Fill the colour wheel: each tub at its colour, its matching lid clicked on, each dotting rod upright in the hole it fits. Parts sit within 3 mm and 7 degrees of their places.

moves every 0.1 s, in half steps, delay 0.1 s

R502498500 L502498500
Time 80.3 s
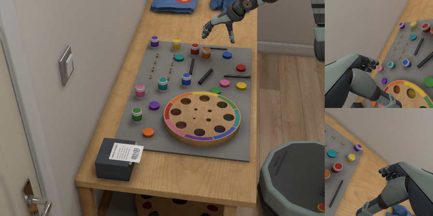C540 R571721698501600500412501547080t513490603i518589604m503590605r489590602e656662709 L556711604500600500588501452081t513510603i518411604m503411605r489410602e634646617

B501502504
B503509513
R502500500 L502500500 B507518527
B510527540
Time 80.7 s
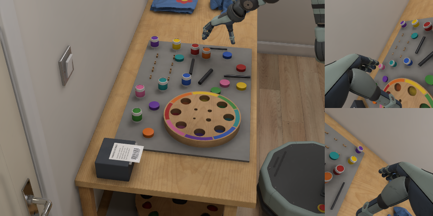C540 R567721692500600499410501544080t513490603i518589604m503590605r489590602e650662705 L555711598499600500590501456081t513510603i518411604m503411605r489410602e631646612

B513535552
B514542561
B516547568
B516550574
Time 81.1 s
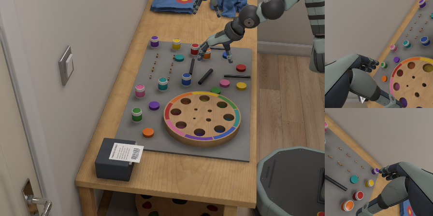C540 R544721656501600500404501527080t513490603i518589604m503590605r489590602e625662684 L549712561500600500596500472081t513510603i518411604m503411605r489410602e623646589

B517552577
B516552577
B516551574
B515547569
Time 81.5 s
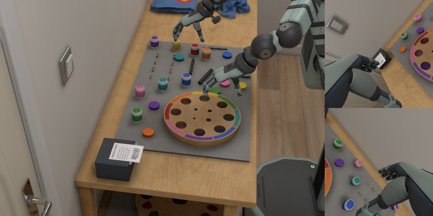C540 R527721604501600500400501505080t513490603i518589604m503590605r489590602e599662650 L553712512500600500600500494081t513510603i518411604m503411605r489410602e619646557

B514542562
B512535553
B510528542
B508519529
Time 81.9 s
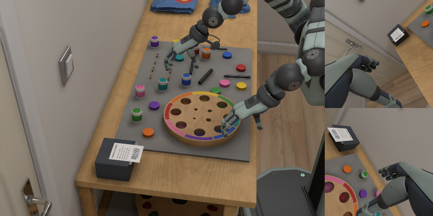C540 R522721565501600500401501489080t513490603i518589604m503590605r489590602e585662623 L563712479499600501599500511081t513510603i518411604m503411605r489410602e620646535

B504510516
hold
hold
hold
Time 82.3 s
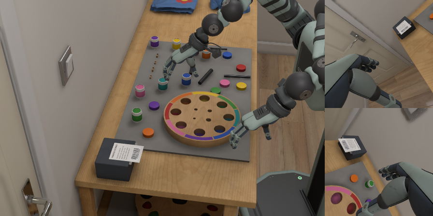C540 R522721560501600500401501486080t513490603i518589604m503590605r489590602e583662619 L565711475499600500599501513081t513510603i518411604m503411605r489410602e621646531

hold
hold
hold
hold
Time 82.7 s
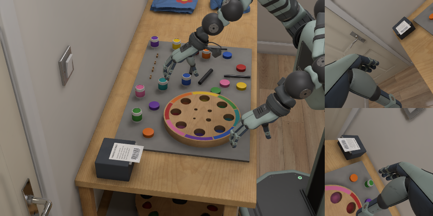C540 R522721559501600500401501486080t513490603i518589604m503590605r489590602e583662618 L565712474500600500599500513081t513510603i518411604m503411605r489410602e620646531

hold
hold
Rr500499500
Ri501500500m501500500r500483501
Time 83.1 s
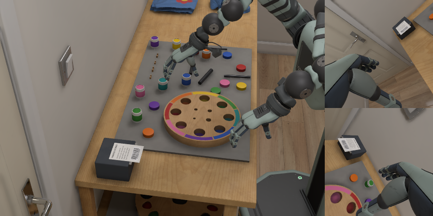C540 R522721560501600500401501486080t513490603i518589604m503590605r489590602e583662618 L565711475499600500599500513081t513510603i518411604m503411605r489410602e620646531

Ri502500500r501456489
Rm502500500r502447464
Rr502463455
Rr501486465
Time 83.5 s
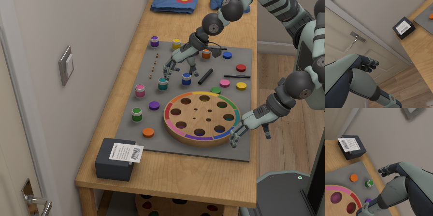C540 R522721559501600500401501486080t513490603i520589604m505590605r491535572e583662618 L565711475500600500599500513081t513510603i518411604m503411605r489410602e620646531

hold
Rr500500495
Rt500501500i500496501m500498500r500500498
R497500509t500505501i500492501m500495500 L499498494
R489504520500502500500t500508501i500489501m500492500 L498498486
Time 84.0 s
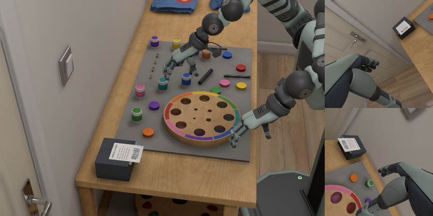C540 R522721559501600500401501486080t513490603i520588605m505589605r491534556e583662618 L565711475500600500599500513081t513510603i518411604m503411605r489410602e620646531

R472516543500506500500t500510501i500489500m500490500 L496500472
R455532564500510500500t500511500i500496500m500489500 L491500457
R442556582500512500500t500505500i500496500m500495500 L486498446
R433572591500512500500t500505500i500497500m500495500 L485498440
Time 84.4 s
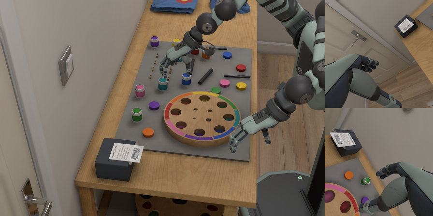C540 R514726569501600500400501491062t513502604i520576605m505577605r491534556e579666625 L563711467500600500599500513081t513510603i518411604m503411605r489410602e618647521

R432580595500512502500t500504500i500498500m500498500r500500499 L486498437
R434580595500514502500t500512500i500495500m500494500r500500498 L486498435
R434580595500514500500t500502500i500499500m500498500r501500500 L486498435
R435580593500514500500 L486498435
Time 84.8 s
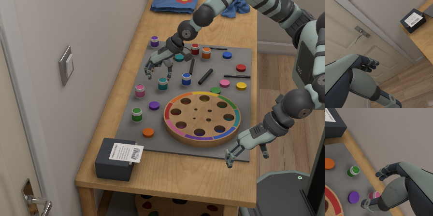C540 R499743589501600500400501501050t513509605i520572605m505572605r491534555e572676634 L559711453500600500599500513081t513510603i518411604m503411605r489410602e617649507

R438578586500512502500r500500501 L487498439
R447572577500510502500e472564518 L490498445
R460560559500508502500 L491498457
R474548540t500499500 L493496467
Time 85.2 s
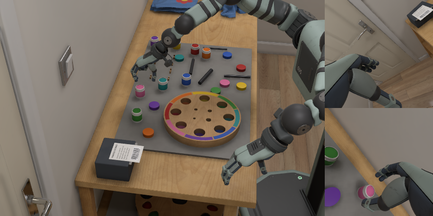C540 R487760607501600500400501509053t513507604i520572605m505573605r492534556e567688638 L556712440500600500599500514081t513510603i518411604m503411605r489410602e617654495

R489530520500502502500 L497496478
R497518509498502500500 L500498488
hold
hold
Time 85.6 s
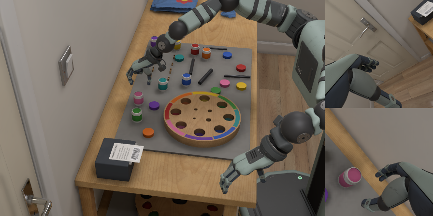C540 R484766610500600500401500511053t513506605i520572605m505573605r492534556e566692638 L555711435500600500599500514081t513510603i518411604m503411605r489410602e617656491

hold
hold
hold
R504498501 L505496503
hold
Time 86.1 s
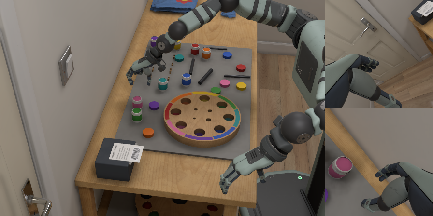C540 R484766610500600500401500511053t513506605i520572605m505573605r492534556e566691638 L555711435500600500599500514081t513510603i518411604m503411605r489410602e617655491

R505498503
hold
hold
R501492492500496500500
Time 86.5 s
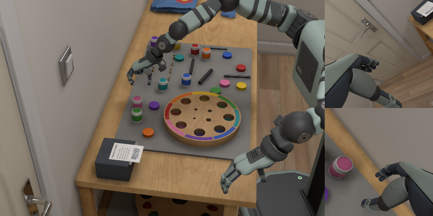C540 R484766610500600500401500511053t513506605i520572605m505573605r492534556e566691639 L555711436500600500599500514081t513510603i518411604m503411605r489410602e618655491

R500486476500492500500
R498486446500482500500
R494492422502474502500
R494502424502476502500
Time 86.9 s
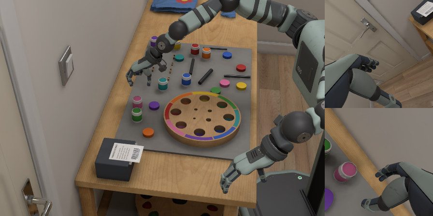C540 R483764602500600500400500502053t513506605i520572605m505573605r492534556e565691632 L555711436500600500599500514081t513510603i518411604m503411605r489410602e618655491

R495508444500482500500
R498508472
R501502492498496500500
hold
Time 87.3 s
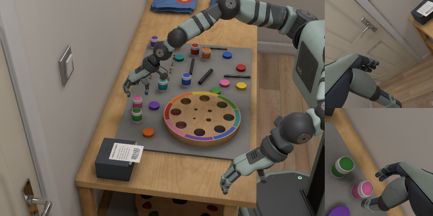C540 R482765592500600501400500491054t513506605i520572605m505573605r492534556e564693627 L555711435500600500599500514081t513510603i518411604m503411605r489410602e618655491

hold
hold
R502500502
hold
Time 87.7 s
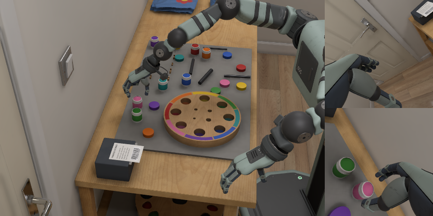C540 R482765591500600500400500490054t513506605i520572605m505573605r492534556e564693627 L555711436500600500599500514081t513510603i518411604m503411605r489410602e618655491

hold
R503500504
R503500506 L503498504
hold
hold
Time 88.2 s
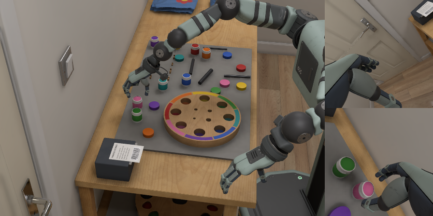C540 R482766592500600500400500490054t513506605i520572605m505573605r492534556e564694628 L555711436500600500599500514081t513510603i518411604m503411605r489410602e618655491

hold
R502514500t500503500i500497500m500496500
R502528500t500505500i500495500m500495500
R502534502m500495500
R502530502t500505500i500495500m500495500
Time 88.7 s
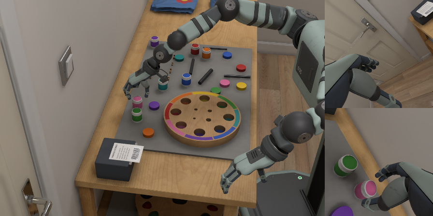C540 R482769592500600500400500490047t513509605i520569605m505569605r492534556e564696627 L555711436500600500599500514081t513510603i518411604m503411605r489410602e618655491

R502522502t500504500i500495500m500495500
R502512502t500504500i500495500m500495500
Rt500504500i500495500m500495500
Rt500504500i500495500m500495500
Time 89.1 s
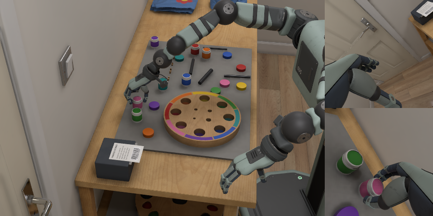C540 R482774592500600500400500490037t513514605i520563605m505563605r492534556e563698627 L555711436500600500599500514081t513510603i518411604m503411605r489410602e618655491

Rt500504500i500495500m500495500
Rt500501500i500499500m500499500
R504496501t500508499i500497499m500497499r500500499
R510480497500498500500t501515497i500494498m500495498r500500497
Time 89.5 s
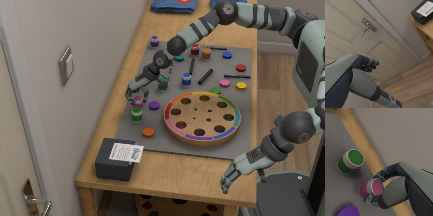C540 R482774591500600500400500490034t513514605i520561606m505561606r492534556e563698627 L555711436500600500599500514081t513510603i518411604m503411605r489410602e618655491

R519462489500492500500t501519496i499492498m500492497
R542442471500482500500t501517496
R565436452500472500500t501518496i499491498m500491497r500500498
R583450437500466500500r500500498e517452522
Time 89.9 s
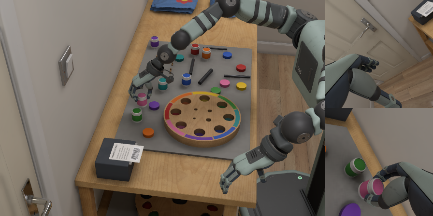C540 R490763585500600500403500478031t513516604i520560605m505560605r492534553e566688630 L555711436500600500599500514081t513510603i518411604m503411605r489410602e618655491

R590474430500462500500r500500498
R594492427500460500500t502518496r500500498
R594498427500458500500
R587500432500462498500r500500498
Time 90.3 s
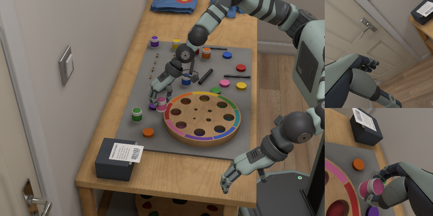C540 R509760569499600501413499450031t513516604i520560605m506560605r492534550e569681633 L555711436500600500599500514081t513510603i518411604m503411605r489410602e617655491

R578502442500466498500
R560504456500474500500
R540508472498484500500r500501498
R520508487498492498500
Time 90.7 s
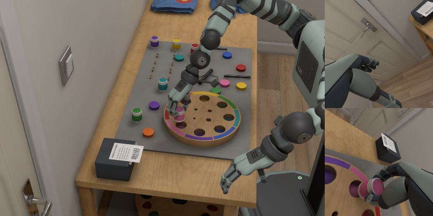C540 R522761559499600500424500435031t513516604i520560605m506560605r492534548e570680631 L555711436500600500599500514081t513510603i518411604m503411605r489410602e617655491

hold
R502500502
Rr500501499
hold
hold
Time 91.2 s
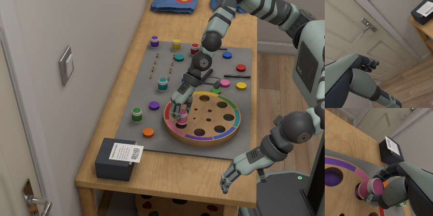C540 R523762558500600500425500434031t513516604i520560605m506560605r492536546e569680631 L555711436500600500599500514081t513510603i518411604m503411605r489410602e617655491

R498506500
R496512501502500502500
R496520503
R500524502
R502528502
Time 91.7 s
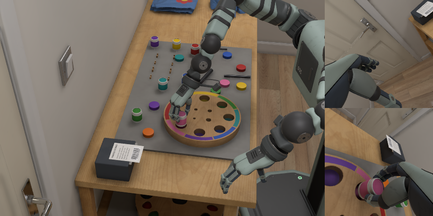C540 R522766558499600501425500434031t513516604i520560605m506560605r492536546e568683629 L555711436500600500599500514081t513510603i518411604m503411605r489410602e617655491

R502528502e488528500
R502522502e490524502
R501514504e494514499
R501506504e497506496
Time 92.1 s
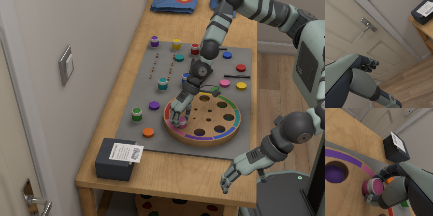C540 R522771558499600501425500434031t513516604i520560605m506560605r492536546e567686629 L555711436500600500599500514081t513510603i518411604m503411605r489410602e617655491

hold
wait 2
R502500502t502514497i499493499m499493498
R502498502t501505500i500498500m500498500
Rt500499500i500501500m500501500
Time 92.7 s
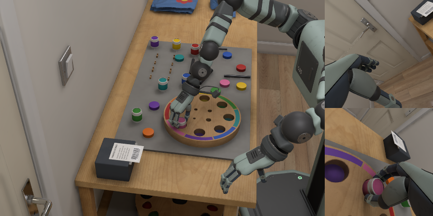C540 R522771558499600501425500434031t513516604i520560605m505560605r492536546e567686629 L555711436500600500599500514081t513510603i518411604m503411605r489410602e617655491

hold
Rt500499500i500501500m500501500
Ri500501500m500501500
Rt500497500i500503500m500503500
R502494502t500494500i500507500m500508500r500499503
R502480502t500492500i500510500m500510500r500499504
R500462502r500500505
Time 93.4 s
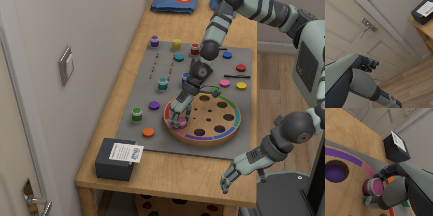C540 R522770558500600501425500434046t513509605i521568605m505568605r492535549e567685629 L555711436500600500599500514081t513510603i518411604m503411605r489410602e617655491

R497452505t500497500r500499505
R489452508500502500500i499502500r500499504
R462466518498506500500r500499504
R430484531498510500500
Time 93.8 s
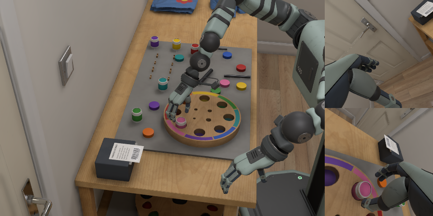C540 R520761559499600501424500434054t513506605i520573605m505572605r492534553e569681630 L555711436500600500599500514081t513510603i518411604m503411605r489410602e617655491

R399496544500514498500
R382500548500518498500
R384506548500518500500
R397512544498516502500
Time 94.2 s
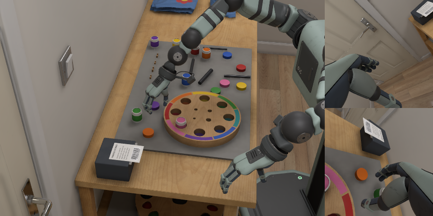C540 R495761569501600500417501445054t513506605i520573605m505572605r492534555e566688626 L555711436500600500599500514081t513510603i518411604m503411605r489410602e617655491

R422514534498512502500
R447518526500508502500
R474514514500504502500
R493508505
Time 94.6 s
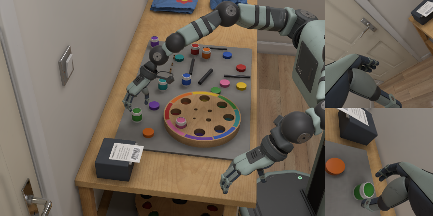C540 R483765574501600500414501450054t513506605i520573605m505572605r492534555e564697621 L555711436500600500599500514081t513510603i518411604m503411605r489410602e618655491

hold
R503500504
hold
hold
R505514503500502500500t500501500i500498500m500498500
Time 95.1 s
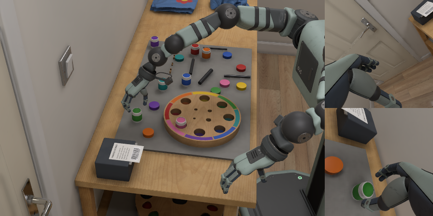C540 R482766574500600500413500450054t513506605i520573605m505572605r492534555e564698620 L555711436500600500599500514081t513510603i518411604m503411605r489410602e618655491

R505530503t500504500i500495500m500495500
R505536503
R503530504t500504500i500495500m500495500
R505520503t500504500i500495500m500495500
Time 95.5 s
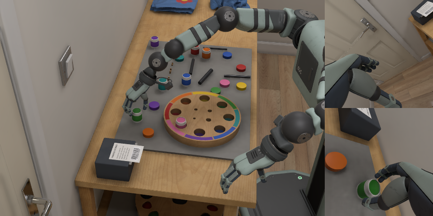C540 R482772574500600500413500451046t513509605i520568605m505568605r492534555e563702620 L555711436500600500599500514081t513510603i518411604m503411605r489410602e618655491

R505510503t500504500i500495500m500495500
R503504504t500504500i500495500m500495500
Rt499504500i500495500m500495500
Rt499504500i500495500m500495500
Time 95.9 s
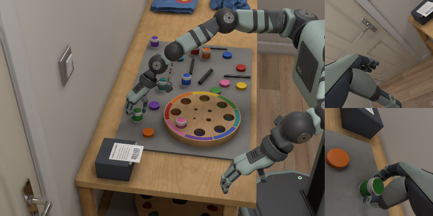C540 R482774574500600500413500451036t513513605i520563605m505562605r492534555e563703620 L555711436500600500599500514081t513510603i518411604m503411605r489410602e618655491

Rt500501500i500495500m500495500
Rt500504499i500499499m500498499
Rt501511498i500496499m500496498r500500498
R509488503500498500500t502519496i499494498m500494497
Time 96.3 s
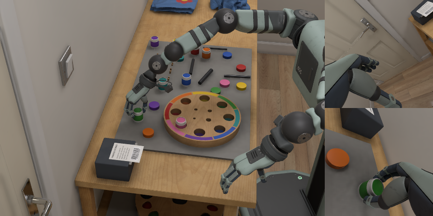C540 R482774574500600500413500451033t513514604i520560605m505560605r492534555e563703620 L555711436500600500599500514081t513510603i518411604m503411605r489410602e618655491

R517472504500494500500t502518496i499492498m500493497r500500497
R538452508500484502500t501518496i499491498m499491497
R571436513500470500500r500500498e513432575
R598440519498458500500r500500498
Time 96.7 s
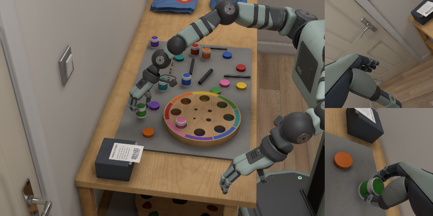C540 R490765575500600500420500441031t513516604i520560605m505560605r492534552e565692629 L555711435500600500599500514081t513510603i518411604m503411605r489410602e618655491

R615462523500450498500m500492498r500500498
R623484524500444498500
R627494521500442498500r500500498
R626500519500444498500
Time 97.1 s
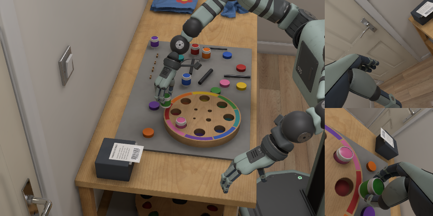C540 R515760580499600500448499414031t513516604i520560605m505560605r492534550e572682648 L555711436500600500599500514081t513510603i518411604m503411605r489410602e617655491

R627500521500444498500e529486560
R627500521500444498500r500501498e529490554
R625500523500444498500e529490544
R621500522500446498500e526490535
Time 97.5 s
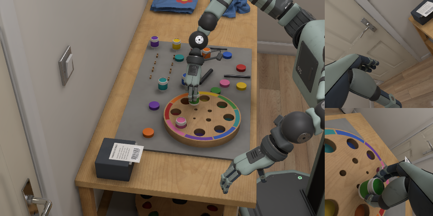C540 R542760584500600499486499401031t512516604i520560605m505560605r492535548e579678660 L555711436500600500599500514081t513510603i518411604m503411605r489410602e618655491

R610502520500450498500e520492527
R589504515502458500500t502517496r500501499e513494516
R564508510502470500500e507498507
R538508508500482498500e503502504
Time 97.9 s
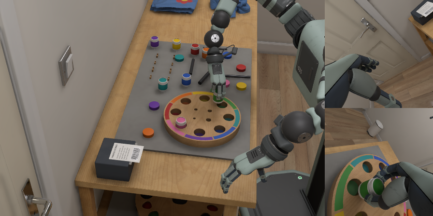C540 R559761586499600500515500401031t513516604i520560605m505560605r492536547e582677664 L555711436500600500599500514081t513510603i518411604m503411605r489410602e617655491

R517506505
hold
R502502502
hold
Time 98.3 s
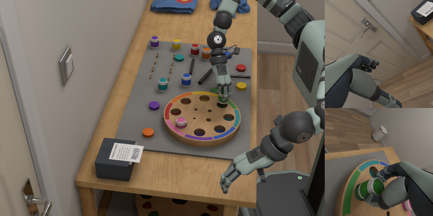C540 R563762587500600500520500402031t513516604i520560605m505560605r492536547e582677665 L555711436500600500599500514081t513510603i518411604m503411605r489410602e617655491

hold
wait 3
R502498500
hold
hold
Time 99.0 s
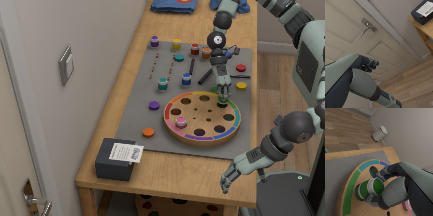C540 R563762587501600500520500402031t513516604i520560605m505560605r492536547e582677665 L555711436500600500599500514081t513510603i518411604m503411605r489410602e618655491

hold
R500504500
R498512500
R498520500
R500526502
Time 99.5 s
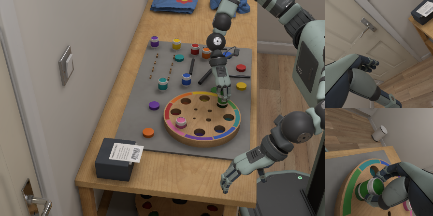C540 R562765587500600500520500402031t513516604i520560605m505560605r492536547e581678664 L555711436500600500599500514081t513510603i518411604m503411605r489410602e617655491

R502528502
R502528502
R502522502
R502514502
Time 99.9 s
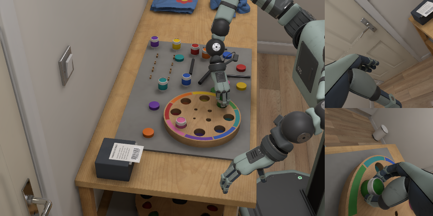C540 R562771587501600500520499402031t513516604i520560605m505560605r492536547e578681663 L555711436500600500599500514081t513510603i518411604m503411605r489410602e618655491

R500506502
R500502502
hold
hold
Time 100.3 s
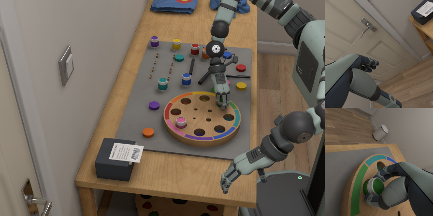C540 R562772587501600499520499402031t513516604i520560605m505560605r492536547e578682663 L555711436500600500599500514081t513510603i518411604m503411605r489410602e618655491

Rt501513498i499493499m500493498
R502498502t500504500i500498500m500498500
Rt500499500i500501500m500501500
hold
Ri500501500m500501500
Rt500499500i500501500m500501500
Rt500498500i500503500m500503500
R500494500t500493500i500507500m500508500r500499502
R500480500t500491500i500510500m500511500r500499504
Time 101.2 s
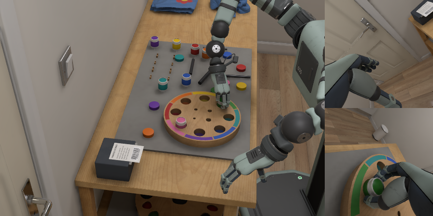C540 R562771587501600500520499402040t513512604i520565605m505564605r492536547e578681663 L555711436500600500599500514081t513510603i518411604m503411605r489410602e618655491

R502464502t500494500r500500505
R503452506r500499505
R500450514r500499504
R493466544500502500500r500499504
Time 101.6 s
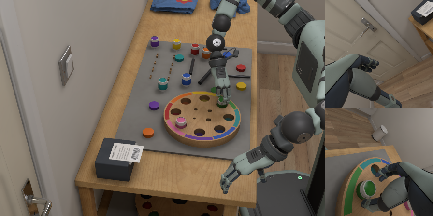C540 R562762588500600500520500402054t513506604i520572605m505573605r492534553e583677665 L555711436500600500599500514081t513510603i518411604m503411605r489410602e618655491

R485486577500504500500
R480496608500506500500e547516570
R475498629500508500500e556522574
R474500637502508500500e558522564
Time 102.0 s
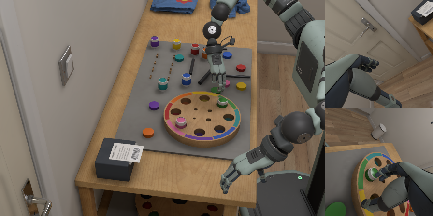C540 R557760609500600499515499401054t513506604i520572605m505573605r492534555e593679679 L555711436500600500599500513081t513510603i518411604m503411605r489410602e617655491

R473500640502508500500
R473500638502508500500
R473500638502508500500
R473500638502508500500
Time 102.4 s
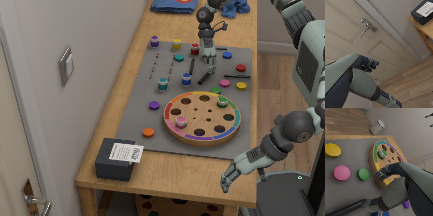C540 R552761638500600499509499400054t513506604i520572605m505573605r492534555e604683688 L555711436500600500599500514081t513510603i518411604m503411605r489410602e618656491

R471498640502508502500
R473498640502508502500
R473500638502508500500
R475506627504508499500
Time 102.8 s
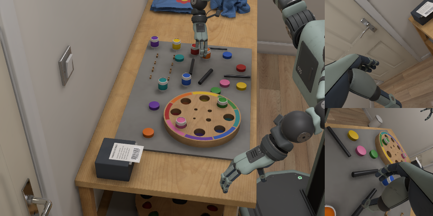C540 R546761667500600499503499400054t513506604i520572605m505573605r492534555e605682688 L555711436500600500599500514081t513510603i518411604m503411605r489410602e617656491

R476510611
R484516583502504500500
R490520556
R496516529
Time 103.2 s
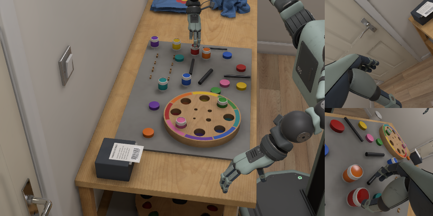C540 R541764686500600500500500400054t513506604i520572605m505573605r492534555e598686686 L555711436500600500599500514081t513510603i518411604m503411605r489410602e617656491

R500508510502502502500
R502502500
hold
hold
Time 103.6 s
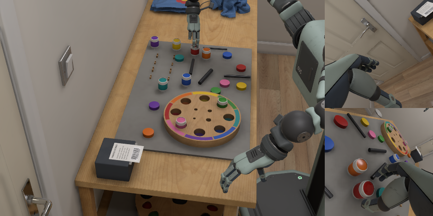C540 R541766687500600501499501400054t513506604i520572605m505573605r492534555e598687687 L555711436500600500599500514081t513510603i518411604m503411605r489410602e618656491

hold
hold
hold
R504498497
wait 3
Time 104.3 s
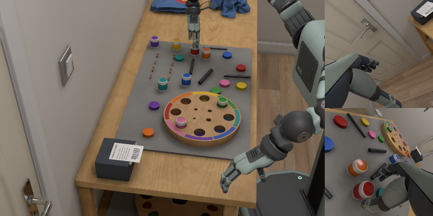C540 R541766687500600501499501400054t513506604i520572605m505573605r492534555e598687687 L555711436500600500599500514081t513510603i518411604m503411605r489410602e617656491

R502514498498500500500t500504500i500496500m500496500
R502528498t500506500i500495500m500495500
R502534500i500495500m500495500
R502530500t500505500i500495500m500495500
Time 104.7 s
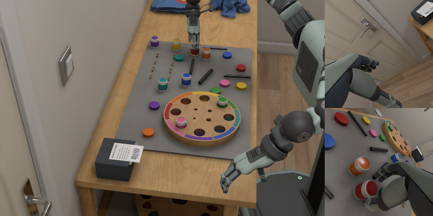C540 R541770687500600500499500400045t513510604i520568605m505569605r492534555e597690687 L555711436500600500599500514081t513510603i518411604m503411605r489410602e617656491

R502520500t500504500i500495500m500495500
R502510500500500500500t500504500i500495500m500495500
Rt500504500i500495500m500495500
Rt500504500i500495500m500495500
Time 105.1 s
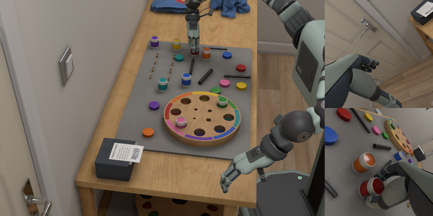C540 R541774687500600500499500400036t513514604i520563605m505563605r492534555e596692688 L555711436500600500599500514081t513510603i518411604m503411605r489410602e617656491

R502498500t500504500i500495500m500495500
Rt499500500i500499500m500499500
R502496498t500507499i499497499m500497499r500500499
R500480490t501514498i499495499m500495498r500500497
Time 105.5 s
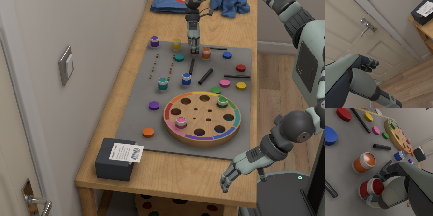C540 R541774687500600500499500400034t512514605i520561606m505561606r492534555e596692688 L555711436500600500599500514081t513510603i518411604m503411605r489410602e617656491

R498460476500498500500t502519496i499492498m500492497
R492438445500496502500
R485424413500494500500t502518496i499490498m500491497r500500498e506458485
R479436388500494500500r500500498e495470483
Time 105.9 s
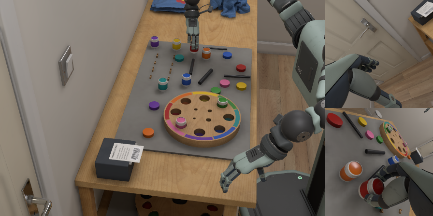C540 R539762676500600500502500400031t513516604i520560605m505560605r492534552e598684685 L555711436500600500599500514081t513510603i518411604m503411605r489410602e617655491

R477464376500494500500r500500498
R476484372500494500500r500500498
R476494372500494500500
R476498372500492500500r500501498
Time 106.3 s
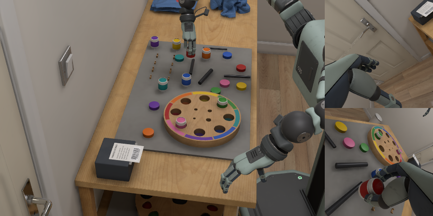C540 R533757649500600501507501400031t513516605i520560605m505560605r492534550e593682681 L555711436500600500599500514081t513510603i518411604m503411605r489410602e617655491

R476498372498492500500
R476498372498494500500
R476498372498494502500r500501498
R477498374498494502500e446514439
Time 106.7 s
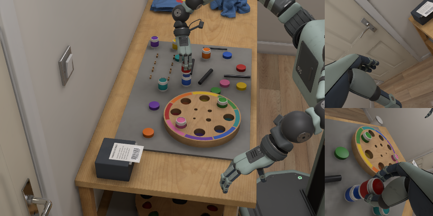C540 R528757622500600501512501401031t513516605i520560605m505560605r492535548e583682670 L555711436500600500599500514081t513510603i518411604m503411605r489410602e617655491

R477498374498494500500
R477498374500494500500
R477500374500492502500
R478504384498494502500
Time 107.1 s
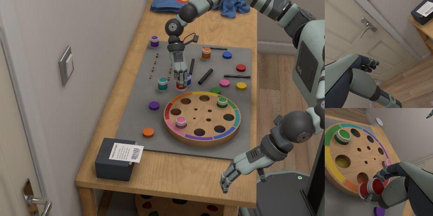C540 R522758595500600501517501401031t513516605i520560605m505560605r492536547e572684654 L555711436500600500599500514081t513510603i518411604m503411605r489410602e617655491

R482510397498494500500
R487516425
R492520451
R497514478498498502500
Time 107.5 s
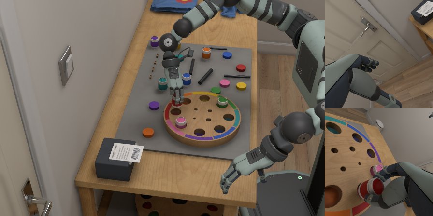C540 R519761577501600500520500402031t513516605i520560605m505560605r492536547e567689640 L555711435500600500599500514081t513510603i518411604m503411605r489410602e617655491

R499508496
hold
hold
R502500502
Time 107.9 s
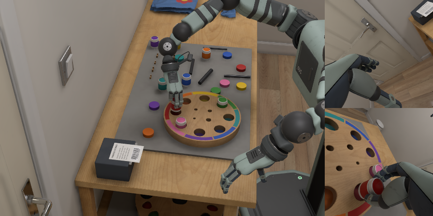C540 R518762576500600500521500402031t513516605i520560605m505560605r492536547e566690639 L555711436500600500599500514081t513510603i518411604m503411605r489410602e618655491

hold
hold
hold
R503498506
hold
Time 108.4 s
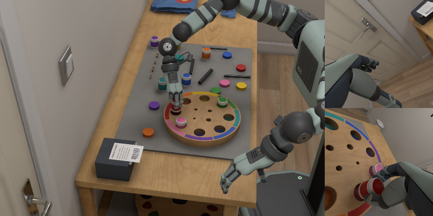C540 R518762576500600500521500402031t513516605i520560605m505560605r492536547e566690639 L555711436500600500599500514081t513510603i518411604m503411605r489410602e618655491

hold
hold
R500504502
R500512502502500498500
R500520502
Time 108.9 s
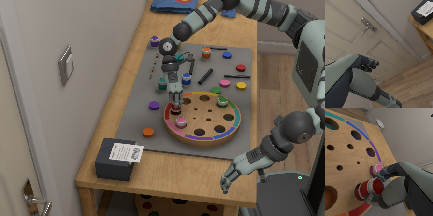C540 R518763576500600500521500402031t513516605i520560605m505560605r492536547e566690639 L555711436500600500599500514081t513510603i518411604m503411605r489410602e618655491

R500522502
R502526502
R502528502
R502522502
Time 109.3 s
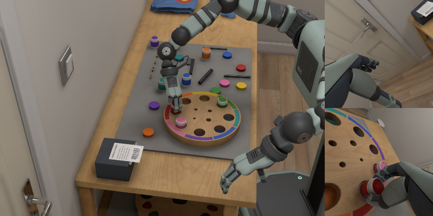C540 R518769576501600501521500402031t513516605i520560605m505560605r492536547e565694637 L555711436500600500599500514081t513510603i518411604m503411605r489410602e618655491

R502514502
hold
R503500504
hold
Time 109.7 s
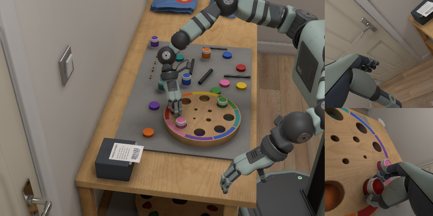C540 R518771576501600501521500402031t513516605i520560605m505560605r492536547e564695637 L555711436500600500599500514081t513510603i518411604m503411605r489410602e618655491

hold
R502498502t502514497i499493498m500494498
Rt501505500i500498500m500498500
Rt500499500i500501500m500501500
hold
Rt500499500i500501500m500501500
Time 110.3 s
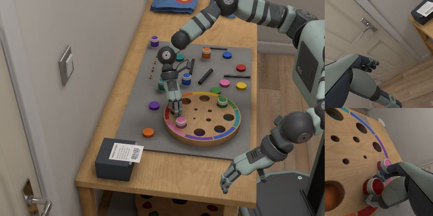C540 R518771576501600501521500402035t513514605i521562605m505562605r492536547e564695637 L555711436500600500599500514081t513510603i518411604m503411605r489410602e617655491

Ri500501500m500501500
R502498502t500497500i500503500m500503500
R502494502t500494500i500507500m500507500r500499502
R502480502t500492500i500510500m500510500r500498505
R501464504i499508500r500498506
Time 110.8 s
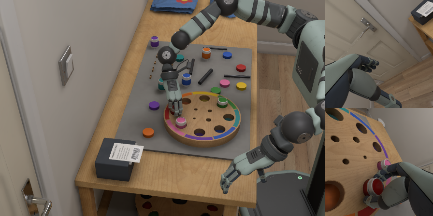C540 R518771576501600501521500402043t513510605i521566605m505566605r492535548e565694637 L555711436500600500599500514081t513510603i518411604m503411605r489410602e618655491

R501452506500502500500t500497500r500499505
R500450514500506500500r500500504
R493466535500514500500
R485486563500524500500r500500502e510500549
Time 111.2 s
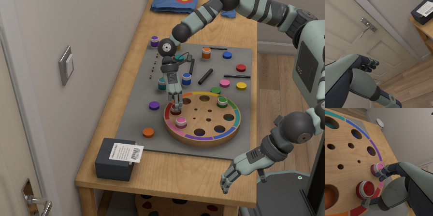C540 R518761578501600501518501402054t513506605i520572605m505572605r492534554e567688641 L555711435500600500599500514081t513510603i518411604m503411605r489410602e618655491

R477496588498534500500
R474498605498540500500
R473498611500544500500
R473500611500544500500
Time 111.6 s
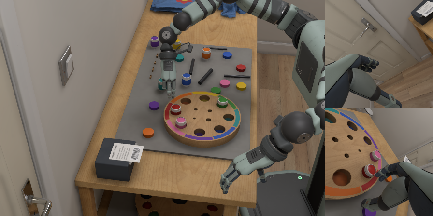C540 R513760594501600500496500400054t513506605i520572605m505572605r492534555e570689653 L555711436500600500599500514081t513510603i518411604m503411605r489410602e618655491

R475506601500540502500
R477512590500536502500
R484518567500526500500
R489520546500518500500
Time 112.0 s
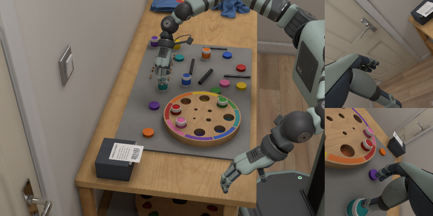C540 R507762618500600499464500407054t513506605i520572605m505572605r492534555e576691667 L555711436500600500599500514081t513510603i518411604m503411605r489410602e618655491

R495516523
R499508508500504500500
R502504502
hold
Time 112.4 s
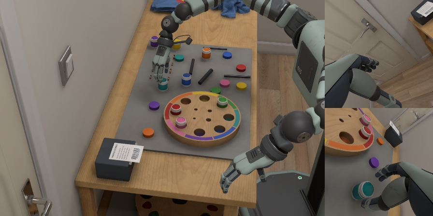C540 R506765622501600499458500409054t513506605i520572605m505572605r492534555e576692668 L555711436500600500599500514081t513510603i518411604m503411605r489410602e618655491

hold
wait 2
R502498500
R502498498
hold
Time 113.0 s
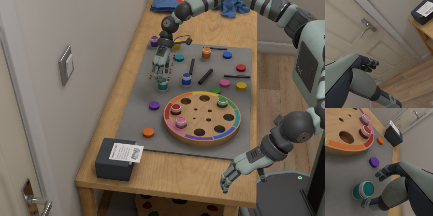C540 R506766622501600499458500409054t513506605i520572605m505572605r492534555e576692668 L555711436500600500599500514081t513510603i518411604m503411605r489410602e618655491

hold
hold
R502514502502500502500t500502500i500497500m500496500
R503528504t500504500i500496500m500495500
R505534503i500496500m500495500
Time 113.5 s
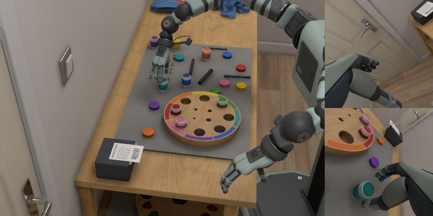C540 R506768622500600500458500409052t513507605i520571605m505571605r492534555e576693667 L555711436500600500599500514081t513510603i518411604m503411605r489410602e618655491

R503530504t500504500i500495500m500495500
R502522502t500504500i500495500m500495500e494518499
R502510500i500495500m500495500e494516499
R502504500t500504500i500495500m500495500
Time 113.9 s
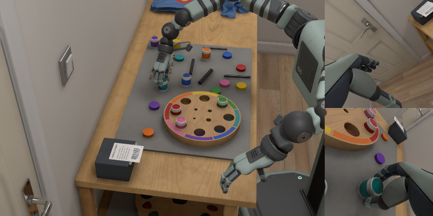C540 R506773622500600500458500409041t513511605i520565605m505564605r492534555e575697668 L555711436500600500599500514081t513510603i518411604m503411605r489410602e617655491

Rt500504500i500495500m500495500
Rt500504500i500495500m500495500
Rt500500499i500494500m500495500
R504494499500498500500t500505499i500498499m500498499
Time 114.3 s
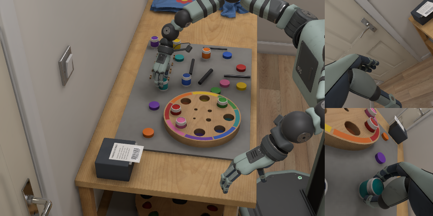C540 R506774622500600500458500409034t513513605i520561606m505560606r492534555e575697668 L555711436500600500599500514081t513510603i518411604m503411605r489410602e617655491

R509480495500496500500t500512498i500496499m500496498r500500498
R518460487500494500500t501520496i499494498m500494497
R542430467498488500500i499493498r500500497
R565412446498482500500t502518496i499491498m500491497
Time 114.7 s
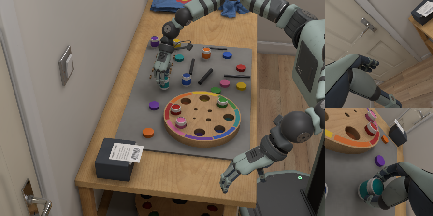C540 R508768620500600500462500408031t513515604i520560605m505559605r492534554e577692669 L555711436500600500599500514081t513510603i518411604m503411605r489410602e617655491

R582420431500476500500r500500498
R593444423500474500500r500500498
R595472419500472500500r500500498
R595490419500472498500e500488490
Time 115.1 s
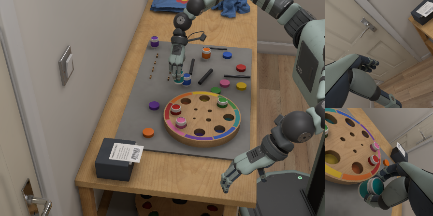C540 R526754605499600500478500402031t513515604i520560605m506559605r492534551e582683670 L555711436500600500599500514081t513510603i518411604m503411605r489410602e617655491

R595496419500472498500r500500498e494494485
R595498421500472500500
R595500421498472500500
R595504421498472500500r500501498
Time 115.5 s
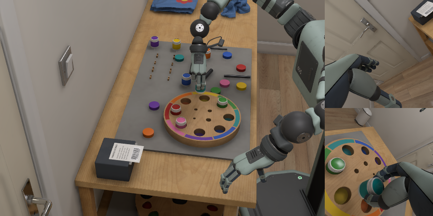C540 R543753589500600501497501400031t513516604i520560605m506559605r492534549e581681667 L555711436500600500599500514081t513510603i518411604m503411605r489410602e618655491

R588516428500474500500
R577526438500478498500
R558532453500484498500
R540530470498488500500r500501499
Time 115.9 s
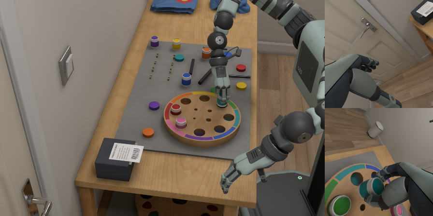C540 R563758572500600500517500401031t513516604i520560605m506559605r492535548e576680656 L555711436500600500599500514081t513510603i518411604m503411605r489410602e617655491

R520522485
R510514497
hold
hold
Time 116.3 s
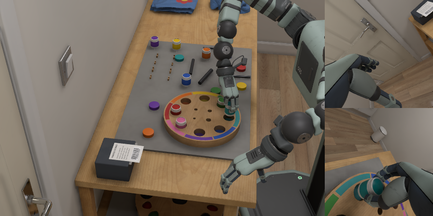C540 R567762569500600500521500402031t513516604i520560605m506559605r492536547e574681654 L555711436500600500599500514081t513510603i518411604m503411605r489410602e617655491

hold
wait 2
R501498504
hold
R501498504
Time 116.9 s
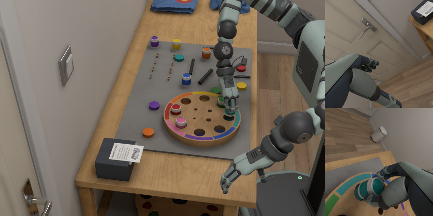C540 R567762569500600500521500402031t513516604i520560605m506559605r492536547e574681654 L555711436500600500599500514081t513510603i518411604m503411605r489410602e618655491

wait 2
R500506498
R499514496
R500522498
R502526500
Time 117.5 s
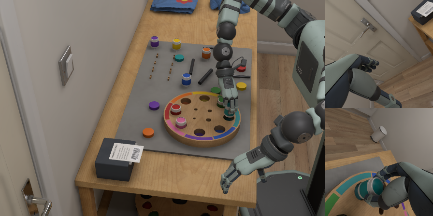C540 R566764568500600500521500402031t513516604i520560605m506559605r492536547e573683653 L555711436500600500599500514081t513510603i518411604m503411605r489410602e617655491

R502528502
R503530504e487524496
R501524504e490522498
R500516502
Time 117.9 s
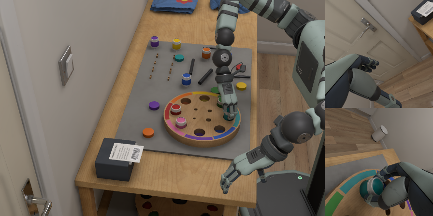C540 R566770568500600500521500402031t513516604i520560605m506559605r492536547e571686652 L555711436500600500599500514081t513510603i518411604m503411605r489410602e617655491

hold
hold
hold
hold
Rt501509499i499496499m500496499
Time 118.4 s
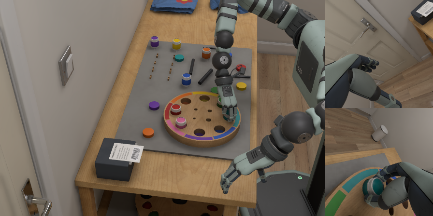C540 R566772568500600499521499402031t513515604i520560605m506559605r492536547e570687652 L555711436500600500599500514081t513510603i518411604m503411605r489410602e617655491

R503500504t499500500i500499500m500499500
Rt500499500i500501500m500501500
hold
Rt501500500i500501500m500501500
Rt500499500i500502500m500502500
R502498502t500495500i500506500m500506500
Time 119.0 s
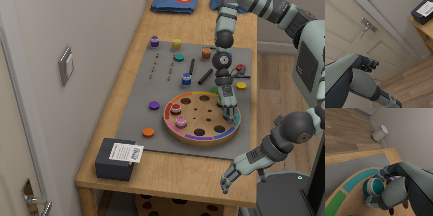C540 R566772568500600500521500402035t513513604i520561605m506560605r492536547e570687652 L555711436500600500599500514081t513510603i518411604m503411605r489410602e617655491

R502496502t500491500i500512500m500513500r500499504
R502480502i500513500m500512500r500499505
R500464502t500496500i500507500m500507500r500500506
R501452506r500499505
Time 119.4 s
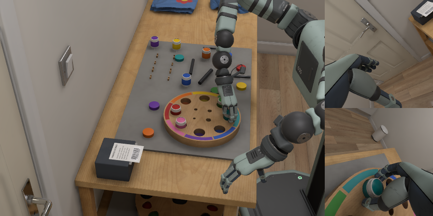C540 R566769568500600500521500402054t513505604i520573605m506572605r492535550e572685652 L555711436500600500599500514081t513510603i518411604m503411605r489410602e617655491

R500450514t500501500i500499500r500499504
R498464541500502500500
R493484572500504500500
R488496605500506500500e544512588
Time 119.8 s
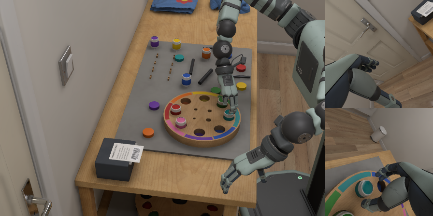C540 R566761574500600500520500402054t513506604i520573605m506573605r492534555e577681661 L555711435500600500599500514081t513510603i518411604m503411605r489410602e617655491

R487498625500506500500e558522600
R486500634502506500500e568526599
R486500634502508500500
R486498634502508500500
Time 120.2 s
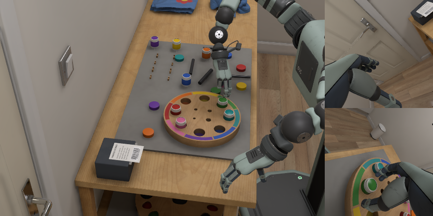C540 R562761600499600500515500401054t513506604i520573605m506573605r492534555e592686682 L555711436500600500599500514081t513510603i518411604m503411605r489410602e618656491

R486498634502506500500
R484500634502506500500
R484500634502508498500
R484500634502508500500
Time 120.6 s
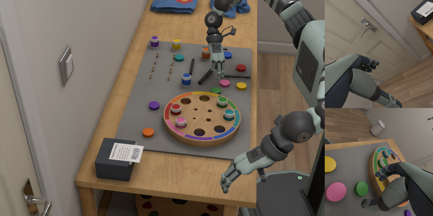C540 R560761625499600500510500401054t513506604i520573605m506573605r492534555e604692692 L555711436500600500599500514081t513510603i518411604m503411605r489410602e618656491

R486500634502506500500
R486498636502506500500e518520511
R484498634504508499500e507500503
R487504623504508499500e493482493
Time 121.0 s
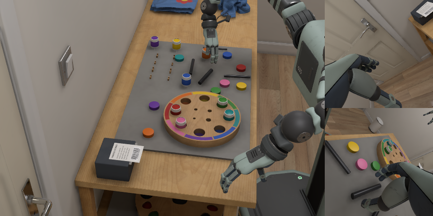C540 R556761656500600499504499400054t513506604i520573605m506573605r492534555e613699698 L555711436500600500599500514081t513510603i518411604m503411605r489410602e617655491

R489510611504506499500
R491516584
R495518557504502499500
R499514531502502500500
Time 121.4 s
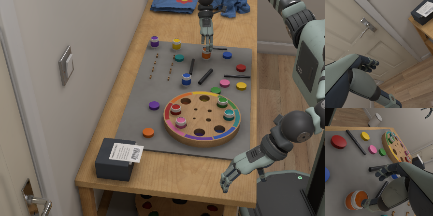C540 R554764677500600500500500400054t513506604i520573605m506573605r492534555e609695696 L555711436500600500599500514081t513510603i518411604m503411605r489410602e617655491

R500508510
hold
hold
R502498500
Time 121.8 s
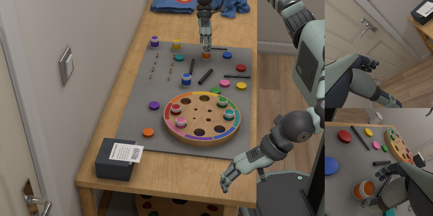C540 R553766680500600500500500400054t513506604i520573605m506573605r492534555e609696695 L555711436500600500599500514081t513510603i518411604m503411605r489410602e617655491

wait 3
R504498497
hold
R504498497
hold
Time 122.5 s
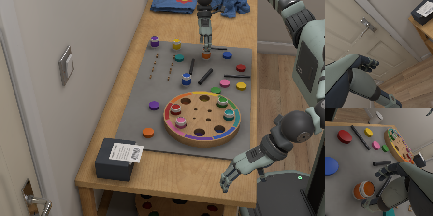C540 R553766680500600500500500400054t513506604i520573605m506573605r492534555e609696696 L555711436500600500599500514081t513510603i518411604m503411605r489410602e617655491

hold
R502514500t500502500i500498500m499498500
R502528498500500502500t500505500i500495500m499495500
R502534498i500495500
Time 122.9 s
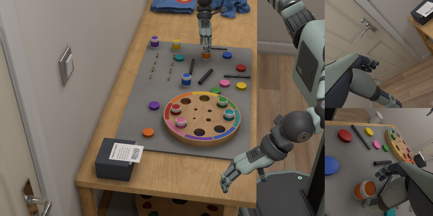C540 R553768679500600500500500400053t513507604i520572605m505572605r492534555e609696696 L555711436500600500599500514081t513510603i518411604m503411605r489410602e617655491

R502530500t500505500i500495500m500495500
R502520500t500505500i500495500m500495500
R502510500i500495500m500495500
Rt499504500i500495500m500495500
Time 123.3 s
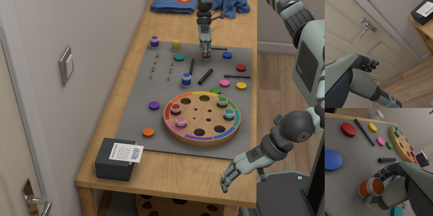C540 R553773679500600500500500400040t513513604i520566605m505566605r492534555e609699696 L555711436500600500599500514081t513510603i518411604m503411605r489410602e617655491

Rt499504500i500495500m500495500
Rt500504500i500495500m500495500
Rt500499500i499500500m500495500
R502496498t501506499i499498499m500498499
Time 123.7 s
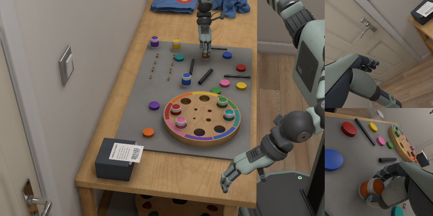C540 R553774679500600500500500400034t512514605i520561606m505561606r492534555e609699696 L555711436500600500599500514081t513510603i518411604m503411605r489410602e617655491

R500480490t501513498i499495499m500496498r500500498
R494460475t501519496i499492498m500494497
R485438442498498500500r500500497
R476426411500494500500t501517496i499490498m500492498
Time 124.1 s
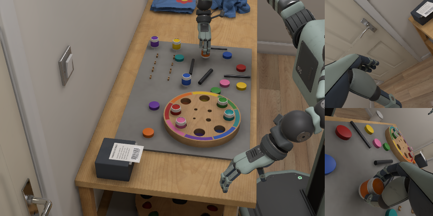C540 R551766673500600500500500400031t513517604i520561605m505561605r492534553e609696696 L555711436500600500599500514081t513510603i518411604m503411605r489410602e617655491

R468438385500492500500r500500498
R466462372500492500500r500500498
R464484368498492500500r500500498
R463494366498490500500
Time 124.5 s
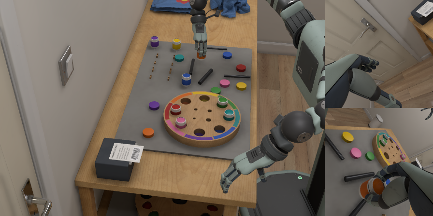C540 R544757647500600500507500400031t513517604i520561605m505560605r492534551e601690690 L555711436500600500599500514081t513510603i518411604m503411605r489410602e617655491

R463498366498490500500r500500498
R463500366498492500500
R463500364498492500500
R464500368498492502500r500501498e427502420
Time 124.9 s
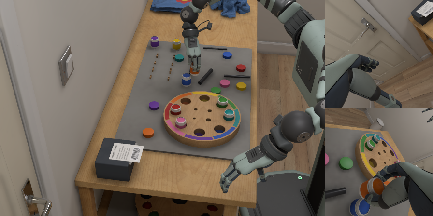C540 R536757619501600500514500401031t513517604i520561605m505560605r492534549e586686676 L555711436500600500599500514081t513510603i518411604m503411605r489410602e617655491

R465506378498492502500e433510419
R470512393498494502500e441514420
R478518420498494502500
R486520448r500501499
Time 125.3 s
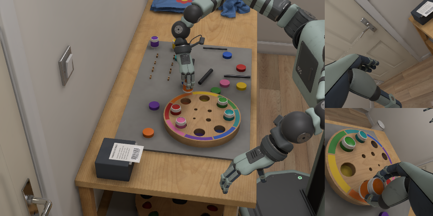C540 R529760596500600500519500402031t513517604i520561605m505560605r492535547e574688661 L555711436500600500599500514081t513510603i518411604m503411605r489410602e617655491

R494516475500498500500
R499508492
hold
hold
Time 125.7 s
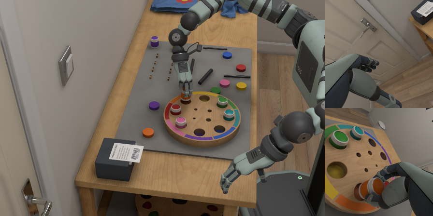C540 R528762592500600500520500402031t513517604i520561605m505560605r492536546e572689657 L555711436500600500599500514081t513510603i518411604m503411605r489410602e618655491

R502500502
R502500502
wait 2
R503498504
R501498504
hold
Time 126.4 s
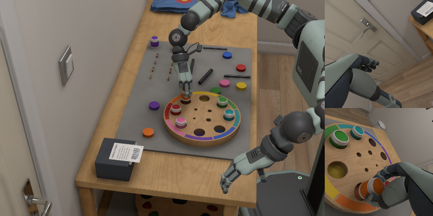C540 R528762592500600500520500402031t513517604i520561605m505560605r492536546e572690657 L555711436500600500599500514081t513510603i518411604m503411605r489410602e617655491

hold
hold
R504506501
R504512501500500498500
R504520501
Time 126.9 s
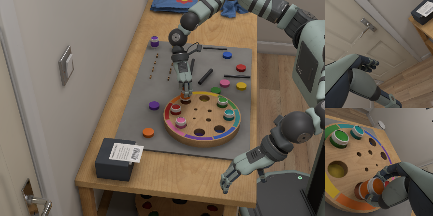C540 R528763592500600500520500402031t513517604i520561605m505560605r492536546e571690657 L555711436500600500599500514081t513510603i518411604m503411605r489410602e617655491

R502524502500500498500
R502526502
R502526502
R502522502
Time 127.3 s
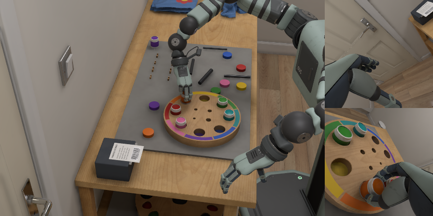C540 R528769592502600500520500402031t513517604i520561605m505560605r492536546e570693657 L555711436500600500599500514081t513510603i518411604m503411605r489410602e617655491

R502514502
R502506502
hold
hold
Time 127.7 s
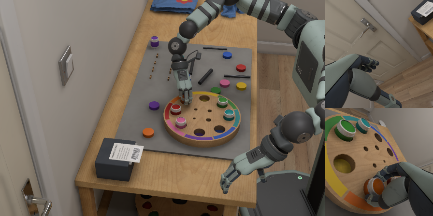C540 R528771592502600500520499402031t512517604i520561605m505560605r492536546e570694656 L555711436500600500599500514081t513510603i518411604m503411605r489410602e617655491

Rt501509499i500495500m500496499
Rt499500500i500499500m500499500
Rt500499500i500501500m500501500
hold
Rt501500500i500501500m500501500
Rt500499500i500501500m500502500
Rt500495500i500505500m500506500
Rt500491500i500509500m500511500r500499504
Ri500509500m500514500
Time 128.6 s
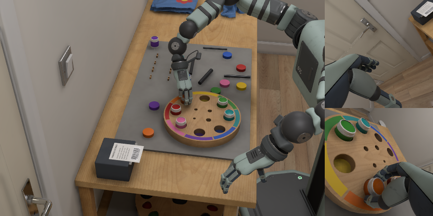C540 R528771592502600500520499402040t512512605i520565605m505564605r492536546e570694656 L555711436500600500599500514081t513510603i518411604m503411605r489410602e617655491

Rt500495500m500512500r500499504
Rm500509500r500499505
Rr500499505
Rm501502500
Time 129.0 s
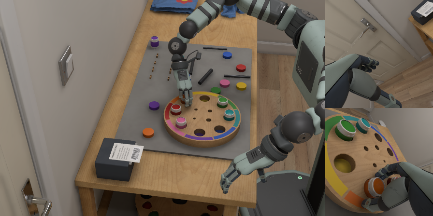C540 R528771592502600500520499402056t512506605i520572605m505577605r492534552e570694656 L555711436500600500599500514081t513510603i518411604m503411605r489410602e617655491

Rm501500500
Rm501498500
Rm500497500
R502498502m500496500
Rm500496500
R502488502m500497500
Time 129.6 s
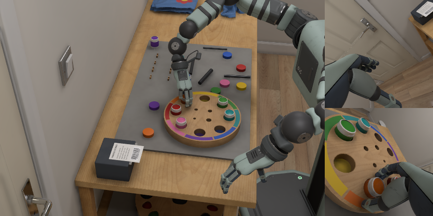C540 R528771592502600500520499402056t512505605i520572605m506575605r492534555e570694656 L555711436500600500599500514081t513510603i518411604m503411605r489410602e617655491

R502472502
R502456502
R501448506500502500500
R502458526500508500500
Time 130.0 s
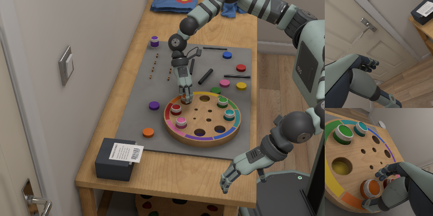C540 R528766593502600500520499402055t512505605i520572605m506573605r492534555e571691657 L555711436500600500599500514081t513510603i518411604m503411605r489410602e617655491

R504476554500518502500
R505492584500526502500e537506571
R507498610500534502500
R508502616500536500500
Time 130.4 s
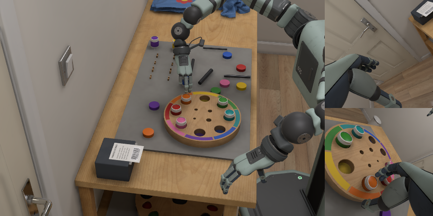C540 R529761606501600500505500400055t512505605i520572605m506573605r492534555e580690671 L555711436500600500599500514081t513510603i518411604m503411605r489410602e618655491

R506508608500534500500
R505516588500528502500
R503520562502520502500
R504518538502512500500
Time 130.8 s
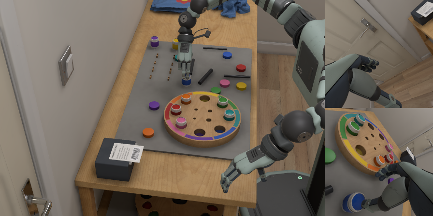C540 R529762625500600499484499401054t512505605i520572605m506573605r492534555e589692682 L555711436500600500599500514081t513510603i518411604m503411605r489410602e617655491

R503512518
R501506504
hold
hold
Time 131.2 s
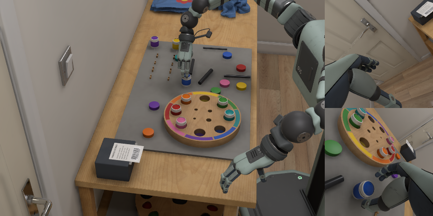C540 R529766630500600500478500402054t512505605i520572605m506573605r492534555e591694684 L555711436500600500599500514081t513510603i518411604m503411605r489410602e617655491

hold
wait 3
R502498498
hold
hold
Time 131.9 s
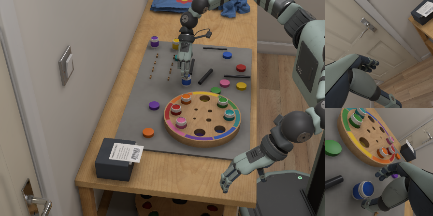C540 R529766630500600500478500402054t512505605i520572605m506573605r492534555e590694684 L555711436500600500599500514081t513510603i518411604m503411605r489410602e617655491

hold
R504514501t500503500i500497500m500497500
R505528503t500505500i500495500m500495500
R505534503498500500500
R502530502t500504500i500495500m500495500
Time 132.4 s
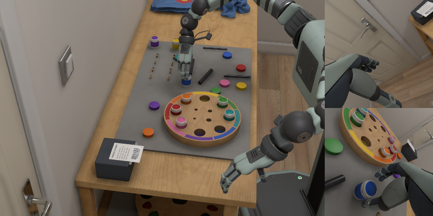C540 R530769630500600500479500402048t512508605i520569605m506570605r492534555e590696684 L555711436500600500599500514081t513510603i518411604m503411605r489410602e617655491

R502522502t500504500i500495500m500495500
R502512500t500504500i500495500m500495500
Rt500504500i500495500m500495500
R502500500t500504500i500495500m500496500
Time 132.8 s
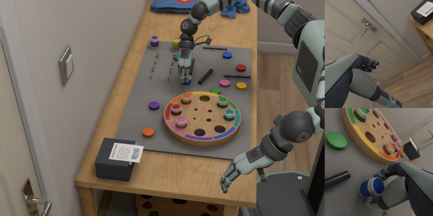C540 R530774630500600499478499402038t512513605i520563605m506564605r492534555e589697684 L555711436500600500599500514081t513510603i518411604m503411605r489410602e617655491

Rt500504500i500495500m500496500
Rt500499500i500499500m500496500
Rt500501500i499499500m499500500
Rt501508499i499496499m499498499
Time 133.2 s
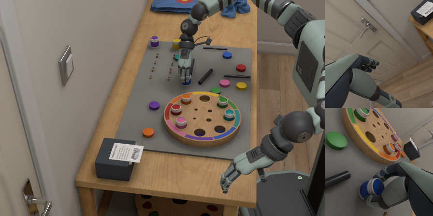C540 R530774630500600499478499402034t512513605i520560606m506561605r492534555e589697684 L555711436500600500599500514081t513510603i518411604m503411605r489410602e617655491

R504496499t501516497i499493498m500496498r500500498
R505480491502498500500t502519496i499491498m500493498
R509462478502496502500i499491498r500500497e499490496
R518444449500492502500i499490498m500492498
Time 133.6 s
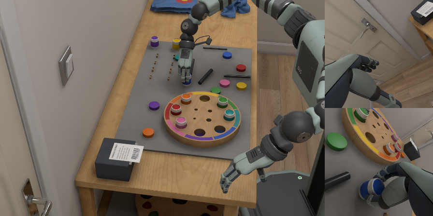C540 R530772630500600500479500402032t512516604i520560605m505561605r492534554e589696684 L555711436500600500599500514081t513510603i518411604m503411605r489410602e617655491

R530436420500488500500t501517496r500500498
R539450399500484500500r500500498
R543474386500482500500
R543492382500482500500r500500498
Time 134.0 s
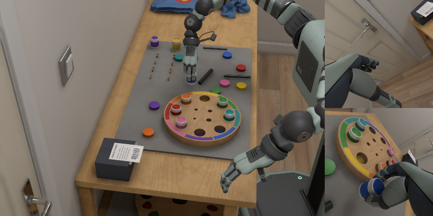C540 R537761611499600501489501401031t512516604i520560605m505560605r492534551e586690678 L555711436500600500599500514081t513510603i518411604m503411605r489410602e617655491

R543498382498482500500
R545498382498482500500r500500498e453494432
R545498384498482500500e454494424
R545498384500480500500e455496416
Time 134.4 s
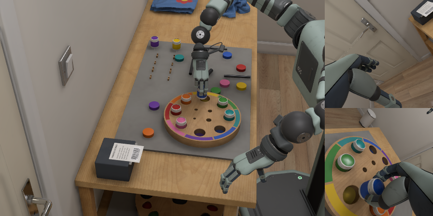C540 R545760586500600500502501400031t512516604i520560605m505560605r492534549e576687664 L555711436500600500599500514081t513510603i518411604m503411605r489410602e617655491

R543498384500482500500r500501499
R540500393498484500500
R536502405498486500500
R528504431498488500500
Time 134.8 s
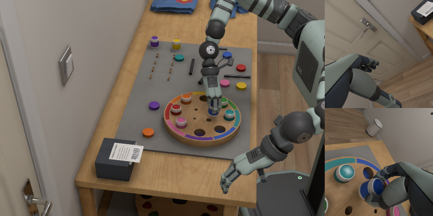C540 R554761562500600501516501401031t512516604i520560605m505560605r492535548e569686645 L555711435500600500599500514081t513510603i518411604m503411605r489410602e617655491

R519506455498492500500r500501499
R509506480
R503504495
hold
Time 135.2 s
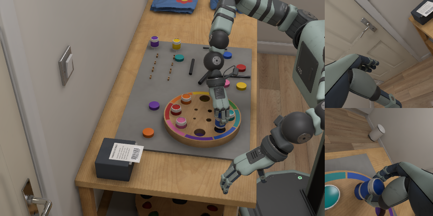C540 R557762553500600500520500402031t512516604i520560605m505560605r492536547e567687639 L555711436500600500599500514081t513510603i518411604m503411605r489410602e617655491

hold
R502498502
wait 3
R503498504
R501498506
hold
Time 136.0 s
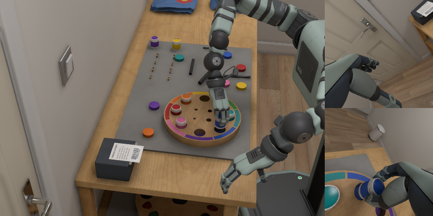C540 R557762553500600500520500402031t512516604i520560605m505560605r492536547e567687639 L555711436500600500599500514081t513510603i518411604m503411605r489410602e617655491

hold
hold
R504506499
R506514497
R504520497
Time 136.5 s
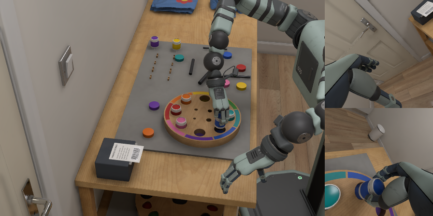C540 R557763553500600500520500402031t512516604i520560605m505560605r492536547e567688639 L555711436500600500599500514081t513510603i518411604m503411605r489410602e617655491

R502524500
R502528502
R503530504
R503522504
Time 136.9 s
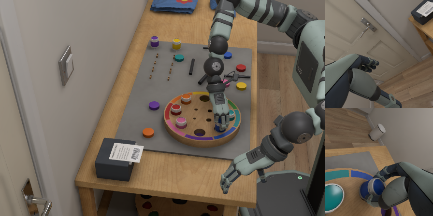C540 R557769552500600500520500402031t512516604i520560605m505560605r492536547e566691638 L555711436500600500599500514081t513510603i518411604m503411605r489410602e617655491

R502514502t503517497i498490498e494520499
Re496512499
hold
hold
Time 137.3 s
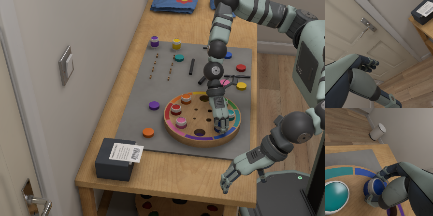C540 R558771552500600500520500402031t513516605i520559605m505560605r492536547e565693638 L555711436500600500599500514081t513510603i518411604m503411605r489410602e617655491

hold
Rt501509498i500495499m500496499
R501498504t499500500i501500500m500500501
Rt500499500i500501500m500501500
hold
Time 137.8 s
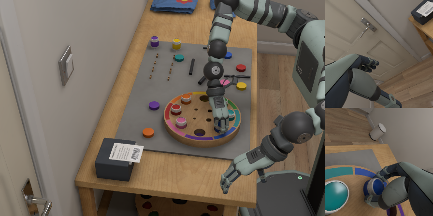C540 R557771552500600500520500402034t512514605i520560606m505561605r492536547e565693638 L555711436500600500599500514081t513510603i518411604m503411605r489410602e617655491

Rt500499500i499501500m500501499
Ri499501500m500501500
Rt500495500i500505500m500505500
R502494502t500493500i500510500m500509501r500499504
R502480502t500492500i500511500m500510500r500498505
R502464502t500496500i500507500r500498506
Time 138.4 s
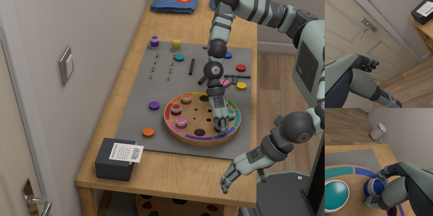C540 R557771552500600500520500402046t512509605i520568606m505568605r492535549e565692638 L555711436500600500599500514081t513510603i518411604m503411605r489410602e617655491

R501454506r500499505
R500450514500504500500
R492464540500512500500r500500502
R484484569500522500500
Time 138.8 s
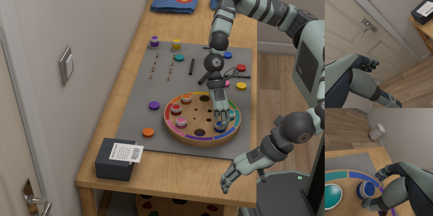C540 R557761554500600500518500402054t512506605i520572606m505573605r492534554e568686643 L555711436500600500599500514081t513510603i518411604m503411605r489410602e617655491

R477496601500532498500r500500501e526504591
R470498620500538500500e536512606
R469500626500540500500e547514610
R471500626500540500500e554516601
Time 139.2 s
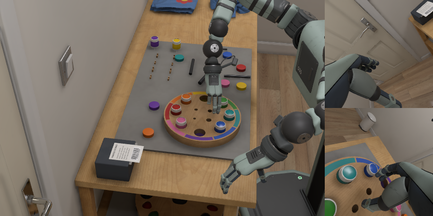C540 R551760576500600500494500400054t512506605i520572606m505573605r492533555e576688665 L555711436500600500599500514081t513510603i518411604m503411605r489410602e617655491

R471500626500542500500e561518594
R469500626502542500500e564522585
R469500626502542500500
R469500626502542500500
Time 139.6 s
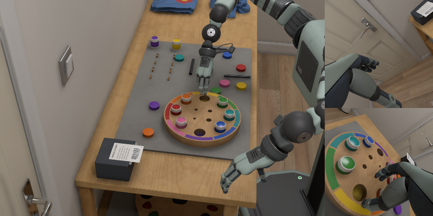C540 R545761603500600500464500407054t512506605i520572606m505573605r492534555e590692684 L555711436500600500599500514081t513510603i518411604m503411605r489410602e617655491

R471498626500540500500
R471498626500540500500
R469500626502542500500
R469500626502542500500
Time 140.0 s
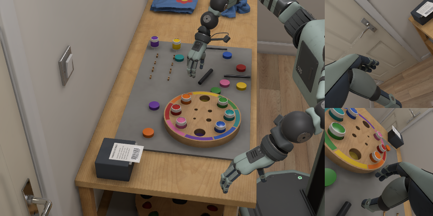C540 R538761630500600499437500422054t512506605i520572606m505573605r492534555e604700695 L555711436500600500599500514081t513510603i518411604m503411605r489410602e617655491

R468498624502540500500
R470500624502540500500
R470500624502542500500
R469498626500542500500
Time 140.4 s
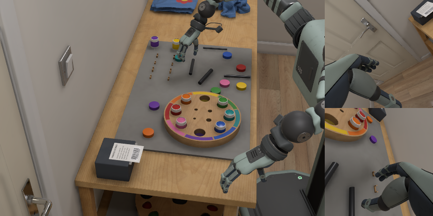C540 R531761657500600500417500445054t512506605i520572606m505573605r492534555e612706699 L555711436500600500599500514081t513510603i518411604m503411605r489410602e617655491

R469498626500542500500
R470500622502540500500
R473504611502538502500
R477510599502534502500
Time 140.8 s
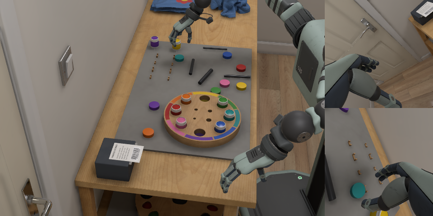C540 R524761684501600499404500473054t512506605i520572606m505573605r492534555e613707699 L555711436500600500599500514081t513510603i518411604m503411605r489410602e617655491

R483516575502526500500
R487518550502516500500
R494514525500508500500
R499508508500504502500
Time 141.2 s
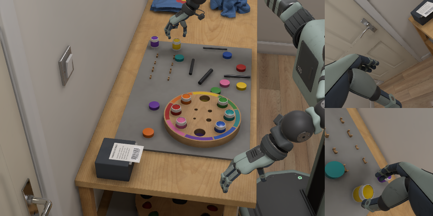C540 R520765698501600500401501489054t512506605i520572606m505573605r492534555e611706698 L555711436500600500599500514081t513510603i518411604m503411605r489410602e617655491

hold
R504500497
hold
hold
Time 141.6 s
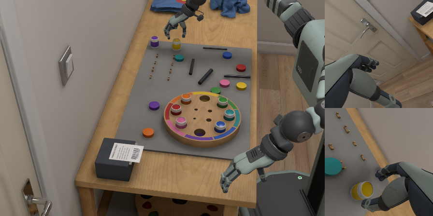C540 R520766699500600500400500490054t512506605i520572606m505573605r492534555e611706698 L555711436500600500599500514081t513510603i518411604m503411605r489410602e617655491

hold
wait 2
R503498495
hold
hold
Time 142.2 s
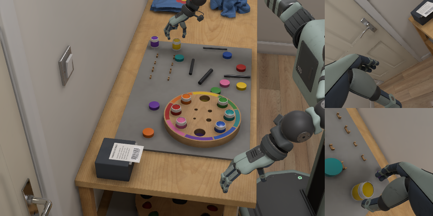C540 R520766698500600500400500490054t512506605i520572606m505573605r492534555e611706699 L555711436500600500599500514081t513510603i518411604m503411605r489410602e617655491

hold
R504512499t500503500i500498500m500497501
R506526499t500504500i500497500m500495501
R508532501m500495500
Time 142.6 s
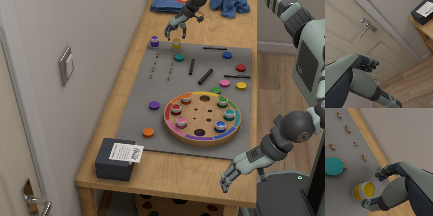C540 R521769698500600500401500490050t512508605i520571606m505571606r492534555e612707699 L555711436500600500599500514081t513510603i518411604m503411605r489410602e617655491

R506528501t500504500i500496500m500495500
R504520499t500504500i500496500m500494500
R502510498t500504500i500496500m500495500
Rt500504500i500495500m500494500
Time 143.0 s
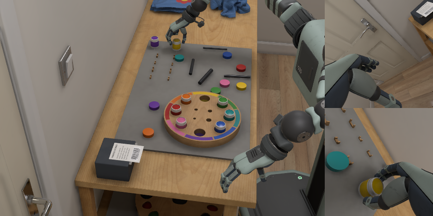C540 R521773698500600500401500490040t512512605i520567606m505564606r492534555e612708699 L555711436500600500599500514081t513510603i518411604m503411605r489410602e617655491

Rt500504500i500495500m500494500
Rt500504500i500494500m500494500
Rt500500499i500494500m500499500
R502496500i500494499m500500499
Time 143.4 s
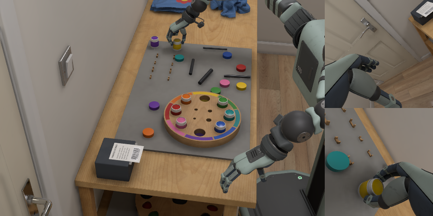C540 R521773698500600500401500490034t513514605i520561606m505560606r492534555e612708699 L555711436500600500599500514081t513510603i518411604m503411605r489410602e617655491

R505480491502496500500t500502500i500498500m500497499
R508460474502490500500t501510499i500497499m500494498r500500499
R515442441500476500500t501517498i500494499m500492498r500500497
R525438409500464500500t501518497i499493498
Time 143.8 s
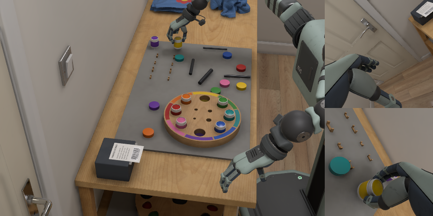C540 R522767692500600500402500481032t513514605i520559606m506559605r492534554e613708699 L555711436500600500599500514081t513510603i518411604m503411605r489410602e617655491

R531452386500452500500t501518496i499492498m499491497
R535474373500446500500t501518496i499491498r500500498
R536490367498444500500r500500498e487496496
R536496365498444500500r500500498
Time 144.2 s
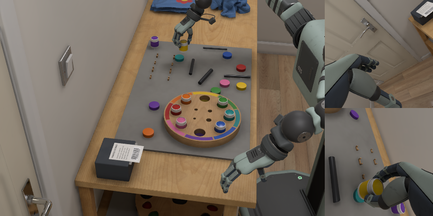C540 R529760666499600501416500446031t513515604i520559606m505559605r492534552e613707699 L555711436500600500599500514081t513510603i518411604m503411605r489410602e617655491

R536500365500444498500
R536498365500444500500r500500498
R536500367498446500500
R536498367498446498500
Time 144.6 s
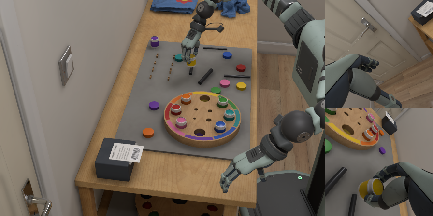C540 R535760641499600501440501420031t513515604i520559606m505559605r492534550e607702696 L555711436500600500599500514081t513510603i518411604m503411605r489410602e617655491

R536498367498444498500r500501498
R535498369498444500500
R532500380498450500500
R530502392498456500500e436482437
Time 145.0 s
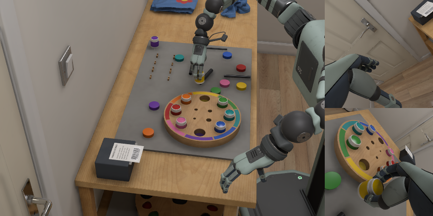C540 R542760613500600501477500403031t513515604i520559606m505559605r492534548e594694687 L555711436500600500599500514081t513510603i518411604m503411605r489410602e617655491

R524506419500466500500r500501499e450490449
R516506447500478500500e464496461
R508504474498488500500
R503504491
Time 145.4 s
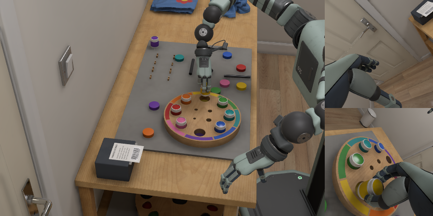C540 R547762597500600500499500400031t513515604i520559606m505559605r492535547e583690675 L555711436500600500599500514081t513510603i518411604m503411605r489410602e617655491

hold
hold
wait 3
R503500504
hold
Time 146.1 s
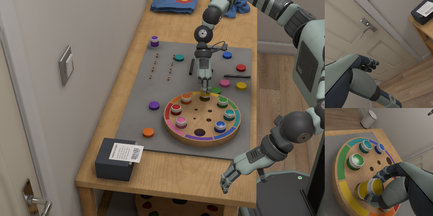C540 R546762597500600500500500400031t513515604i520559606m505559605r492535547e582691675 L555711436500600500599500514081t513510603i518411604m503411605r489410602e617655491

R501498504
hold
hold
hold
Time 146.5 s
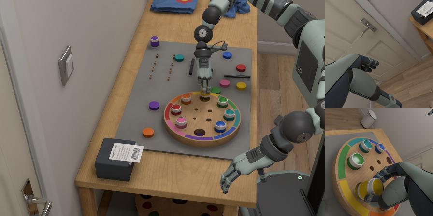C540 R546762597500600500500500400031t513515604i520559606m505559605r492535547e582691675 L555711436500600500599500514081t513510603i518411604m503411605r489410602e617655491

R502502498500500502500
R501506496499500504500
R503508495
R502508498
R502514500
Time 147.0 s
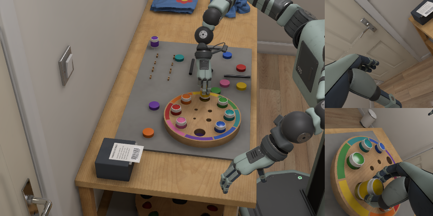C540 R546764596498600499500499400031t513515604i520559606m505559605r492535547e582692675 L555711436500600500599500514081t513510603i518411604m503411605r489410602e617655491

R502522500
R502528502
R502528502
R502522502
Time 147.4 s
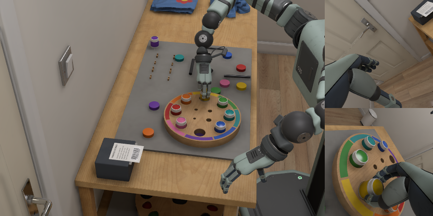C540 R546768596498600499500499400031t513515604i520559606m505559605r492535547e581693675 L555711436500600500599500514081t513510603i518411604m503411605r489410602e617655491

R502514502500500502500
hold
R502502502
hold
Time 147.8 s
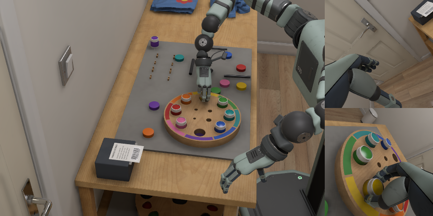C540 R546771596497600499500499400031t513515604i520559606m505559605r492535547e580695674 L555711436500600500599500514081t513510603i518411604m503411605r489410602e617655491

hold
R500500502t501513498i498493499m501493498r500501500
Rt500504499i499498499m500497499r500501500
R502498502t500499500i501500500m499500500r500499500
Ri501501500m499501500r500499500
Rm500501500
Rt500499500i500501500m500501500
Rt500498500i500503500m500503500
R502496500t500494500i500508500m500509500r500499502
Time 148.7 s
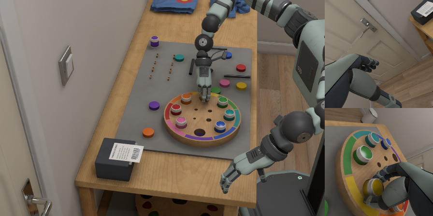C540 R546771596498600500500500400036t513512605i521561606m505561605r492535547e580694674 L555711436500600500599500514081t513510603i518411604m503411605r489410602e617655491

R502480500t500492500i499511500m500511500r500499504
R500464502m501509500r500498505
R499454506500502500500t500497500r500499505
R496452513500506500500r500500505
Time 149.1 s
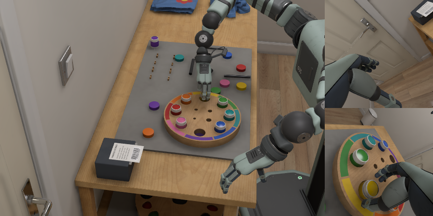C540 R546765597498600500499500400054t513505605i520572606m505572605r492533552e582692675 L555711436500600500599500514081t513510603i518411604m503411605r489410602e617655491

R484466539500518500500t500501500
R468484570500530500500
R455496600500544498500e542524550
R445500620500552498500
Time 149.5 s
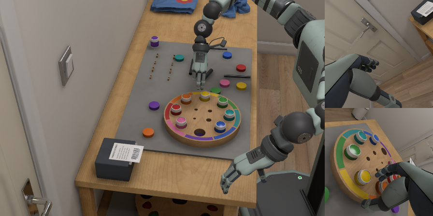C540 R540760610498600500478500402053t513506605i520572606m505572605r492534555e589692683 L555711436500600500599500514081t513510603i518411604m503411605r489410602e617655491

R443502628500556500500
R440500626500558500500
R440498626500558500500
R440498626502558500500
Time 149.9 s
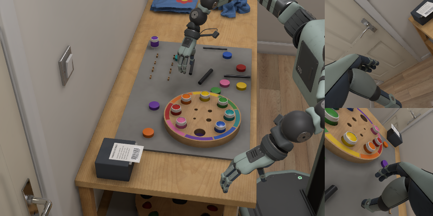C540 R527760637499600500440499420053t512506605i520572606m505572605r492534555e599697691 L555711436500600500599500514081t513510603i518411604m503411605r489410602e617655491

R440500626502558500500
R440500626500558500500
R442498626500556500500
R443498628502556500500e482506491
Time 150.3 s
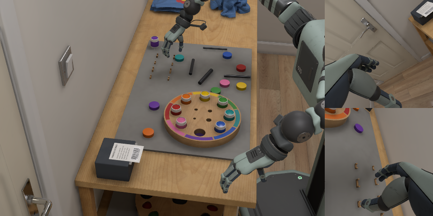C540 R514761665500600500412500452053t512506605i520572606m505572605r492534555e600699692 L555711436500600500599500514081t513510603i518411604m503411605r489410602e617655491

R440498626502558500500
R442500624500558500500
R447504613500552502500
R453510600502546502500
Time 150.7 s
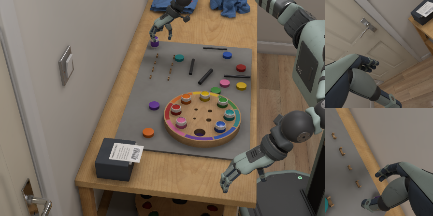C540 R503761688500600499401500487053t512506605i520572606m505572605r492534555e595699689 L555711436500600500599500514081t513510603i518411604m503411605r489410602e617655491

R463516576502534502500
R475518548500522502500
R489514524500512502500
R497508509
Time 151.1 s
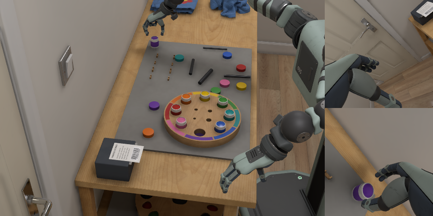C540 R495765703500600499401500511053t512506605i520572606m505572605r492534555e585702682 L555711436500600500599500514081t513510603i518411604m503411605r489410602e617655491

hold
hold
hold
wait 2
R504498497
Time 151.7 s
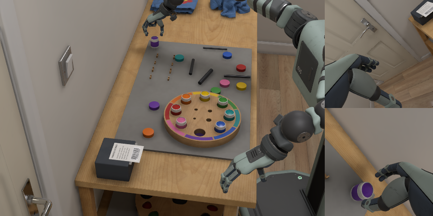C540 R495766703500600500401500511053t512506605i520572606m505572605r492534555e585703682 L555711436500600500599500514081t513510603i518411604m503411605r489410602e617655491

hold
R504498497
R504498497
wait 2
R506512499500502500500t500502500m500498500
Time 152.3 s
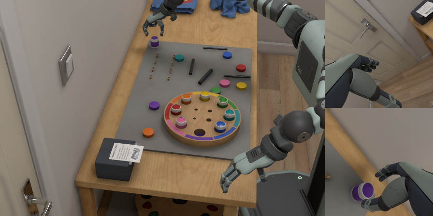C540 R495766703499600500401500511053t512506605i520572606m505572605r492534555e585702682 L555711436500600500599500514081t513510603i518411604m503411605r489410602e617655491

R508526499502502498500t500505500i500496500m500495500
R506532499
R504530497t500505500m500495500
R504520497t500504500i500496500m500495500
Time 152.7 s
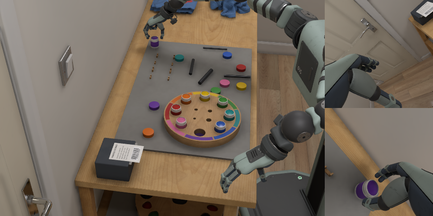C540 R496771703501600500401501512046t513510605i520569606m505568605r492534555e585705682 L555711436500600500599500514081t513510603i518411604m503411605r489410602e617655491

R504510499t500504500i500495500m500495500
Rt500504500m500495500
Rt500504500i500494500m500495500
R502498500t500504500i500494500m500495500
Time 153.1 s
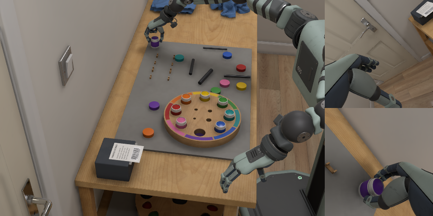C540 R496774703501600500401501512036t513514605i520564606m505562605r492534555e585706682 L555711436500600500599500514081t513510603i518411604m503411605r489410602e617655491

Rt500499500i500494500m500499500
R504496497t500501500i500498500m500499500
R506480489500496502500t500508499i500497499m500496499
R509458476500492502500t501516497i499494498m500493498r500500498
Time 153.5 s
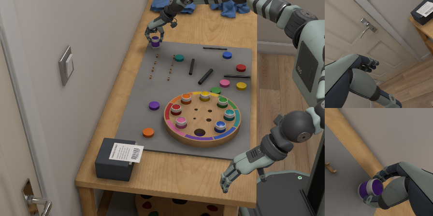C540 R496773703501600500401501511034t513513605i520560606m505561606r492534555e586705683 L555711436500600500599500514081t513510603i518411604m503411605r489410602e617655491

R518430445498482500500t501520496i499492498m500491497
R527412411498472500500r500500497
R535422387500466500500i499490498m499490497e533470519
R537446373500462500500t502518496r500500498
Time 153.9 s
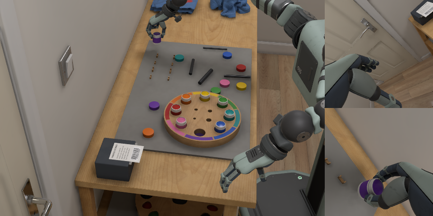C540 R500758689499600500400499496031t512516605i520560605m506560605r492534553e593697687 L555711436500600500599500514081t513510603i518411604m503411605r489410602e617655491

R537472369500458498500r500500498
R537490369500458498500
R539498369500460500500i499491498m500491497r500500498
R539496369498460500500
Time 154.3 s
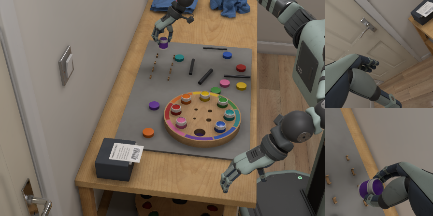C540 R508754661500600501406500466031t513516605i520559605m505559605r492534550e596695688 L555711436500600500599500514081t513510603i518411604m503411605r489410602e617655491

R539496369498458500500r500500498
R539498371498458500500
R539500371500460498500e467490471
R539500371500460498500r500501499
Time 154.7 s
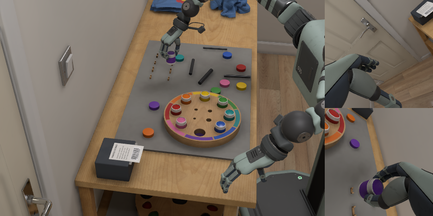C540 R514753637499600500418499443031t513516605i520559605m505559605r492534549e593692685 L555711436500600500599500514081t513510603i518411604m503411605r489410602e617655491

R539498371498460500500
R539498371498460500500
R539498371498460500500
R539498371500460500500t501519496r499501499
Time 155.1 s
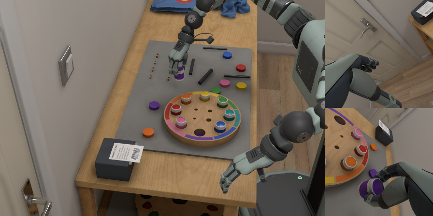C540 R523753605500600500441500419031t513516605i520559605m505559605r492535548e582688673 L555711436500600500599500514081t513510603i518411604m503411605r489410602e617655491

R537498371500460500500e452492422
R537498371498460500500
R537500371498460500500
R538502375500460500500
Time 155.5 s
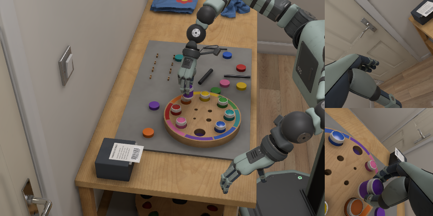C540 R531754577500600500468500405031t513516605i520559605m505559605r491536547e572686655 L555711436500600500599500514081t513510603i518411604m503411605r489410602e617655491

R537514383500462500500
R533526396498468500500
R525532423498476500500e477528431
R517530451498484500500
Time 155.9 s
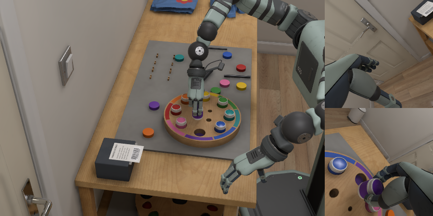C540 R538758553500600500494500400031t513516605i520559605m505559605r491536547e567688636 L555711435500600500599500514081t513510603i518411604m503411605r489410602e618655491

R509522478498492500500
R503512495
R500504502
R500500502500500502500
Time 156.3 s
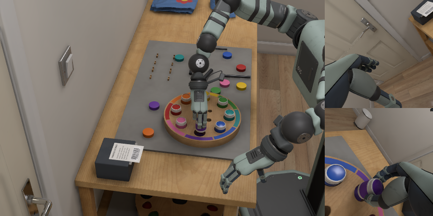C540 R539762548500600499499499400031t513516605i520559605m505559605r491536547e565690633 L555711436500600500599500514081t513510603i518411604m503411605r489410602e617655491

hold
hold
R503498504
hold
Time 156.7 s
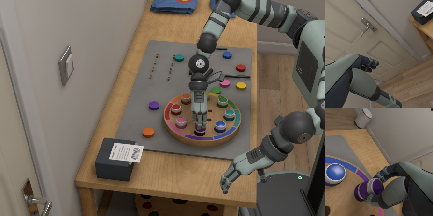C540 R539762548500600500499500400031t513516605i520559605m505559605r491536547e565690633 L555711436500600500599500514081t513510603i518411604m503411605r489410602e617655491

R501502504
R500508502
R498516502500500502500
R500520502
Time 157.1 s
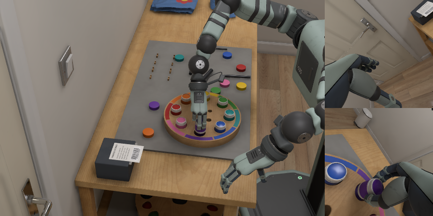C540 R539764548499600500499500400031t513516605i520559605m505559605r491536547e565691633 L555711436500600500599500514081t513510603i518411604m503411605r489410602e617655491

R502524502
R502528502
R501526504
R503518504
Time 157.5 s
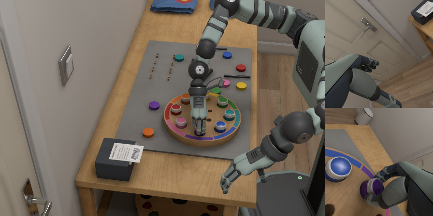C540 R539770548499600500499500400031t513516605i520559605m505559605r491536547e564694632 L555711436500600500599500514081t513510603i518411604m503411605r489410602e617655491

R502508502
R502502502
Rt500518496
hold
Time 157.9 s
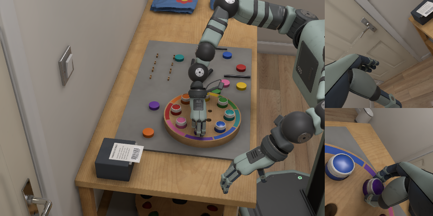C540 R539771548499600500499500400031t513516605i520559605m505559605r491536547e564695632 L555711436500600500599500514081t513510603i518411604m503411605r489410602e617655491

hold
Rt500510498i499495499m500496499
R502498502t501500500i500500501m500499500
Rt500499500i500501500m500501500
hold
Rt500499500i500501499m500501500
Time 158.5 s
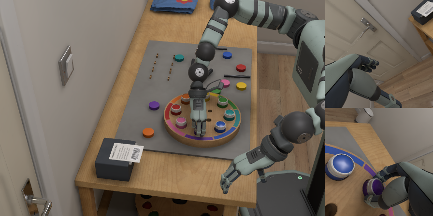C540 R539771548499600500499500400035t513513605i520561606m505561606r491536547e564695632 L555711436500600500599500514081t513510603i518411604m503411605r489410602e617655491

Ri500501500m500501500
Rt500496500i500505500m500506500
R502494502t500493500i500509500m500509500r500499504
R500478502t500491500i500511500m500511500
R500462502i500509500m500509500r500500505
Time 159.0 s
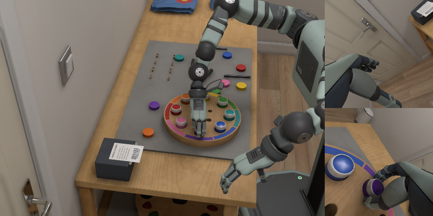C540 R539769548499600500499500400049t512507605i520569606m505569606r491535550e564694632 L555711436500600500599500514081t513510603i518411604m503411605r489410602e617655491

R498448502500502500500r501499505
R490444503502506500500
R467460507500518500500r500499503e504490497
R443482511500530500500e497508494
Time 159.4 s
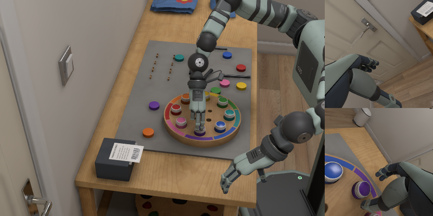C540 R537760548499600501496501400058t512504605i520574606m505575606r492534554e566689632 L555711436500600500599500514081t513510603i518411604m503411605r489410602e617655491

R417494515500544500500r500500501
R399500515500554500500
R393508516500558500500
R393516516500558500500
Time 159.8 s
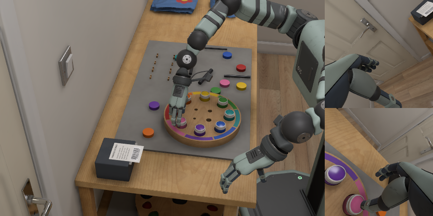C540 R518759551500600501463501407058t512503605i520574606m505575606r492534555e565691630 L555711436500600500599500514081t513510603i518411604m503411605r489410602e617655491

R403534517498554500500
R415546515498546502500
R435548512500536502500
R457538509500524502500
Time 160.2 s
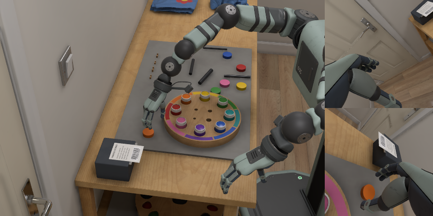C540 R496768554501600500430501429058t512503605i520574606m505575606r492534555e564701617 L555711436500600500599500514081t513510603i518411604m503411605r489410602e617655491

R481526505500512502500
R494516503
R502506502500502500500
R503500504
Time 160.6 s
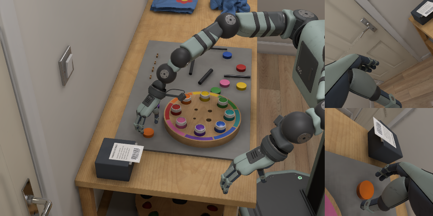C540 R493773554501600501425501433058t512503605i520574606m505575606r492534555e564705613 L555711436500600500599500514081t513510603i518411604m503411605r489410602e618655491

hold
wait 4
R503498506
hold
hold
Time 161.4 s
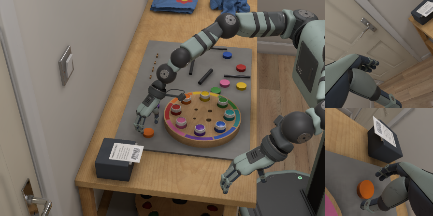C540 R493773555501600501425501434058t512503605i520574606m505575606r492534555e564705614 L555711436500600500599500514081t513510603i518411604m503411605r489410602e617655491

hold
R504512501498500500500t500503500i500498500m500497500
R504524501t500504500i500496500m500495500
R504528501498500502500
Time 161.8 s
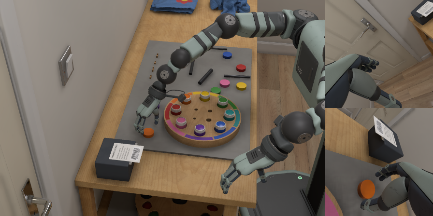C540 R493775554501600500425500434054t513505605i520573606m505572606r492534555e563706614 L555711436500600500599500514081t513510603i518411604m503411605r489410602e617655491

R504524501t500504500i500496500m500495500
R505518503t500504500i500496500m500495500
R503510504t500504500i500496500m500494500
Rt500504500i500495500m500494500
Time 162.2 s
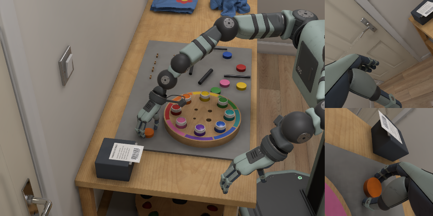C540 R493779554500600499425499434045t513510605i520568606m505566606r492534555e563709614 L555711436500600500599500514081t513510603i518411604m503411605r489410602e617655491

R502500502t500504500i500495500m500494500
Rt500504500i500495500m500494500
Rt500504500i500494500m500494500
Rt500499500i500494500m500499500
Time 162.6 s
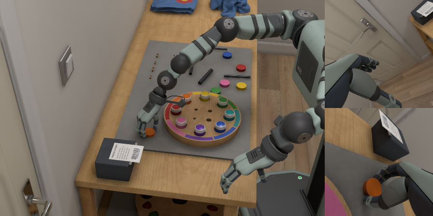C540 R493779554500600499425499433037t513512605i520562606m505561606r492534555e563709614 L555711436500600500599500514081t513510603i518411604m503411605r489410602e617655491

Rt500501500i500498500m500498499
R505496503500498500500t501514498i499494498m500493497r500500499
R509480509500496500500t502527494i499490497m500487495r500500497
R517460520502494500500t503535489i498485496m500484494
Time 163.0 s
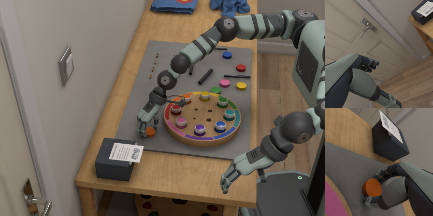C540 R494779554500600500426500433035t513512605i520560605m505559605r492534555e563709614 L555711436500600500599500514081t513510603i518411604m503411605r489410602e617655491

R535434541502484500500i498485496e498450567
R554420561500472498500t503534489i498483495m499483493r500500498
R571430578498464498500m499482493r500500498
R580456587500460498500t502533489r500500498
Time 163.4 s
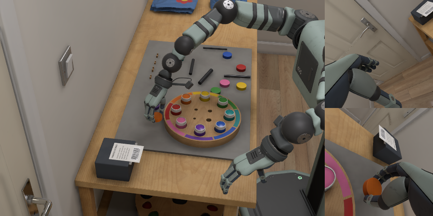C540 R504764566500600500439500420033t513514605i521560605m504559605r492534551e564695635 L555711436500600500599500514081t513510603i518411604m503411605r489410602e618655491

R582480589500458498500
R580494587500458498500r500500498
R575500582500462498500e532500588
R566502573500466500500
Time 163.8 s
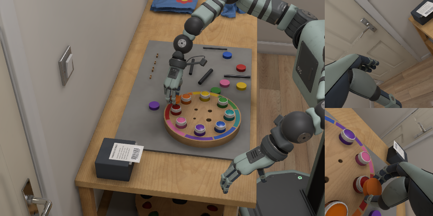C540 R521761584500600500465500406032t513514605i521560605m504559605r492534549e571691658 L555711436500600500599500514081t513510603i518411604m503411605r489410602e618655491

R551506555500474500500t503533489r500501498
R534508537500482498500
R519508519
R507506507502496500500
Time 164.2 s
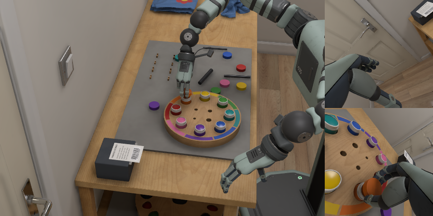C540 R528763592500600500478500402032t513514605i521560605m504559605r492535547e576691666 L555711436500600500599500514081t513510603i518411604m503411605r489410602e618655491

R502502502r500501499
R502498502500500500500
R502498502
hold
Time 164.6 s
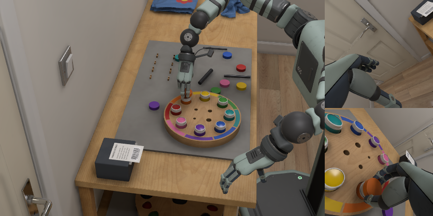C540 R528763593500600500479500402032t513514605i521560605m504559605r492536547e576691666 L555711436500600500599500514081t513510603i518411604m503411605r489410602e617655491

hold
hold
R500500500
hold
hold
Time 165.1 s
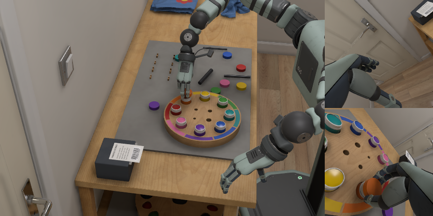C540 R528764592500600500479500402032t513514605i521560605m504559605r492536547e575691666 L555711436500600500599500514081t513510603i518411604m503411605r489410602e617655491

hold
R502502498
R499506496
R500510498
R502512500
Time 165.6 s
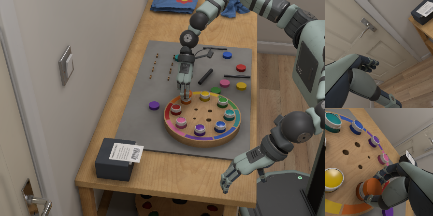C540 R528765592500600500479500402032t513514605i521560605m504559605r492536547e575692665 L555711436500600500599500514081t513510603i518411604m503411605r489410602e617655491

R502514502
R502516502
R502520502
R502524502
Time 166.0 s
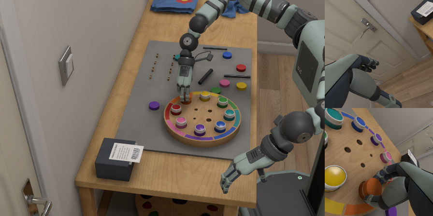C540 R528768591500600500479500402032t513514605i521559605m504559605r492536547e574693665 L555711436500600500599500514081t513510603i518411604m503411605r489410602e617655491

R503530504i497483495m501484494
R503532504
R503530504
R503528506
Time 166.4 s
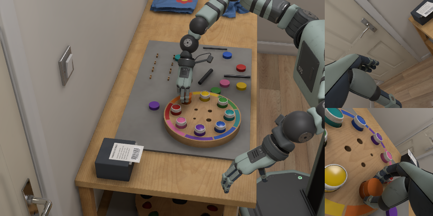C540 R528769591499600499479499402033t512512604i520558605m506558604r492536547e574694664 L555711436500600500599500514081t513510603i518411604m503411605r489410602e617656491

hold
hold
R505510505t502527493i498489497m499488496
R505500505t501510499i499496499m500496499
R503498506t500499500i500501500m500499500
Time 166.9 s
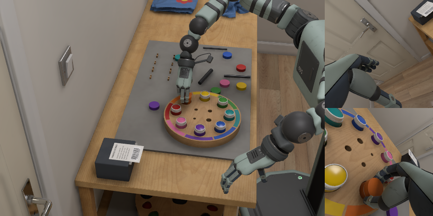C540 R528769591500600500479500402034t512512604i520558605m505558604r492536547e574694664 L555711436500600500599500514081t513510603i518411604m503411605r489410602e617656491

Rm501500500
Rt500499500m500501500
Ri500501500
Rt500498500i500502500m500502500
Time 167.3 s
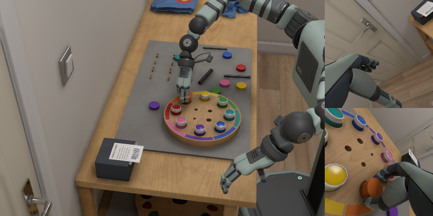C540 R528769592500600500479500402038t513510605i521561605m506560605r492536547e574694665 L555711436500600500599500514081t513510603i518411604m503411605r489410602e618655491

R502496502t500496500i500508500m500508500r500499502
R502482502t500495500i499513500m500513500r500498505
R502462502t500494500i499512500m500514500r500498506
R503448506t500497500m500508500r500499505
R502444514r500500504
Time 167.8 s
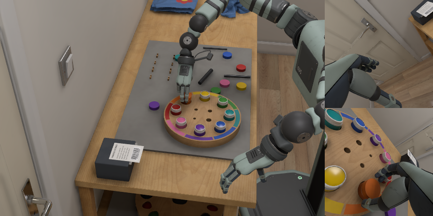C540 R528764592500600500479500402056t513504605i520573605m506573605r492534552e576690665 L555711436500600500599500514081t513510603i518411604m503411605r489410602e617655491

R498460543500498500500r500500503e517492522
R497482573500494500500
R494496608500492500500
R495498628500490498500
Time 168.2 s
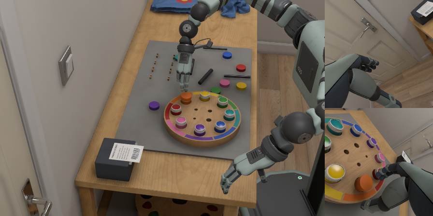C540 R527757603500600500482500402058t513504605i520575605m506575605r492534555e582689673 L555711436500600500599500514081t513510603i518411604m503411605r489410602e618655491

R495500636500490498500
R495500638502490500500
R495500636502492500500
R495500636502492500500
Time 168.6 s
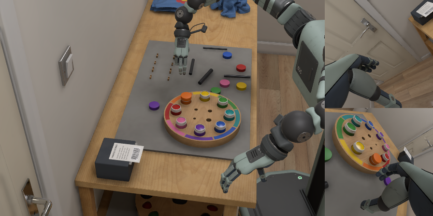C540 R526757628500600500488500401058t513504605i520575605m506575605r492534555e587689679 L555711436500600500599500514081t513510603i518411604m503411605r489410602e618655491

R495512636502490500500
R494526634502490500500
R495542624502490500500
R497552610502492500500
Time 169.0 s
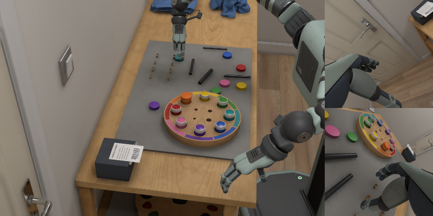C540 R524761661500600500495500400058t513504605i520575605m506575605r492534555e587690679 L555711436500600500599500514081t513510603i518411604m503411605r489410602e617656491

R499550583502494500500
R501540557502496500500e470546486
R502526528e478534489
R501516508e489518496
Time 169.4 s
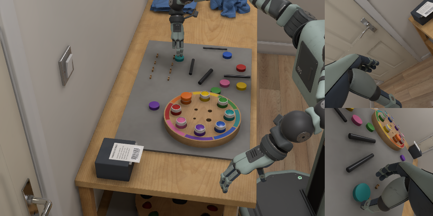C540 R524771677501600501499501400058t513504605i520575605m506575605r492534555e582699677 L555711436500600500599500514081t513510603i518411604m503411605r489410602e617655491

R502506500500500500500
hold
hold
hold
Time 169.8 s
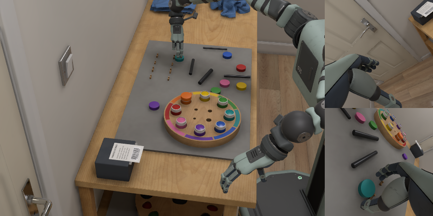C540 R524773678501600501499501400058t513504605i520575605m506575605r492534555e581699677 L555711436500600500599500514081t513510603i518411604m503411605r489410602e617655491

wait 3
R504498497
hold
hold
R502498500
R502500500t500502500i500497500m500498500
R502510498t500505500i500494500m500495500
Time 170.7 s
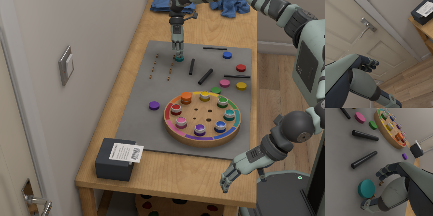C540 R524773677501600501499501400058t513504605i520574605m506574605r492534555e581699677 L555711436500600500599500514081t513510603i518411604m503411605r489410602e617655491

R501522496498500502500
R501528496t500505500i500494500m500495500
R502526498t500504500i500495500m500495500
R502518500t500504500i500495500m500495500
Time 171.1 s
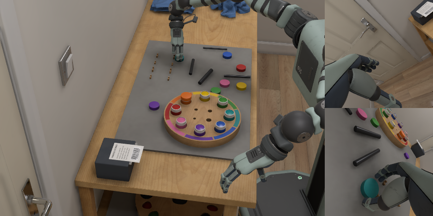C540 R523777677500600500499500400047t513509605i520568605m506569605r492534555e581702678 L555711436500600500599500514081t513510603i518411604m503411605r489410602e617655491

R502508498t500504500i500495500m500495500
R504502497t500504500i500495500m500496500
R504500499t500504500i500496500m500496500
Rt500499500i500501500m500496500
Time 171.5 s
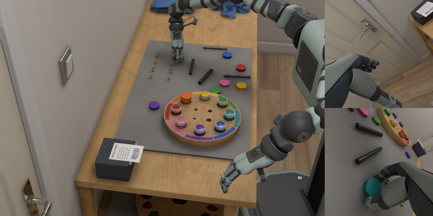C540 R523779676500600500499500400038t513512605i520563605m506564605r492534555e581703678 L555711436500600500599500514081t513510603i518411604m503411605r489410602e617655491

Rt500499500m500496500
R504496497t500506500i500498500m500499500
R506480489t501519497i499491499m499494499r500500498
R511460478500498502500t501521496i499490499m499494498
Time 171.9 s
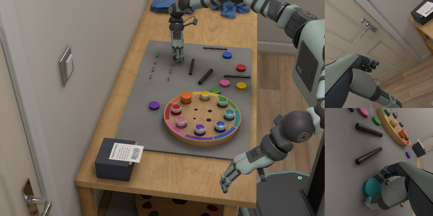C540 R524779676500600500499500400037t513512605i520563605m506562605r492534555e581703678 L555711436500600500599500514081t513510603i518411604m503411605r489410602e617655491

R522434448500496502500t501517497i499492499r500500497
R536420416500496500500t502518496i499490498m500491497
R546432392500494500500t502521495i499488497m500489496r500500498
R552456379500492500500t502523494i499487497r500500498
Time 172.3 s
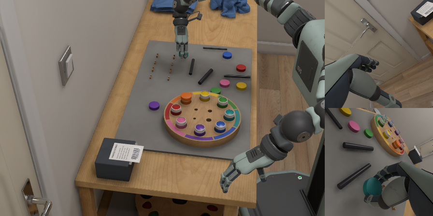C540 R530764660499600501503501400034t513515605i520562605m505561605r492534552e591690683 L555711436500600500599500514081t513510603i518411604m503411605r489410602e617655491

R554480374498492498500t502525493i499486497m500488496r500500498e525502520
R552494375498494498500t502528491i499485496m500487495r500500498
R552498377498494500500t503530490i498484496m500486495r500500498
R554498374498492500500r500501498
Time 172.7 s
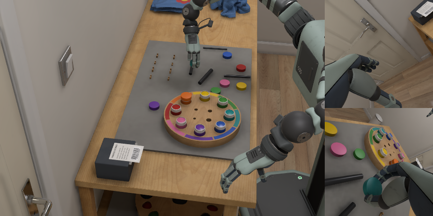C540 R541762633500600500508501400033t512516604i521562605m505561605r492534550e594690686 L555711436500600500599500514081t513510603i518411604m503411605r489410602e617655491

R554498374498492500500
R552498377500492500500r500501499
R552498377500494500500e460492462
R552500377498494500500
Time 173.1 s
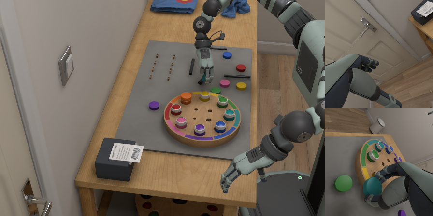C540 R551761607500600501513501401033t513516604i520562605m505561605r492535548e588688680 L555711436500600500599500514081t513510603i518411604m503411605r489410602e617655491

R552500377498494500500r500501499
R552498379498492500500
R550500387498492500500
R544502402e458496425
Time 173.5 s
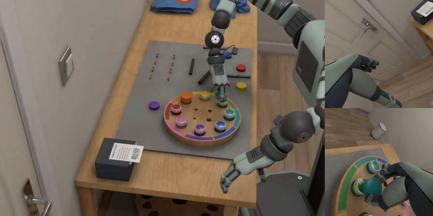C540 R562762581500600501518501402033t513516604i520562605m505561605r492536547e578685664 L555711436500600500599500514081t513510603i518411604m503411605r489410602e617655491

R531504426498496500500e467504440
R521508452
R512508476
hold
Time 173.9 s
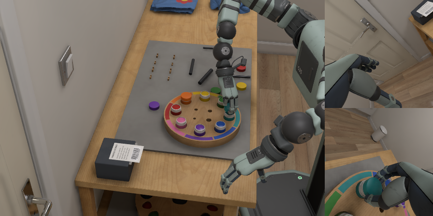C540 R567763569500600500520500402033t513516604i520562605m505561605r492536547e572685655 L555711436500600500599500514081t513510603i518411604m503411605r489410602e617655491

R502500502
hold
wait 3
R501500504
R501500506
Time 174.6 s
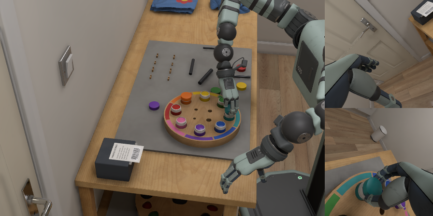C540 R567764569500600500520500402033t513516604i520562605m505561605r492536547e572685655 L555711436500600500599500514081t513510603i518411604m503411605r489410602e617655491

hold
hold
hold
R502504500
R502506500502500498500
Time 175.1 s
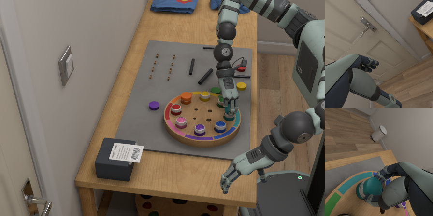C540 R567764569499600500520500402033t513516604i520562605m505561605r492536547e572685655 L555711436500600500599500514081t513510603i518411604m503411605r489410602e617655491

R500510500
R500512502
R500514502
R502516502
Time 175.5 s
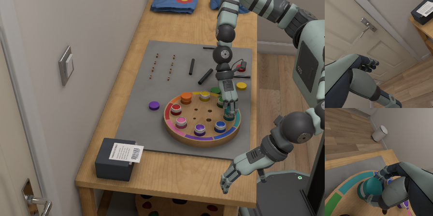C540 R567766569501600501520501402033t513516604i520562605m505561605r492536547e571687654 L555711436500600500599500514081t513510603i518411604m503411605r489410602e617655491

R502518502
R502520502
R503526504
R501528504
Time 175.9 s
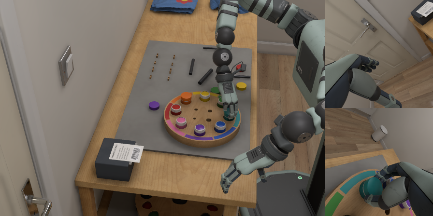C540 R567768568500600500520500402033t512515604i520561605m505560604r492536547e570688653 L555711436500600500599500514081t513510603i518411604m503411605r489410602e617655491

hold
R501520506
Rt503532489i498483495m500485496
hold
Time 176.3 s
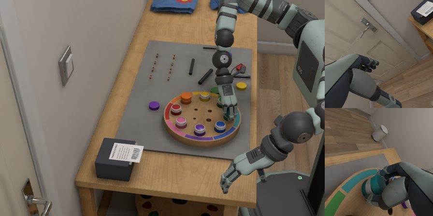C540 R567770568500600500520500402030t513517604i520560605m505559604r492536547e570689653 L555711436500600500599500514081t513510603i518411604m503411605r489410602e617655491

R503510504t502525493i499487497m500488497
R503506504t500509499i499496500m500496499
R503500504t500499500i500501500m500500499
R503498504i499501500m500501499
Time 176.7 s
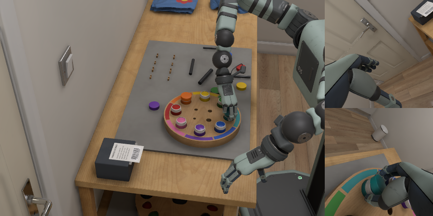C540 R567770568500600500520500402031t513516604i521560605m505559604r492536547e570689653 L555711436500600500599500514081t513510603i518411604m503411605r489410602e617655491

hold
Rt500500499i500501500m500501500
Rt500498500i500503500m500503500
Rt500493500i500507500m500507501r500499502
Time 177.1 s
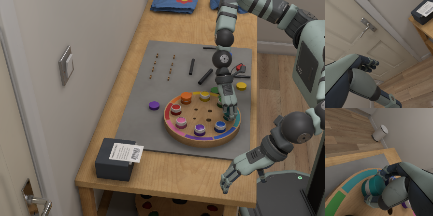C540 R567770569501600501520501402035t513514604i520562605m505562604r492536547e570688653 L555711436500600500599500514081t513510603i518411604m503411605r489410602e617655491

R502496502t500491501i500510500m500512501r500499504
R502478502t500491500i500510500m500511501r500499504
R503462504t500495500m500507500r500499505
R503466504r500499504
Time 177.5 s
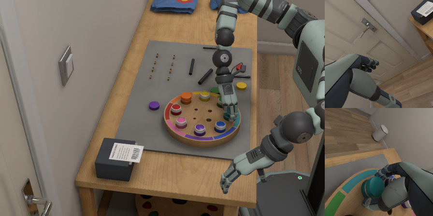C540 R567768569501600501520501402053t513506604i520571605m505572605r492535550e571687653 L555711436500600500599500514081t513510603i518411604m503411605r489410602e617655491

R502480502r500499504
hold
R500498502
hold
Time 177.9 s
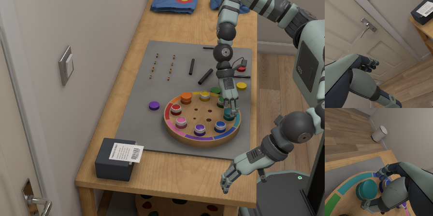C540 R567764569501600501520501402058t513504604i520574605m506575605r492534555e572685654 L555711436500600500599500514081t513510603i518411604m503411605r489410602e617655491

hold
R505494493494500501500
R505492483488500500500
R508492474481500497500
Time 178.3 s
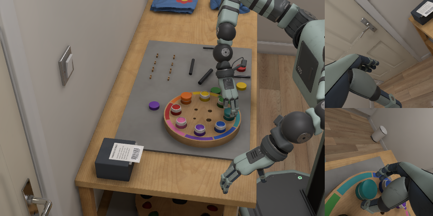C540 R567763567500600498520498402058t513504604i520574605m506575605r492534555e572685655 L555711436500600500599500514081t513510603i518411604m503411605r489410602e617655491

R508494472479500497500
R507496477481500497500e493528507
R507498483486500498500e493528505
R505510491
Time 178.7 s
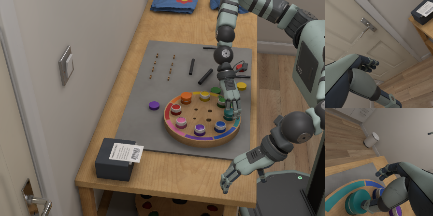C540 R568762561503599485520485403058t513504604i520574605m506575605r492534555e571691656 L555711436500600500599500514081t513510603i518411604m503411605r489410602e617655491

R504522497
R502526502
R503534504
R501534504t500502501
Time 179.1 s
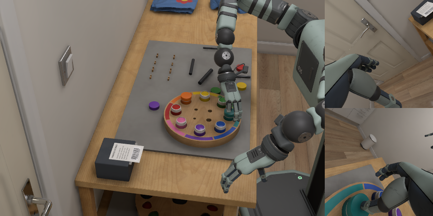C540 R569763560502599483520483404059t512503604i520574605m506575605r492534555e570692655 L556711436500600500599500514081t513510603i518411604m503411605r489410602e617655491

hold
Rt500503501
hold
R501526508t500504501
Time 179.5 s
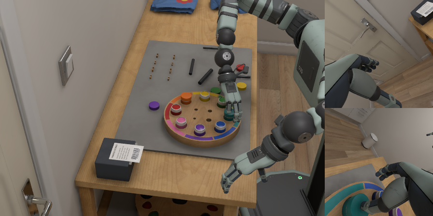C540 R569763560501599485520485403060t513502604i520574605m506575605r492534555e570691654 L555711436500600500599500514081t513510603i518411604m503411605r489410602e617655491

R502500516495498497500
R502474528t500504501
R503458556496496499500t500501501
R505458588502492500500t500499500
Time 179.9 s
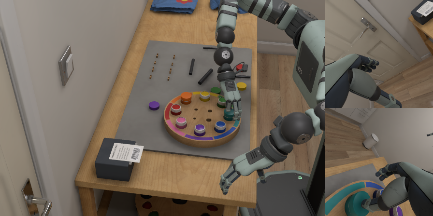C540 R568760564503599485521484403056t513506605i520574605m506575605r492534555e574689661 L554712435500600500599500514081t513510603i518411604m503411605r489410602e617655491

R505478613504490499500e553498583
R503492623506488501500t500498499e559508584
R501500627508488501500e562510577
R502502629510488500500e565510571
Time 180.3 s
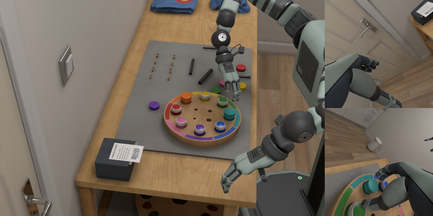C540 R569756588503599488528488405057t513505605i520574605m506575605r492534555e587689679 L555711436500600500599500514081t513510603i518411604m503411605r489410602e617655491

R502514629510488500500e559516558
R501528627510490502500
R502544619509490503500
R502556605508490501500
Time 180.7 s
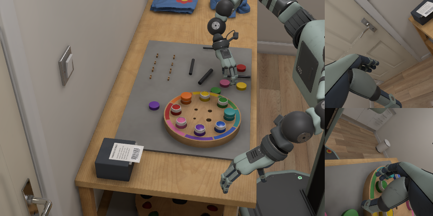C540 R569759611503600494535493406058t513504604i520574605m506575605r492534555e597692688 L555711436500600500599500514081t513510603i518411604m503411605r489410602e617655491

R500554581508492501500
R500544555
R500528528504498501500
R502516512
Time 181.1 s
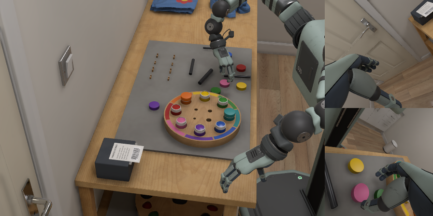C540 R569771630502600497539497408058t513504604i520574605m506575605r492534555e602697693 L555711436500600500599500514081t513510603i518411604m503411605r489410602e617655491

R502508502
R502502500
hold
hold
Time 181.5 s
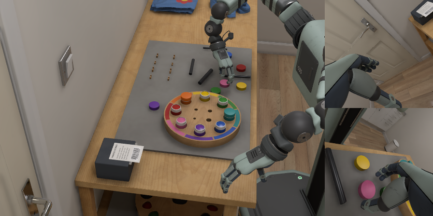C540 R569773630502600499540498408058t513504604i520574605m506575605r492534555e602697693 L555711436500600500599500514081t513510603i518411604m503411605r489410602e617655491

hold
hold
R502498498
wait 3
R502512500500500502500t500504500i500496500m500496500
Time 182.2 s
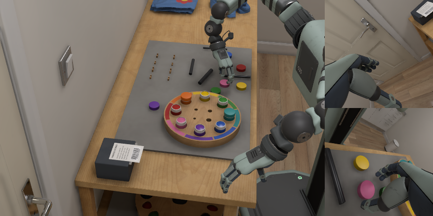C540 R569772630502600499540498408058t513504604i520574605m506575605r492534555e601697693 L555711436500600500599500514081t513510603i518411604m503411605r489410602e617655491

R502524498503500504500t500506500i500495500m500495500
R502530498i500495500m500495500
R502526498t500505500i500495500m500495500
R502518500t500505500i500495500m500495500
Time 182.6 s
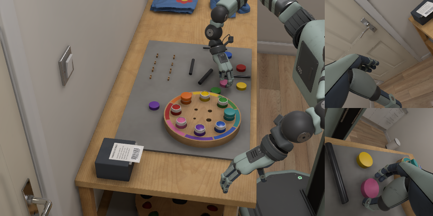C540 R569778630501600500540500408047t513510604i520569605m505569605r492534555e600698692 L555711436500600500599500514081t513510603i518411604m503411605r489410602e617655491

R502510500i500495500m500495500
Rt500504500i500495500m500495500
Rt500504500i500495500m500496500
Rt500504500i500495500m500496500
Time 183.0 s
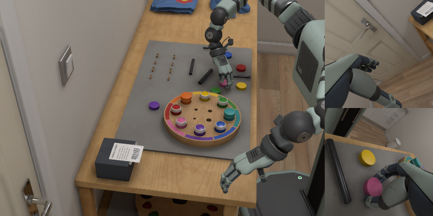C540 R569780629500600500540499408038t513513604i520564605m505564605r492534555e599698691 L555711436500600500599500514081t513510603i518411604m503411605r489410602e617655491

Rt500502500i500499500m500499500
R502496500t501510499i499496499m500496499r500500498
R497482492t501518496i499492498m500493498
R489460481502502502500t502521495i499491498m500491497r500500497
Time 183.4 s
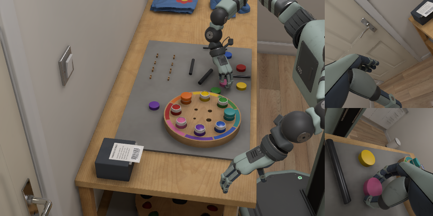C540 R569778629500600500540499408035t513515604i520562605m505563605r492534554e599698691 L555711436500600500599500514081t513510603i518411604m503411605r489410602e617655491

R471436454502508502500t501521495i499489498m499490497
R454420426500512502500t502519496r500500498e464464465
R441434406498516500500r500500498
R435458395498518500500r500500498
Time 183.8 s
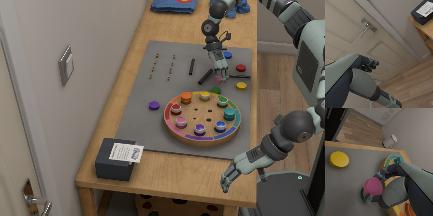C540 R559764615500600501532501405034t513516604i520562605m505562605r492534552e592691684 L555711436500600500599500514081t513510603i518411604m503411605r489410602e617655491

R431480391500518500500
R431492391500518500500r500500498
R431500391498520502500
R433500391498520502500
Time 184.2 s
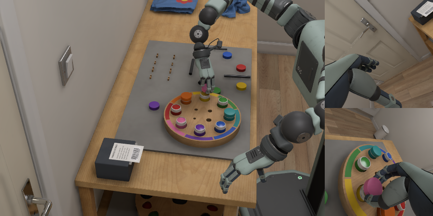C540 R544762591500600501519501402034t513516604i520562605m504562605r492534549e577687666 L555711436500600500599500514081t513510603i518411604m503411605r489410602e617655491

R431500391498518502500r500501498
R431500395500518502500e452520398
R437502402500518502500
R444504413498516502500
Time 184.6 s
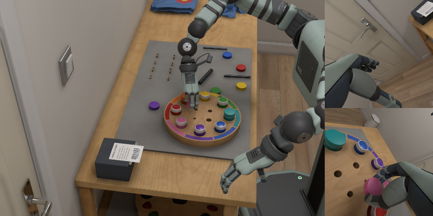C540 R530762569500600501506501400034t513516604i520562605m504562605r492535548e567690645 L555711436500600500599500514081t513510603i518411604m503411605r489410602e617655491

R458506436498512502500m501491498r499501499
R474506460498508502500
R487506482
R495504497500502500500
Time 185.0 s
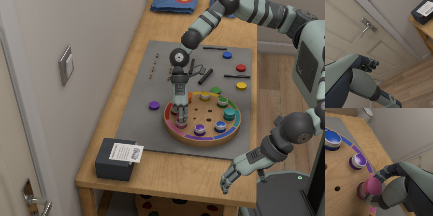C540 R523763558500600500500500400034t513516604i521562605m506563605r491535547e564693634 L555711435500600500599500514081t513510603i518411604m503411605r489410602e617655491

hold
hold
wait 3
R503498504
hold
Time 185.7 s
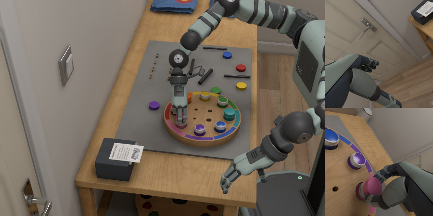C540 R523764558500600501500501400034t513516604i521562605m506563605r491536547e564693633 L555711436500600500599500514081t513510603i518411604m503411605r489410602e617655491

hold
hold
R501504504498500502500
R501508504496500503500
R501512504
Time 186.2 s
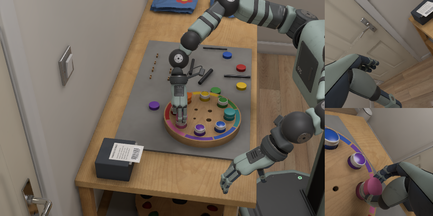C540 R523764558499600500500500400034t513516604i521562605m506563605r491536547e564694634 L555711436500600500599500514081t513510603i518411604m503411605r489410602e617655491

R502514502
R502514502
R502514502
hold
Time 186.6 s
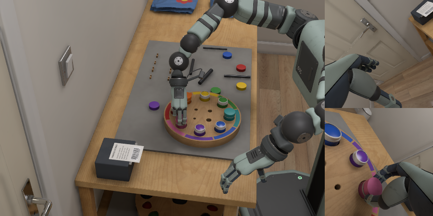C540 R523767558499600499500499400034t513516604i521562605m506563605r491536547e564696634 L555711436500600500599500514081t513510603i518411604m503411605r489410602e617655491

hold
Rt501515497i499492499m500493498r500501500
R503500504t500505499i499497499m500497499r500501500
Rt500499500i500501500m500501500r500499500
Rr500499500
Rt500499500i500501500m500501500
Ri500501500m500501500
R502498502t500497500i500503500m500503500
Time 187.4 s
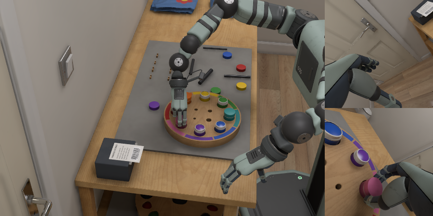C540 R523768558499600499500499400038t512513604i521564605m506565605r491535547e564696634 L555711436500600500599500514081t513510603i518411604m503411605r489410602e617655491

R502496502t500494500i500507500m500507500r500499503
R502486502t500491500i500509500m500510500r500499504
R502478500i499508500m500508500r501499504
R503474491496500501500m500504500r501499505
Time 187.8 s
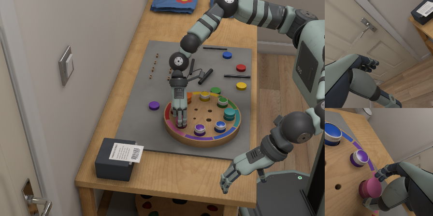C540 R523766558499600499500499400055t512506604i520573605m506574605r491534550e564695634 L555711436500600500599500514081t513510603i518411604m503411605r489410602e617655491

R504478483490500500500r500500505
R502484475484500498500r500500504
R502490471480500499500
R500494476482500501500
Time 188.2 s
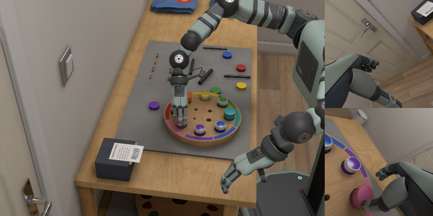C540 R523762552500599489500489401058t512504604i520575605m506575605r492534555e564696635 L555711436500600500599500514081t513510603i518411604m503411605r489410602e617655491

R502500484488500500500
R502512490
R504526497498500500500
R502532502
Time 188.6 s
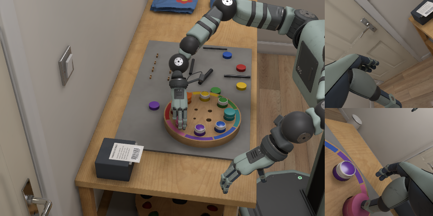C540 R523763549499599483500483401059t513503604i520575605m506575605r492534555e563699635 L555711436500600500599500514081t513510603i518411604m503411605r489410602e617655491

R503540506
R503542506
Rt501502501
hold
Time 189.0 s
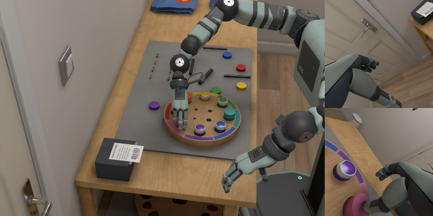C540 R523763549498599484500484401058t512503604i520575605m506575605r492534555e563699634 L556711436499600500599501514081t513510603i518411604m503411605r489410602e617655491

hold
R498506512495502497500
R491476524497504496500e504494526
R477460546498512498500t501500501e506488538
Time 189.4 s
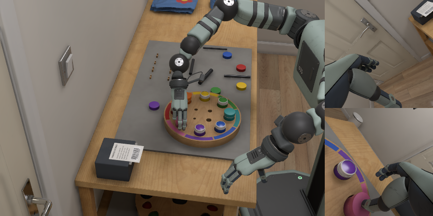C540 R521762551500599486498486401057t513505605i520575605m506575605r492534555e563698635 L555712435500600500599500514081t513510603i518411604m503411605r489410602e617656491

R466456570500518500500t500499500
R457472590504524499500
R448492597508526499500
R442514598510526498500
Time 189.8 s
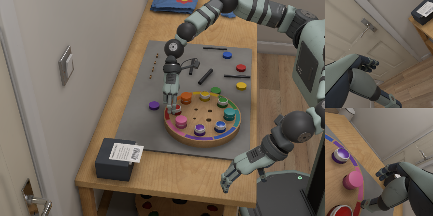C540 R512756568498599489482489402057t513504605i520575605m506575605r492534555e566694644 L555711436499600500599501514081t513510603i518411604m503411605r489410602e618655491

R442530598510526497500
R449544591510526497500
R456554582508524497500
R469552563506518497500
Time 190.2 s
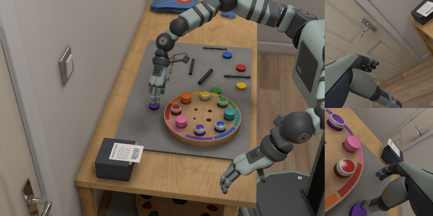C540 R501766587500600496464496407058t513504605i520575605m506575605r492534555e566698648 L555711436500600500599500514081t513510603i518411604m503411605r489410602e617655491

R478542544504510499500
R489526522502506500500
R497516507
R502506500
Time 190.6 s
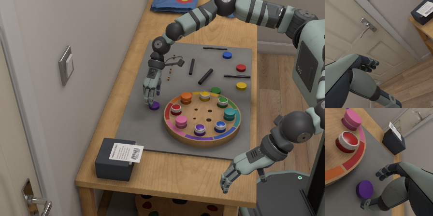C540 R497772593501600497459498409058t513504605i520575605m506575605r492534555e565702648 L555711436500600500599500514081t513510603i518411604m503411605r489410602e617655491

hold
hold
hold
R504510501502500502500t500503500i500496500m500496500
R504522501504498501500t500504500i500495500m500495500
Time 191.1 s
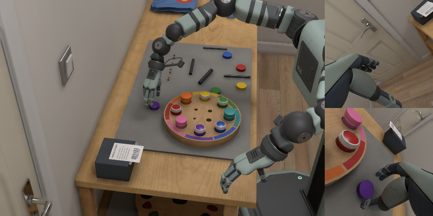C540 R497773593500600498459498409057t513504605i520574605m506574605r492534555e565702648 L555711436500600500599500514081t513510603i518411604m503411605r489410602e617655491

R504528499t500504500i500495500m500495500
R504526499502500502500t500504500i500495500m500495500e495526495
R502518502t500504500i500495500m500495500e497518496
R503508504t500504500i500495500m500495500e497512496
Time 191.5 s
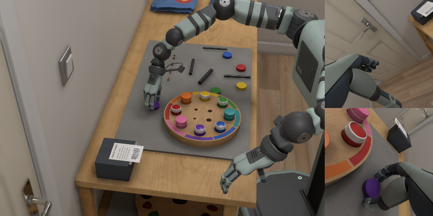C540 R498779593500600500459500409047t513509605i520568605m506568605r492534555e564705647 L555711436500600500599500514081t513510603i518411604m503411605r489410602e617655491

R502500502t500504500i500495500m500495500e499504492
R502500502t500504500i500495500m500495500e499504492 Le494504499
Rt499504500i500495500m500495500
Rt499500500i500495500m500495500
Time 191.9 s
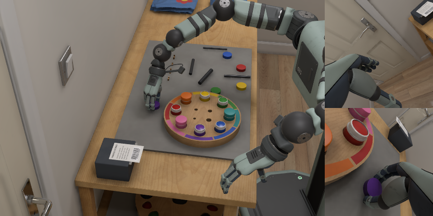C540 R498779593499600500459500409037t513512605i520562605m506562605r492534555e564706647 L555711436500600500599500513081t513510603i518411604m503411605r489410602e617655491

R502498502t500505499i500498499m500498499
R504480499t501514498i500496499m499495498r500500498
R506458497500498498500t502522495i499493498m499493497
R520430483500492498500i499492498m499492497r500500497
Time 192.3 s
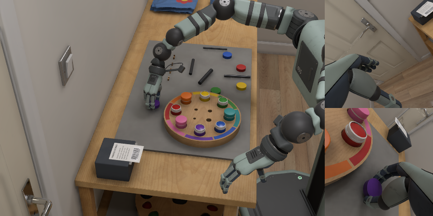C540 R498775593500600500459500409035t513514604i520561605m505562605r492534554e565703648 L555711436500600500599500514081t513510603i518411604m503411605r489410602e617655491

R537414464500486500500t502521495i499490498m500489497
R558422441500476500500i499489498r500500498
R575444424500468500500r500500498
R584470412500464500500t501520496r500500498
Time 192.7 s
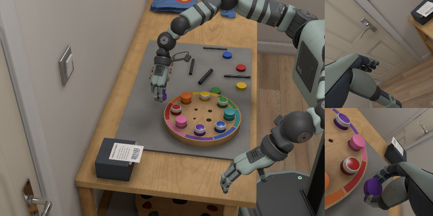C540 R507761583500600500472500404034t513515604i520561605m505562605r492534552e566694647 L555711436500600500599500514081t513510603i518411604m503411605r489410602e617655491

R584490412500464498500e495494466
R585498410500464498500r500500498
R586500412500464500500
R579504419498466500500
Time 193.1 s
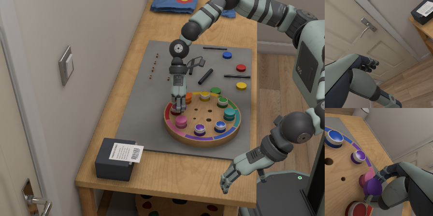C540 R527759561500600501502501400034t513514604i520561605m505561605r492534549e566690639 L555711436500600500599500514081t513510603i518411604m503411605r489410602e617656491

R570512431498470500500r500501498
R553518447500478500500
R535520466500486498500
R518516485498492498500
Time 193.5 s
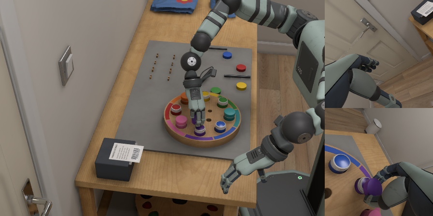C540 R537762550500600501518501402034t513514604i520561605m505561605r492535547e565690632 L555711436500600500599500514081t513510603i518411604m503411605r489410602e617655491

R508510497r500501500
hold
hold
hold
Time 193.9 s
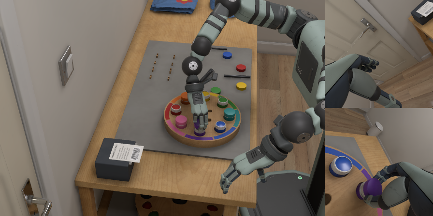C540 R539764548500600500520499402034t513514604i520561605m505561605r492536547e565692630 L555711436500600500599500514081t513510603i518411604m503411605r489410602e617655491

R502504500
R502508500
R502512500
R502512502500500502500
R502512502
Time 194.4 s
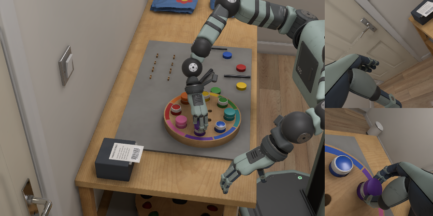C540 R539766548501600500520500402034t513514604i520561605m505561605r492536547e564693629 L555711436500600500599500514081t513510603i518411604m503411605r489410602e617655491

R502510502
hold
hold
Rt501516497i499493499m500493498
R502498502t500505499i500497499m500497499
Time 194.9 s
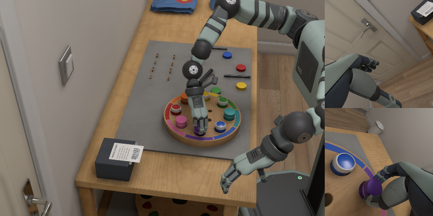C540 R539767548500600500520500402035t513513604i520561605m505561605r492536547e564694629 L555711436500600500599500514081t513510603i518411604m503411605r489410602e617655491

Rt500499500i500501500m500501500
hold
Ri500501500m500501500
Rt501500500i500501500m500501500
R501498504t500498500i500503500m500503500
R501496504t500494500i500507500m500507500r500499502
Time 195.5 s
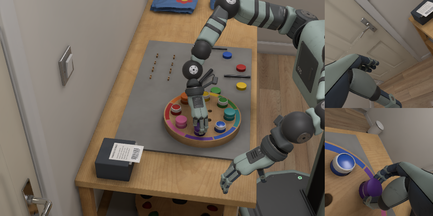C540 R539768548500600500520500402039t513511604i520563605m505563605r492536547e564694629 L555711436500600500599500514081t513510603i518411604m503411605r489410602e617655491

R501488504t500492500i500510500m500510500r500499504
R502478502498500498500i500510500m500509500r500498505
R505474493493500497500t500497500i500506500r500499505
R506478485490500498500r500499504
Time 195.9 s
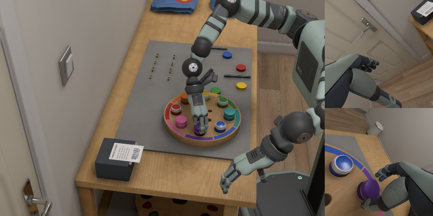C540 R539764547501600498520498402057t513504605i520574605m505574605r492534552e565692630 L555711436500600500599500514081t513510603i518411604m503411605r489410602e617655491

R507484477485500496500r500500503
R506490475481500497500
R507494477483500496500
R505500483488500498500e493530505
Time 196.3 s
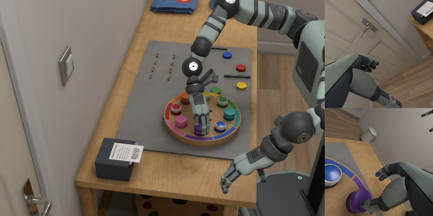C540 R540762542503599487520486403057t513504605i520574605m505574605r492534555e564696631 L555711436500600500599500514081t513510603i518411604m503411605r489410602e617655491

R505512491492500499500e494528499
R502526500
R502530502
R503536504t499501500
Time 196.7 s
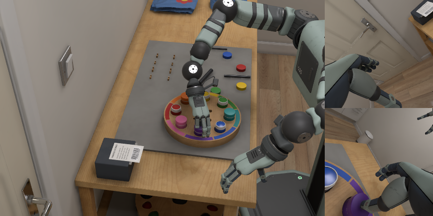C540 R540763540503598483520482404059t513503604i520574605m505574605r492534555e563699631 L556711436500600500599500514081t513510603i518411604m503411605r489410602e617655491

R503538506
hold
Rt500502501
hold
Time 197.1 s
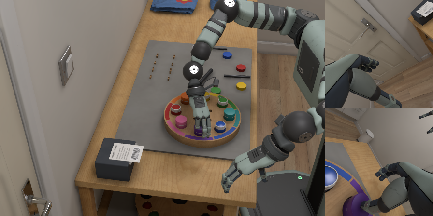C540 R540763540502599484520484403059t513503604i520574605m505574605r492534555e563698630 L556711436500600500599500514081t513510603i518411604m503411605r489410602e617656491

R503530506t499503501
R503502506t499504501
R503470506
R502450502
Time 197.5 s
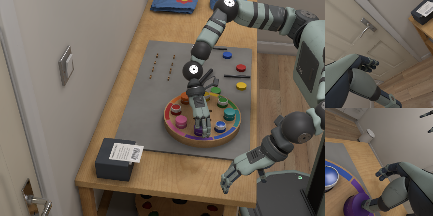C540 R540762540504599485520485403055t512506605i520574605m505574605r492534555e564697631 L555712435500600500599500514081t513510603i518411604m503411605r489410602e617656491

R505448503t500499500
R507472503
R502494502
R500506502
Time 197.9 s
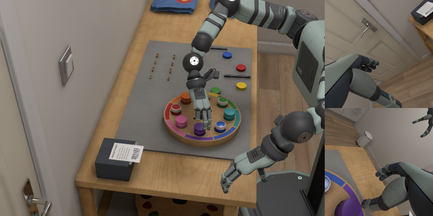C540 R541755540504599483520483404056t512505605i520574605m505574605r492534555e564694632 L555711436500600500599500514081t513510603i518411604m503411605r489410602e617656491

R500506502
hold
hold
hold
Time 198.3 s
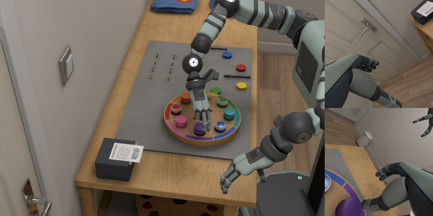C540 R541756540504598483520483404056t512505605i520574605m505574605r492534555e564694632 L555711436500600500599500514081t513510603i518411604m503411605r489410602e617656491

hold
B500500499
B497500490
B492501474
B487502456
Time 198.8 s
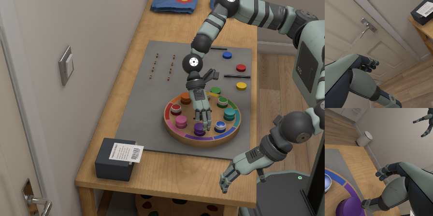C540 R540756542504599483518483403056t512505605i520574605m505574605r492534555e567694635 L553712437500600500599500512081t513510603i518411604m503411605r489410602e616656493

B484503443
B482503436
B482504437
B484503444
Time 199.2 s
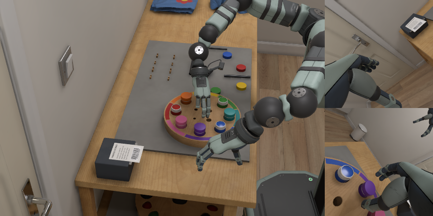C540 R543756563500598483501483402056t512505605i520574605m505574605r492534555e586694650 L538711458500600500600500495081t513510603i518411604m503411605r489410602e609655502

B488502457
B493501473
hold
hold
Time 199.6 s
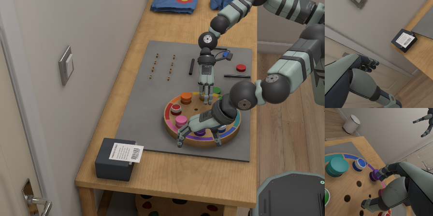C540 R547756575499598483491483402056t512505605i520574605m505574605r492534555e596694656 L530711471500600500599500484081t513510603i518411604m503411605r489410602e605656506

hold
hold
hold
hold
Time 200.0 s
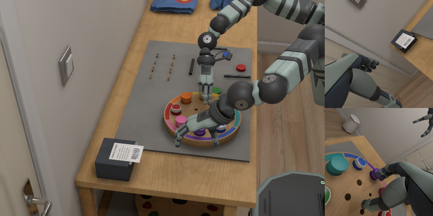C540 R546756575499599483491483402056t512505605i520574605m505574605r492534555e596694656 L529711471500600500599500484081t513510603i518411604m503411605r489410602e605656506

hold
hold
R505498509500496500500t500499500
R510500525502490500500
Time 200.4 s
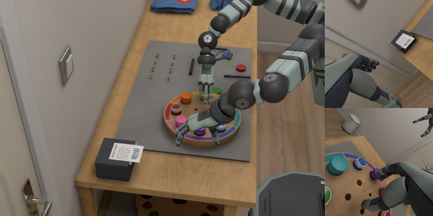C540 R547756576499599483491483402056t512505605i520574605m505574605r492534555e597694656 L530711471500600500599500484081t513510603i518411604m503411605r489410602e605656506

R516506554506478501500
R525516583510464500500
R532528606512454502500
R536540618514448502500
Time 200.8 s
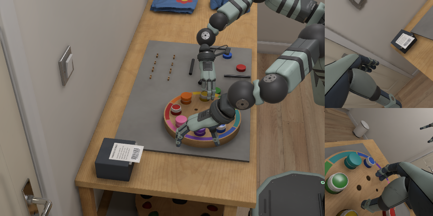C540 R550758586501599487506487401057t512505605i520574605m505574605r492534555e598692659 L530711471500600500599500484081t513510603i518411604m503411605r489410602e605656506

R535546612515450504500
R531546598513456504500
R526540575510466502500
R518530552507476503500
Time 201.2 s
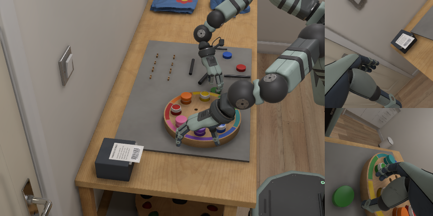C540 R557768611501600498543498410057t512505605i520574605m505574605r492534555e601687661 L530711471500600500599500484081t513510603i518411604m503411605r489410602e605656506

R510522527
R506512511502496500500
R503506504
hold
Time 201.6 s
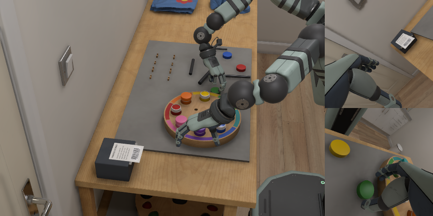C540 R559772617500600500551500414057t512505605i520574605m505574605r492534555e600688660 L530711471500600500599500484081t513510603i518411604m503411605r489410602e605656506

hold
hold
R504510499t501502500i500496500m500496500
R504524497t501503500i500495500m500495500
R502528500t500503500i500495500m500495500
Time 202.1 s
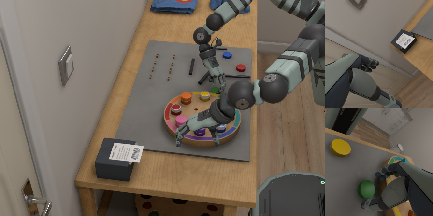C540 R559774616500600500551500414054t512505605i520572605m505573605r492534555e600689660 L530711471500600500599500484081t513510603i518411604m503411605r489410602e605656506

R502524500t500503500i500495500m500495500
R502518500t500504500i500495500m500495500
R502510502i500495500m500495500
R502502502500500502500t500503500i500495500m500495500
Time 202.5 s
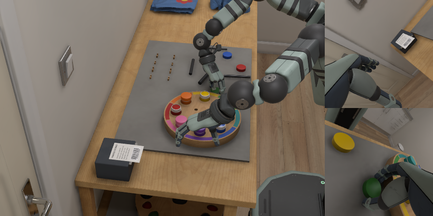C540 R559779616500600500551500414044t513509605i520566605m505566605r492534555e598692659 L530711471500600500599500484081t513510603i518411604m503411605r489410602e605656506

Rt500504500i500495500m500495500
Rt500504500i500495500m500495500
Rt500504500i500495500m500495500
Ri500499500m500498500
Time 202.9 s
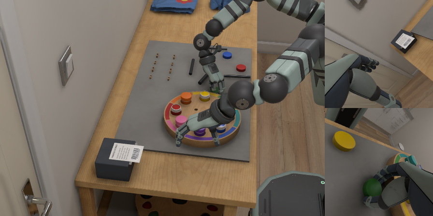C540 R559779616500600500551500414037t513511605i520561606m505561606r492534555e599692659 L530711471500600500599500484081t513510603i518411604m503411605r489410602e605656506

Rt501512498i499496499m500496498r500500499
R502496502t501520496i499493498m500493497r500500497
R502482502t501521496i499491498m500491497
R504460497498502500500t501521496i499488498m500489497e507488509
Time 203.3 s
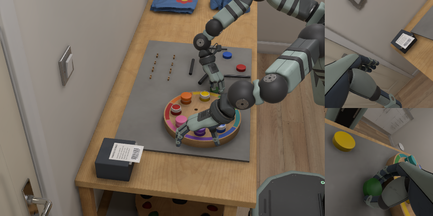C540 R559778616500600500551500414034t513514604i520561605m505561605r492534553e599691660 L530711471500600500599500484081t513510603i518411604m503411605r489410602e605656506

R505436479498514500500r500500498
R508422458500528500500r500500498
R512434431500542500500t502521495i498489497r500500498
R515458413500554500500
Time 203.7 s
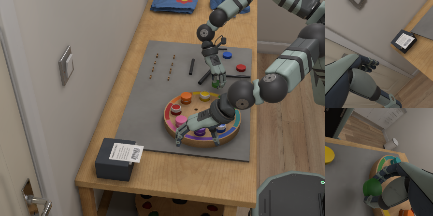C540 R560764607499600500534500406034t512514605i521560606m506560605r492534551e603685664 L530711471500600500599500484081t513510603i518411604m503411605r489410602e605655506

R512482409498558500500r500500498 L502498502
R512496417498554500500
R511504438498540500500e489518494
R508508458498526500500r500501498
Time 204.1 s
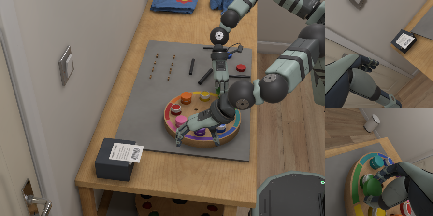C540 R562762590500600500497500400034t512514604i520560605m506560605r492534549e603687664 L530711471500600500599500484081t513510603i518411604m503411605r489410602e605655506

R505508481498514500500
R503504493500506500500
hold
R502500502r500501500
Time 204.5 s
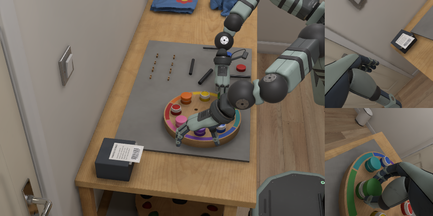C540 R562764587500600500490500400034t512514604i520560605m506560605r492535547e602688663 L530711471500600500599500484081t513510603i518411604m503411605r489410602e605655506

hold
hold
R504504499
R504508497
R504512497
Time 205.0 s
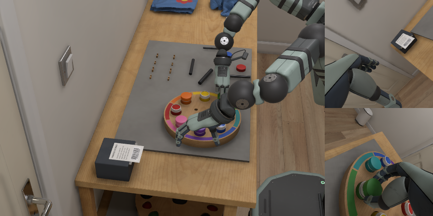C540 R562765586500600500490500400034t512514604i520560605m506560605r492536547e601688663 L530711471500600500599500484081t513510603i518411604m503411605r489410602e605655506

R502516500
R502516502
R502512502
R502506502
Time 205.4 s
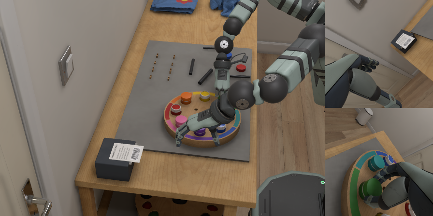C540 R562768586500600500490500400034t512513604i520560605m506560605r492536547e601690663 L530711471500600500599500484081t513510603i518411604m503411605r489410602e605655506

hold
hold
Rt503522496m499490497
Rt503516497i499492498m499492497
R503500504t501506499i500497499m500497499
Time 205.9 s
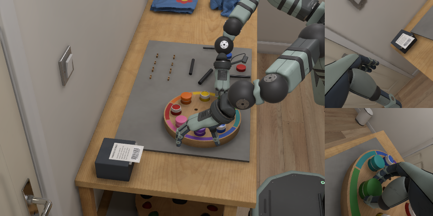C540 R562768586500600500490500400034t513513604i520560605m505560605r492536547e601690663 L530711471500600500599500484081t513510603i518411604m503411605r489410602e605655506

Rt499500500i500501500m501500500
R502500502t499500500m501501500
Rt499499500i500501500m500501500
Rm500501500
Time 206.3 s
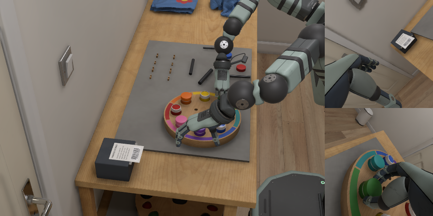C540 R562768586500600500490500400037t513511605i520561605m506561605r492536547e601690663 L530711471500600500599500484081t513510603i518411604m503411605r489410602e605655506

Rt500497500i500503500m500503500
R502498502t500494500i499509500m500509500r500499502
R502494502t500492500i499512500m500512500r500499504
R502486502m500510500r500498505
R502478500t500497500r500499505
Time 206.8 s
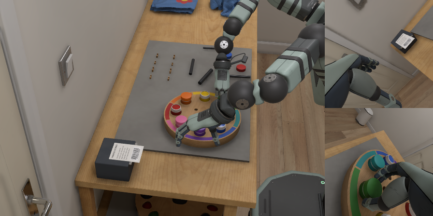C540 R562767586500600500490500400053t513505605i520571605m506571605r492535550e601689663 L530711471500600500599500484081t513510603i518411604m503411605r489410602e605655506

R501476494494500501500r500499504
R502478484488500500500t500501500r500500503
R501484478484500500500t500501500
R498490474482500501500
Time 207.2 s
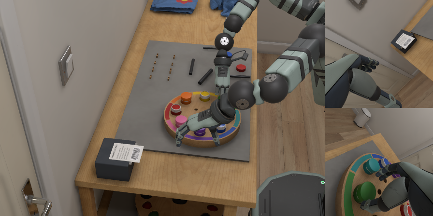C540 R562763584500600496490496401058t512503604i520574605m506574605r492534554e601689664 L530711471500600500599500484081t513510603i518411604m503411605r489410602e605655506

R498496476482500501500
R501500482486500502500
R503510491
R504522497496500501500
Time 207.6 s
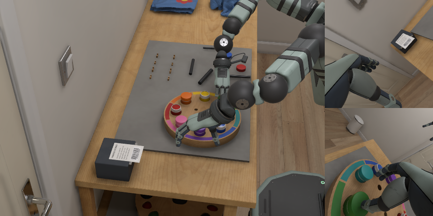C540 R562762579499599484490484402058t512504604i520574605m506574605r492534555e601693665 L530711471500600500599500484081t513510603i518411604m503411605r489410602e605655506

R502528502
R503536504
R503538504
Rt500502501
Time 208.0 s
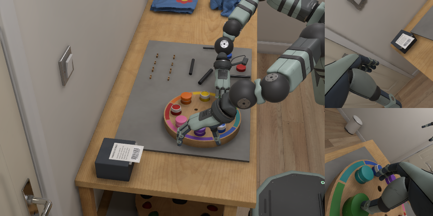C540 R562763578498599483491483402059t513502604i520574605m506574605r492534555e600694664 L530711471499600500599501484081t513510603i518411604m503411605r489410602e605655506

hold
Rt500503501
R505530507
R508504513t499504501
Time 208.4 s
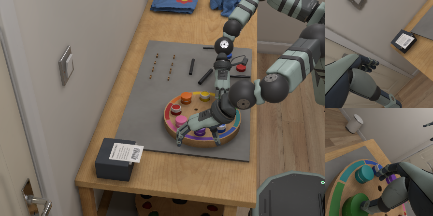C540 R561763578498599485491484402059t513502604i520574605m506574605r492534555e600693663 L530711471500600500599500484081t513510603i518411604m503411605r489410602e605656506

R512476524498498498500e516494528
R526460549498494500500
R541458573502490500500t501499500
R553476593506488499500t501498500
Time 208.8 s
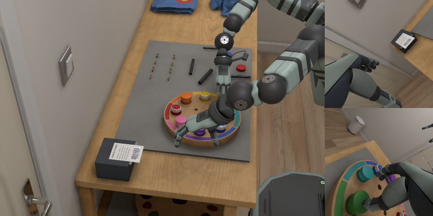C540 R563760583499599485492485401055t512506605i520574605m506574605r492534555e603691668 L529712471500600500599500484081t513510603i518411604m503411605r489410602e605656506

R556494603510488498500
R555514607510486498500e558494560
R555528605510486498500e555504554
R551544597510486500500e548510547
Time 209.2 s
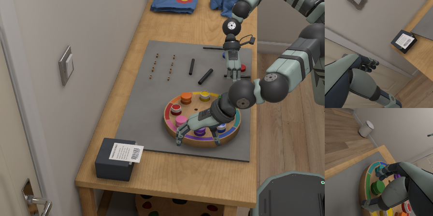C540 R576759607501600492503492400057t513504605i520574605m506575605r492534555e619687685 L530711471500600500599500484081t513510603i518411604m503411605r489410602e605656506

R548554586510488500500e536514535
R536552565508492499500
R523542545506494499500
R512530523
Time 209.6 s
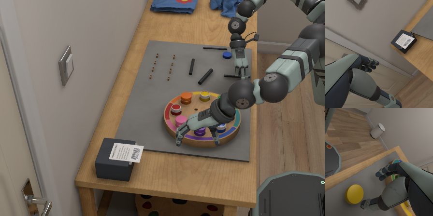C540 R585769623501600498510498401057t513504605i520574605m506574605r492534555e625690691 L530711472500600500599500484081t513510603i518411604m503411605r489410602e605656506

R505518509
R502508502
hold
hold
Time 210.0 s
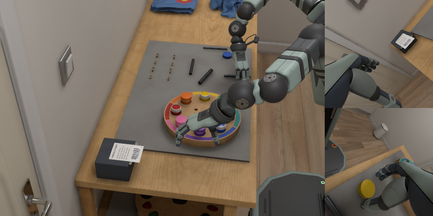C540 R586773625501600499511498401057t513504605i520574605m506575605r492534555e625691691 L530711472500600500599500484081t513510603i518411604m503411605r489410602e605656506

hold
hold
hold
R502500498
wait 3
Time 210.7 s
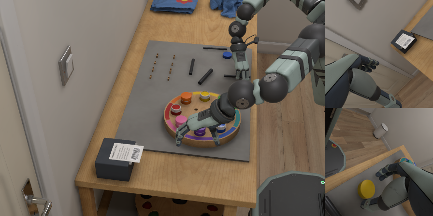C540 R586773625501600499511499401057t513504605i520574605m506575605r492534555e625691691 L530711472500600500599500484081t513510603i518411604m503411605r489410602e605656506

R502510500500500502500t500501499i500496500m500496500
R502522498503500504500t500503499i500495500m500495500
R502528498t500503500i500495500
R502526500t500505500i500495500m500495500
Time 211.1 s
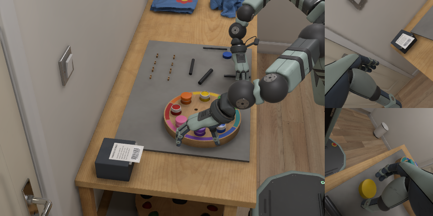C540 R586776625500600500511500401052t513506604i520570605m506571605r492534555e623692690 L530711472500600500599500484081t513510603i518411604m503411605r489410602e605656506

R502518500t500505500i500495500m500495500
R502508500t500505500i500495500m500495500
Rt500505500i500495500m500495500
Rt500504500i500495500m500495500
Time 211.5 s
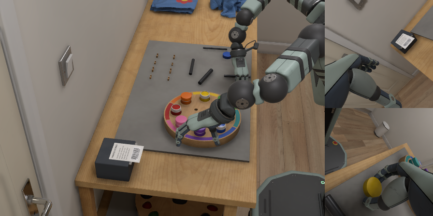C540 R585779624500600500511500401041t513511604i520565605m506565605r492534555e622693690 L530711472500600500599500484081t513510603i518411604m503411605r489410602e605656506

R502500500t500504500i500495500m500495500
Rt500499500i500501500m500497500
R500496500t500508499i500498499m499497499
R493482495500502500500t501516497i499494499m499495498r500500498
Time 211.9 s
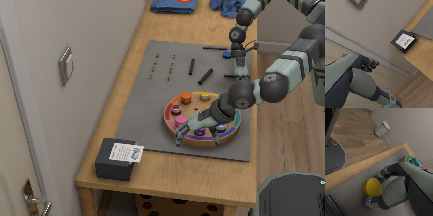C540 R586779624500600500511500401038t513512605i520562605m506562606r492534555e622693690 L530711472500600500599500484081t513510603i518411604m503411605r489410602e605656506

R479462485500506500500t501522495i499490498m499492497
R452436465500514500500t501520496m500491497r500500497
R423422445500524500500t501520496i499489498m500489497
R400434426500532500500r500500498e447482443
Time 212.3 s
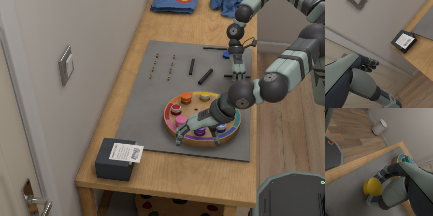C540 R578770619500600500504500400034t513515604i520562605m505562605r492534553e618688685 L530711472500600500599500484081t513510603i518411604m503411605r489410602e605656506

R390458418500534500500i499489498r500500498e432496427
R395482423500532502500m500490497r500500498e431508421
R407496431500530502500
R430506450500524502500r500500498
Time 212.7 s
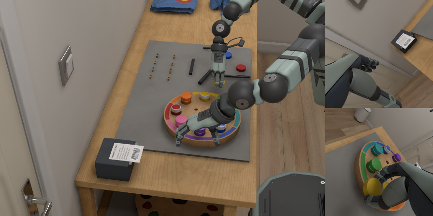C540 R558762605501600501483501402034t513515604i520561605m505561605r492534551e608688673 L530711471500600500599500484081t513510603i518411604m503411605r489410602e605656506

R454508467498516502500
R478506485498508502500
R493504497r500501498
hold
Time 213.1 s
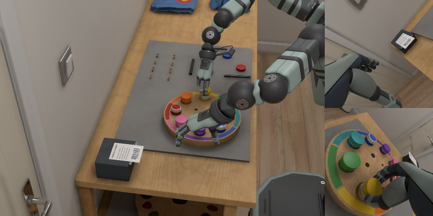C540 R546763596500600500470500405034t513515604i520561605m505561605r492534549e601690664 L530711471500600500599500484081t513510603i518411604m503411605r489410602e606655506

hold
R502500502
Rr500501500
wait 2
R505498503
hold
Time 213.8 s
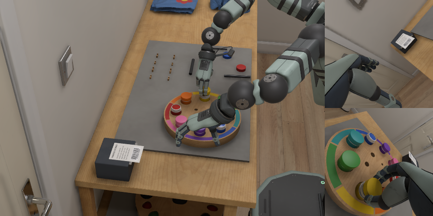C540 R546764596500600500470500405034t513515604i520561605m505561605r492536547e601690664 L530711471500600500599500484081t513510603i518411604m503411605r489410602e605656506

hold
hold
R502504502
R502508500
R502514500
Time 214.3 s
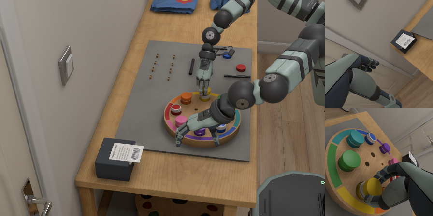C540 R546764596500600500470500405034t513515604i520561605m505561605r492536547e601691664 L530711471500600500599500484081t513510603i518411604m503411605r489410602e605656506

R502514500
R502514502
R502512502498500500500
hold
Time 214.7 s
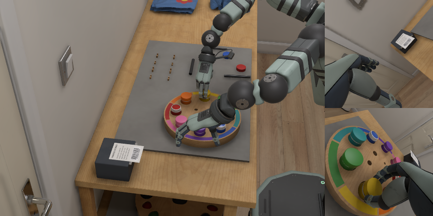C540 R546768596500600500470500405034t512515604i520561605m505561605r492536547e600692664 L530711471500600500599500484081t513510603i518411604m503411605r489410602e605656506

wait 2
R502502502t502516497i499492498m500493498
R503498504t501505500i500497500m500498500
Rt500499500i500501500m500501500
hold
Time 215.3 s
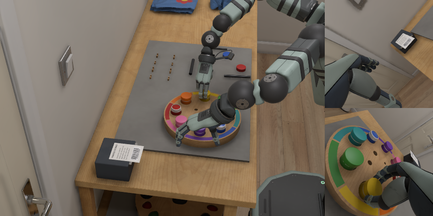C540 R546767596500600499470499405035t513513605i520561605m505562605r492536547e600692664 L530711471500600500599500484081t513510603i518411604m503411605r489410602e605656506

Ri500501500m500501500
Rt500499500i500501500m500501500
Rt500497500i500503500m500503500
R502496502t500493500i500508500m500508500r500499502
R502488502t500492500i500511500m500511500r500499504
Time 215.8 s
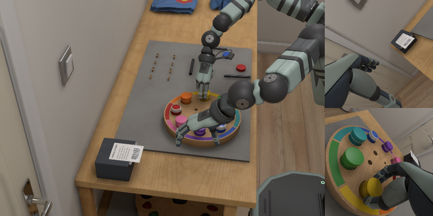C540 R546767596500600499470499405043t512510604i520566605m505566605r492536548e600692664 L530711471500600500599500484081t513510603i518411604m503411605r489410602e605656506

R502478500r500498505
R499476492496500501500r500499505
R497478482490500502500r500499504
R494484477484500504500r500500503
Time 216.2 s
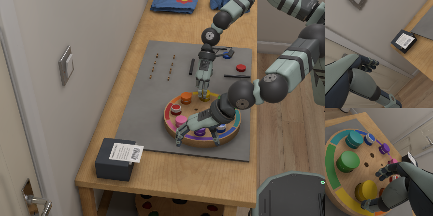C540 R546763594500600496470496405058t512504604i520574605m505575605r492534553e601691664 L530711471500600500599500484081t513510603i518411604m503411605r489410602e606656506

R494488475481500507500
R494494477483500507500
R497500482488500504500
R499512492494500501500
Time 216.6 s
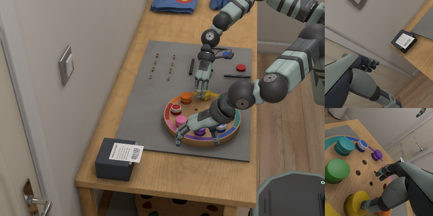C540 R544762589496599485471485406058t512504604i520575605m505575605r492534555e600695665 L530711471500600500599500484081t513510603i518411604m503411605r489410602e605656506

R502524498
R502530502
R505538503500500500500t500502500
R503538504
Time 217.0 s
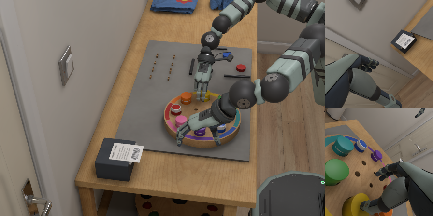C540 R544763588495599485471484406060t512502604i520575605m505575605r492534555e600696665 L531711471499600500599501484081t513510603i518411604m503411605r489410602e605656506

R503538506t500503501
hold
hold
R510504513t499503501e507514521
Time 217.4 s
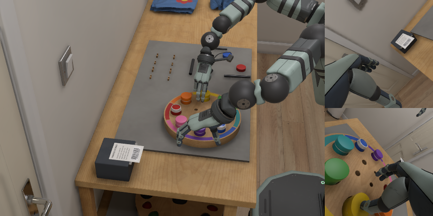C540 R543763588495599486471485406059t513502604i520575605m505575605r492534555e599696664 L530711471500600500599500484081t513510603i518411604m503411605r489410602e605656506

R518476524496496499500t499504501
R532460548496492501500
R550458573500488500500t500499500
R567476593502484500500
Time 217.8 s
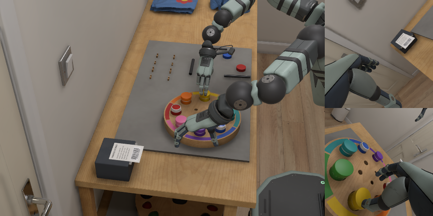C540 R549758598497599486475486404056t512506605i520575605m505575605r492534555e606692673 L529711471500600500599500484081t513510603i518411604m503411605r489410602e606656506

R572490602504482499500
R571498606506482499500
R569500607508482497500e565492557
R571500606508480497500e566496551
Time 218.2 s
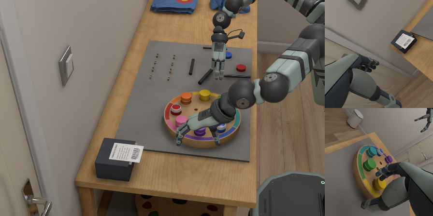C540 R564757620499599490488490401057t512505605i520575605m505575605r492534555e621689687 L530711472500600500599500484081t513510603i518411604m503411605r489410602e605656506

R573502606508480497500
R573514606508482499500
R571526606508482499500
R564544599508482499500
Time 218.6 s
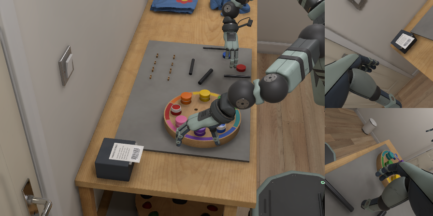C540 R579760642500600494501494400057t512505605i520575605m505575605r492534555e636688696 L530711472500600500599500484081t513510603i518411604m503411605r489410602e606656506

R558556586508484499500
R544552566506488499500
R531540544504492499500
R516528524e499512504
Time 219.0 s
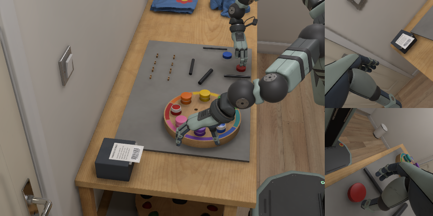C540 R589770657501600497511497401057t512505605i520575605m505575605r492534555e641691699 L530711472500600500599500484081t513510603i518411604m503411605r489410602e605656506

R507518509e494514503
R502508502e491504497
Re493500497
hold
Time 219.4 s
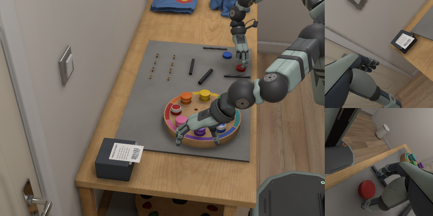C540 R590773658501600498511498401057t512505605i520575605m505575605r492534555e641692699 L530711472500600500599500484081t513510603i518411604m503411605r489410602e605656506

hold
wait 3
R502500498
hold
hold
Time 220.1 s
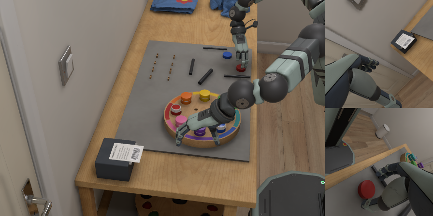C540 R590773658501600498511498401057t512505605i520575605m505575605r492534555e641692699 L530711472500600500599500484081t513510603i518411604m503411605r489410602e605656506

hold
R502510498502500502500t501502500i500497500m500497500
R501522496t501503500i500495500m500495500
R501526496502498502500
R500524500t500503500i500495500m500495500
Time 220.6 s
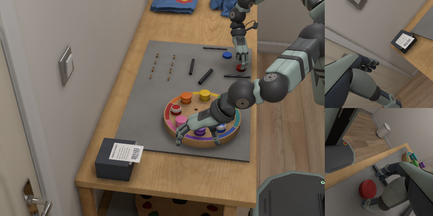C540 R589776657501600499511499401052t513507605i520571605m505572605r492534555e639693699 L530711472500600500599500484081t513510603i518411604m503411605r489410602e605656506

R502516500t500504500i500495500m500495500
R502508500i500495500m500495500
R502504500t500504500i500495500m500495500
Rt500504500i500495500m500495500
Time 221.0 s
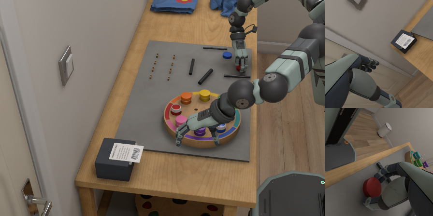C540 R589779657500600500512500401044t513510605i520566605m505567605r492534555e638694699 L530711472500600500599500484081t513510603i518411604m503411605r489410602e605656506

Rt500504500i500495500m500495500
R502498500t500504500i500495500m500495500
Rt500499500i499500500m500497500
Rt500508499i499497499m500497499
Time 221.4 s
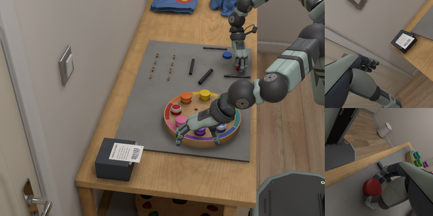C540 R589779657500600500512500401037t513512605i520562606m505562606r492534555e638694699 L530711472500600500599500484081t513510603i518411604m503411605r489410602e605656506

R502496498t501516497i499494499m500495498r500500498
R495480493500504500500t502523495i499490498m500492497
R485458480502508500500t502521496r500500497
R463432455502514500500t501521495i499488497m500489496
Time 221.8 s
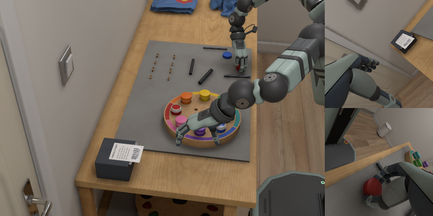C540 R588777656500600500510500400034t513514604i520561605m505561605r492534553e639692698 L530711472500600500599500484081t513510603i518411604m503411605r489410602e605656506

R438414428500520500500r500500498
R421422407500526500500m500489497r500500498
R413444396500532500500r500500498
R409470393498534502500e424498451
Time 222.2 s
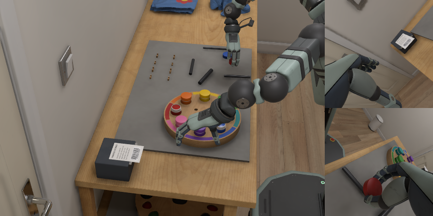C540 R577762643500600501497501400034t512514604i521561605m505561605r492534551e633687694 L530711472500600500599500484081t513510603i518411604m503411605r489410602e605656506

R409488393498532502500r500500498e416508442
R409498395498532500500
R409500393498532502500
R409500393500532502500t502521496r500501499
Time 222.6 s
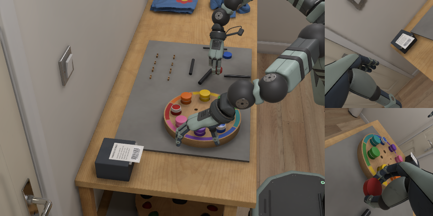C540 R554758617501600500471501404033t512514604i521561605m505561605r492534549e611687677 L530711472500600500599500484081t513510603i518411604m503411605r489410602e605656506

R409500393500532502500
R409500395500534502500
R410502399500534502500t503521495i498489498r500501499
R417506406500530502500
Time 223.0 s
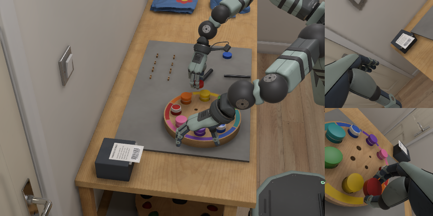C540 R535758594501600500449501414034t512514605i521560605m505561605r492535548e597689653 L530711471500600500599500484081t513510603i518411604m503411605r489410602e605655506

R426512416500526502500
R444518440500520502500
R464520461500514502500
R481516485
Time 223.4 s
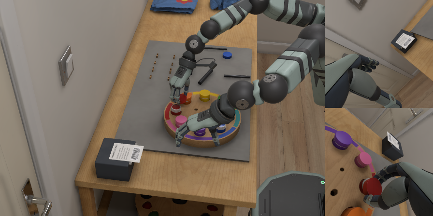C540 R520762577502600500435501424034t514514605i520561606m505561605r492536547e592696633 L530711471500600500599500484081t513510603i518411604m503411605r489410602e606655506

R493510497
R501504504500502502500
hold
hold
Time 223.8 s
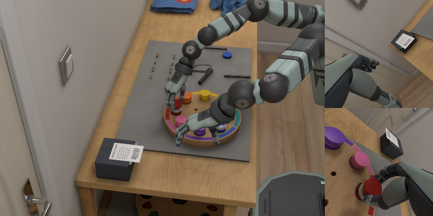C540 R518764576501600500434501425034t514514605i520561606m505560605r492536547e591698631 L530711472500600500599500484081t513510603i518411604m503411605r489410602e606655506

hold
Rt500521495r499501499
hold
R503498506
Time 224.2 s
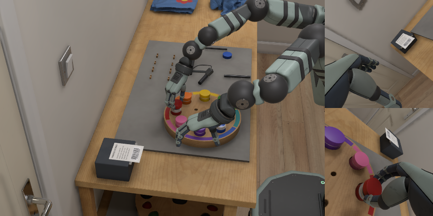C540 R518764576501600500433501426034t513514605i520561606m505561605r491536547e591697631 L530711471500600500599500484081t513510603i518411604m503411605r489410602e606655506

hold
hold
hold
R504504501
R504508501498500502500
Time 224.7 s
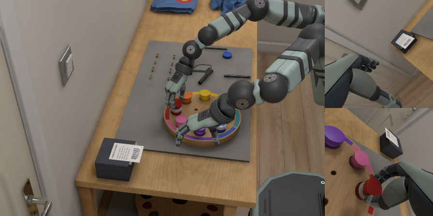C540 R518764576501600500433501426034t512514604i520561605m505561605r491537546e591698632 L530711471500600500599500484081t513510603i518411604m503411605r489410602e606655506

R502514502
R502514502
R502514502
R504514501
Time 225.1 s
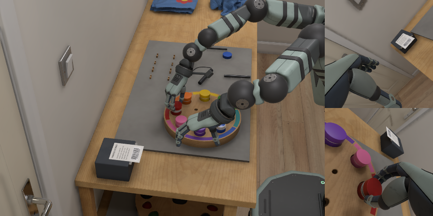C540 R518767576500600500433500425034t512514604i520561605m505561605r491537546e591699632 L530711471500600500599500484081t513510603i518411604m503411605r489410602e606655506

hold
hold
hold
R502500502t502516497i499492498m500492497
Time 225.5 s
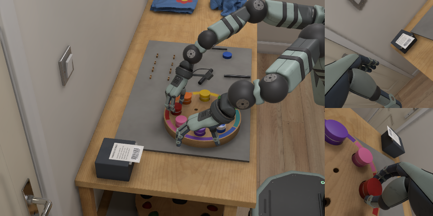C540 R518768576499600500433499426034t512514604i520561605m505561605r491537546e591700632 L530711471500600500599500484081t513510603i518411604m503411605r489410602e605655506

R504498501t501505499i500497499m500497499
Rt500499500i500501500m500501500
hold
Ri500501500m500501500
Rt500499500i500501500m500501500
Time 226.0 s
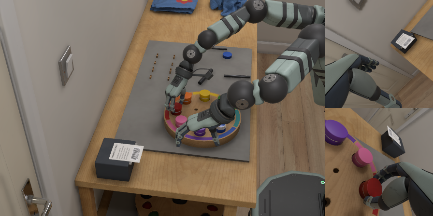C540 R518768576500600500433499426038t512512604i521562605m505562605r491537546e591700632 L530711471500600500599500484081t513510603i518411604m503411605r489410602e606655506

R502498502t500498500i500503500m500503500
R502496502t500494500i500508500m500508500r500499502
R502486502t501492500i499510500m500511500r500499504e499504494
R502478502t501493500i499510500m500510500e499500492
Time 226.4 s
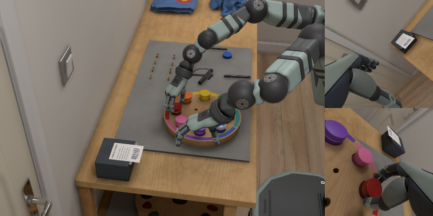C540 R518767576500600500433500425049t512507605i520569606m505569605r491536548e591700632 L530711471500600500599500484081t513510603i518411604m503411605r489410602e606656506

R495476497496500503500t501496500m500505500r501499505
R490478489493500507500t500499500i500502500r501499504
R487484482487500510500r500499504
R485490480486500512500r500499503
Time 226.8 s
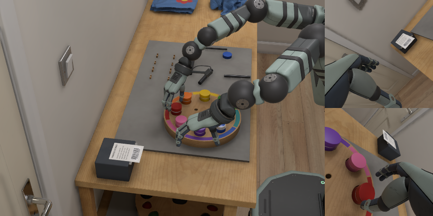C540 R516763574497600496433495426058t513504605i520575606m505574605r492535553e591699632 L530711471500600500599500484081t513510603i518411604m503411605r489410602e606655506

R485494482486500512500
R490500487489500510500
R497512492
R502524498
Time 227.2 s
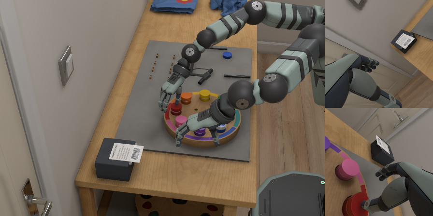C540 R513763570489599487434483427058t513503604i520574606m505574605r492534555e590703633 L530711471500600500599500484081t513510603i518411604m503411605r489410602e606655506

R504532501
R505544503
R502544502
Rt501501501
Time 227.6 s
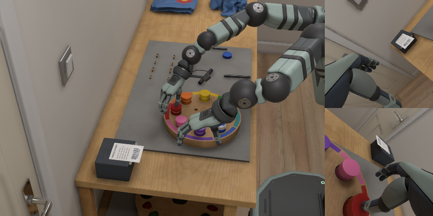C540 R513763570489599488434484427058t511504604i520574606m505574605r492534555e590704631 L531711471499600500599501484081t513510603i518411604m503411605r489410602e605656506

Rt502501501
R503542504
R505536505t502502501
R510506511
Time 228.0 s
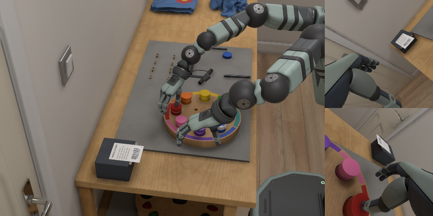C540 R513763570490599489434485427057t512504604i520574606m505574605r492534555e590704631 L530711471500600500599500484081t513510603i518411604m503411605r489410602e605656506

R515476522
R528458550496502503500
R547454582498504502500t500499500e520460606
R564474603500504500500t499499500
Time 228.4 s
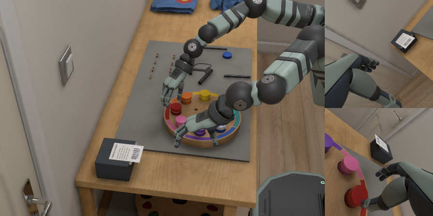C540 R516759577490599489433485427056t513505605i520574606m505574605r492534555e592698639 L529712471500600500599500484081t513510603i518411604m503411605r489410602e605656506

R570492613502504498500
R568500617503506495500
R568502615503506495500
R568502615503506495500e563494594
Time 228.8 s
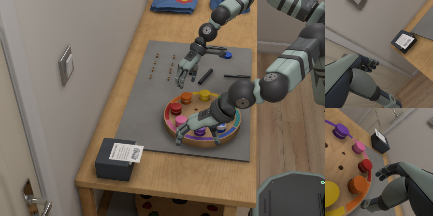C540 R532757604491599491430487430057t513504605i520574606m505574605r492534555e604691670 L530711471500600500599500484081t513510603i518411604m503411605r489410602e605655506

R568500615503506495500e570500590
R568498617503506495500e577502583
R568498617503504495500e582504574
R568500617503504495500e587508568
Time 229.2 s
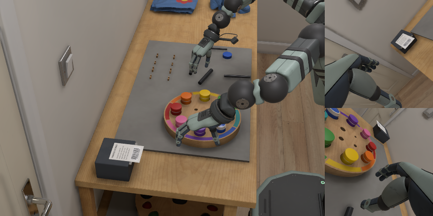C540 R546756629493600494426491433057t513504605i520574606m505574605r492534555e622691689 L530711472500600500599500484081t513510603i518411604m503411605r489410602e605656506

R566500615503506495500e588514559
R566500615503506493500e589520551
R568502615503506493500e590528545
R568514615503506495500
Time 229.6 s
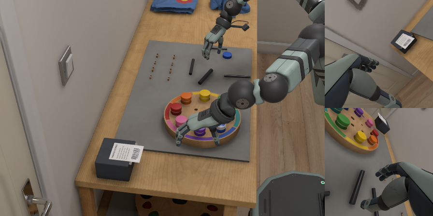C540 R561757654496600496423494436057t513504605i520574606m505574605r492534555e642696701 L530711472500600500599500484081t513510603i518411604m503411605r489410602e605656506

R566528613503506495500
R561546606503506495500
R553556593503504495500
R541552571
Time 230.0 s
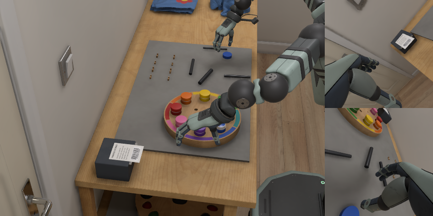C540 R572764674498600498421497439057t513504605i520574606m505574605r492534555e655703705 L530711472500600500599500484081t513510603i518411604m503411605r489410602e605656506

R529540546502502498500
R516528524
R505516507502502500500
R502506500
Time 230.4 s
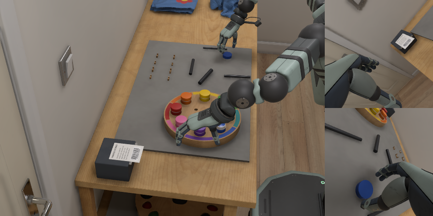C540 R577772683499600499420498440057t513504605i520574606m505574605r492534555e662709706 L530711472500600500599500484081t513510603i518411604m503411605r489410602e605656506

hold
hold
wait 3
R501498496
hold
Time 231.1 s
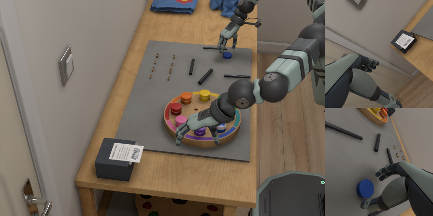C540 R577773683499600499420499440057t513504605i520574606m505574605r492534555e662709706 L530711472500600500599500484081t513510603i518411604m503411605r489410602e605656506

hold
hold
R502512498t500501500i500497500m500497500
R502524498502500500500t500503500i500496500m500495500
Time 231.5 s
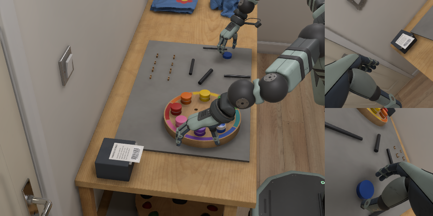C540 R577773682499600499420499440057t513504605i520574606m505574605r492534555e661709706 L530711472500600500599500484081t513510603i518411604m503411605r489410602e605656506

R502528498i500496500
R502524498i500496500m500495500
R502518500t500503500i500495500m500495500
R502510500m500495500
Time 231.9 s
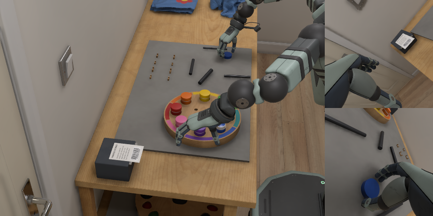C540 R577779682500600500420500440049t513507605i520569606m505569606r492534555e660709706 L530711472500600500599500484081t513510603i518411604m503411605r489410602e605656506

Rt500503500i500495500m500495500
Rt500503500i500495500m500495500
Rt500504500i500495500m500495500
Ri500494500m500495500
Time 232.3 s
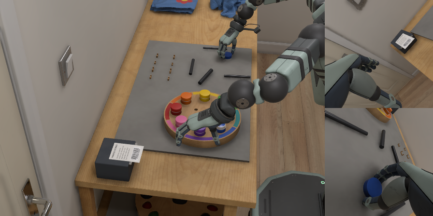C540 R577779682499600500420499440040t513510605i520563606m505563605r492534555e660709706 L530711472500600500599500484081t513510603i518411604m503411605r489410602e605656506

Rt500504500i500494500m500495500
Rt500500499i500499500m500499500
R501490496500500498500t500509499i500497499m500497499r500500499
R500472486t501517497i499493498m500494497r500500498
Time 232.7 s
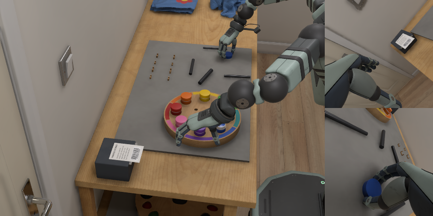C540 R577779682500600499420500440037t513511605i520561606m505560606r492534555e660709706 L530711472500600500599500484081t513510603i518411604m503411605r489410602e605656506

R496444460502496500500t501522496i499490498m500491497
R490418425502490500500i499490498m500491497r500500498
R484414395500486500500t502521496i499488498m500489497r500500498
R481430377500482500500i498488497r500500498
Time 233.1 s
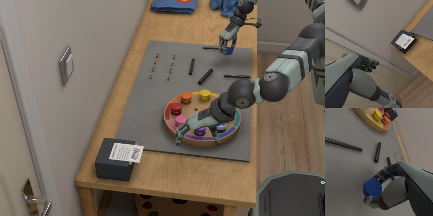C540 R575766671500600500423500437034t512513604i520560605m505560605r492534553e658706706 L530711472500600500599500484081t513510603i518411604m503411605r489410602e605656506

R482456369500482500500r500500498e428450477
R481480365500482500500e417458470
R481494365498482500500r500500498
R482498367498480500500
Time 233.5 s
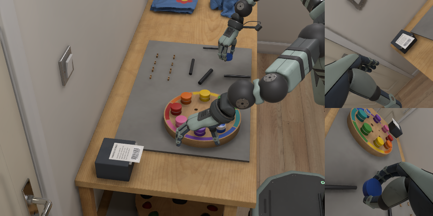C540 R571759643501600501432501427034t513513605i520559605m505559605r492534551e644695701 L530711472500600500599500484081t513510603i518411604m503411605r489410602e605656506

R484500369498480500500
R482498367498482500500i499490497r500501498
R482498367500482502500e407482419
R482498367500482502500e412490412
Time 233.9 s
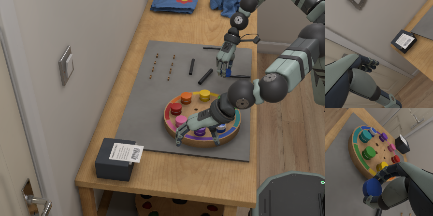C540 R567759614501600501443501418034t513513605i520559605m505559605r492534549e623687688 L530711472500600500599500484081t513510603i518411604m503411605r489410602e605655506

R482498369498482500500
R482498369498482500500r500501499
R484500369498482502500
R484498369500482502500
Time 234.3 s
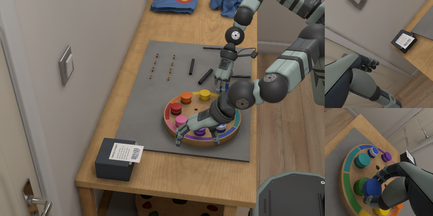C540 R562759582501600501456501410034t513513605i520559605m505559605r492535547e603685662 L530711471500600500599500484081t513510603i518411604m503411605r489410602e605656506

R483502375500482500500e455516390
R484508385498482500500e464524396
R490514406498486502500e475526413
R492518436500490502500
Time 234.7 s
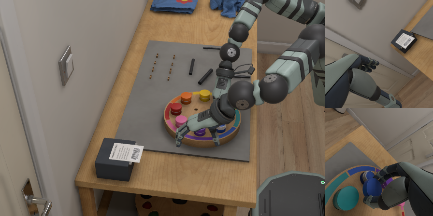C540 R558761558501600501467501405034t513513605i520559605m505559605r492536547e595688640 L530711471500600500599500484081t513510603i518411604m503411605r489410602e606656506

R497518464
R500512486
R502506498
hold
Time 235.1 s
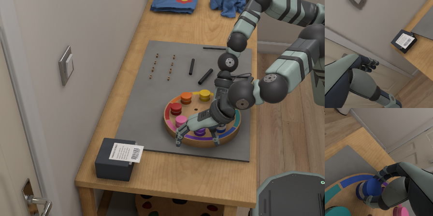C540 R557764552501600501469501405034t513513605i520559605m505559605r492536547e593690634 L530711471500600500599500484081t513510603i518411604m503411605r489410602e606656506

hold
hold
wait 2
R503498506
hold
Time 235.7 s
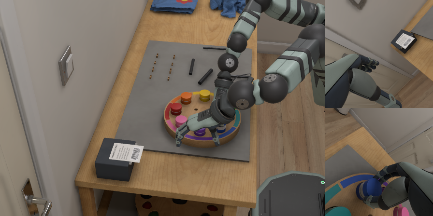C540 R557764553501600501469501405034t513513605i520559605m505559605r492536547e593691635 L530711471500600500599500484081t513510603i518411604m503411605r489410602e606656506

hold
hold
R502500498498500502500
R501504496
R501506496
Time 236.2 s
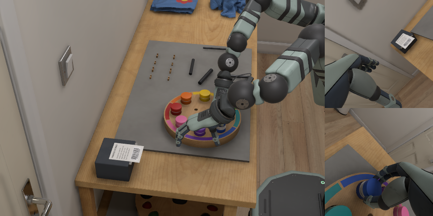C540 R557764552500600500469500405034t513513605i520559605m505559605r492536547e593691635 L530711471500600500599500484081t513510603i518411604m503411605r489410602e606656506

R500506498498500500500
R500510500
R502514502
R502514502
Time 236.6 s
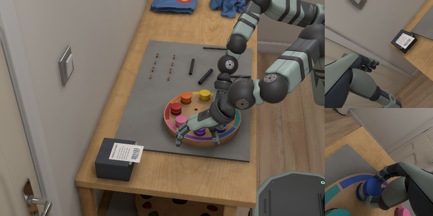C540 R557766552500600499469499405034t513513605i520559605m505559605r492536547e593692634 L530711471500600500599500484081t513510603i518411604m503411605r489410602e606656506

R502510502
R502506502
hold
hold
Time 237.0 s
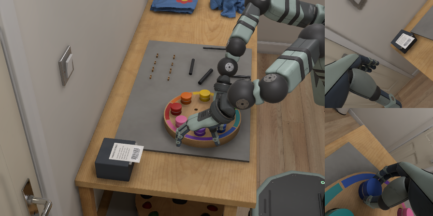C540 R557768552499600499469499405033t513513605i520559605m505559605r492536547e593693634 L530711471500600500599500484081t513510603i518411604m503411605r489410602e606656506

hold
R502500502t501511498i499495499m500495498
R502498502t500501500i500500501m500499500
Rt500499500i500501500m500501500
hold
Rt500499500i500501499m500501500
Ri500501500m500501500
Rt500496500i500505500m500506500
R502496502t500493500i500510500m500512500r500499504
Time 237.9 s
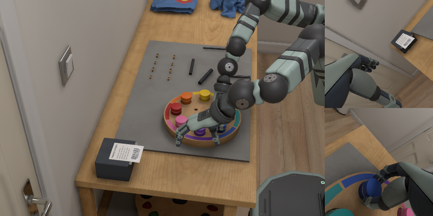C540 R557768552500600499469499405038t513510605i521561605m505561605r492536547e593693634 L530711471500600500599500484081t513510603i518411604m503411605r489410602e606656506

R503486504t500492500i500512500m500513500
R502478502t500495500r500500505
R499474494496500503500t500499500i499505500r500499505
R498478486490498503500
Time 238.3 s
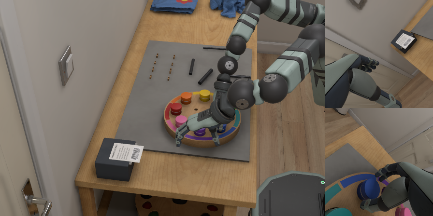C540 R557765552499600499469499405058t513502605i521573605m505574605r492535552e593691634 L530711471500600500599500484081t513510603i518411604m503411605r489410602e606656506

R495484479484500504500r500499503
R494490477481500505500t500501500
R495494479483500507500
R498498484486500504500
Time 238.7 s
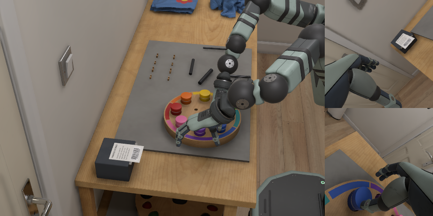C540 R555762547496599488470487406058t513503605i520574605m505575605r492534555e592694636 L530711471500600500599500484081t513510603i518411604m503411605r489410602e606656506

R501510492
R502522498
R502528502
R503538504
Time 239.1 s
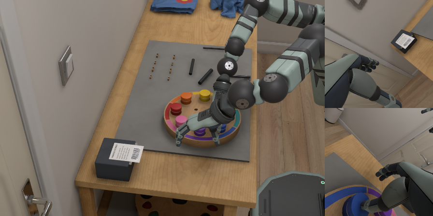C540 R555763544495598483470483406059t513502604i520574605m505575605r492534555e592696636 L530711472500600500599500484081t513510603i518411604m503411605r489410602e605655506

R503538504t500502500
hold
Rt500503501
hold
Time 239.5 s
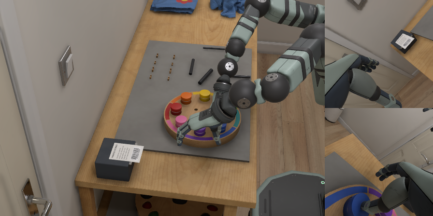C540 R555763544495599485470484406059t512502604i520574605m505575605r492534555e592696634 L530711472500600500599500484081t513510603i518411604m503411605r489410602e605656506

R503530504t500504501m500499500
R503502506t500505501e498510514
R503470504t501505501e503492518
R502450500
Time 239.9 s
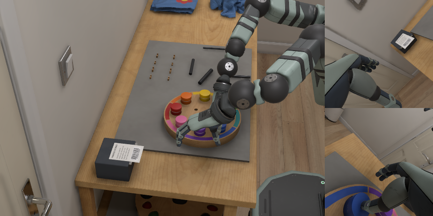C540 R555763545496599486470485406056t512505605i520574605m505574605r492534555e592695635 L530712471500600500599500484081t513510603i518411604m503411605r489410602e605656506

R505450503t500499500
hold
R504494501
R502504500
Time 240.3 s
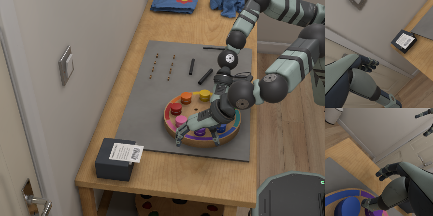C540 R555755545495599484470483406055t513506605i520574605m505574605r492534555e593692637 L530711471500600500599500484081t513510603i518411604m503411605r489410602e606655506

R500506502t500499500
hold
hold
hold
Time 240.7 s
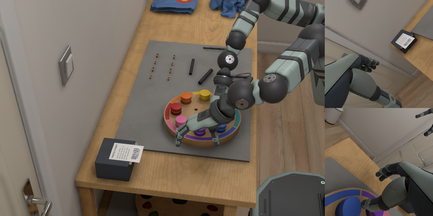C540 R554756545495599484470483406056t513505605i520574605m505574605r492534555e593692637 L530711471500600500599500484081t513510603i518411604m503411605r489410602e605655506

Rt500499500
Rt500496500i499504501m499490497
Rt500491500i496507501m499471483
Rt500487499i495512499m500466468
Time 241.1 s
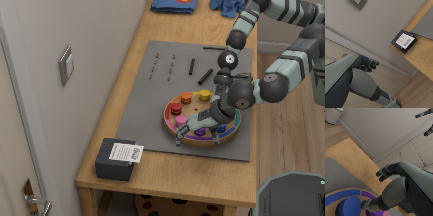C540 R555756545495599484470483406056t512501605i519579606m504562601r492534555e593692637 L530711471500600500599500484081t513510603i518411604m503411605r489410602e605655506

Rt500488498i495509498m501474465
Ri496507498m501489476
hold
Rm500499495
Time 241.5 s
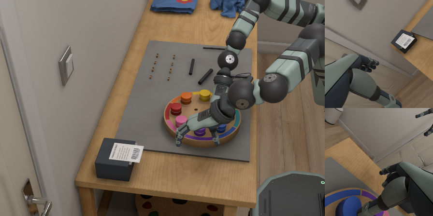C540 R555756545495599484470483406060t513490603i513589604m505537567r492534555e593692637 L530711471500600500599500484081t513510603i518411604m503411605r489410602e605655506

Rm500500496
hold
R503498506500502502500t500508501i500497501
R502498514500508502500t500511497i500493501m500500499
R499498535502520502500t500514492i500490499
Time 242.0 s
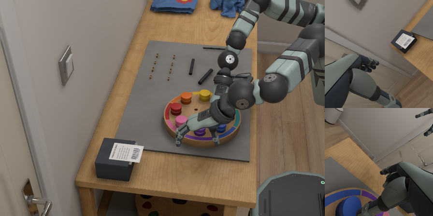C540 R555756545494599484469483407056t513493604i513588604m505537563r492534555e593692638 L530711471500600500599500484081t513510603i518411604m503411605r489410602e605655506

R496498563504538501500t500512488i500489494
R492498590506552501500t500511489i500490489
R492498606506562501500t501510493i500491488e518478552
R491496613508566501500t501511497i500491492e519478544
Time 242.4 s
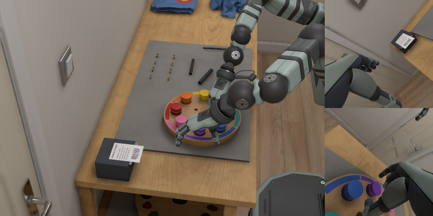C540 R553756560490599490442486420033t513509592i513573597m505537562r492534555e596687648 L530711471500600500599500484081t513510603i518411604m503411605r489410602e605655506

R489496613508568499500t501507499i501491496
R487498613508568499500i501491499
R489498613508568497500i501495500
R489502613507568495500i500497500
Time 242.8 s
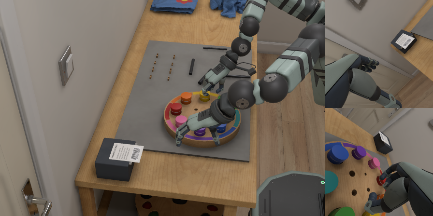C540 R550756584488599501410490457019t514517590i514562591m505537562r492534555e601681653 L530711471500600500599500484081t513510603i518411604m503411605r489410602e605656506

R487510615507570495500
R487522613507570495500t500501500i500499500e495506493
R487536613507568493500i501496499e490512489
R488548609505564491500t499500500i500499500e491508481
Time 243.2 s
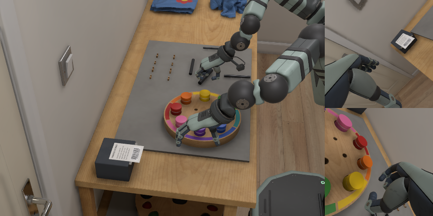C540 R547760609496599510400495506017t514518590i514560591m505537562r492534555e601681653 L530711471500600500599500484081t513510603i518411604m503411605r489410602e605656506

R489548601503560493500t500501500i500498500e492502475
R490542582503550495500i499502501e489512481
R495534559502536498500e486520490
R498526537502520498500i500501500e490520500
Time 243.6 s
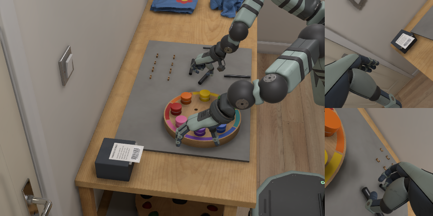C540 R545769628505599513411499545016t514519591i514559592m505537562r492534555e599683650 L530711471500600500599500484081t513510603i518411604m503411605r489410602e606656506

R501516518
R503508506500502500500
hold
R502500500
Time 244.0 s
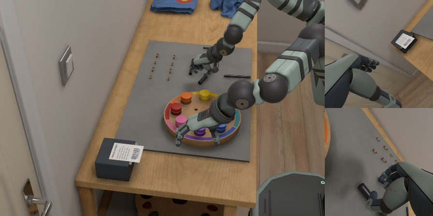C540 R545773632507599513414500550016t514520590i514559591m505537562r492534555e598684650 L530711471500600500599500484081t513510603i518411604m503411605r489410602e605656506

hold
hold
R502518502500502500500
R504536501
R504544501
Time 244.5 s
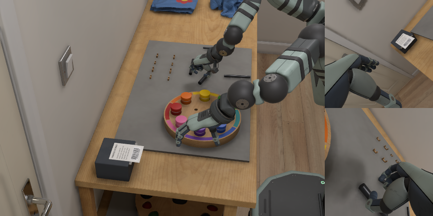C540 R545775632507599512414500551016t514520590i514559591m505537562r492534555e597687649 L530711471500600500599500484081t513510603i518411604m503411605r489410602e605656506

R504540501
R504530501
R502518502
R502510502
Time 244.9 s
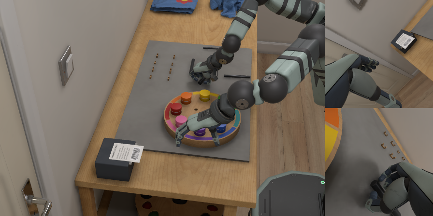C540 R545783632507599512414500551016t514520590i514559591m505537562r492534555e595691648 L530711471500600500599500484081t513510603i518411604m503411605r489410602e605656506

R502506502
hold
Rt500499500i500501501
hold
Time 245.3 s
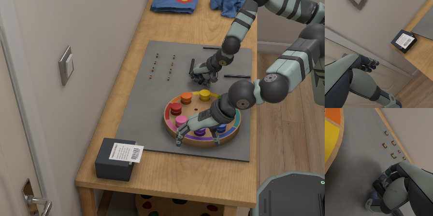C540 R545784632507599512414499551016t514519590i514559591m505537562r492534555e595691648 L530711471500600500599500484081t513510603i518411604m503411605r489410602e605656506

hold
Rt500503500i500497501
Rt501505501i501496501
hold
Ri501496500
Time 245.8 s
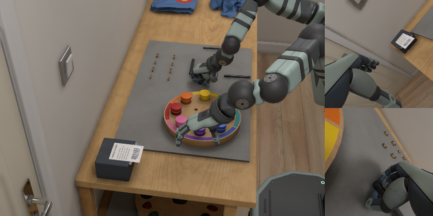C540 R545784632507599513414499551011t514522591i515556591m505536562r492534555e595691648 L530711471500600500599500484081t513510603i518411604m503411605r489410602e605656506

Rt500502500i500496501
Ri500496501
Rt500502500i500496501
Rt500503500i500495500
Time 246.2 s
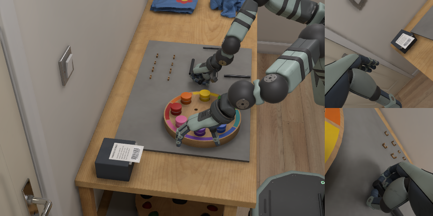C540 R545783632507599512414499551007t514524591i515552591m505536562r492534555e595691648 L530711471500600500599500484081t513510603i518411604m503411605r489410602e605656506

Rt500499500
Rt500500499i500499500
Rt501503499i501497499m500500499r500500499
Rt501506498i501496498m500500497r500500497
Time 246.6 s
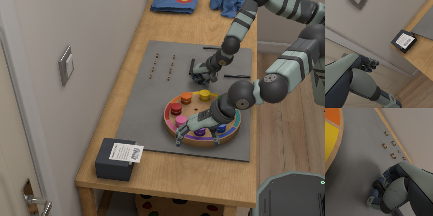C540 R545784632507599512414499551007t514524590i515551591m505536562r492534555e595691648 L530711471500600500599500484081t513510603i518411604m503411605r489410602e605656506

Rt501506498
Rt501506498i501495498m500500497
Rm500500497r500500498
Rr500500498
Rm500500497r500500498
R504492497498500500500
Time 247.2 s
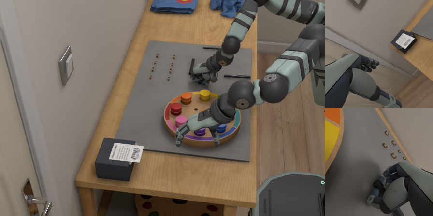C540 R545784632507599512414499551005t515526590i516550590m505537557r492534551e595691648 L530711471500600500599500484081t513510603i518411604m503411605r489410602e605656506

R505472491494498503500m500500498r500500498
R507442477485492508500i500495499m500500498
R509412454470484515500t500502499i499497499m500501498r500501498
R510394436458478519500i500498500m500501499e550450573
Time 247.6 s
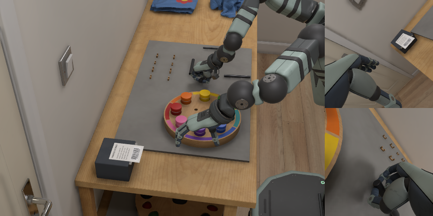C540 R545776628502600505412500548005t515526590i515550591m505537554r492534549e600684654 L529711471500600500599500484081t513510603i518411604m503411605r489410602e606656506

R509388424449474522500m500500501r500501500e553468583
R508392420444474521500i500497498e553484581
R508396418442474519500t500503499i500496498m500500501e546502574
R507416416442472515500i501495498m500501499r500501499
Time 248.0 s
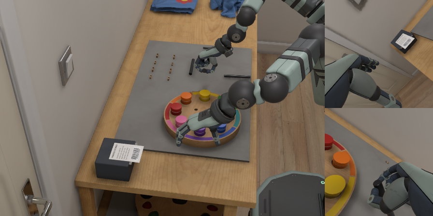C540 R546752610490594467405500531005t515526590i515551591m505537555r492535549e611679670 L530711472500600500599500484081t513510603i518411604m503411605r489410602e605656506

R505442414441472513500t500505499i501495498
R505468414441472509500t501505498i501494497
R505492416438472505500t501506498m500500499r500500499
R503506415438472503500t501507497i501493497
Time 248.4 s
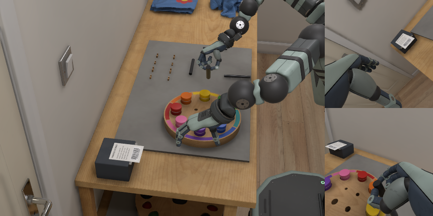C540 R547740590493571429401501510006t514526590i515550591m505538554r492536548e612691679 L530711471500600500599500484081t513510603i518411604m503411605r489410602e605656506

R503510415439474501500
R503512417443476499500
R504512420447476496500
R504512435455480495500e470588464
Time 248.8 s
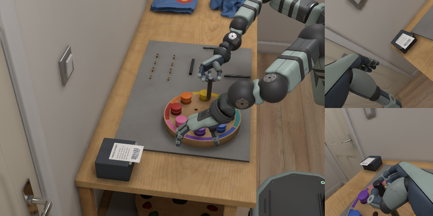C540 R548741571509535407400501491005t515526590i515550591m505538553r492536547e604710676 L530711471500600500599500484081t513510603i518411604m503411605r489410602e605656506

R505514455467486495500e479574467
R504512475481492497500t500506498i501495498
R502506490492496499500t500503499i500497499
R504504497m500500501r500500501
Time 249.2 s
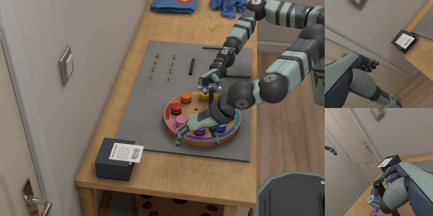C540 R549742562519515403402500481005t514526590i515550591m505538553r492536547e601720672 L530711471500600500599500484081t513510603i518411604m503411605r489410602e605655506

Rm500499502r500500502
hold
Rm500500502
hold
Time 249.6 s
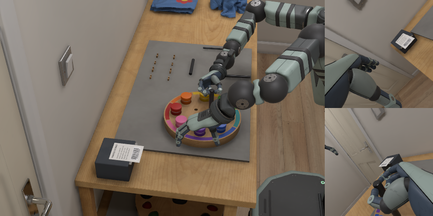C540 R549743562519514403402501481005t514525590i515550592m505537555r492536549e601721671 L530711471500600500599500484081t513510603i518411604m503411605r489410602e605656506

R500500502500500502500
R498504502505500503500
R499510504507500503500
R499510504507500503500
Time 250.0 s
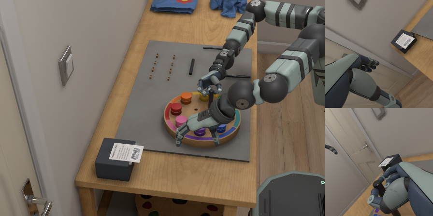C540 R548744562519517403402499481006t514525590i515550592m505537556r492536549e601720671 L530711471500600500599500484081t513510603i518411604m503411605r489410602e605656506

R500514502
R502520502
R502522502
R502514502
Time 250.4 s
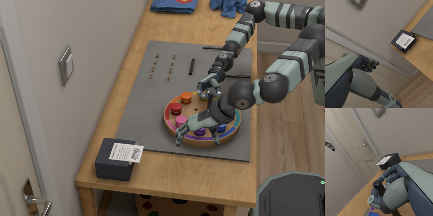C540 R548748563518518403402499481006t514525590i515550592m505537556r492536549e601722671 L530711471500600500599500484081t513510603i518411604m503411605r489410602e605656506

R504506501
R504502501
hold
hold
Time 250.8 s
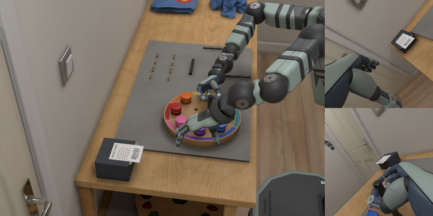C540 R548749563518519403402499481006t514525590i515550592m505537556r492536549e601722670 L530711471500600500599500484081t513510603i518411604m503411605r489410602e605656506

hold
R502500502
R502502502
R504506501
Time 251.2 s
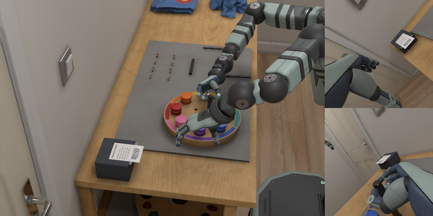C540 R548750563518519403402499481006t514525590i515550592m505537556r492536549e601722670 L530711471500600500599500484081t513510603i518411604m503411605r489410602e605656506

R504508501
R502508502
R502508502
R502508502
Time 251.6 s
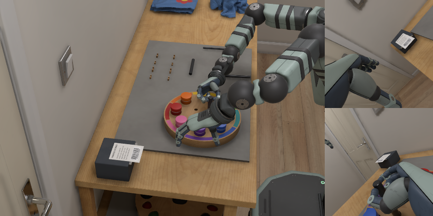C540 R548752563519518403402499481006t514525590i515550592m505537556r492536549e601724670 L530711471500600500599500484081t513510603i518411604m503411605r489410602e605656506

R502508502
R503508504
R503510504
R502510502
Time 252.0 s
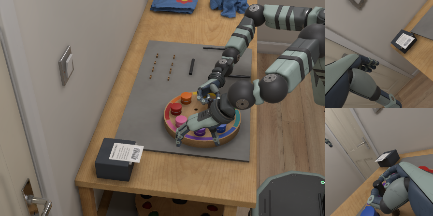C540 R548754563518519403402499481006t514525590i515550592m505537556r492536549e601725670 L530711471500600500599500484081t513510603i518411604m503411605r489410602e605656506

R502510500
R502506502
hold
hold
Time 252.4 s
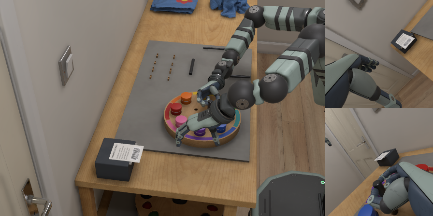C540 R548755563518518403402499481006t514525590i515550592m505537556r492536549e601726669 L530711471500600500599500484081t513510603i518411604m503411605r489410602e605655506

R502500502
Rt500502500
Rt500501500i500499500
Rt500499500i500501500
hold
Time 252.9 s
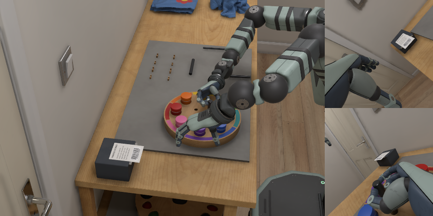C540 R548756563518519403402499481007t514524591i515551592m505537556r492536549e601726669 L530711471500600500599500484081t513510603i518411604m503411605r489410602e605656506

Ri500501500
Rt500499500i500501500
Rt499496500i499503500
Rt499493500i499508499m500500502r500499502
Rt499495500m500499504r500499504
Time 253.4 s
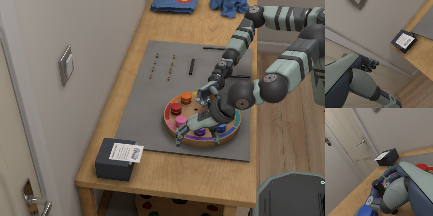C540 R548756563518519403402499481013t514521591i514555592m505537556r492535549e601726669 L530711471500600500599500484081t513510603i518411604m503411605r489410602e605656506

Rt500498500i499505500m500500504r500499504
Ri500501500m500499504r500499504
Rt500501500m500500503
hold
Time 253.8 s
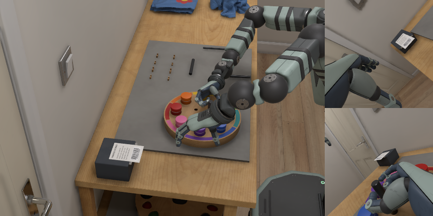C540 R548756563518518403402499481016t514519591i514559591m505536561r492534554e601726669 L530711471500600500599500484081t513510603i518411604m503411605r489410602e605656506

Rt500501500r500500501
hold
hold
R501496504
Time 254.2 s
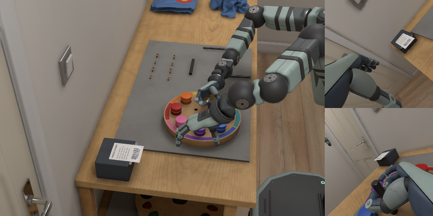C540 R548756563518518403402499481016t514519591i514559591m505537562r492534555e601726669 L530711471500600500599500484081t513510603i518411604m503411605r489410602e605656506

R499488520504502501500
R494478543512504502500
R491474576529506504500
R488474605544510507500e537416555 Le500502498
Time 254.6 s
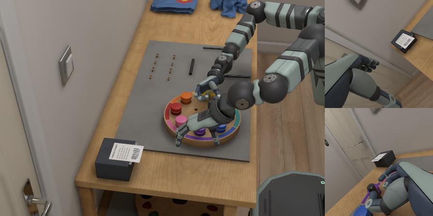C540 R546753572516529406401500484016t514519591i514559591m505537562r492534555e604718675 L530711471500600500599500484081t513510603i518411604m503411605r489410602e605655506

R486478620556512510500e544406552
R485484624564514506500e542404534
R484486622568516506500e537404517
R484492620569514504500e529414502
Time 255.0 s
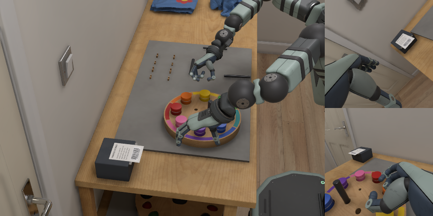C540 R543751598504568426400499494016t514519591i514559591m505537562r492534555e613698684 L530711472500600500599500484081t513510603i518411604m503411605r489410602e606655506

R484504618569514502500
R482516618569516500500
R481536616568516498500
R483554614568514496500
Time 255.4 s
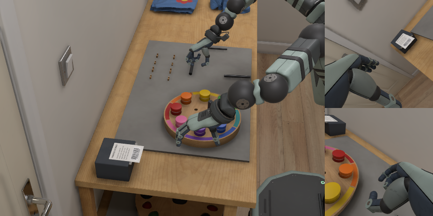C540 R538755624498595468400500505016t514519591i514559591m505537562r492534555e615685680 L530711471500600500599500484081t513510603i518411604m503411605r489410602e606655506

R484562606564512494500
R486562593556512495500
R491554570542508496500e464516465
R495542547528506496500
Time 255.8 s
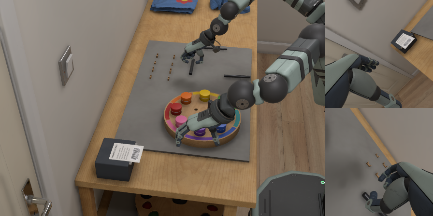C540 R535768645501600507401500513016t514519591i514559591m505537562r492534555e609684672 L530711471500600500599500484081t513510603i518411604m503411605r489410602e606655506

R498530525514504498500
R501518508506502501500
hold
hold
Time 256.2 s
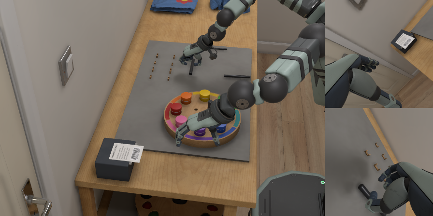C540 R535773649502599514401500515016t514519591i514559591m505537562r492534555e606686670 L530711471500600500599500484081t513510603i518411604m503411605r489410602e606655506

hold
hold
hold
R500500500
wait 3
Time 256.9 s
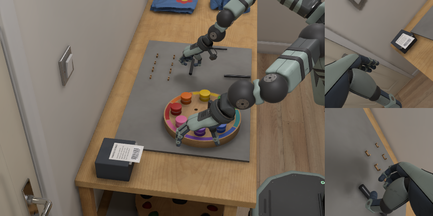C540 R534773648502599514401500515016t514519591i514559591m505537562r492534555e606686669 L530711471500600500599500484081t513510603i518411604m503411605r489410602e606655506

R504516501
R507534503500500498500
R507542503
R505538503
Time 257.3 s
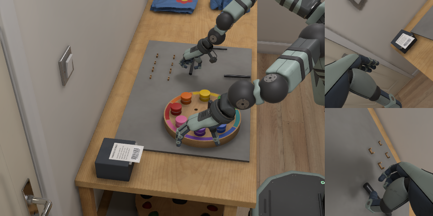C540 R535779649503599514401501515016t514519591i514559591m505537562r492534555e605689669 L530711471500600500599500484081t513510603i518411604m503411605r489410602e606655506

R502528502
R502518502
R502510500
R502506500
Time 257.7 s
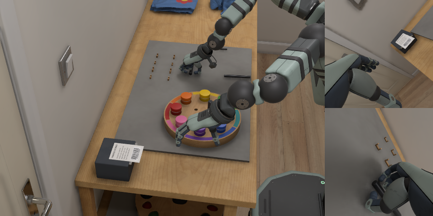C540 R535783649503599514401501515016t514519591i514559591m505537562r492534555e603692669 L530711471500600500599500484081t513510603i518411604m503411605r489410602e606655506

R502502502
hold
Ri500501501
hold
Rt501501500i500499501
Rt501505500i500496501
hold
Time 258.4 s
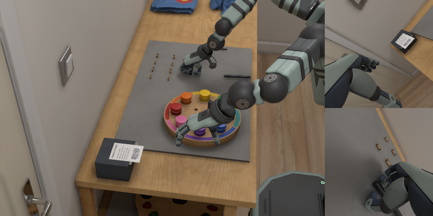C540 R535783649502599514401500515014t514521591i514558591m505537562r492534555e603692669 L530711471500600500599500484081t513510603i518411604m503411605r489410602e606655506

Ri500495501
Rt500502500i501495500
Ri501495500
Rt500502500i501495500
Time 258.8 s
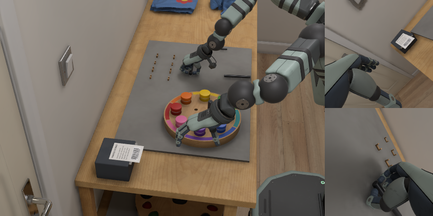C540 R535783649502599514401500515007t515525591i515552591m505537562r492534555e603692669 L530711471500600500599500484081t513510603i518411604m503411605r489410602e606655506

Rt500502500i500496501
Rt500503500i500496501
Rt500500499i500499500
Rt500502498i500498498m500500499r500500499
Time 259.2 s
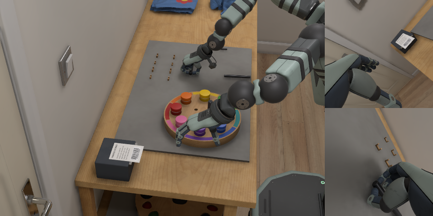C540 R535783649502599514401500515004t515526591i515550592m505537562r492534555e603692669 L530711471500600500599500484081t513510603i518411604m503411605r489410602e606655506

Rt500505497i501495497m500500497r500500497
hold
Rt501506498i501494498m500500497
Rm500500497r500500498
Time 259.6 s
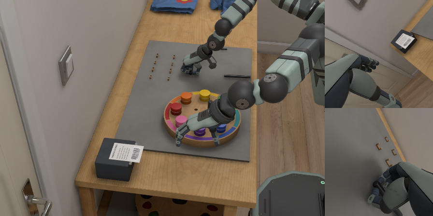C540 R535784649503599514401500515003t514527590i515549590m505537559r492534552e603692669 L530711471500600500599500484081t513510603i518411604m503411605r489410602e606655506

Rr500500498
Rm500500497r500500498
R502498500498500500500r500500498
R505480493494500501500
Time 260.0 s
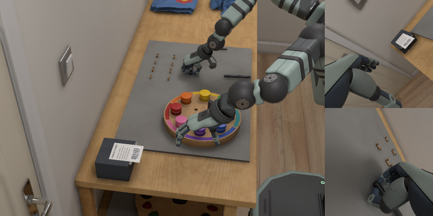C540 R535783649503599514401500515003t515527590i515549591m505537556r492534550e603692669 L530711471500600500599500484081t513510603i518411604m503411605r489410602e606655506

R507458483486498504500m500500498r500500498
R512426458471498507500i501495498m500500498r500501498
R518402433455496507500t500503499i500497499m500501498e547472545
R523388412440494507500t500502499i500498499m500501500r500501500e553482553
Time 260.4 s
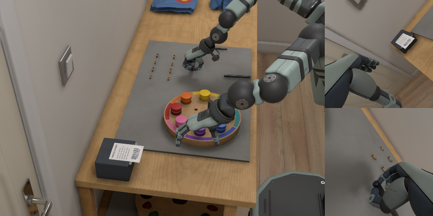C540 R537769639499600493401500514003t515527590i515549591m505537554r492535548e611686676 L530711471500600500599500484081t513510603i518411604m503411605r489410602e606655506

R523390401434494506500t500503499i500497499m500500501e548496549
R523392397430492507500i501496498
R522398395430492507500t501505498r500501500
R524416395430494505500i501495497m500500499r500501499
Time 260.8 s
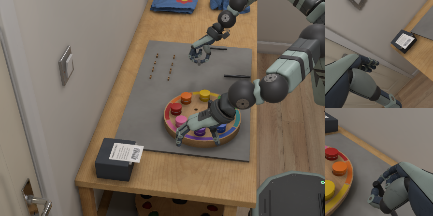C540 R542746616496584446400500508004t515526590i515549591m505537554r492535548e620686685 L530711472500600500599500484081t513510603i518411604m503411605r489410602e606656506

R524442395430492505500t501506498i501494497
R524472393430492505500
R524494395432494502500t500507498m500501499
R523512401436494502500
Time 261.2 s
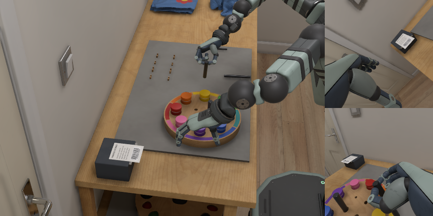C540 R547737592498548412400500503003t515527590i515548591m505537553r492536547e616698687 L530711472500600500599500484081t513510603i518411604m503411605r489410602e606656506

R519520414441494501500e459602480
R516524433456496501500
R511524456470498501500
R509518476t501505498r500500499
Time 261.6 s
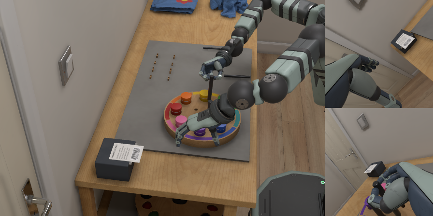C540 R549740578500518402400500500004t514527590i515548591m505538553r492536547e610713683 L530711471500600500599500484081t513510603i518411604m503411605r489410602e606656506

R505512493494500501500t501503499i501497499
Rm500499501r500500501
Ri500497499m500499502r500499502
Rm500499503
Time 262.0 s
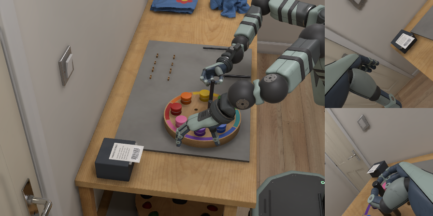C540 R550742576500513401400500500004t515526591i516549592m505537554r492536548e609718681 L530711471500600500599500484081t513510603i518411604m503411605r489410602e606656506

Rr500499502
R502500500
R502510502502500500500
R503520504504500497500
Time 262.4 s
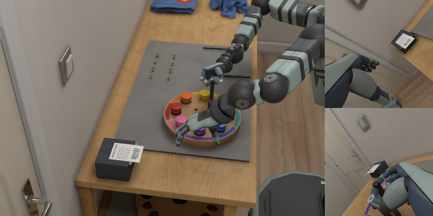C540 R550743575500514401400500500004t515526591i515549592m505537556r492535550e608718681 L530711471500600500599500484081t513510603i518411604m503411605r489410602e606656506

R503526504
R504526501
R504520501
R502512502
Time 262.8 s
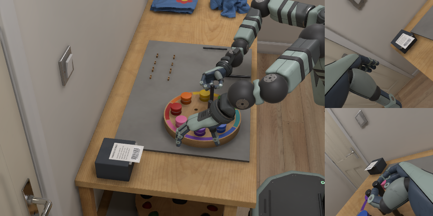C540 R550748576501515401400501499004t515526591i515549592m505537556r492535550e608721681 L530711471500600500599500484081t513510603i518411604m503411605r489410602e606656506

hold
R502500502
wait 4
R501498504
hold
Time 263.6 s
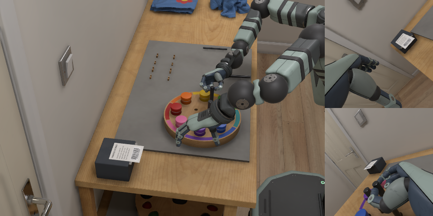C540 R550749576501515401400501500004t515526591i515549592m505537556r492535550e608721681 L530711471500600500599500484081t513510603i518411604m503411605r489410602e606656506

R501502504
R503504504
R502506502
R502508502
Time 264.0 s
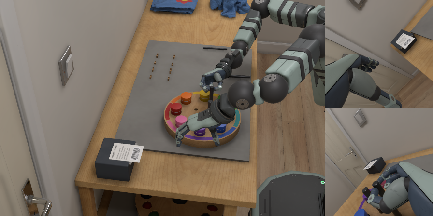C540 R550750576501515401400501500004t515526591i515549592m505537556r492535550e608722681 L530711471500600500599500484081t513510603i518411604m503411605r489410602e606656506

R502510502
R502510502
R504510499
R504508499
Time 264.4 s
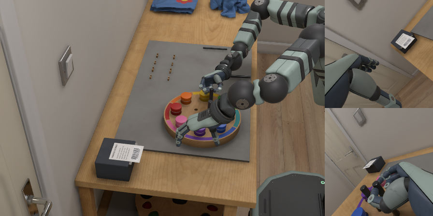C540 R549752576501515401400501499004t515526591i515549592m505537556r492535550e608723680 L530711471500600500599500484081t513510603i518411604m503411605r489410602e606656506

R502508502
R502510502
R502510502
R502508502
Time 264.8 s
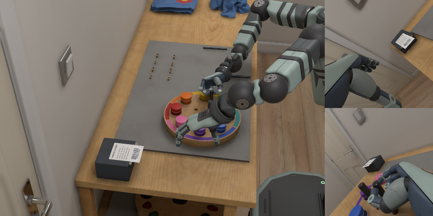C540 R550755576501515401400501500004t515526591i515549592m505537556r492535550e608724680 L530711471500600500599500484081t513510603i518411604m503411605r489410602e606656506

R502504502
hold
hold
Rt500501500i500498499
Rt499500500i500499500
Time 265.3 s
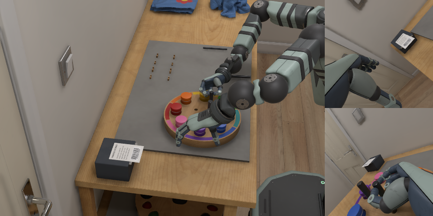C540 R550755576501515401400501500004t515526591i515549592m505537556r492535550e608725680 L530711471500600500599500484081t513510603i518411604m503411605r489410602e606656506

Rt500499500i500501500
hold
Rt500499500i500502500
Rt500498500
Rt500495500i499506500
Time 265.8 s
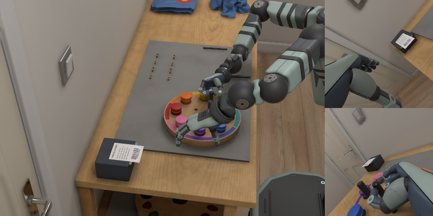C540 R550755576501515401400501500006t514525591i515551592m505537556r492535550e608725680 L530711471500600500599500484081t513510603i518411604m503411605r489410602e606656506

Rt500495499i499507499m500500503r500499503
Rt500497500m500500505r500499504
Rt499500500r500499504
Rt500501500i500501500m500500504r500500503
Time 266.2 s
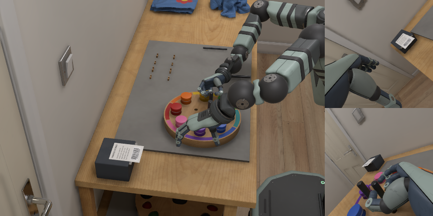C540 R550755576501515401400501500014t514520591i514557591m505537559r492534553e608725680 L530711471500600500599500484081t513510603i518411604m503411605r489410602e606656506

hold
hold
Rr500500501
hold
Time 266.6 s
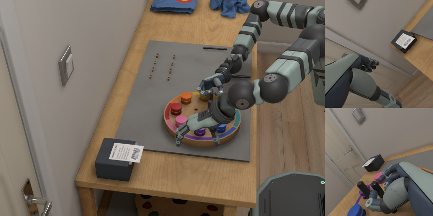C540 R550755576501515401400501500014t514521590i514558591m505537562r492534555e608725680 L530711471500600500599500484081t513510603i518411604m503411605r489410602e606656506

hold
R504492512502500500500
R505484532506500501500
R510478563516498502500
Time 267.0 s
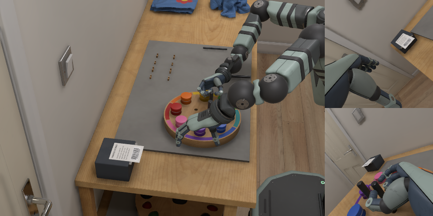C540 R550755578501516401400501500014t514521590i514558591m505537562r492534556e609723682 L530711471500600500599500484081t513510603i518411604m503411605r489410602e606656506

R517476597529496502500e558438562
R522478620539492502500e577428567
R528484631547486503500e581430556
R528488633551480504500e580436544
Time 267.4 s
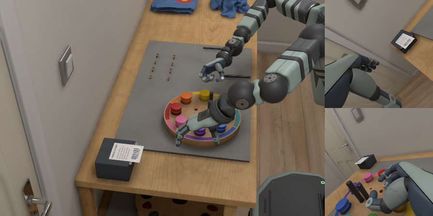C540 R553751599504538408400500496014t514521590i514558591m505537562r492534556e625708695 L530711472500600500599500484081t513510603i518411604m503411605r489410602e606655506

R528492629551474504500e567450530
R528492629552468508500
R528494627552462512500
R528494627551456514500
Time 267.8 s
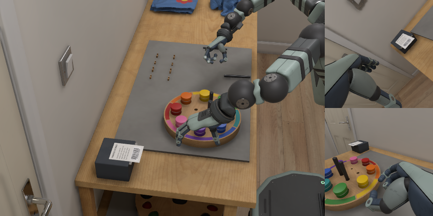C540 R560751627517570430403500476014t514521590i514558591m505537562r492534556e638699700 L530711472500600500599500484081t513510603i518411604m503411605r489410602e606655506

R528494627549448519500
R530500627548442525500
R532510627545438530500
R533528626542432534500
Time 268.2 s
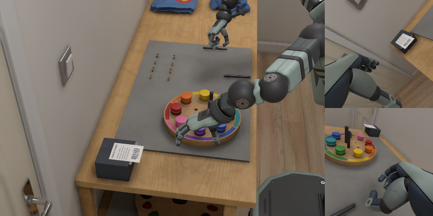C540 R566751655523592467418499442014t514521590i514558591m505537562r492534556e642691699 L530711472500600500599500484081t513510603i518411604m503411605r489410602e606655506

R534546628538424539500
R533560624531422542500
R531564613522426541500
R526558593515436534500
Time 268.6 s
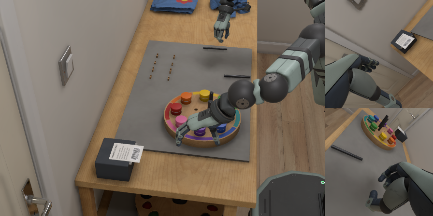C540 R572760680507600496453499411014t514521590i514558591m505537562r492534556e643688698 L530711472500600500599500484081t513510603i518411604m503411605r489410602e606655506

R520546568508452527500
R512534539505470517500
R507522517503486508500
R503510504
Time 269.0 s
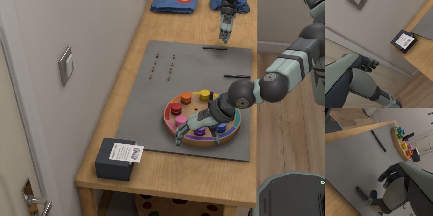C540 R575772696486599502489500401014t514521590i514558591m505537562r492534556e640690698 L530711472500600500599500484081t513510603i518411604m503411605r489410602e606655506

hold
R502500498
hold
hold
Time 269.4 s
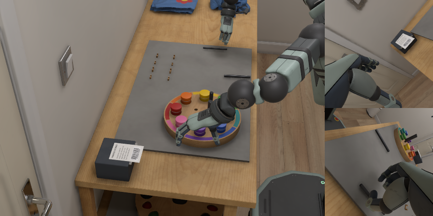C540 R575773696486599502490500401014t514521590i514558591m505537562r492534556e640691698 L530711472500600500599500484081t513510603i518411604m503411605r489410602e606655506

hold
hold
R502498498
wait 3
R502516500
R504532499
R504540501498500500500
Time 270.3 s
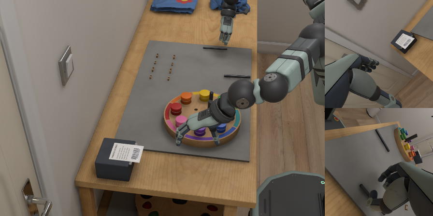C540 R575774696486599502490500401014t514521590i514558591m505537562r492534556e639691698 L530711472500600500599500484081t513510603i518411604m503411605r489410602e606655506

R502536500
R502528500
R502518500
R502510500
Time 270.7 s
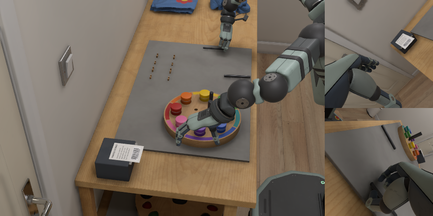C540 R575782696486599501490500401014t514521590i514558591m505537562r492534556e637696699 L530711472500600500599500484081t513510603i518411604m503411605r489410602e606655506

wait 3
Ri500500501
Rt500502500i500499501
Rt500505500i500496501
Ri500495500
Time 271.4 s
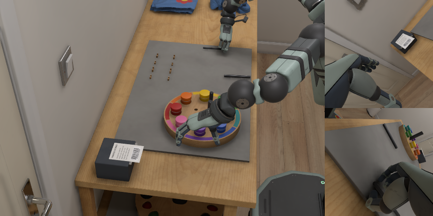C540 R575783696486599501490499401013t514522590i514557591m505537562r492534556e637696699 L530711472500600500599500484081t513510603i518411604m503411605r489410602e606655506

R502502500
Rt500502500i500495500
Ri500496501
Rt500502500i500496501
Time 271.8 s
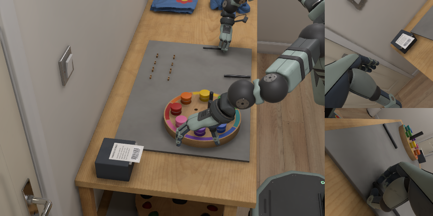C540 R575783696486599501490500401005t514526591i515552591m505537562r492534556e637696699 L530711472500600500599500484081t513510603i518411604m503411605r489410602e606655506

Rt500502500i500496501
Rt500503500i500495500
Rt500503500i500495500
Rt500504500i501495500
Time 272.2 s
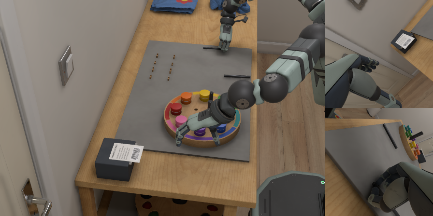C540 R575783696486599501490500401001t514528591i515547591m505537562r492534556e637696699 L530711472500600500599500484081t513510603i518411604m503411605r489410602e606655506

Rt500500499i500499500
Rt500502498i500498498m500500499r500500499
Rt501504497i501496497m500500497r500500497
hold
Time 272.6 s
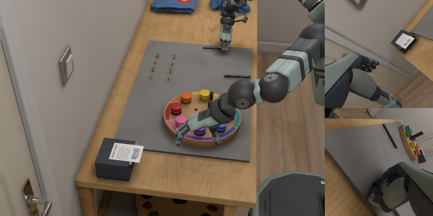C540 R575783696486599501490500401000t514529590i516546591m505537562r492534555e637696699 L530711472500600500599500484081t513510603i518411604m503411605r489410602e606655506

Rt501505498m500500497
Rm500500497r500500498
Rr500500498
Rm500500497r500500498
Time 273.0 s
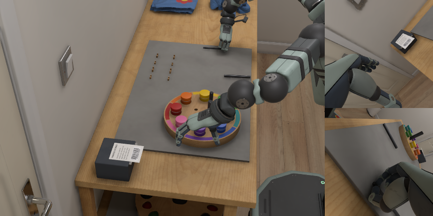C540 R575783696486599501490500401000t515530590i516545591m505537557r492534552e637696699 L530711472500600500599500484081t513510603i518411604m503411605r489410602e606655506

R502496498
R500480490499504496500m500500498r500500498e502496500
R494458475499510492500m500500498e504486497
R481426442497522482500e500468490
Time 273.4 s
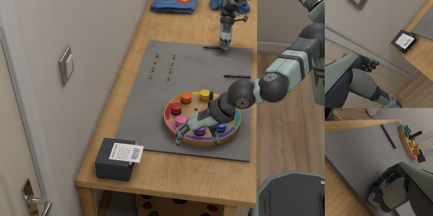C540 R575779694489599501486499401000t515530590i516546591m505537555r492534550e638695699 L530711472500600500599500484081t513510603i518411604m503411605r489410602e606655506

R470400410493534471500i500495498m500501498r500501498e489458481
R462386384490540461500e476460475
R456388371485544458500
R455394367480544459500
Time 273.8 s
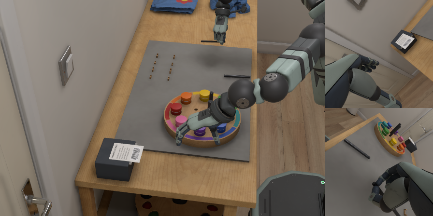C540 R568757671514599494459500409000t515530590i516545591m505538553r492535548e634687694 L530711472500600500599500484081t513510603i518411604m503411605r489410602e606655506

R458404369476542459500r500501499
R460428371474538462500
R460452371472536462500
R460478371468534464500
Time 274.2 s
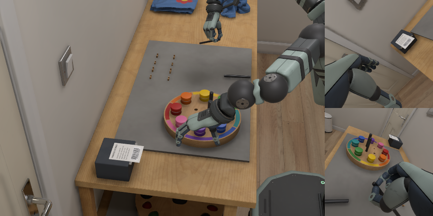C540 R559741642537588470436500423000t515530590i516545591m505538553r492536547e625687689 L530711472500600500599500484081t513510603i518411604m503411605r489410602e606655506

R460496371467532467500
R460504371465528469500
R460504371463524471500e443576474
R462504370461522472500
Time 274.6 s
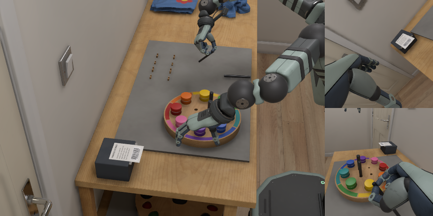C540 R550740613547566442422500437000t515530590i516545591m505538553r492536547e613699684 L530711472500600500599500484081t513510603i518411604m503411605r489410602e606656506

R462506370462520474500
R462506368460516474500
R462508370460512476500
R465510380462510477500
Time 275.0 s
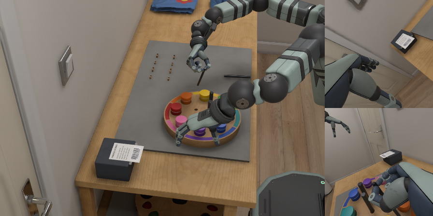C540 R542740585550537422416500446000t515530590i516545591m505538553r492536547e601715672 L530711471500600500599500484081t513510603i518411604m503411605r489410602e606656506

R470510393467506481500
R479512418476504486500
R488512445485504492500
R494508475491502497500t500503499
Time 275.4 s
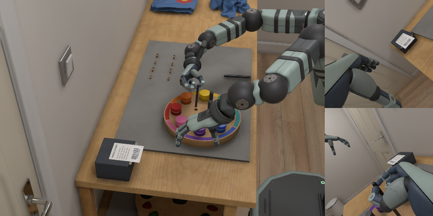C540 R536741566551516415414500449000t515530590i516545591m505538553r492536547e595726658 L530711471500600500599500484081t513510603i518411604m503411605r489410602e606655506

R499504494t500502500i501497498m500500501r500500501
Rt500501500m500499502r500500502
R502500502500502500500i500498499m500499503r500499503
hold
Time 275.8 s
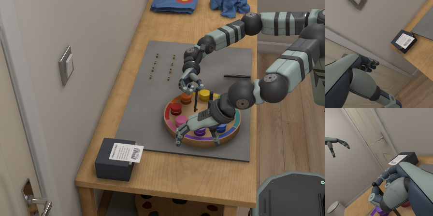C540 R536742565550514415414500449000t515529591i516545591m505537555r492536549e595727656 L530711471500600500599500484081t513510603i518411604m503411605r489410602e606655506

Rt500502499m500500502
hold
hold
R505500505
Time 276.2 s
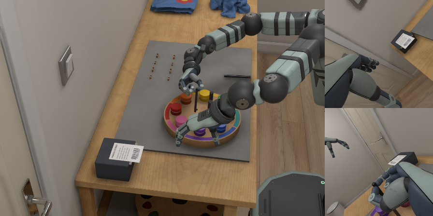C540 R536742565550514415414500449000t515529590i516545591m506537556r492535550e595727657 L530711471500600500599500484081t513510603i518411604m503411605r489410602e606655506

hold
R505498503
hold
hold
hold
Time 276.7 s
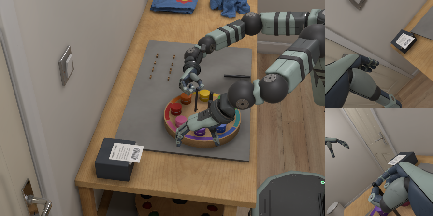C540 R536742565550514415414500449000t515529590i516545591m506537556r492535550e595727657 L530711471500600500599500484081t513510603i518411604m503411605r489410602e606656506

R500510502498498498500
R500522502
R500530502498500498500
R502528502
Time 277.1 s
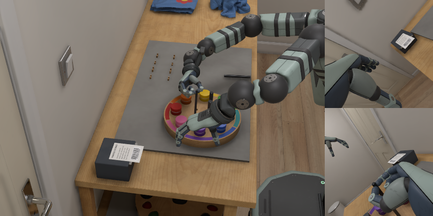C540 R535746565551513415414500449000t515529590i516545591m506537556r492535550e595730656 L530711471500600500599500484081t513510603i518411604m503411605r489410602e606656506

R502520502
R502510502
R502504502
hold
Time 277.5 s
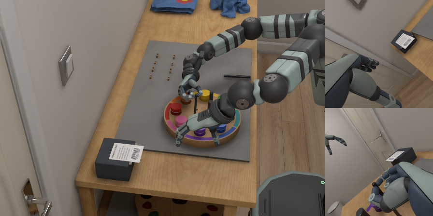C540 R535749565551512415414500449000t515529590i516545591m506537556r492535550e595731655 L530711471500600500599500484081t513510603i518411604m503411605r489410602e606655506

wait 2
R504500501
R504502501
R502506502
R502508502
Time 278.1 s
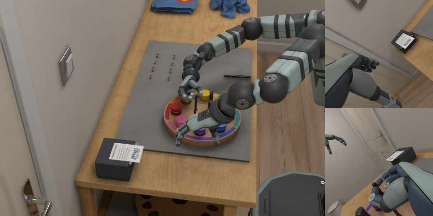C540 R536750565551512415414500449000t515529590i516545591m506537556r492535550e595732655 L530711471500600500599500484081t513510603i518411604m503411605r489410602e606655506

R502508502
R504508501
R504508501
R502508502
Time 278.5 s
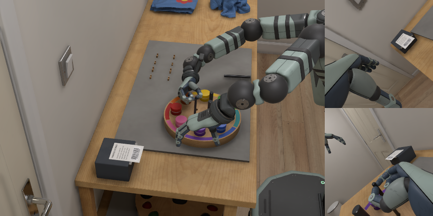C540 R535752565551512415414500449000t515529590i516545591m506537556r492535550e595733654 L530711471500600500599500484081t513510603i518411604m503411605r489410602e606655506

R502508502
R502510502
R502510502
R502510502
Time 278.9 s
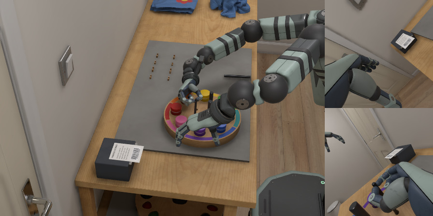C540 R535755565551512415414500449000t515529590i516545591m506537556r492535550e595734653 L530711471500600500599500484081t513510603i518411604m503411605r489410602e606655506

R504506501
hold
hold
hold
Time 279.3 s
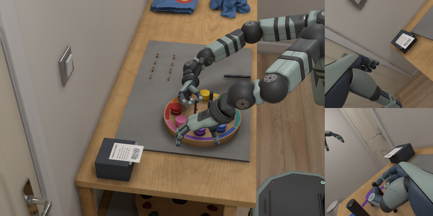C540 R535756565551512415414500449000t515529590i516545591m506537556r492535550e596734653 L530711471500600500599500484081t513510603i518411604m503411605r489410602e606655506

Rt500501500i500499499
Rt499500500i500499500
Rt500499500i500501500
Rt500499500
Rt500499500i500502500
Rt500498500
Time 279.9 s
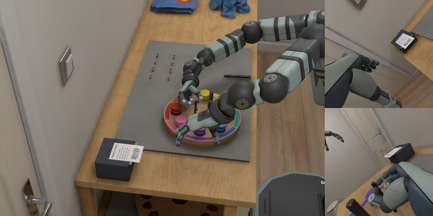C540 R535756565551512415414500449001t515528591i516546592m505537557r492535550e596734653 L530711471500600500599500484081t513510603i518411604m503411605r489410602e606656506

Rt500495500i499506500m500500501r500500501
Rt500492501i499510500m500500503r500499503
Rt500494501m500499504r500499504
Rt500498500i499505500m500500504r500499504
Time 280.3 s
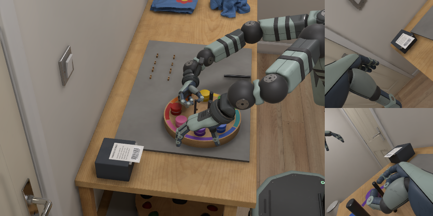C540 R535756565551512415414500449012t514521591i515555592m505537559r492534552e596734653 L530711471500600500599500484081t513510603i518411604m503411605r489410602e606656506

Rm500500503
Rr500500502
hold
hold
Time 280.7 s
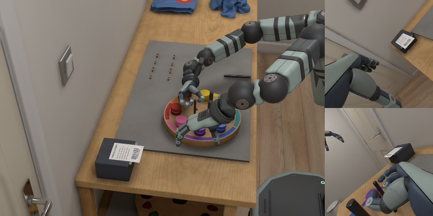C540 R535756565551512415414500449012t514522591i514557592m505537562r492534555e596734653 L530711471500600500599500484081t513510603i518411604m503411605r489410602e606655506

hold
hold
hold
hold
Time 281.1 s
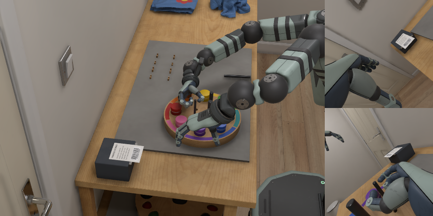C540 R535756565551512415414500449012t514522591i514557592m505537562r492534555e596734653 L530711471500600500599500484081t513510603i518411604m503411605r489410602e606655506

R503492510500500502500
R504484526505500503500
R513478549516500510500
R534476574529498518500e520446578
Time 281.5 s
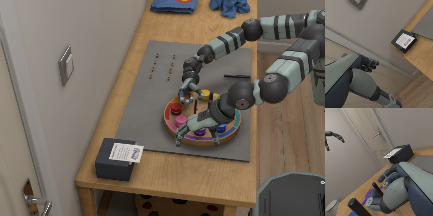C540 R536754570550518415414500449012t514522591i514557592m505537562r492534555e596730659 L530711471500600500599500484081t513510603i518411604m503411605r489410602e606655506

R556478591538492525500e534430592
R571480596545488530500
R579486595550482533500
R583490591550478535500
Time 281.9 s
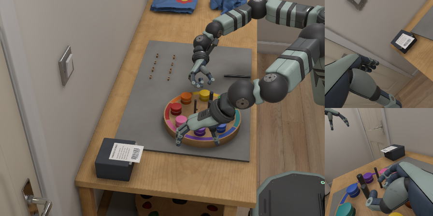C540 R550751590548553431418500443012t514522591i514557592m505537562r492534555e605713678 L530711472500600500599500484081t513510603i518411604m503411605r489410602e606655506

R583492591548472539500
R583492591545466540500e557430544
R585498590543462542500e563442541
R587510590539456547500
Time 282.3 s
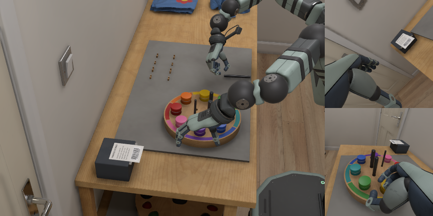C540 R567751610539585464433499426012t514522591i514557592m505537562r492534555e619697689 L530711471500600500599500484081t513510603i518411604m503411605r489410602e606656506

R587526590536452549500
R589544590532446552500
R586556586526444551500
R579562581519444548500
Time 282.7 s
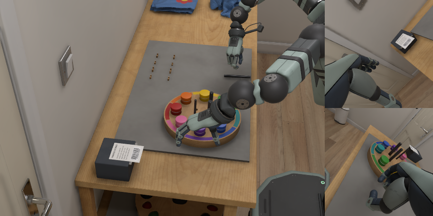C540 R585761630511599495465499406012t514522591i514557592m505537562r492534555e637695699 L530711471500600500599500484081t513510603i518411604m503411605r489410602e606656506

R563556567512452541500
R546546548507464531500
R529534528503476518500
R514522512501488508500
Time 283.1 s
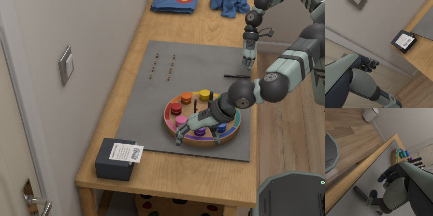C540 R594771641487599501492499400012t514522591i514557592m505537562r492534555e651703704 L530711472500600500599500484081t513510603i518411604m503411605r489410602e606656506

R505512503
hold
hold
hold
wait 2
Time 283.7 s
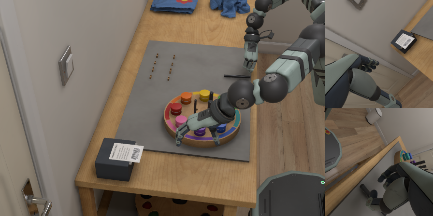C540 R594772641486599501493500400012t514522591i514557592m505537562r492534555e652704705 L530711472500600500599500484081t513510603i518411604m503411605r489410602e606656506

R500498498
hold
R500500498
hold
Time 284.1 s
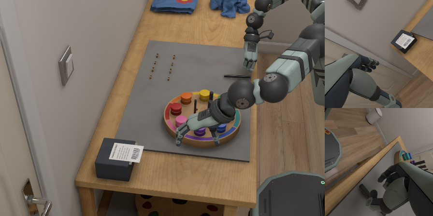C540 R594772641486599501493500400012t514522591i514557592m505537562r492534555e651703704 L530711472500600500599500484081t513510603i518411604m503411605r489410602e606656506

hold
R502516502
R504534501
R504542501502500502500
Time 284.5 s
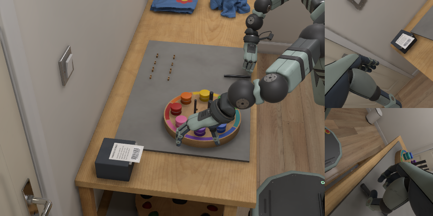C540 R594776641486599501493500400012t514522591i514557592m505537562r492534555e650704704 L530711472500600500599500484081t513510603i518411604m503411605r489410602e606656506

R502538502
R502528500
R502520500
R502510500
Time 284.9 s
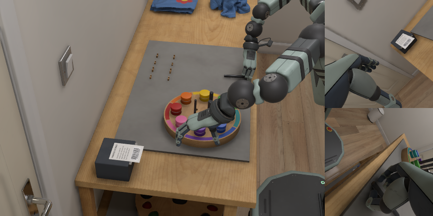C540 R594783641486599501493501400012t514522591i514557592m505537562r492534555e648706704 L530711472500600500599500484081t513510603i518411604m503411605r489410602e606656506

R502506500
hold
hold
Rt500502500i500499501
Rt500505500i500496501
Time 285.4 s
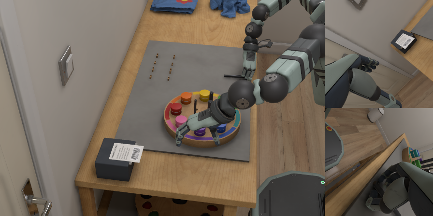C540 R594783641486599501493500400012t514522591i514556591m505537562r492534555e648706704 L530711472500600500599500484081t513510603i518411604m503411605r489410602e606656506

hold
Rt500504500i500496501
Ri500496501
Ri500496501
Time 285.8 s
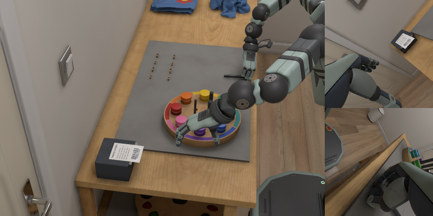C540 R594783641486599501493500400005t515527591i515552591m506537562r492534555e648706704 L530711471500600500599500484081t513510603i518411604m503411605r489410602e606656506

Rt500502500i500495501
Rt500502500i500495501
Rt500501500i500499501
Rt500501498i500499499
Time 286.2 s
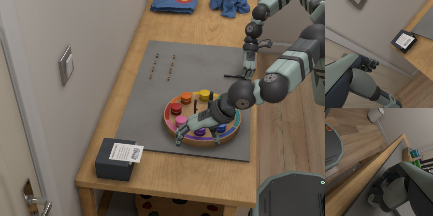C540 R594783641486599501493500400002t515527591i515548592m506537562r492534555e648706704 L530711471500600500599500484081t513510603i518411604m503411605r489410602e606656506

Rt501504497i501497498m500500498r500500498
Rt501506497i501495497m500500497
Rt501505498r500500497
Rt501505498i501494498m500500497
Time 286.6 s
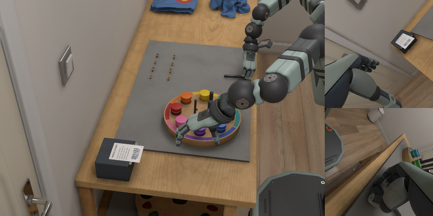C540 R594783641486599501493500400001t515529590i516548590m506537560r492534554e648706704 L530711472500600500599500484081t513510603i518411604m503411605r489410602e606656506

Rt500505498m500500497r500500498
Rr500500498
Rt500506498m500500497r500500498
R502498502500502498500
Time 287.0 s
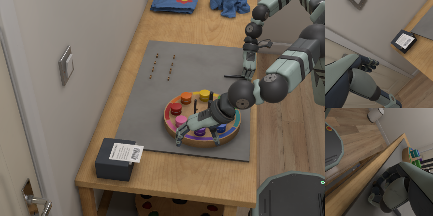C540 R594783641486599501493500400001t515529590i516547591m506537557r492534551e648706704 L530711472500600500599500484081t513510603i518411604m503411605r489410602e606656506

R497482496499506496500m500500498r500500498
R488458486498510490500m500500498r500500498e483486495
R466426465496522476500e453466483
R447402443492536461500
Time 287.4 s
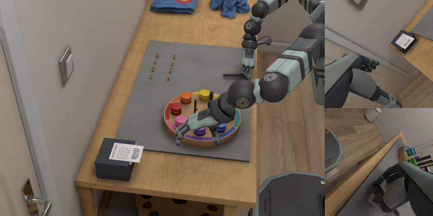C540 R591775638495600501484500401001t514529590i516547591m506537554r492534549e644702703 L530711472500600500599500484081t513510603i518411604m503411605r489410602e606655506

R430390428487546451500m500501499r500501499
R423388423482548446500
R421390421475546445500
R423398421472542448500
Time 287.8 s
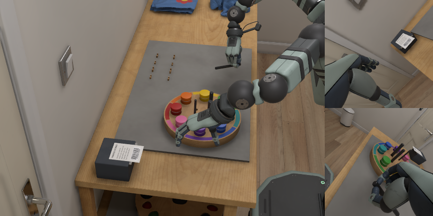C540 R576751621531594484453500412001t514529590i516547591m506538553r492535548e626691692 L530711471500600500599500484081t513510603i518411604m503411605r489410602e606655506

R425416422468538450500r500501499
R427440422464534451500e431538456
R428472424461528453500
R428494424459524456500
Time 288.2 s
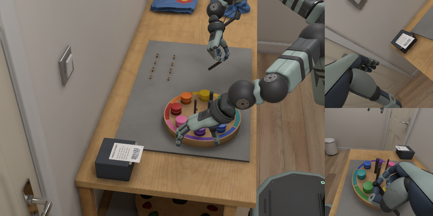C540 R563737605552574457435501424001t514529590i516547591m506538553r492536547e615694684 L530711471500600500599500484081t513510603i518411604m503411605r489410602e606655506

R427504422457520458500
R430508424457518460500
R436514429460514464500
R444518436463508469500
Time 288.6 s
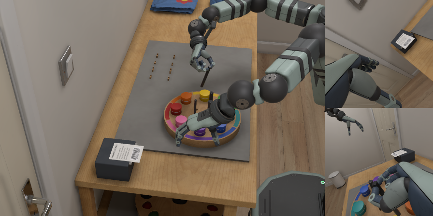C540 R547737588562538432426501433001t514529590i516547591m506538553r492536547e602710672 L530711471500600500599500484081t513510603i518411604m503411605r489410602e606655506

R458522452472504476500
R473524468481502485500
R487516484491502491500
R499510496t501503499i500496498
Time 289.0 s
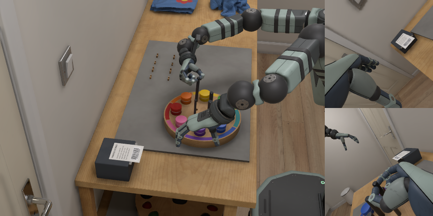C540 R538742578565514425424501435001t514529590i516547591m506538553r492536547e594724656 L530711471500600500599500484081t513510603i518411604m503411605r489410602e606655506

R502502502498502500500t501501500i500498499m500500501
Rm500499502r500500501
Rt501502499r500500502
Rm500499502r500499502
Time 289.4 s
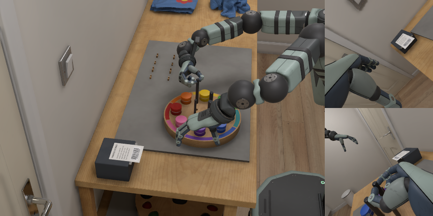C540 R538742578564513425424500435002t515528591i515547591m506537554r492536548e594725656 L530711471500600500599500484081t513510603i518411604m503411605r489410602e606655506

hold
hold
R507498503
R507498505
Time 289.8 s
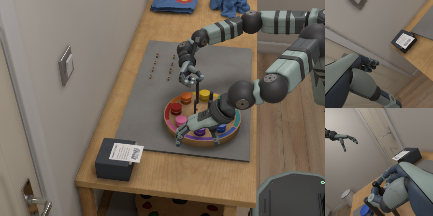C540 R538742578564513425424500435002t515528591i515547591m506537555r492535549e595725656 L530711471500600500599500484081t513510603i518411604m503411605r489410602e606655506

hold
hold
hold
R502510500
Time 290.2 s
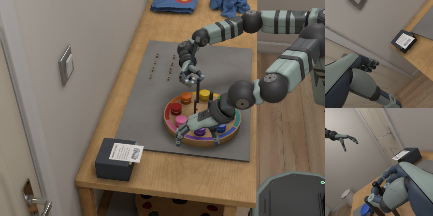C540 R538742578564513425424501435002t515528591i515547591m506537555r492535549e595725657 L530711471500600500599500484081t513510603i518411604m503411605r489410602e606655506

R500522500500500502500
R498528500
R500526500
R502520500
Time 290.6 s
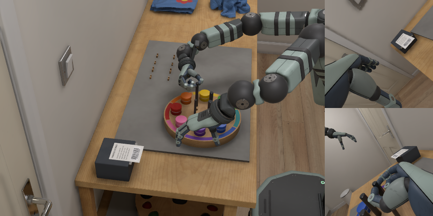C540 R537748578564514425424500435002t515528591i515547591m506537555r492535549e594727654 L530711471500600500599500484081t513510603i518411604m503411605r489410602e606655506

R504512501
hold
R505500503
hold
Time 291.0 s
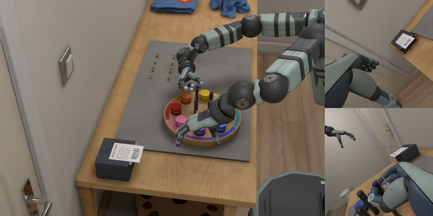C540 R538749578564514425424500435002t515528591i515547591m506537555r492535549e594728654 L530711471500600500599500484081t513510603i518411604m503411605r489410602e606655506

hold
R502500502
R502502500
R502504500
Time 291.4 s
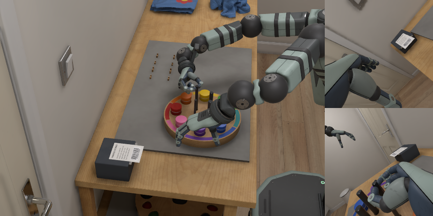C540 R537750578564514425424500435002t515528591i515547591m506537555r492535549e594728653 L530711471500600500599500484081t513510603i518411604m503411605r489410602e606655506

R502506500
R502508502
R504508501
R504508501
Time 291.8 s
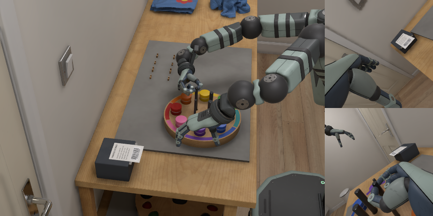C540 R537752578564514425424500435002t515528591i515547591m506537555r492535549e594729653 L530711471500600500599500484081t513510603i518411604m503411605r489410602e606655506

R504508501
R504508501
R502510502
R502510502
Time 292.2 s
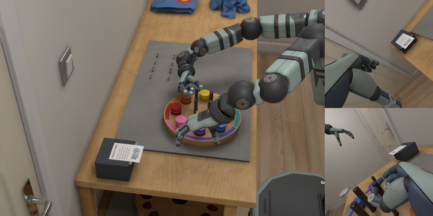C540 R537754578564514425424500435002t515528591i515547591m506537555r492535549e594730652 L530711471500600500599500484081t513510603i518411604m503411605r489410602e606655506

R504510501
R504508501
R504504501
hold
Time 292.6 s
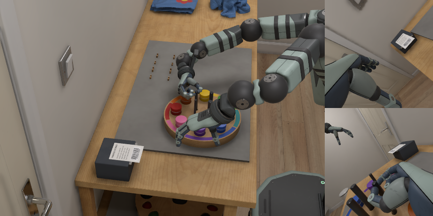C540 R537756578564514425424500435002t516528591i515547591m506537555r492535549e594731651 L530711471500600500599500484081t513510603i518411604m503411605r489410602e606655506

Rt499503499r500500501
R502498502t499504498i501496498
Rm500501499r500501499
hold
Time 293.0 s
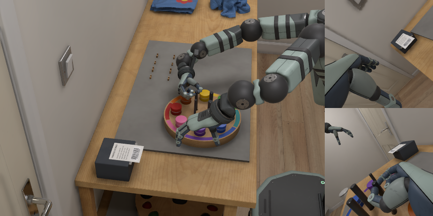C540 R537756578564514425424500435001t515528590i516547591m506537555r492535549e594731651 L530711471500600500599500484081t513510603i518411604m503411605r489410602e606655506

Rt500505498m500501498
Rr500500499
hold
Rt500504498
Rt500502499i500498499
Rt500499500i500501500
hold
Rt500499500i500501500
Rt500499500i500501500
Rt500498500i500502500
Rt499494500i499507500m500500502r500500502
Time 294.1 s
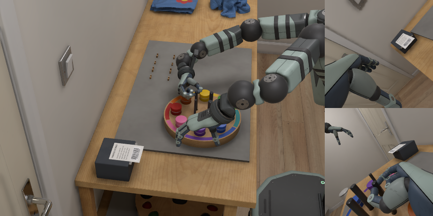C540 R537756578564514425424500435004t515526591i516549591m506538553r492536548e594731651 L530711471500600500599500484081t513510603i518411604m503411605r489410602e606655506

Rt499493500i499509500m500499505r500499504
Rt499495500m500500505r500498505
Rt499499500i499504500m500500505r500499504
Rm500500504r500499504
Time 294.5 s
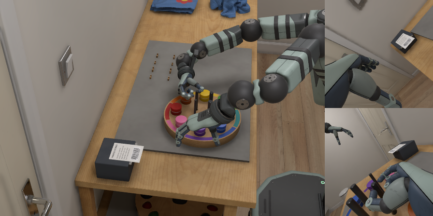C540 R537756578564514425424500435015t514520590i515558591m506537558r492534552e594731651 L530711471500600500599500484081t513510603i518411604m503411605r489410602e606655506

Rm500499504
hold
hold
hold
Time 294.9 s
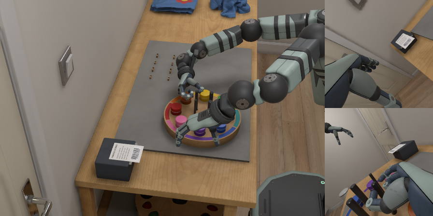C540 R537756578564514425424500435014t514521591i514558591m506536562r492533555e594731651 L530711471500600500599500484081t513510603i518411604m503411605r489410602e606655506

hold
hold
R502496502
R496478511
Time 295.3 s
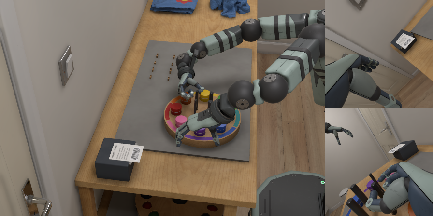C540 R537756578564514425424500435014t514521591i514558591m506536562r492533555e594731651 L530711471500600500599500484081t513510603i518411604m503411605r489410602e606655506

R487450522
R477418534
R468394541
R472398539
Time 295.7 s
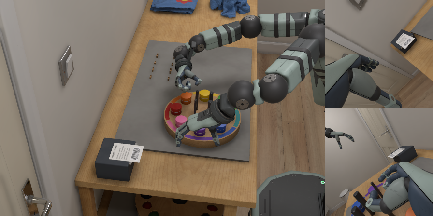C540 R533743583564514425424500435014t514521591i514558591m506536562r492533555e592722650 L530711471500600500599500484081t513510603i518411604m503411605r489410602e606655506

R482420527
R491452518498500500500
R499478508
hold
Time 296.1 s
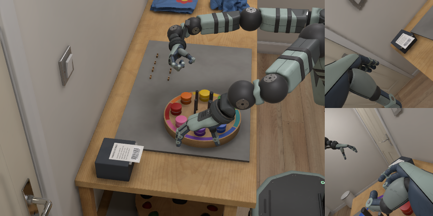C540 R528729588564514425424500435014t514521591i514558591m506536562r492533555e591717647 L530711471500600500599500484081t513510603i518411604m503411605r489410602e606655506

hold
R506498501
hold
hold
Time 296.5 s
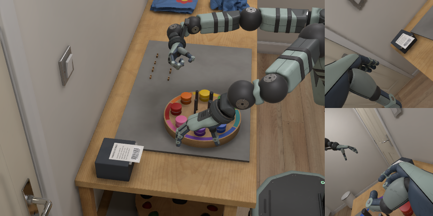C540 R528729588564514425424500435014t514521591i514558591m506536562r492533555e591717647 L530711471500600500599500484081t513510603i518411604m503411605r489410602e606655506

hold
hold
hold
hold
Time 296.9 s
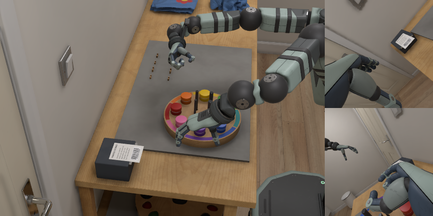C540 R528729588564514425424500435014t514521591i514558591m506536562r492533555e591717648 L530711471500600500599500484081t513510603i518411604m503411605r489410602e606655506

hold
hold
hold
hold
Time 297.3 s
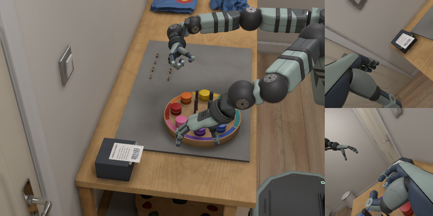C540 R528729588564514425424500435014t514521591i514558591m506536562r492533555e591717648 L530711471500600500599500484081t513510603i518411604m503411605r489410602e606655506

done
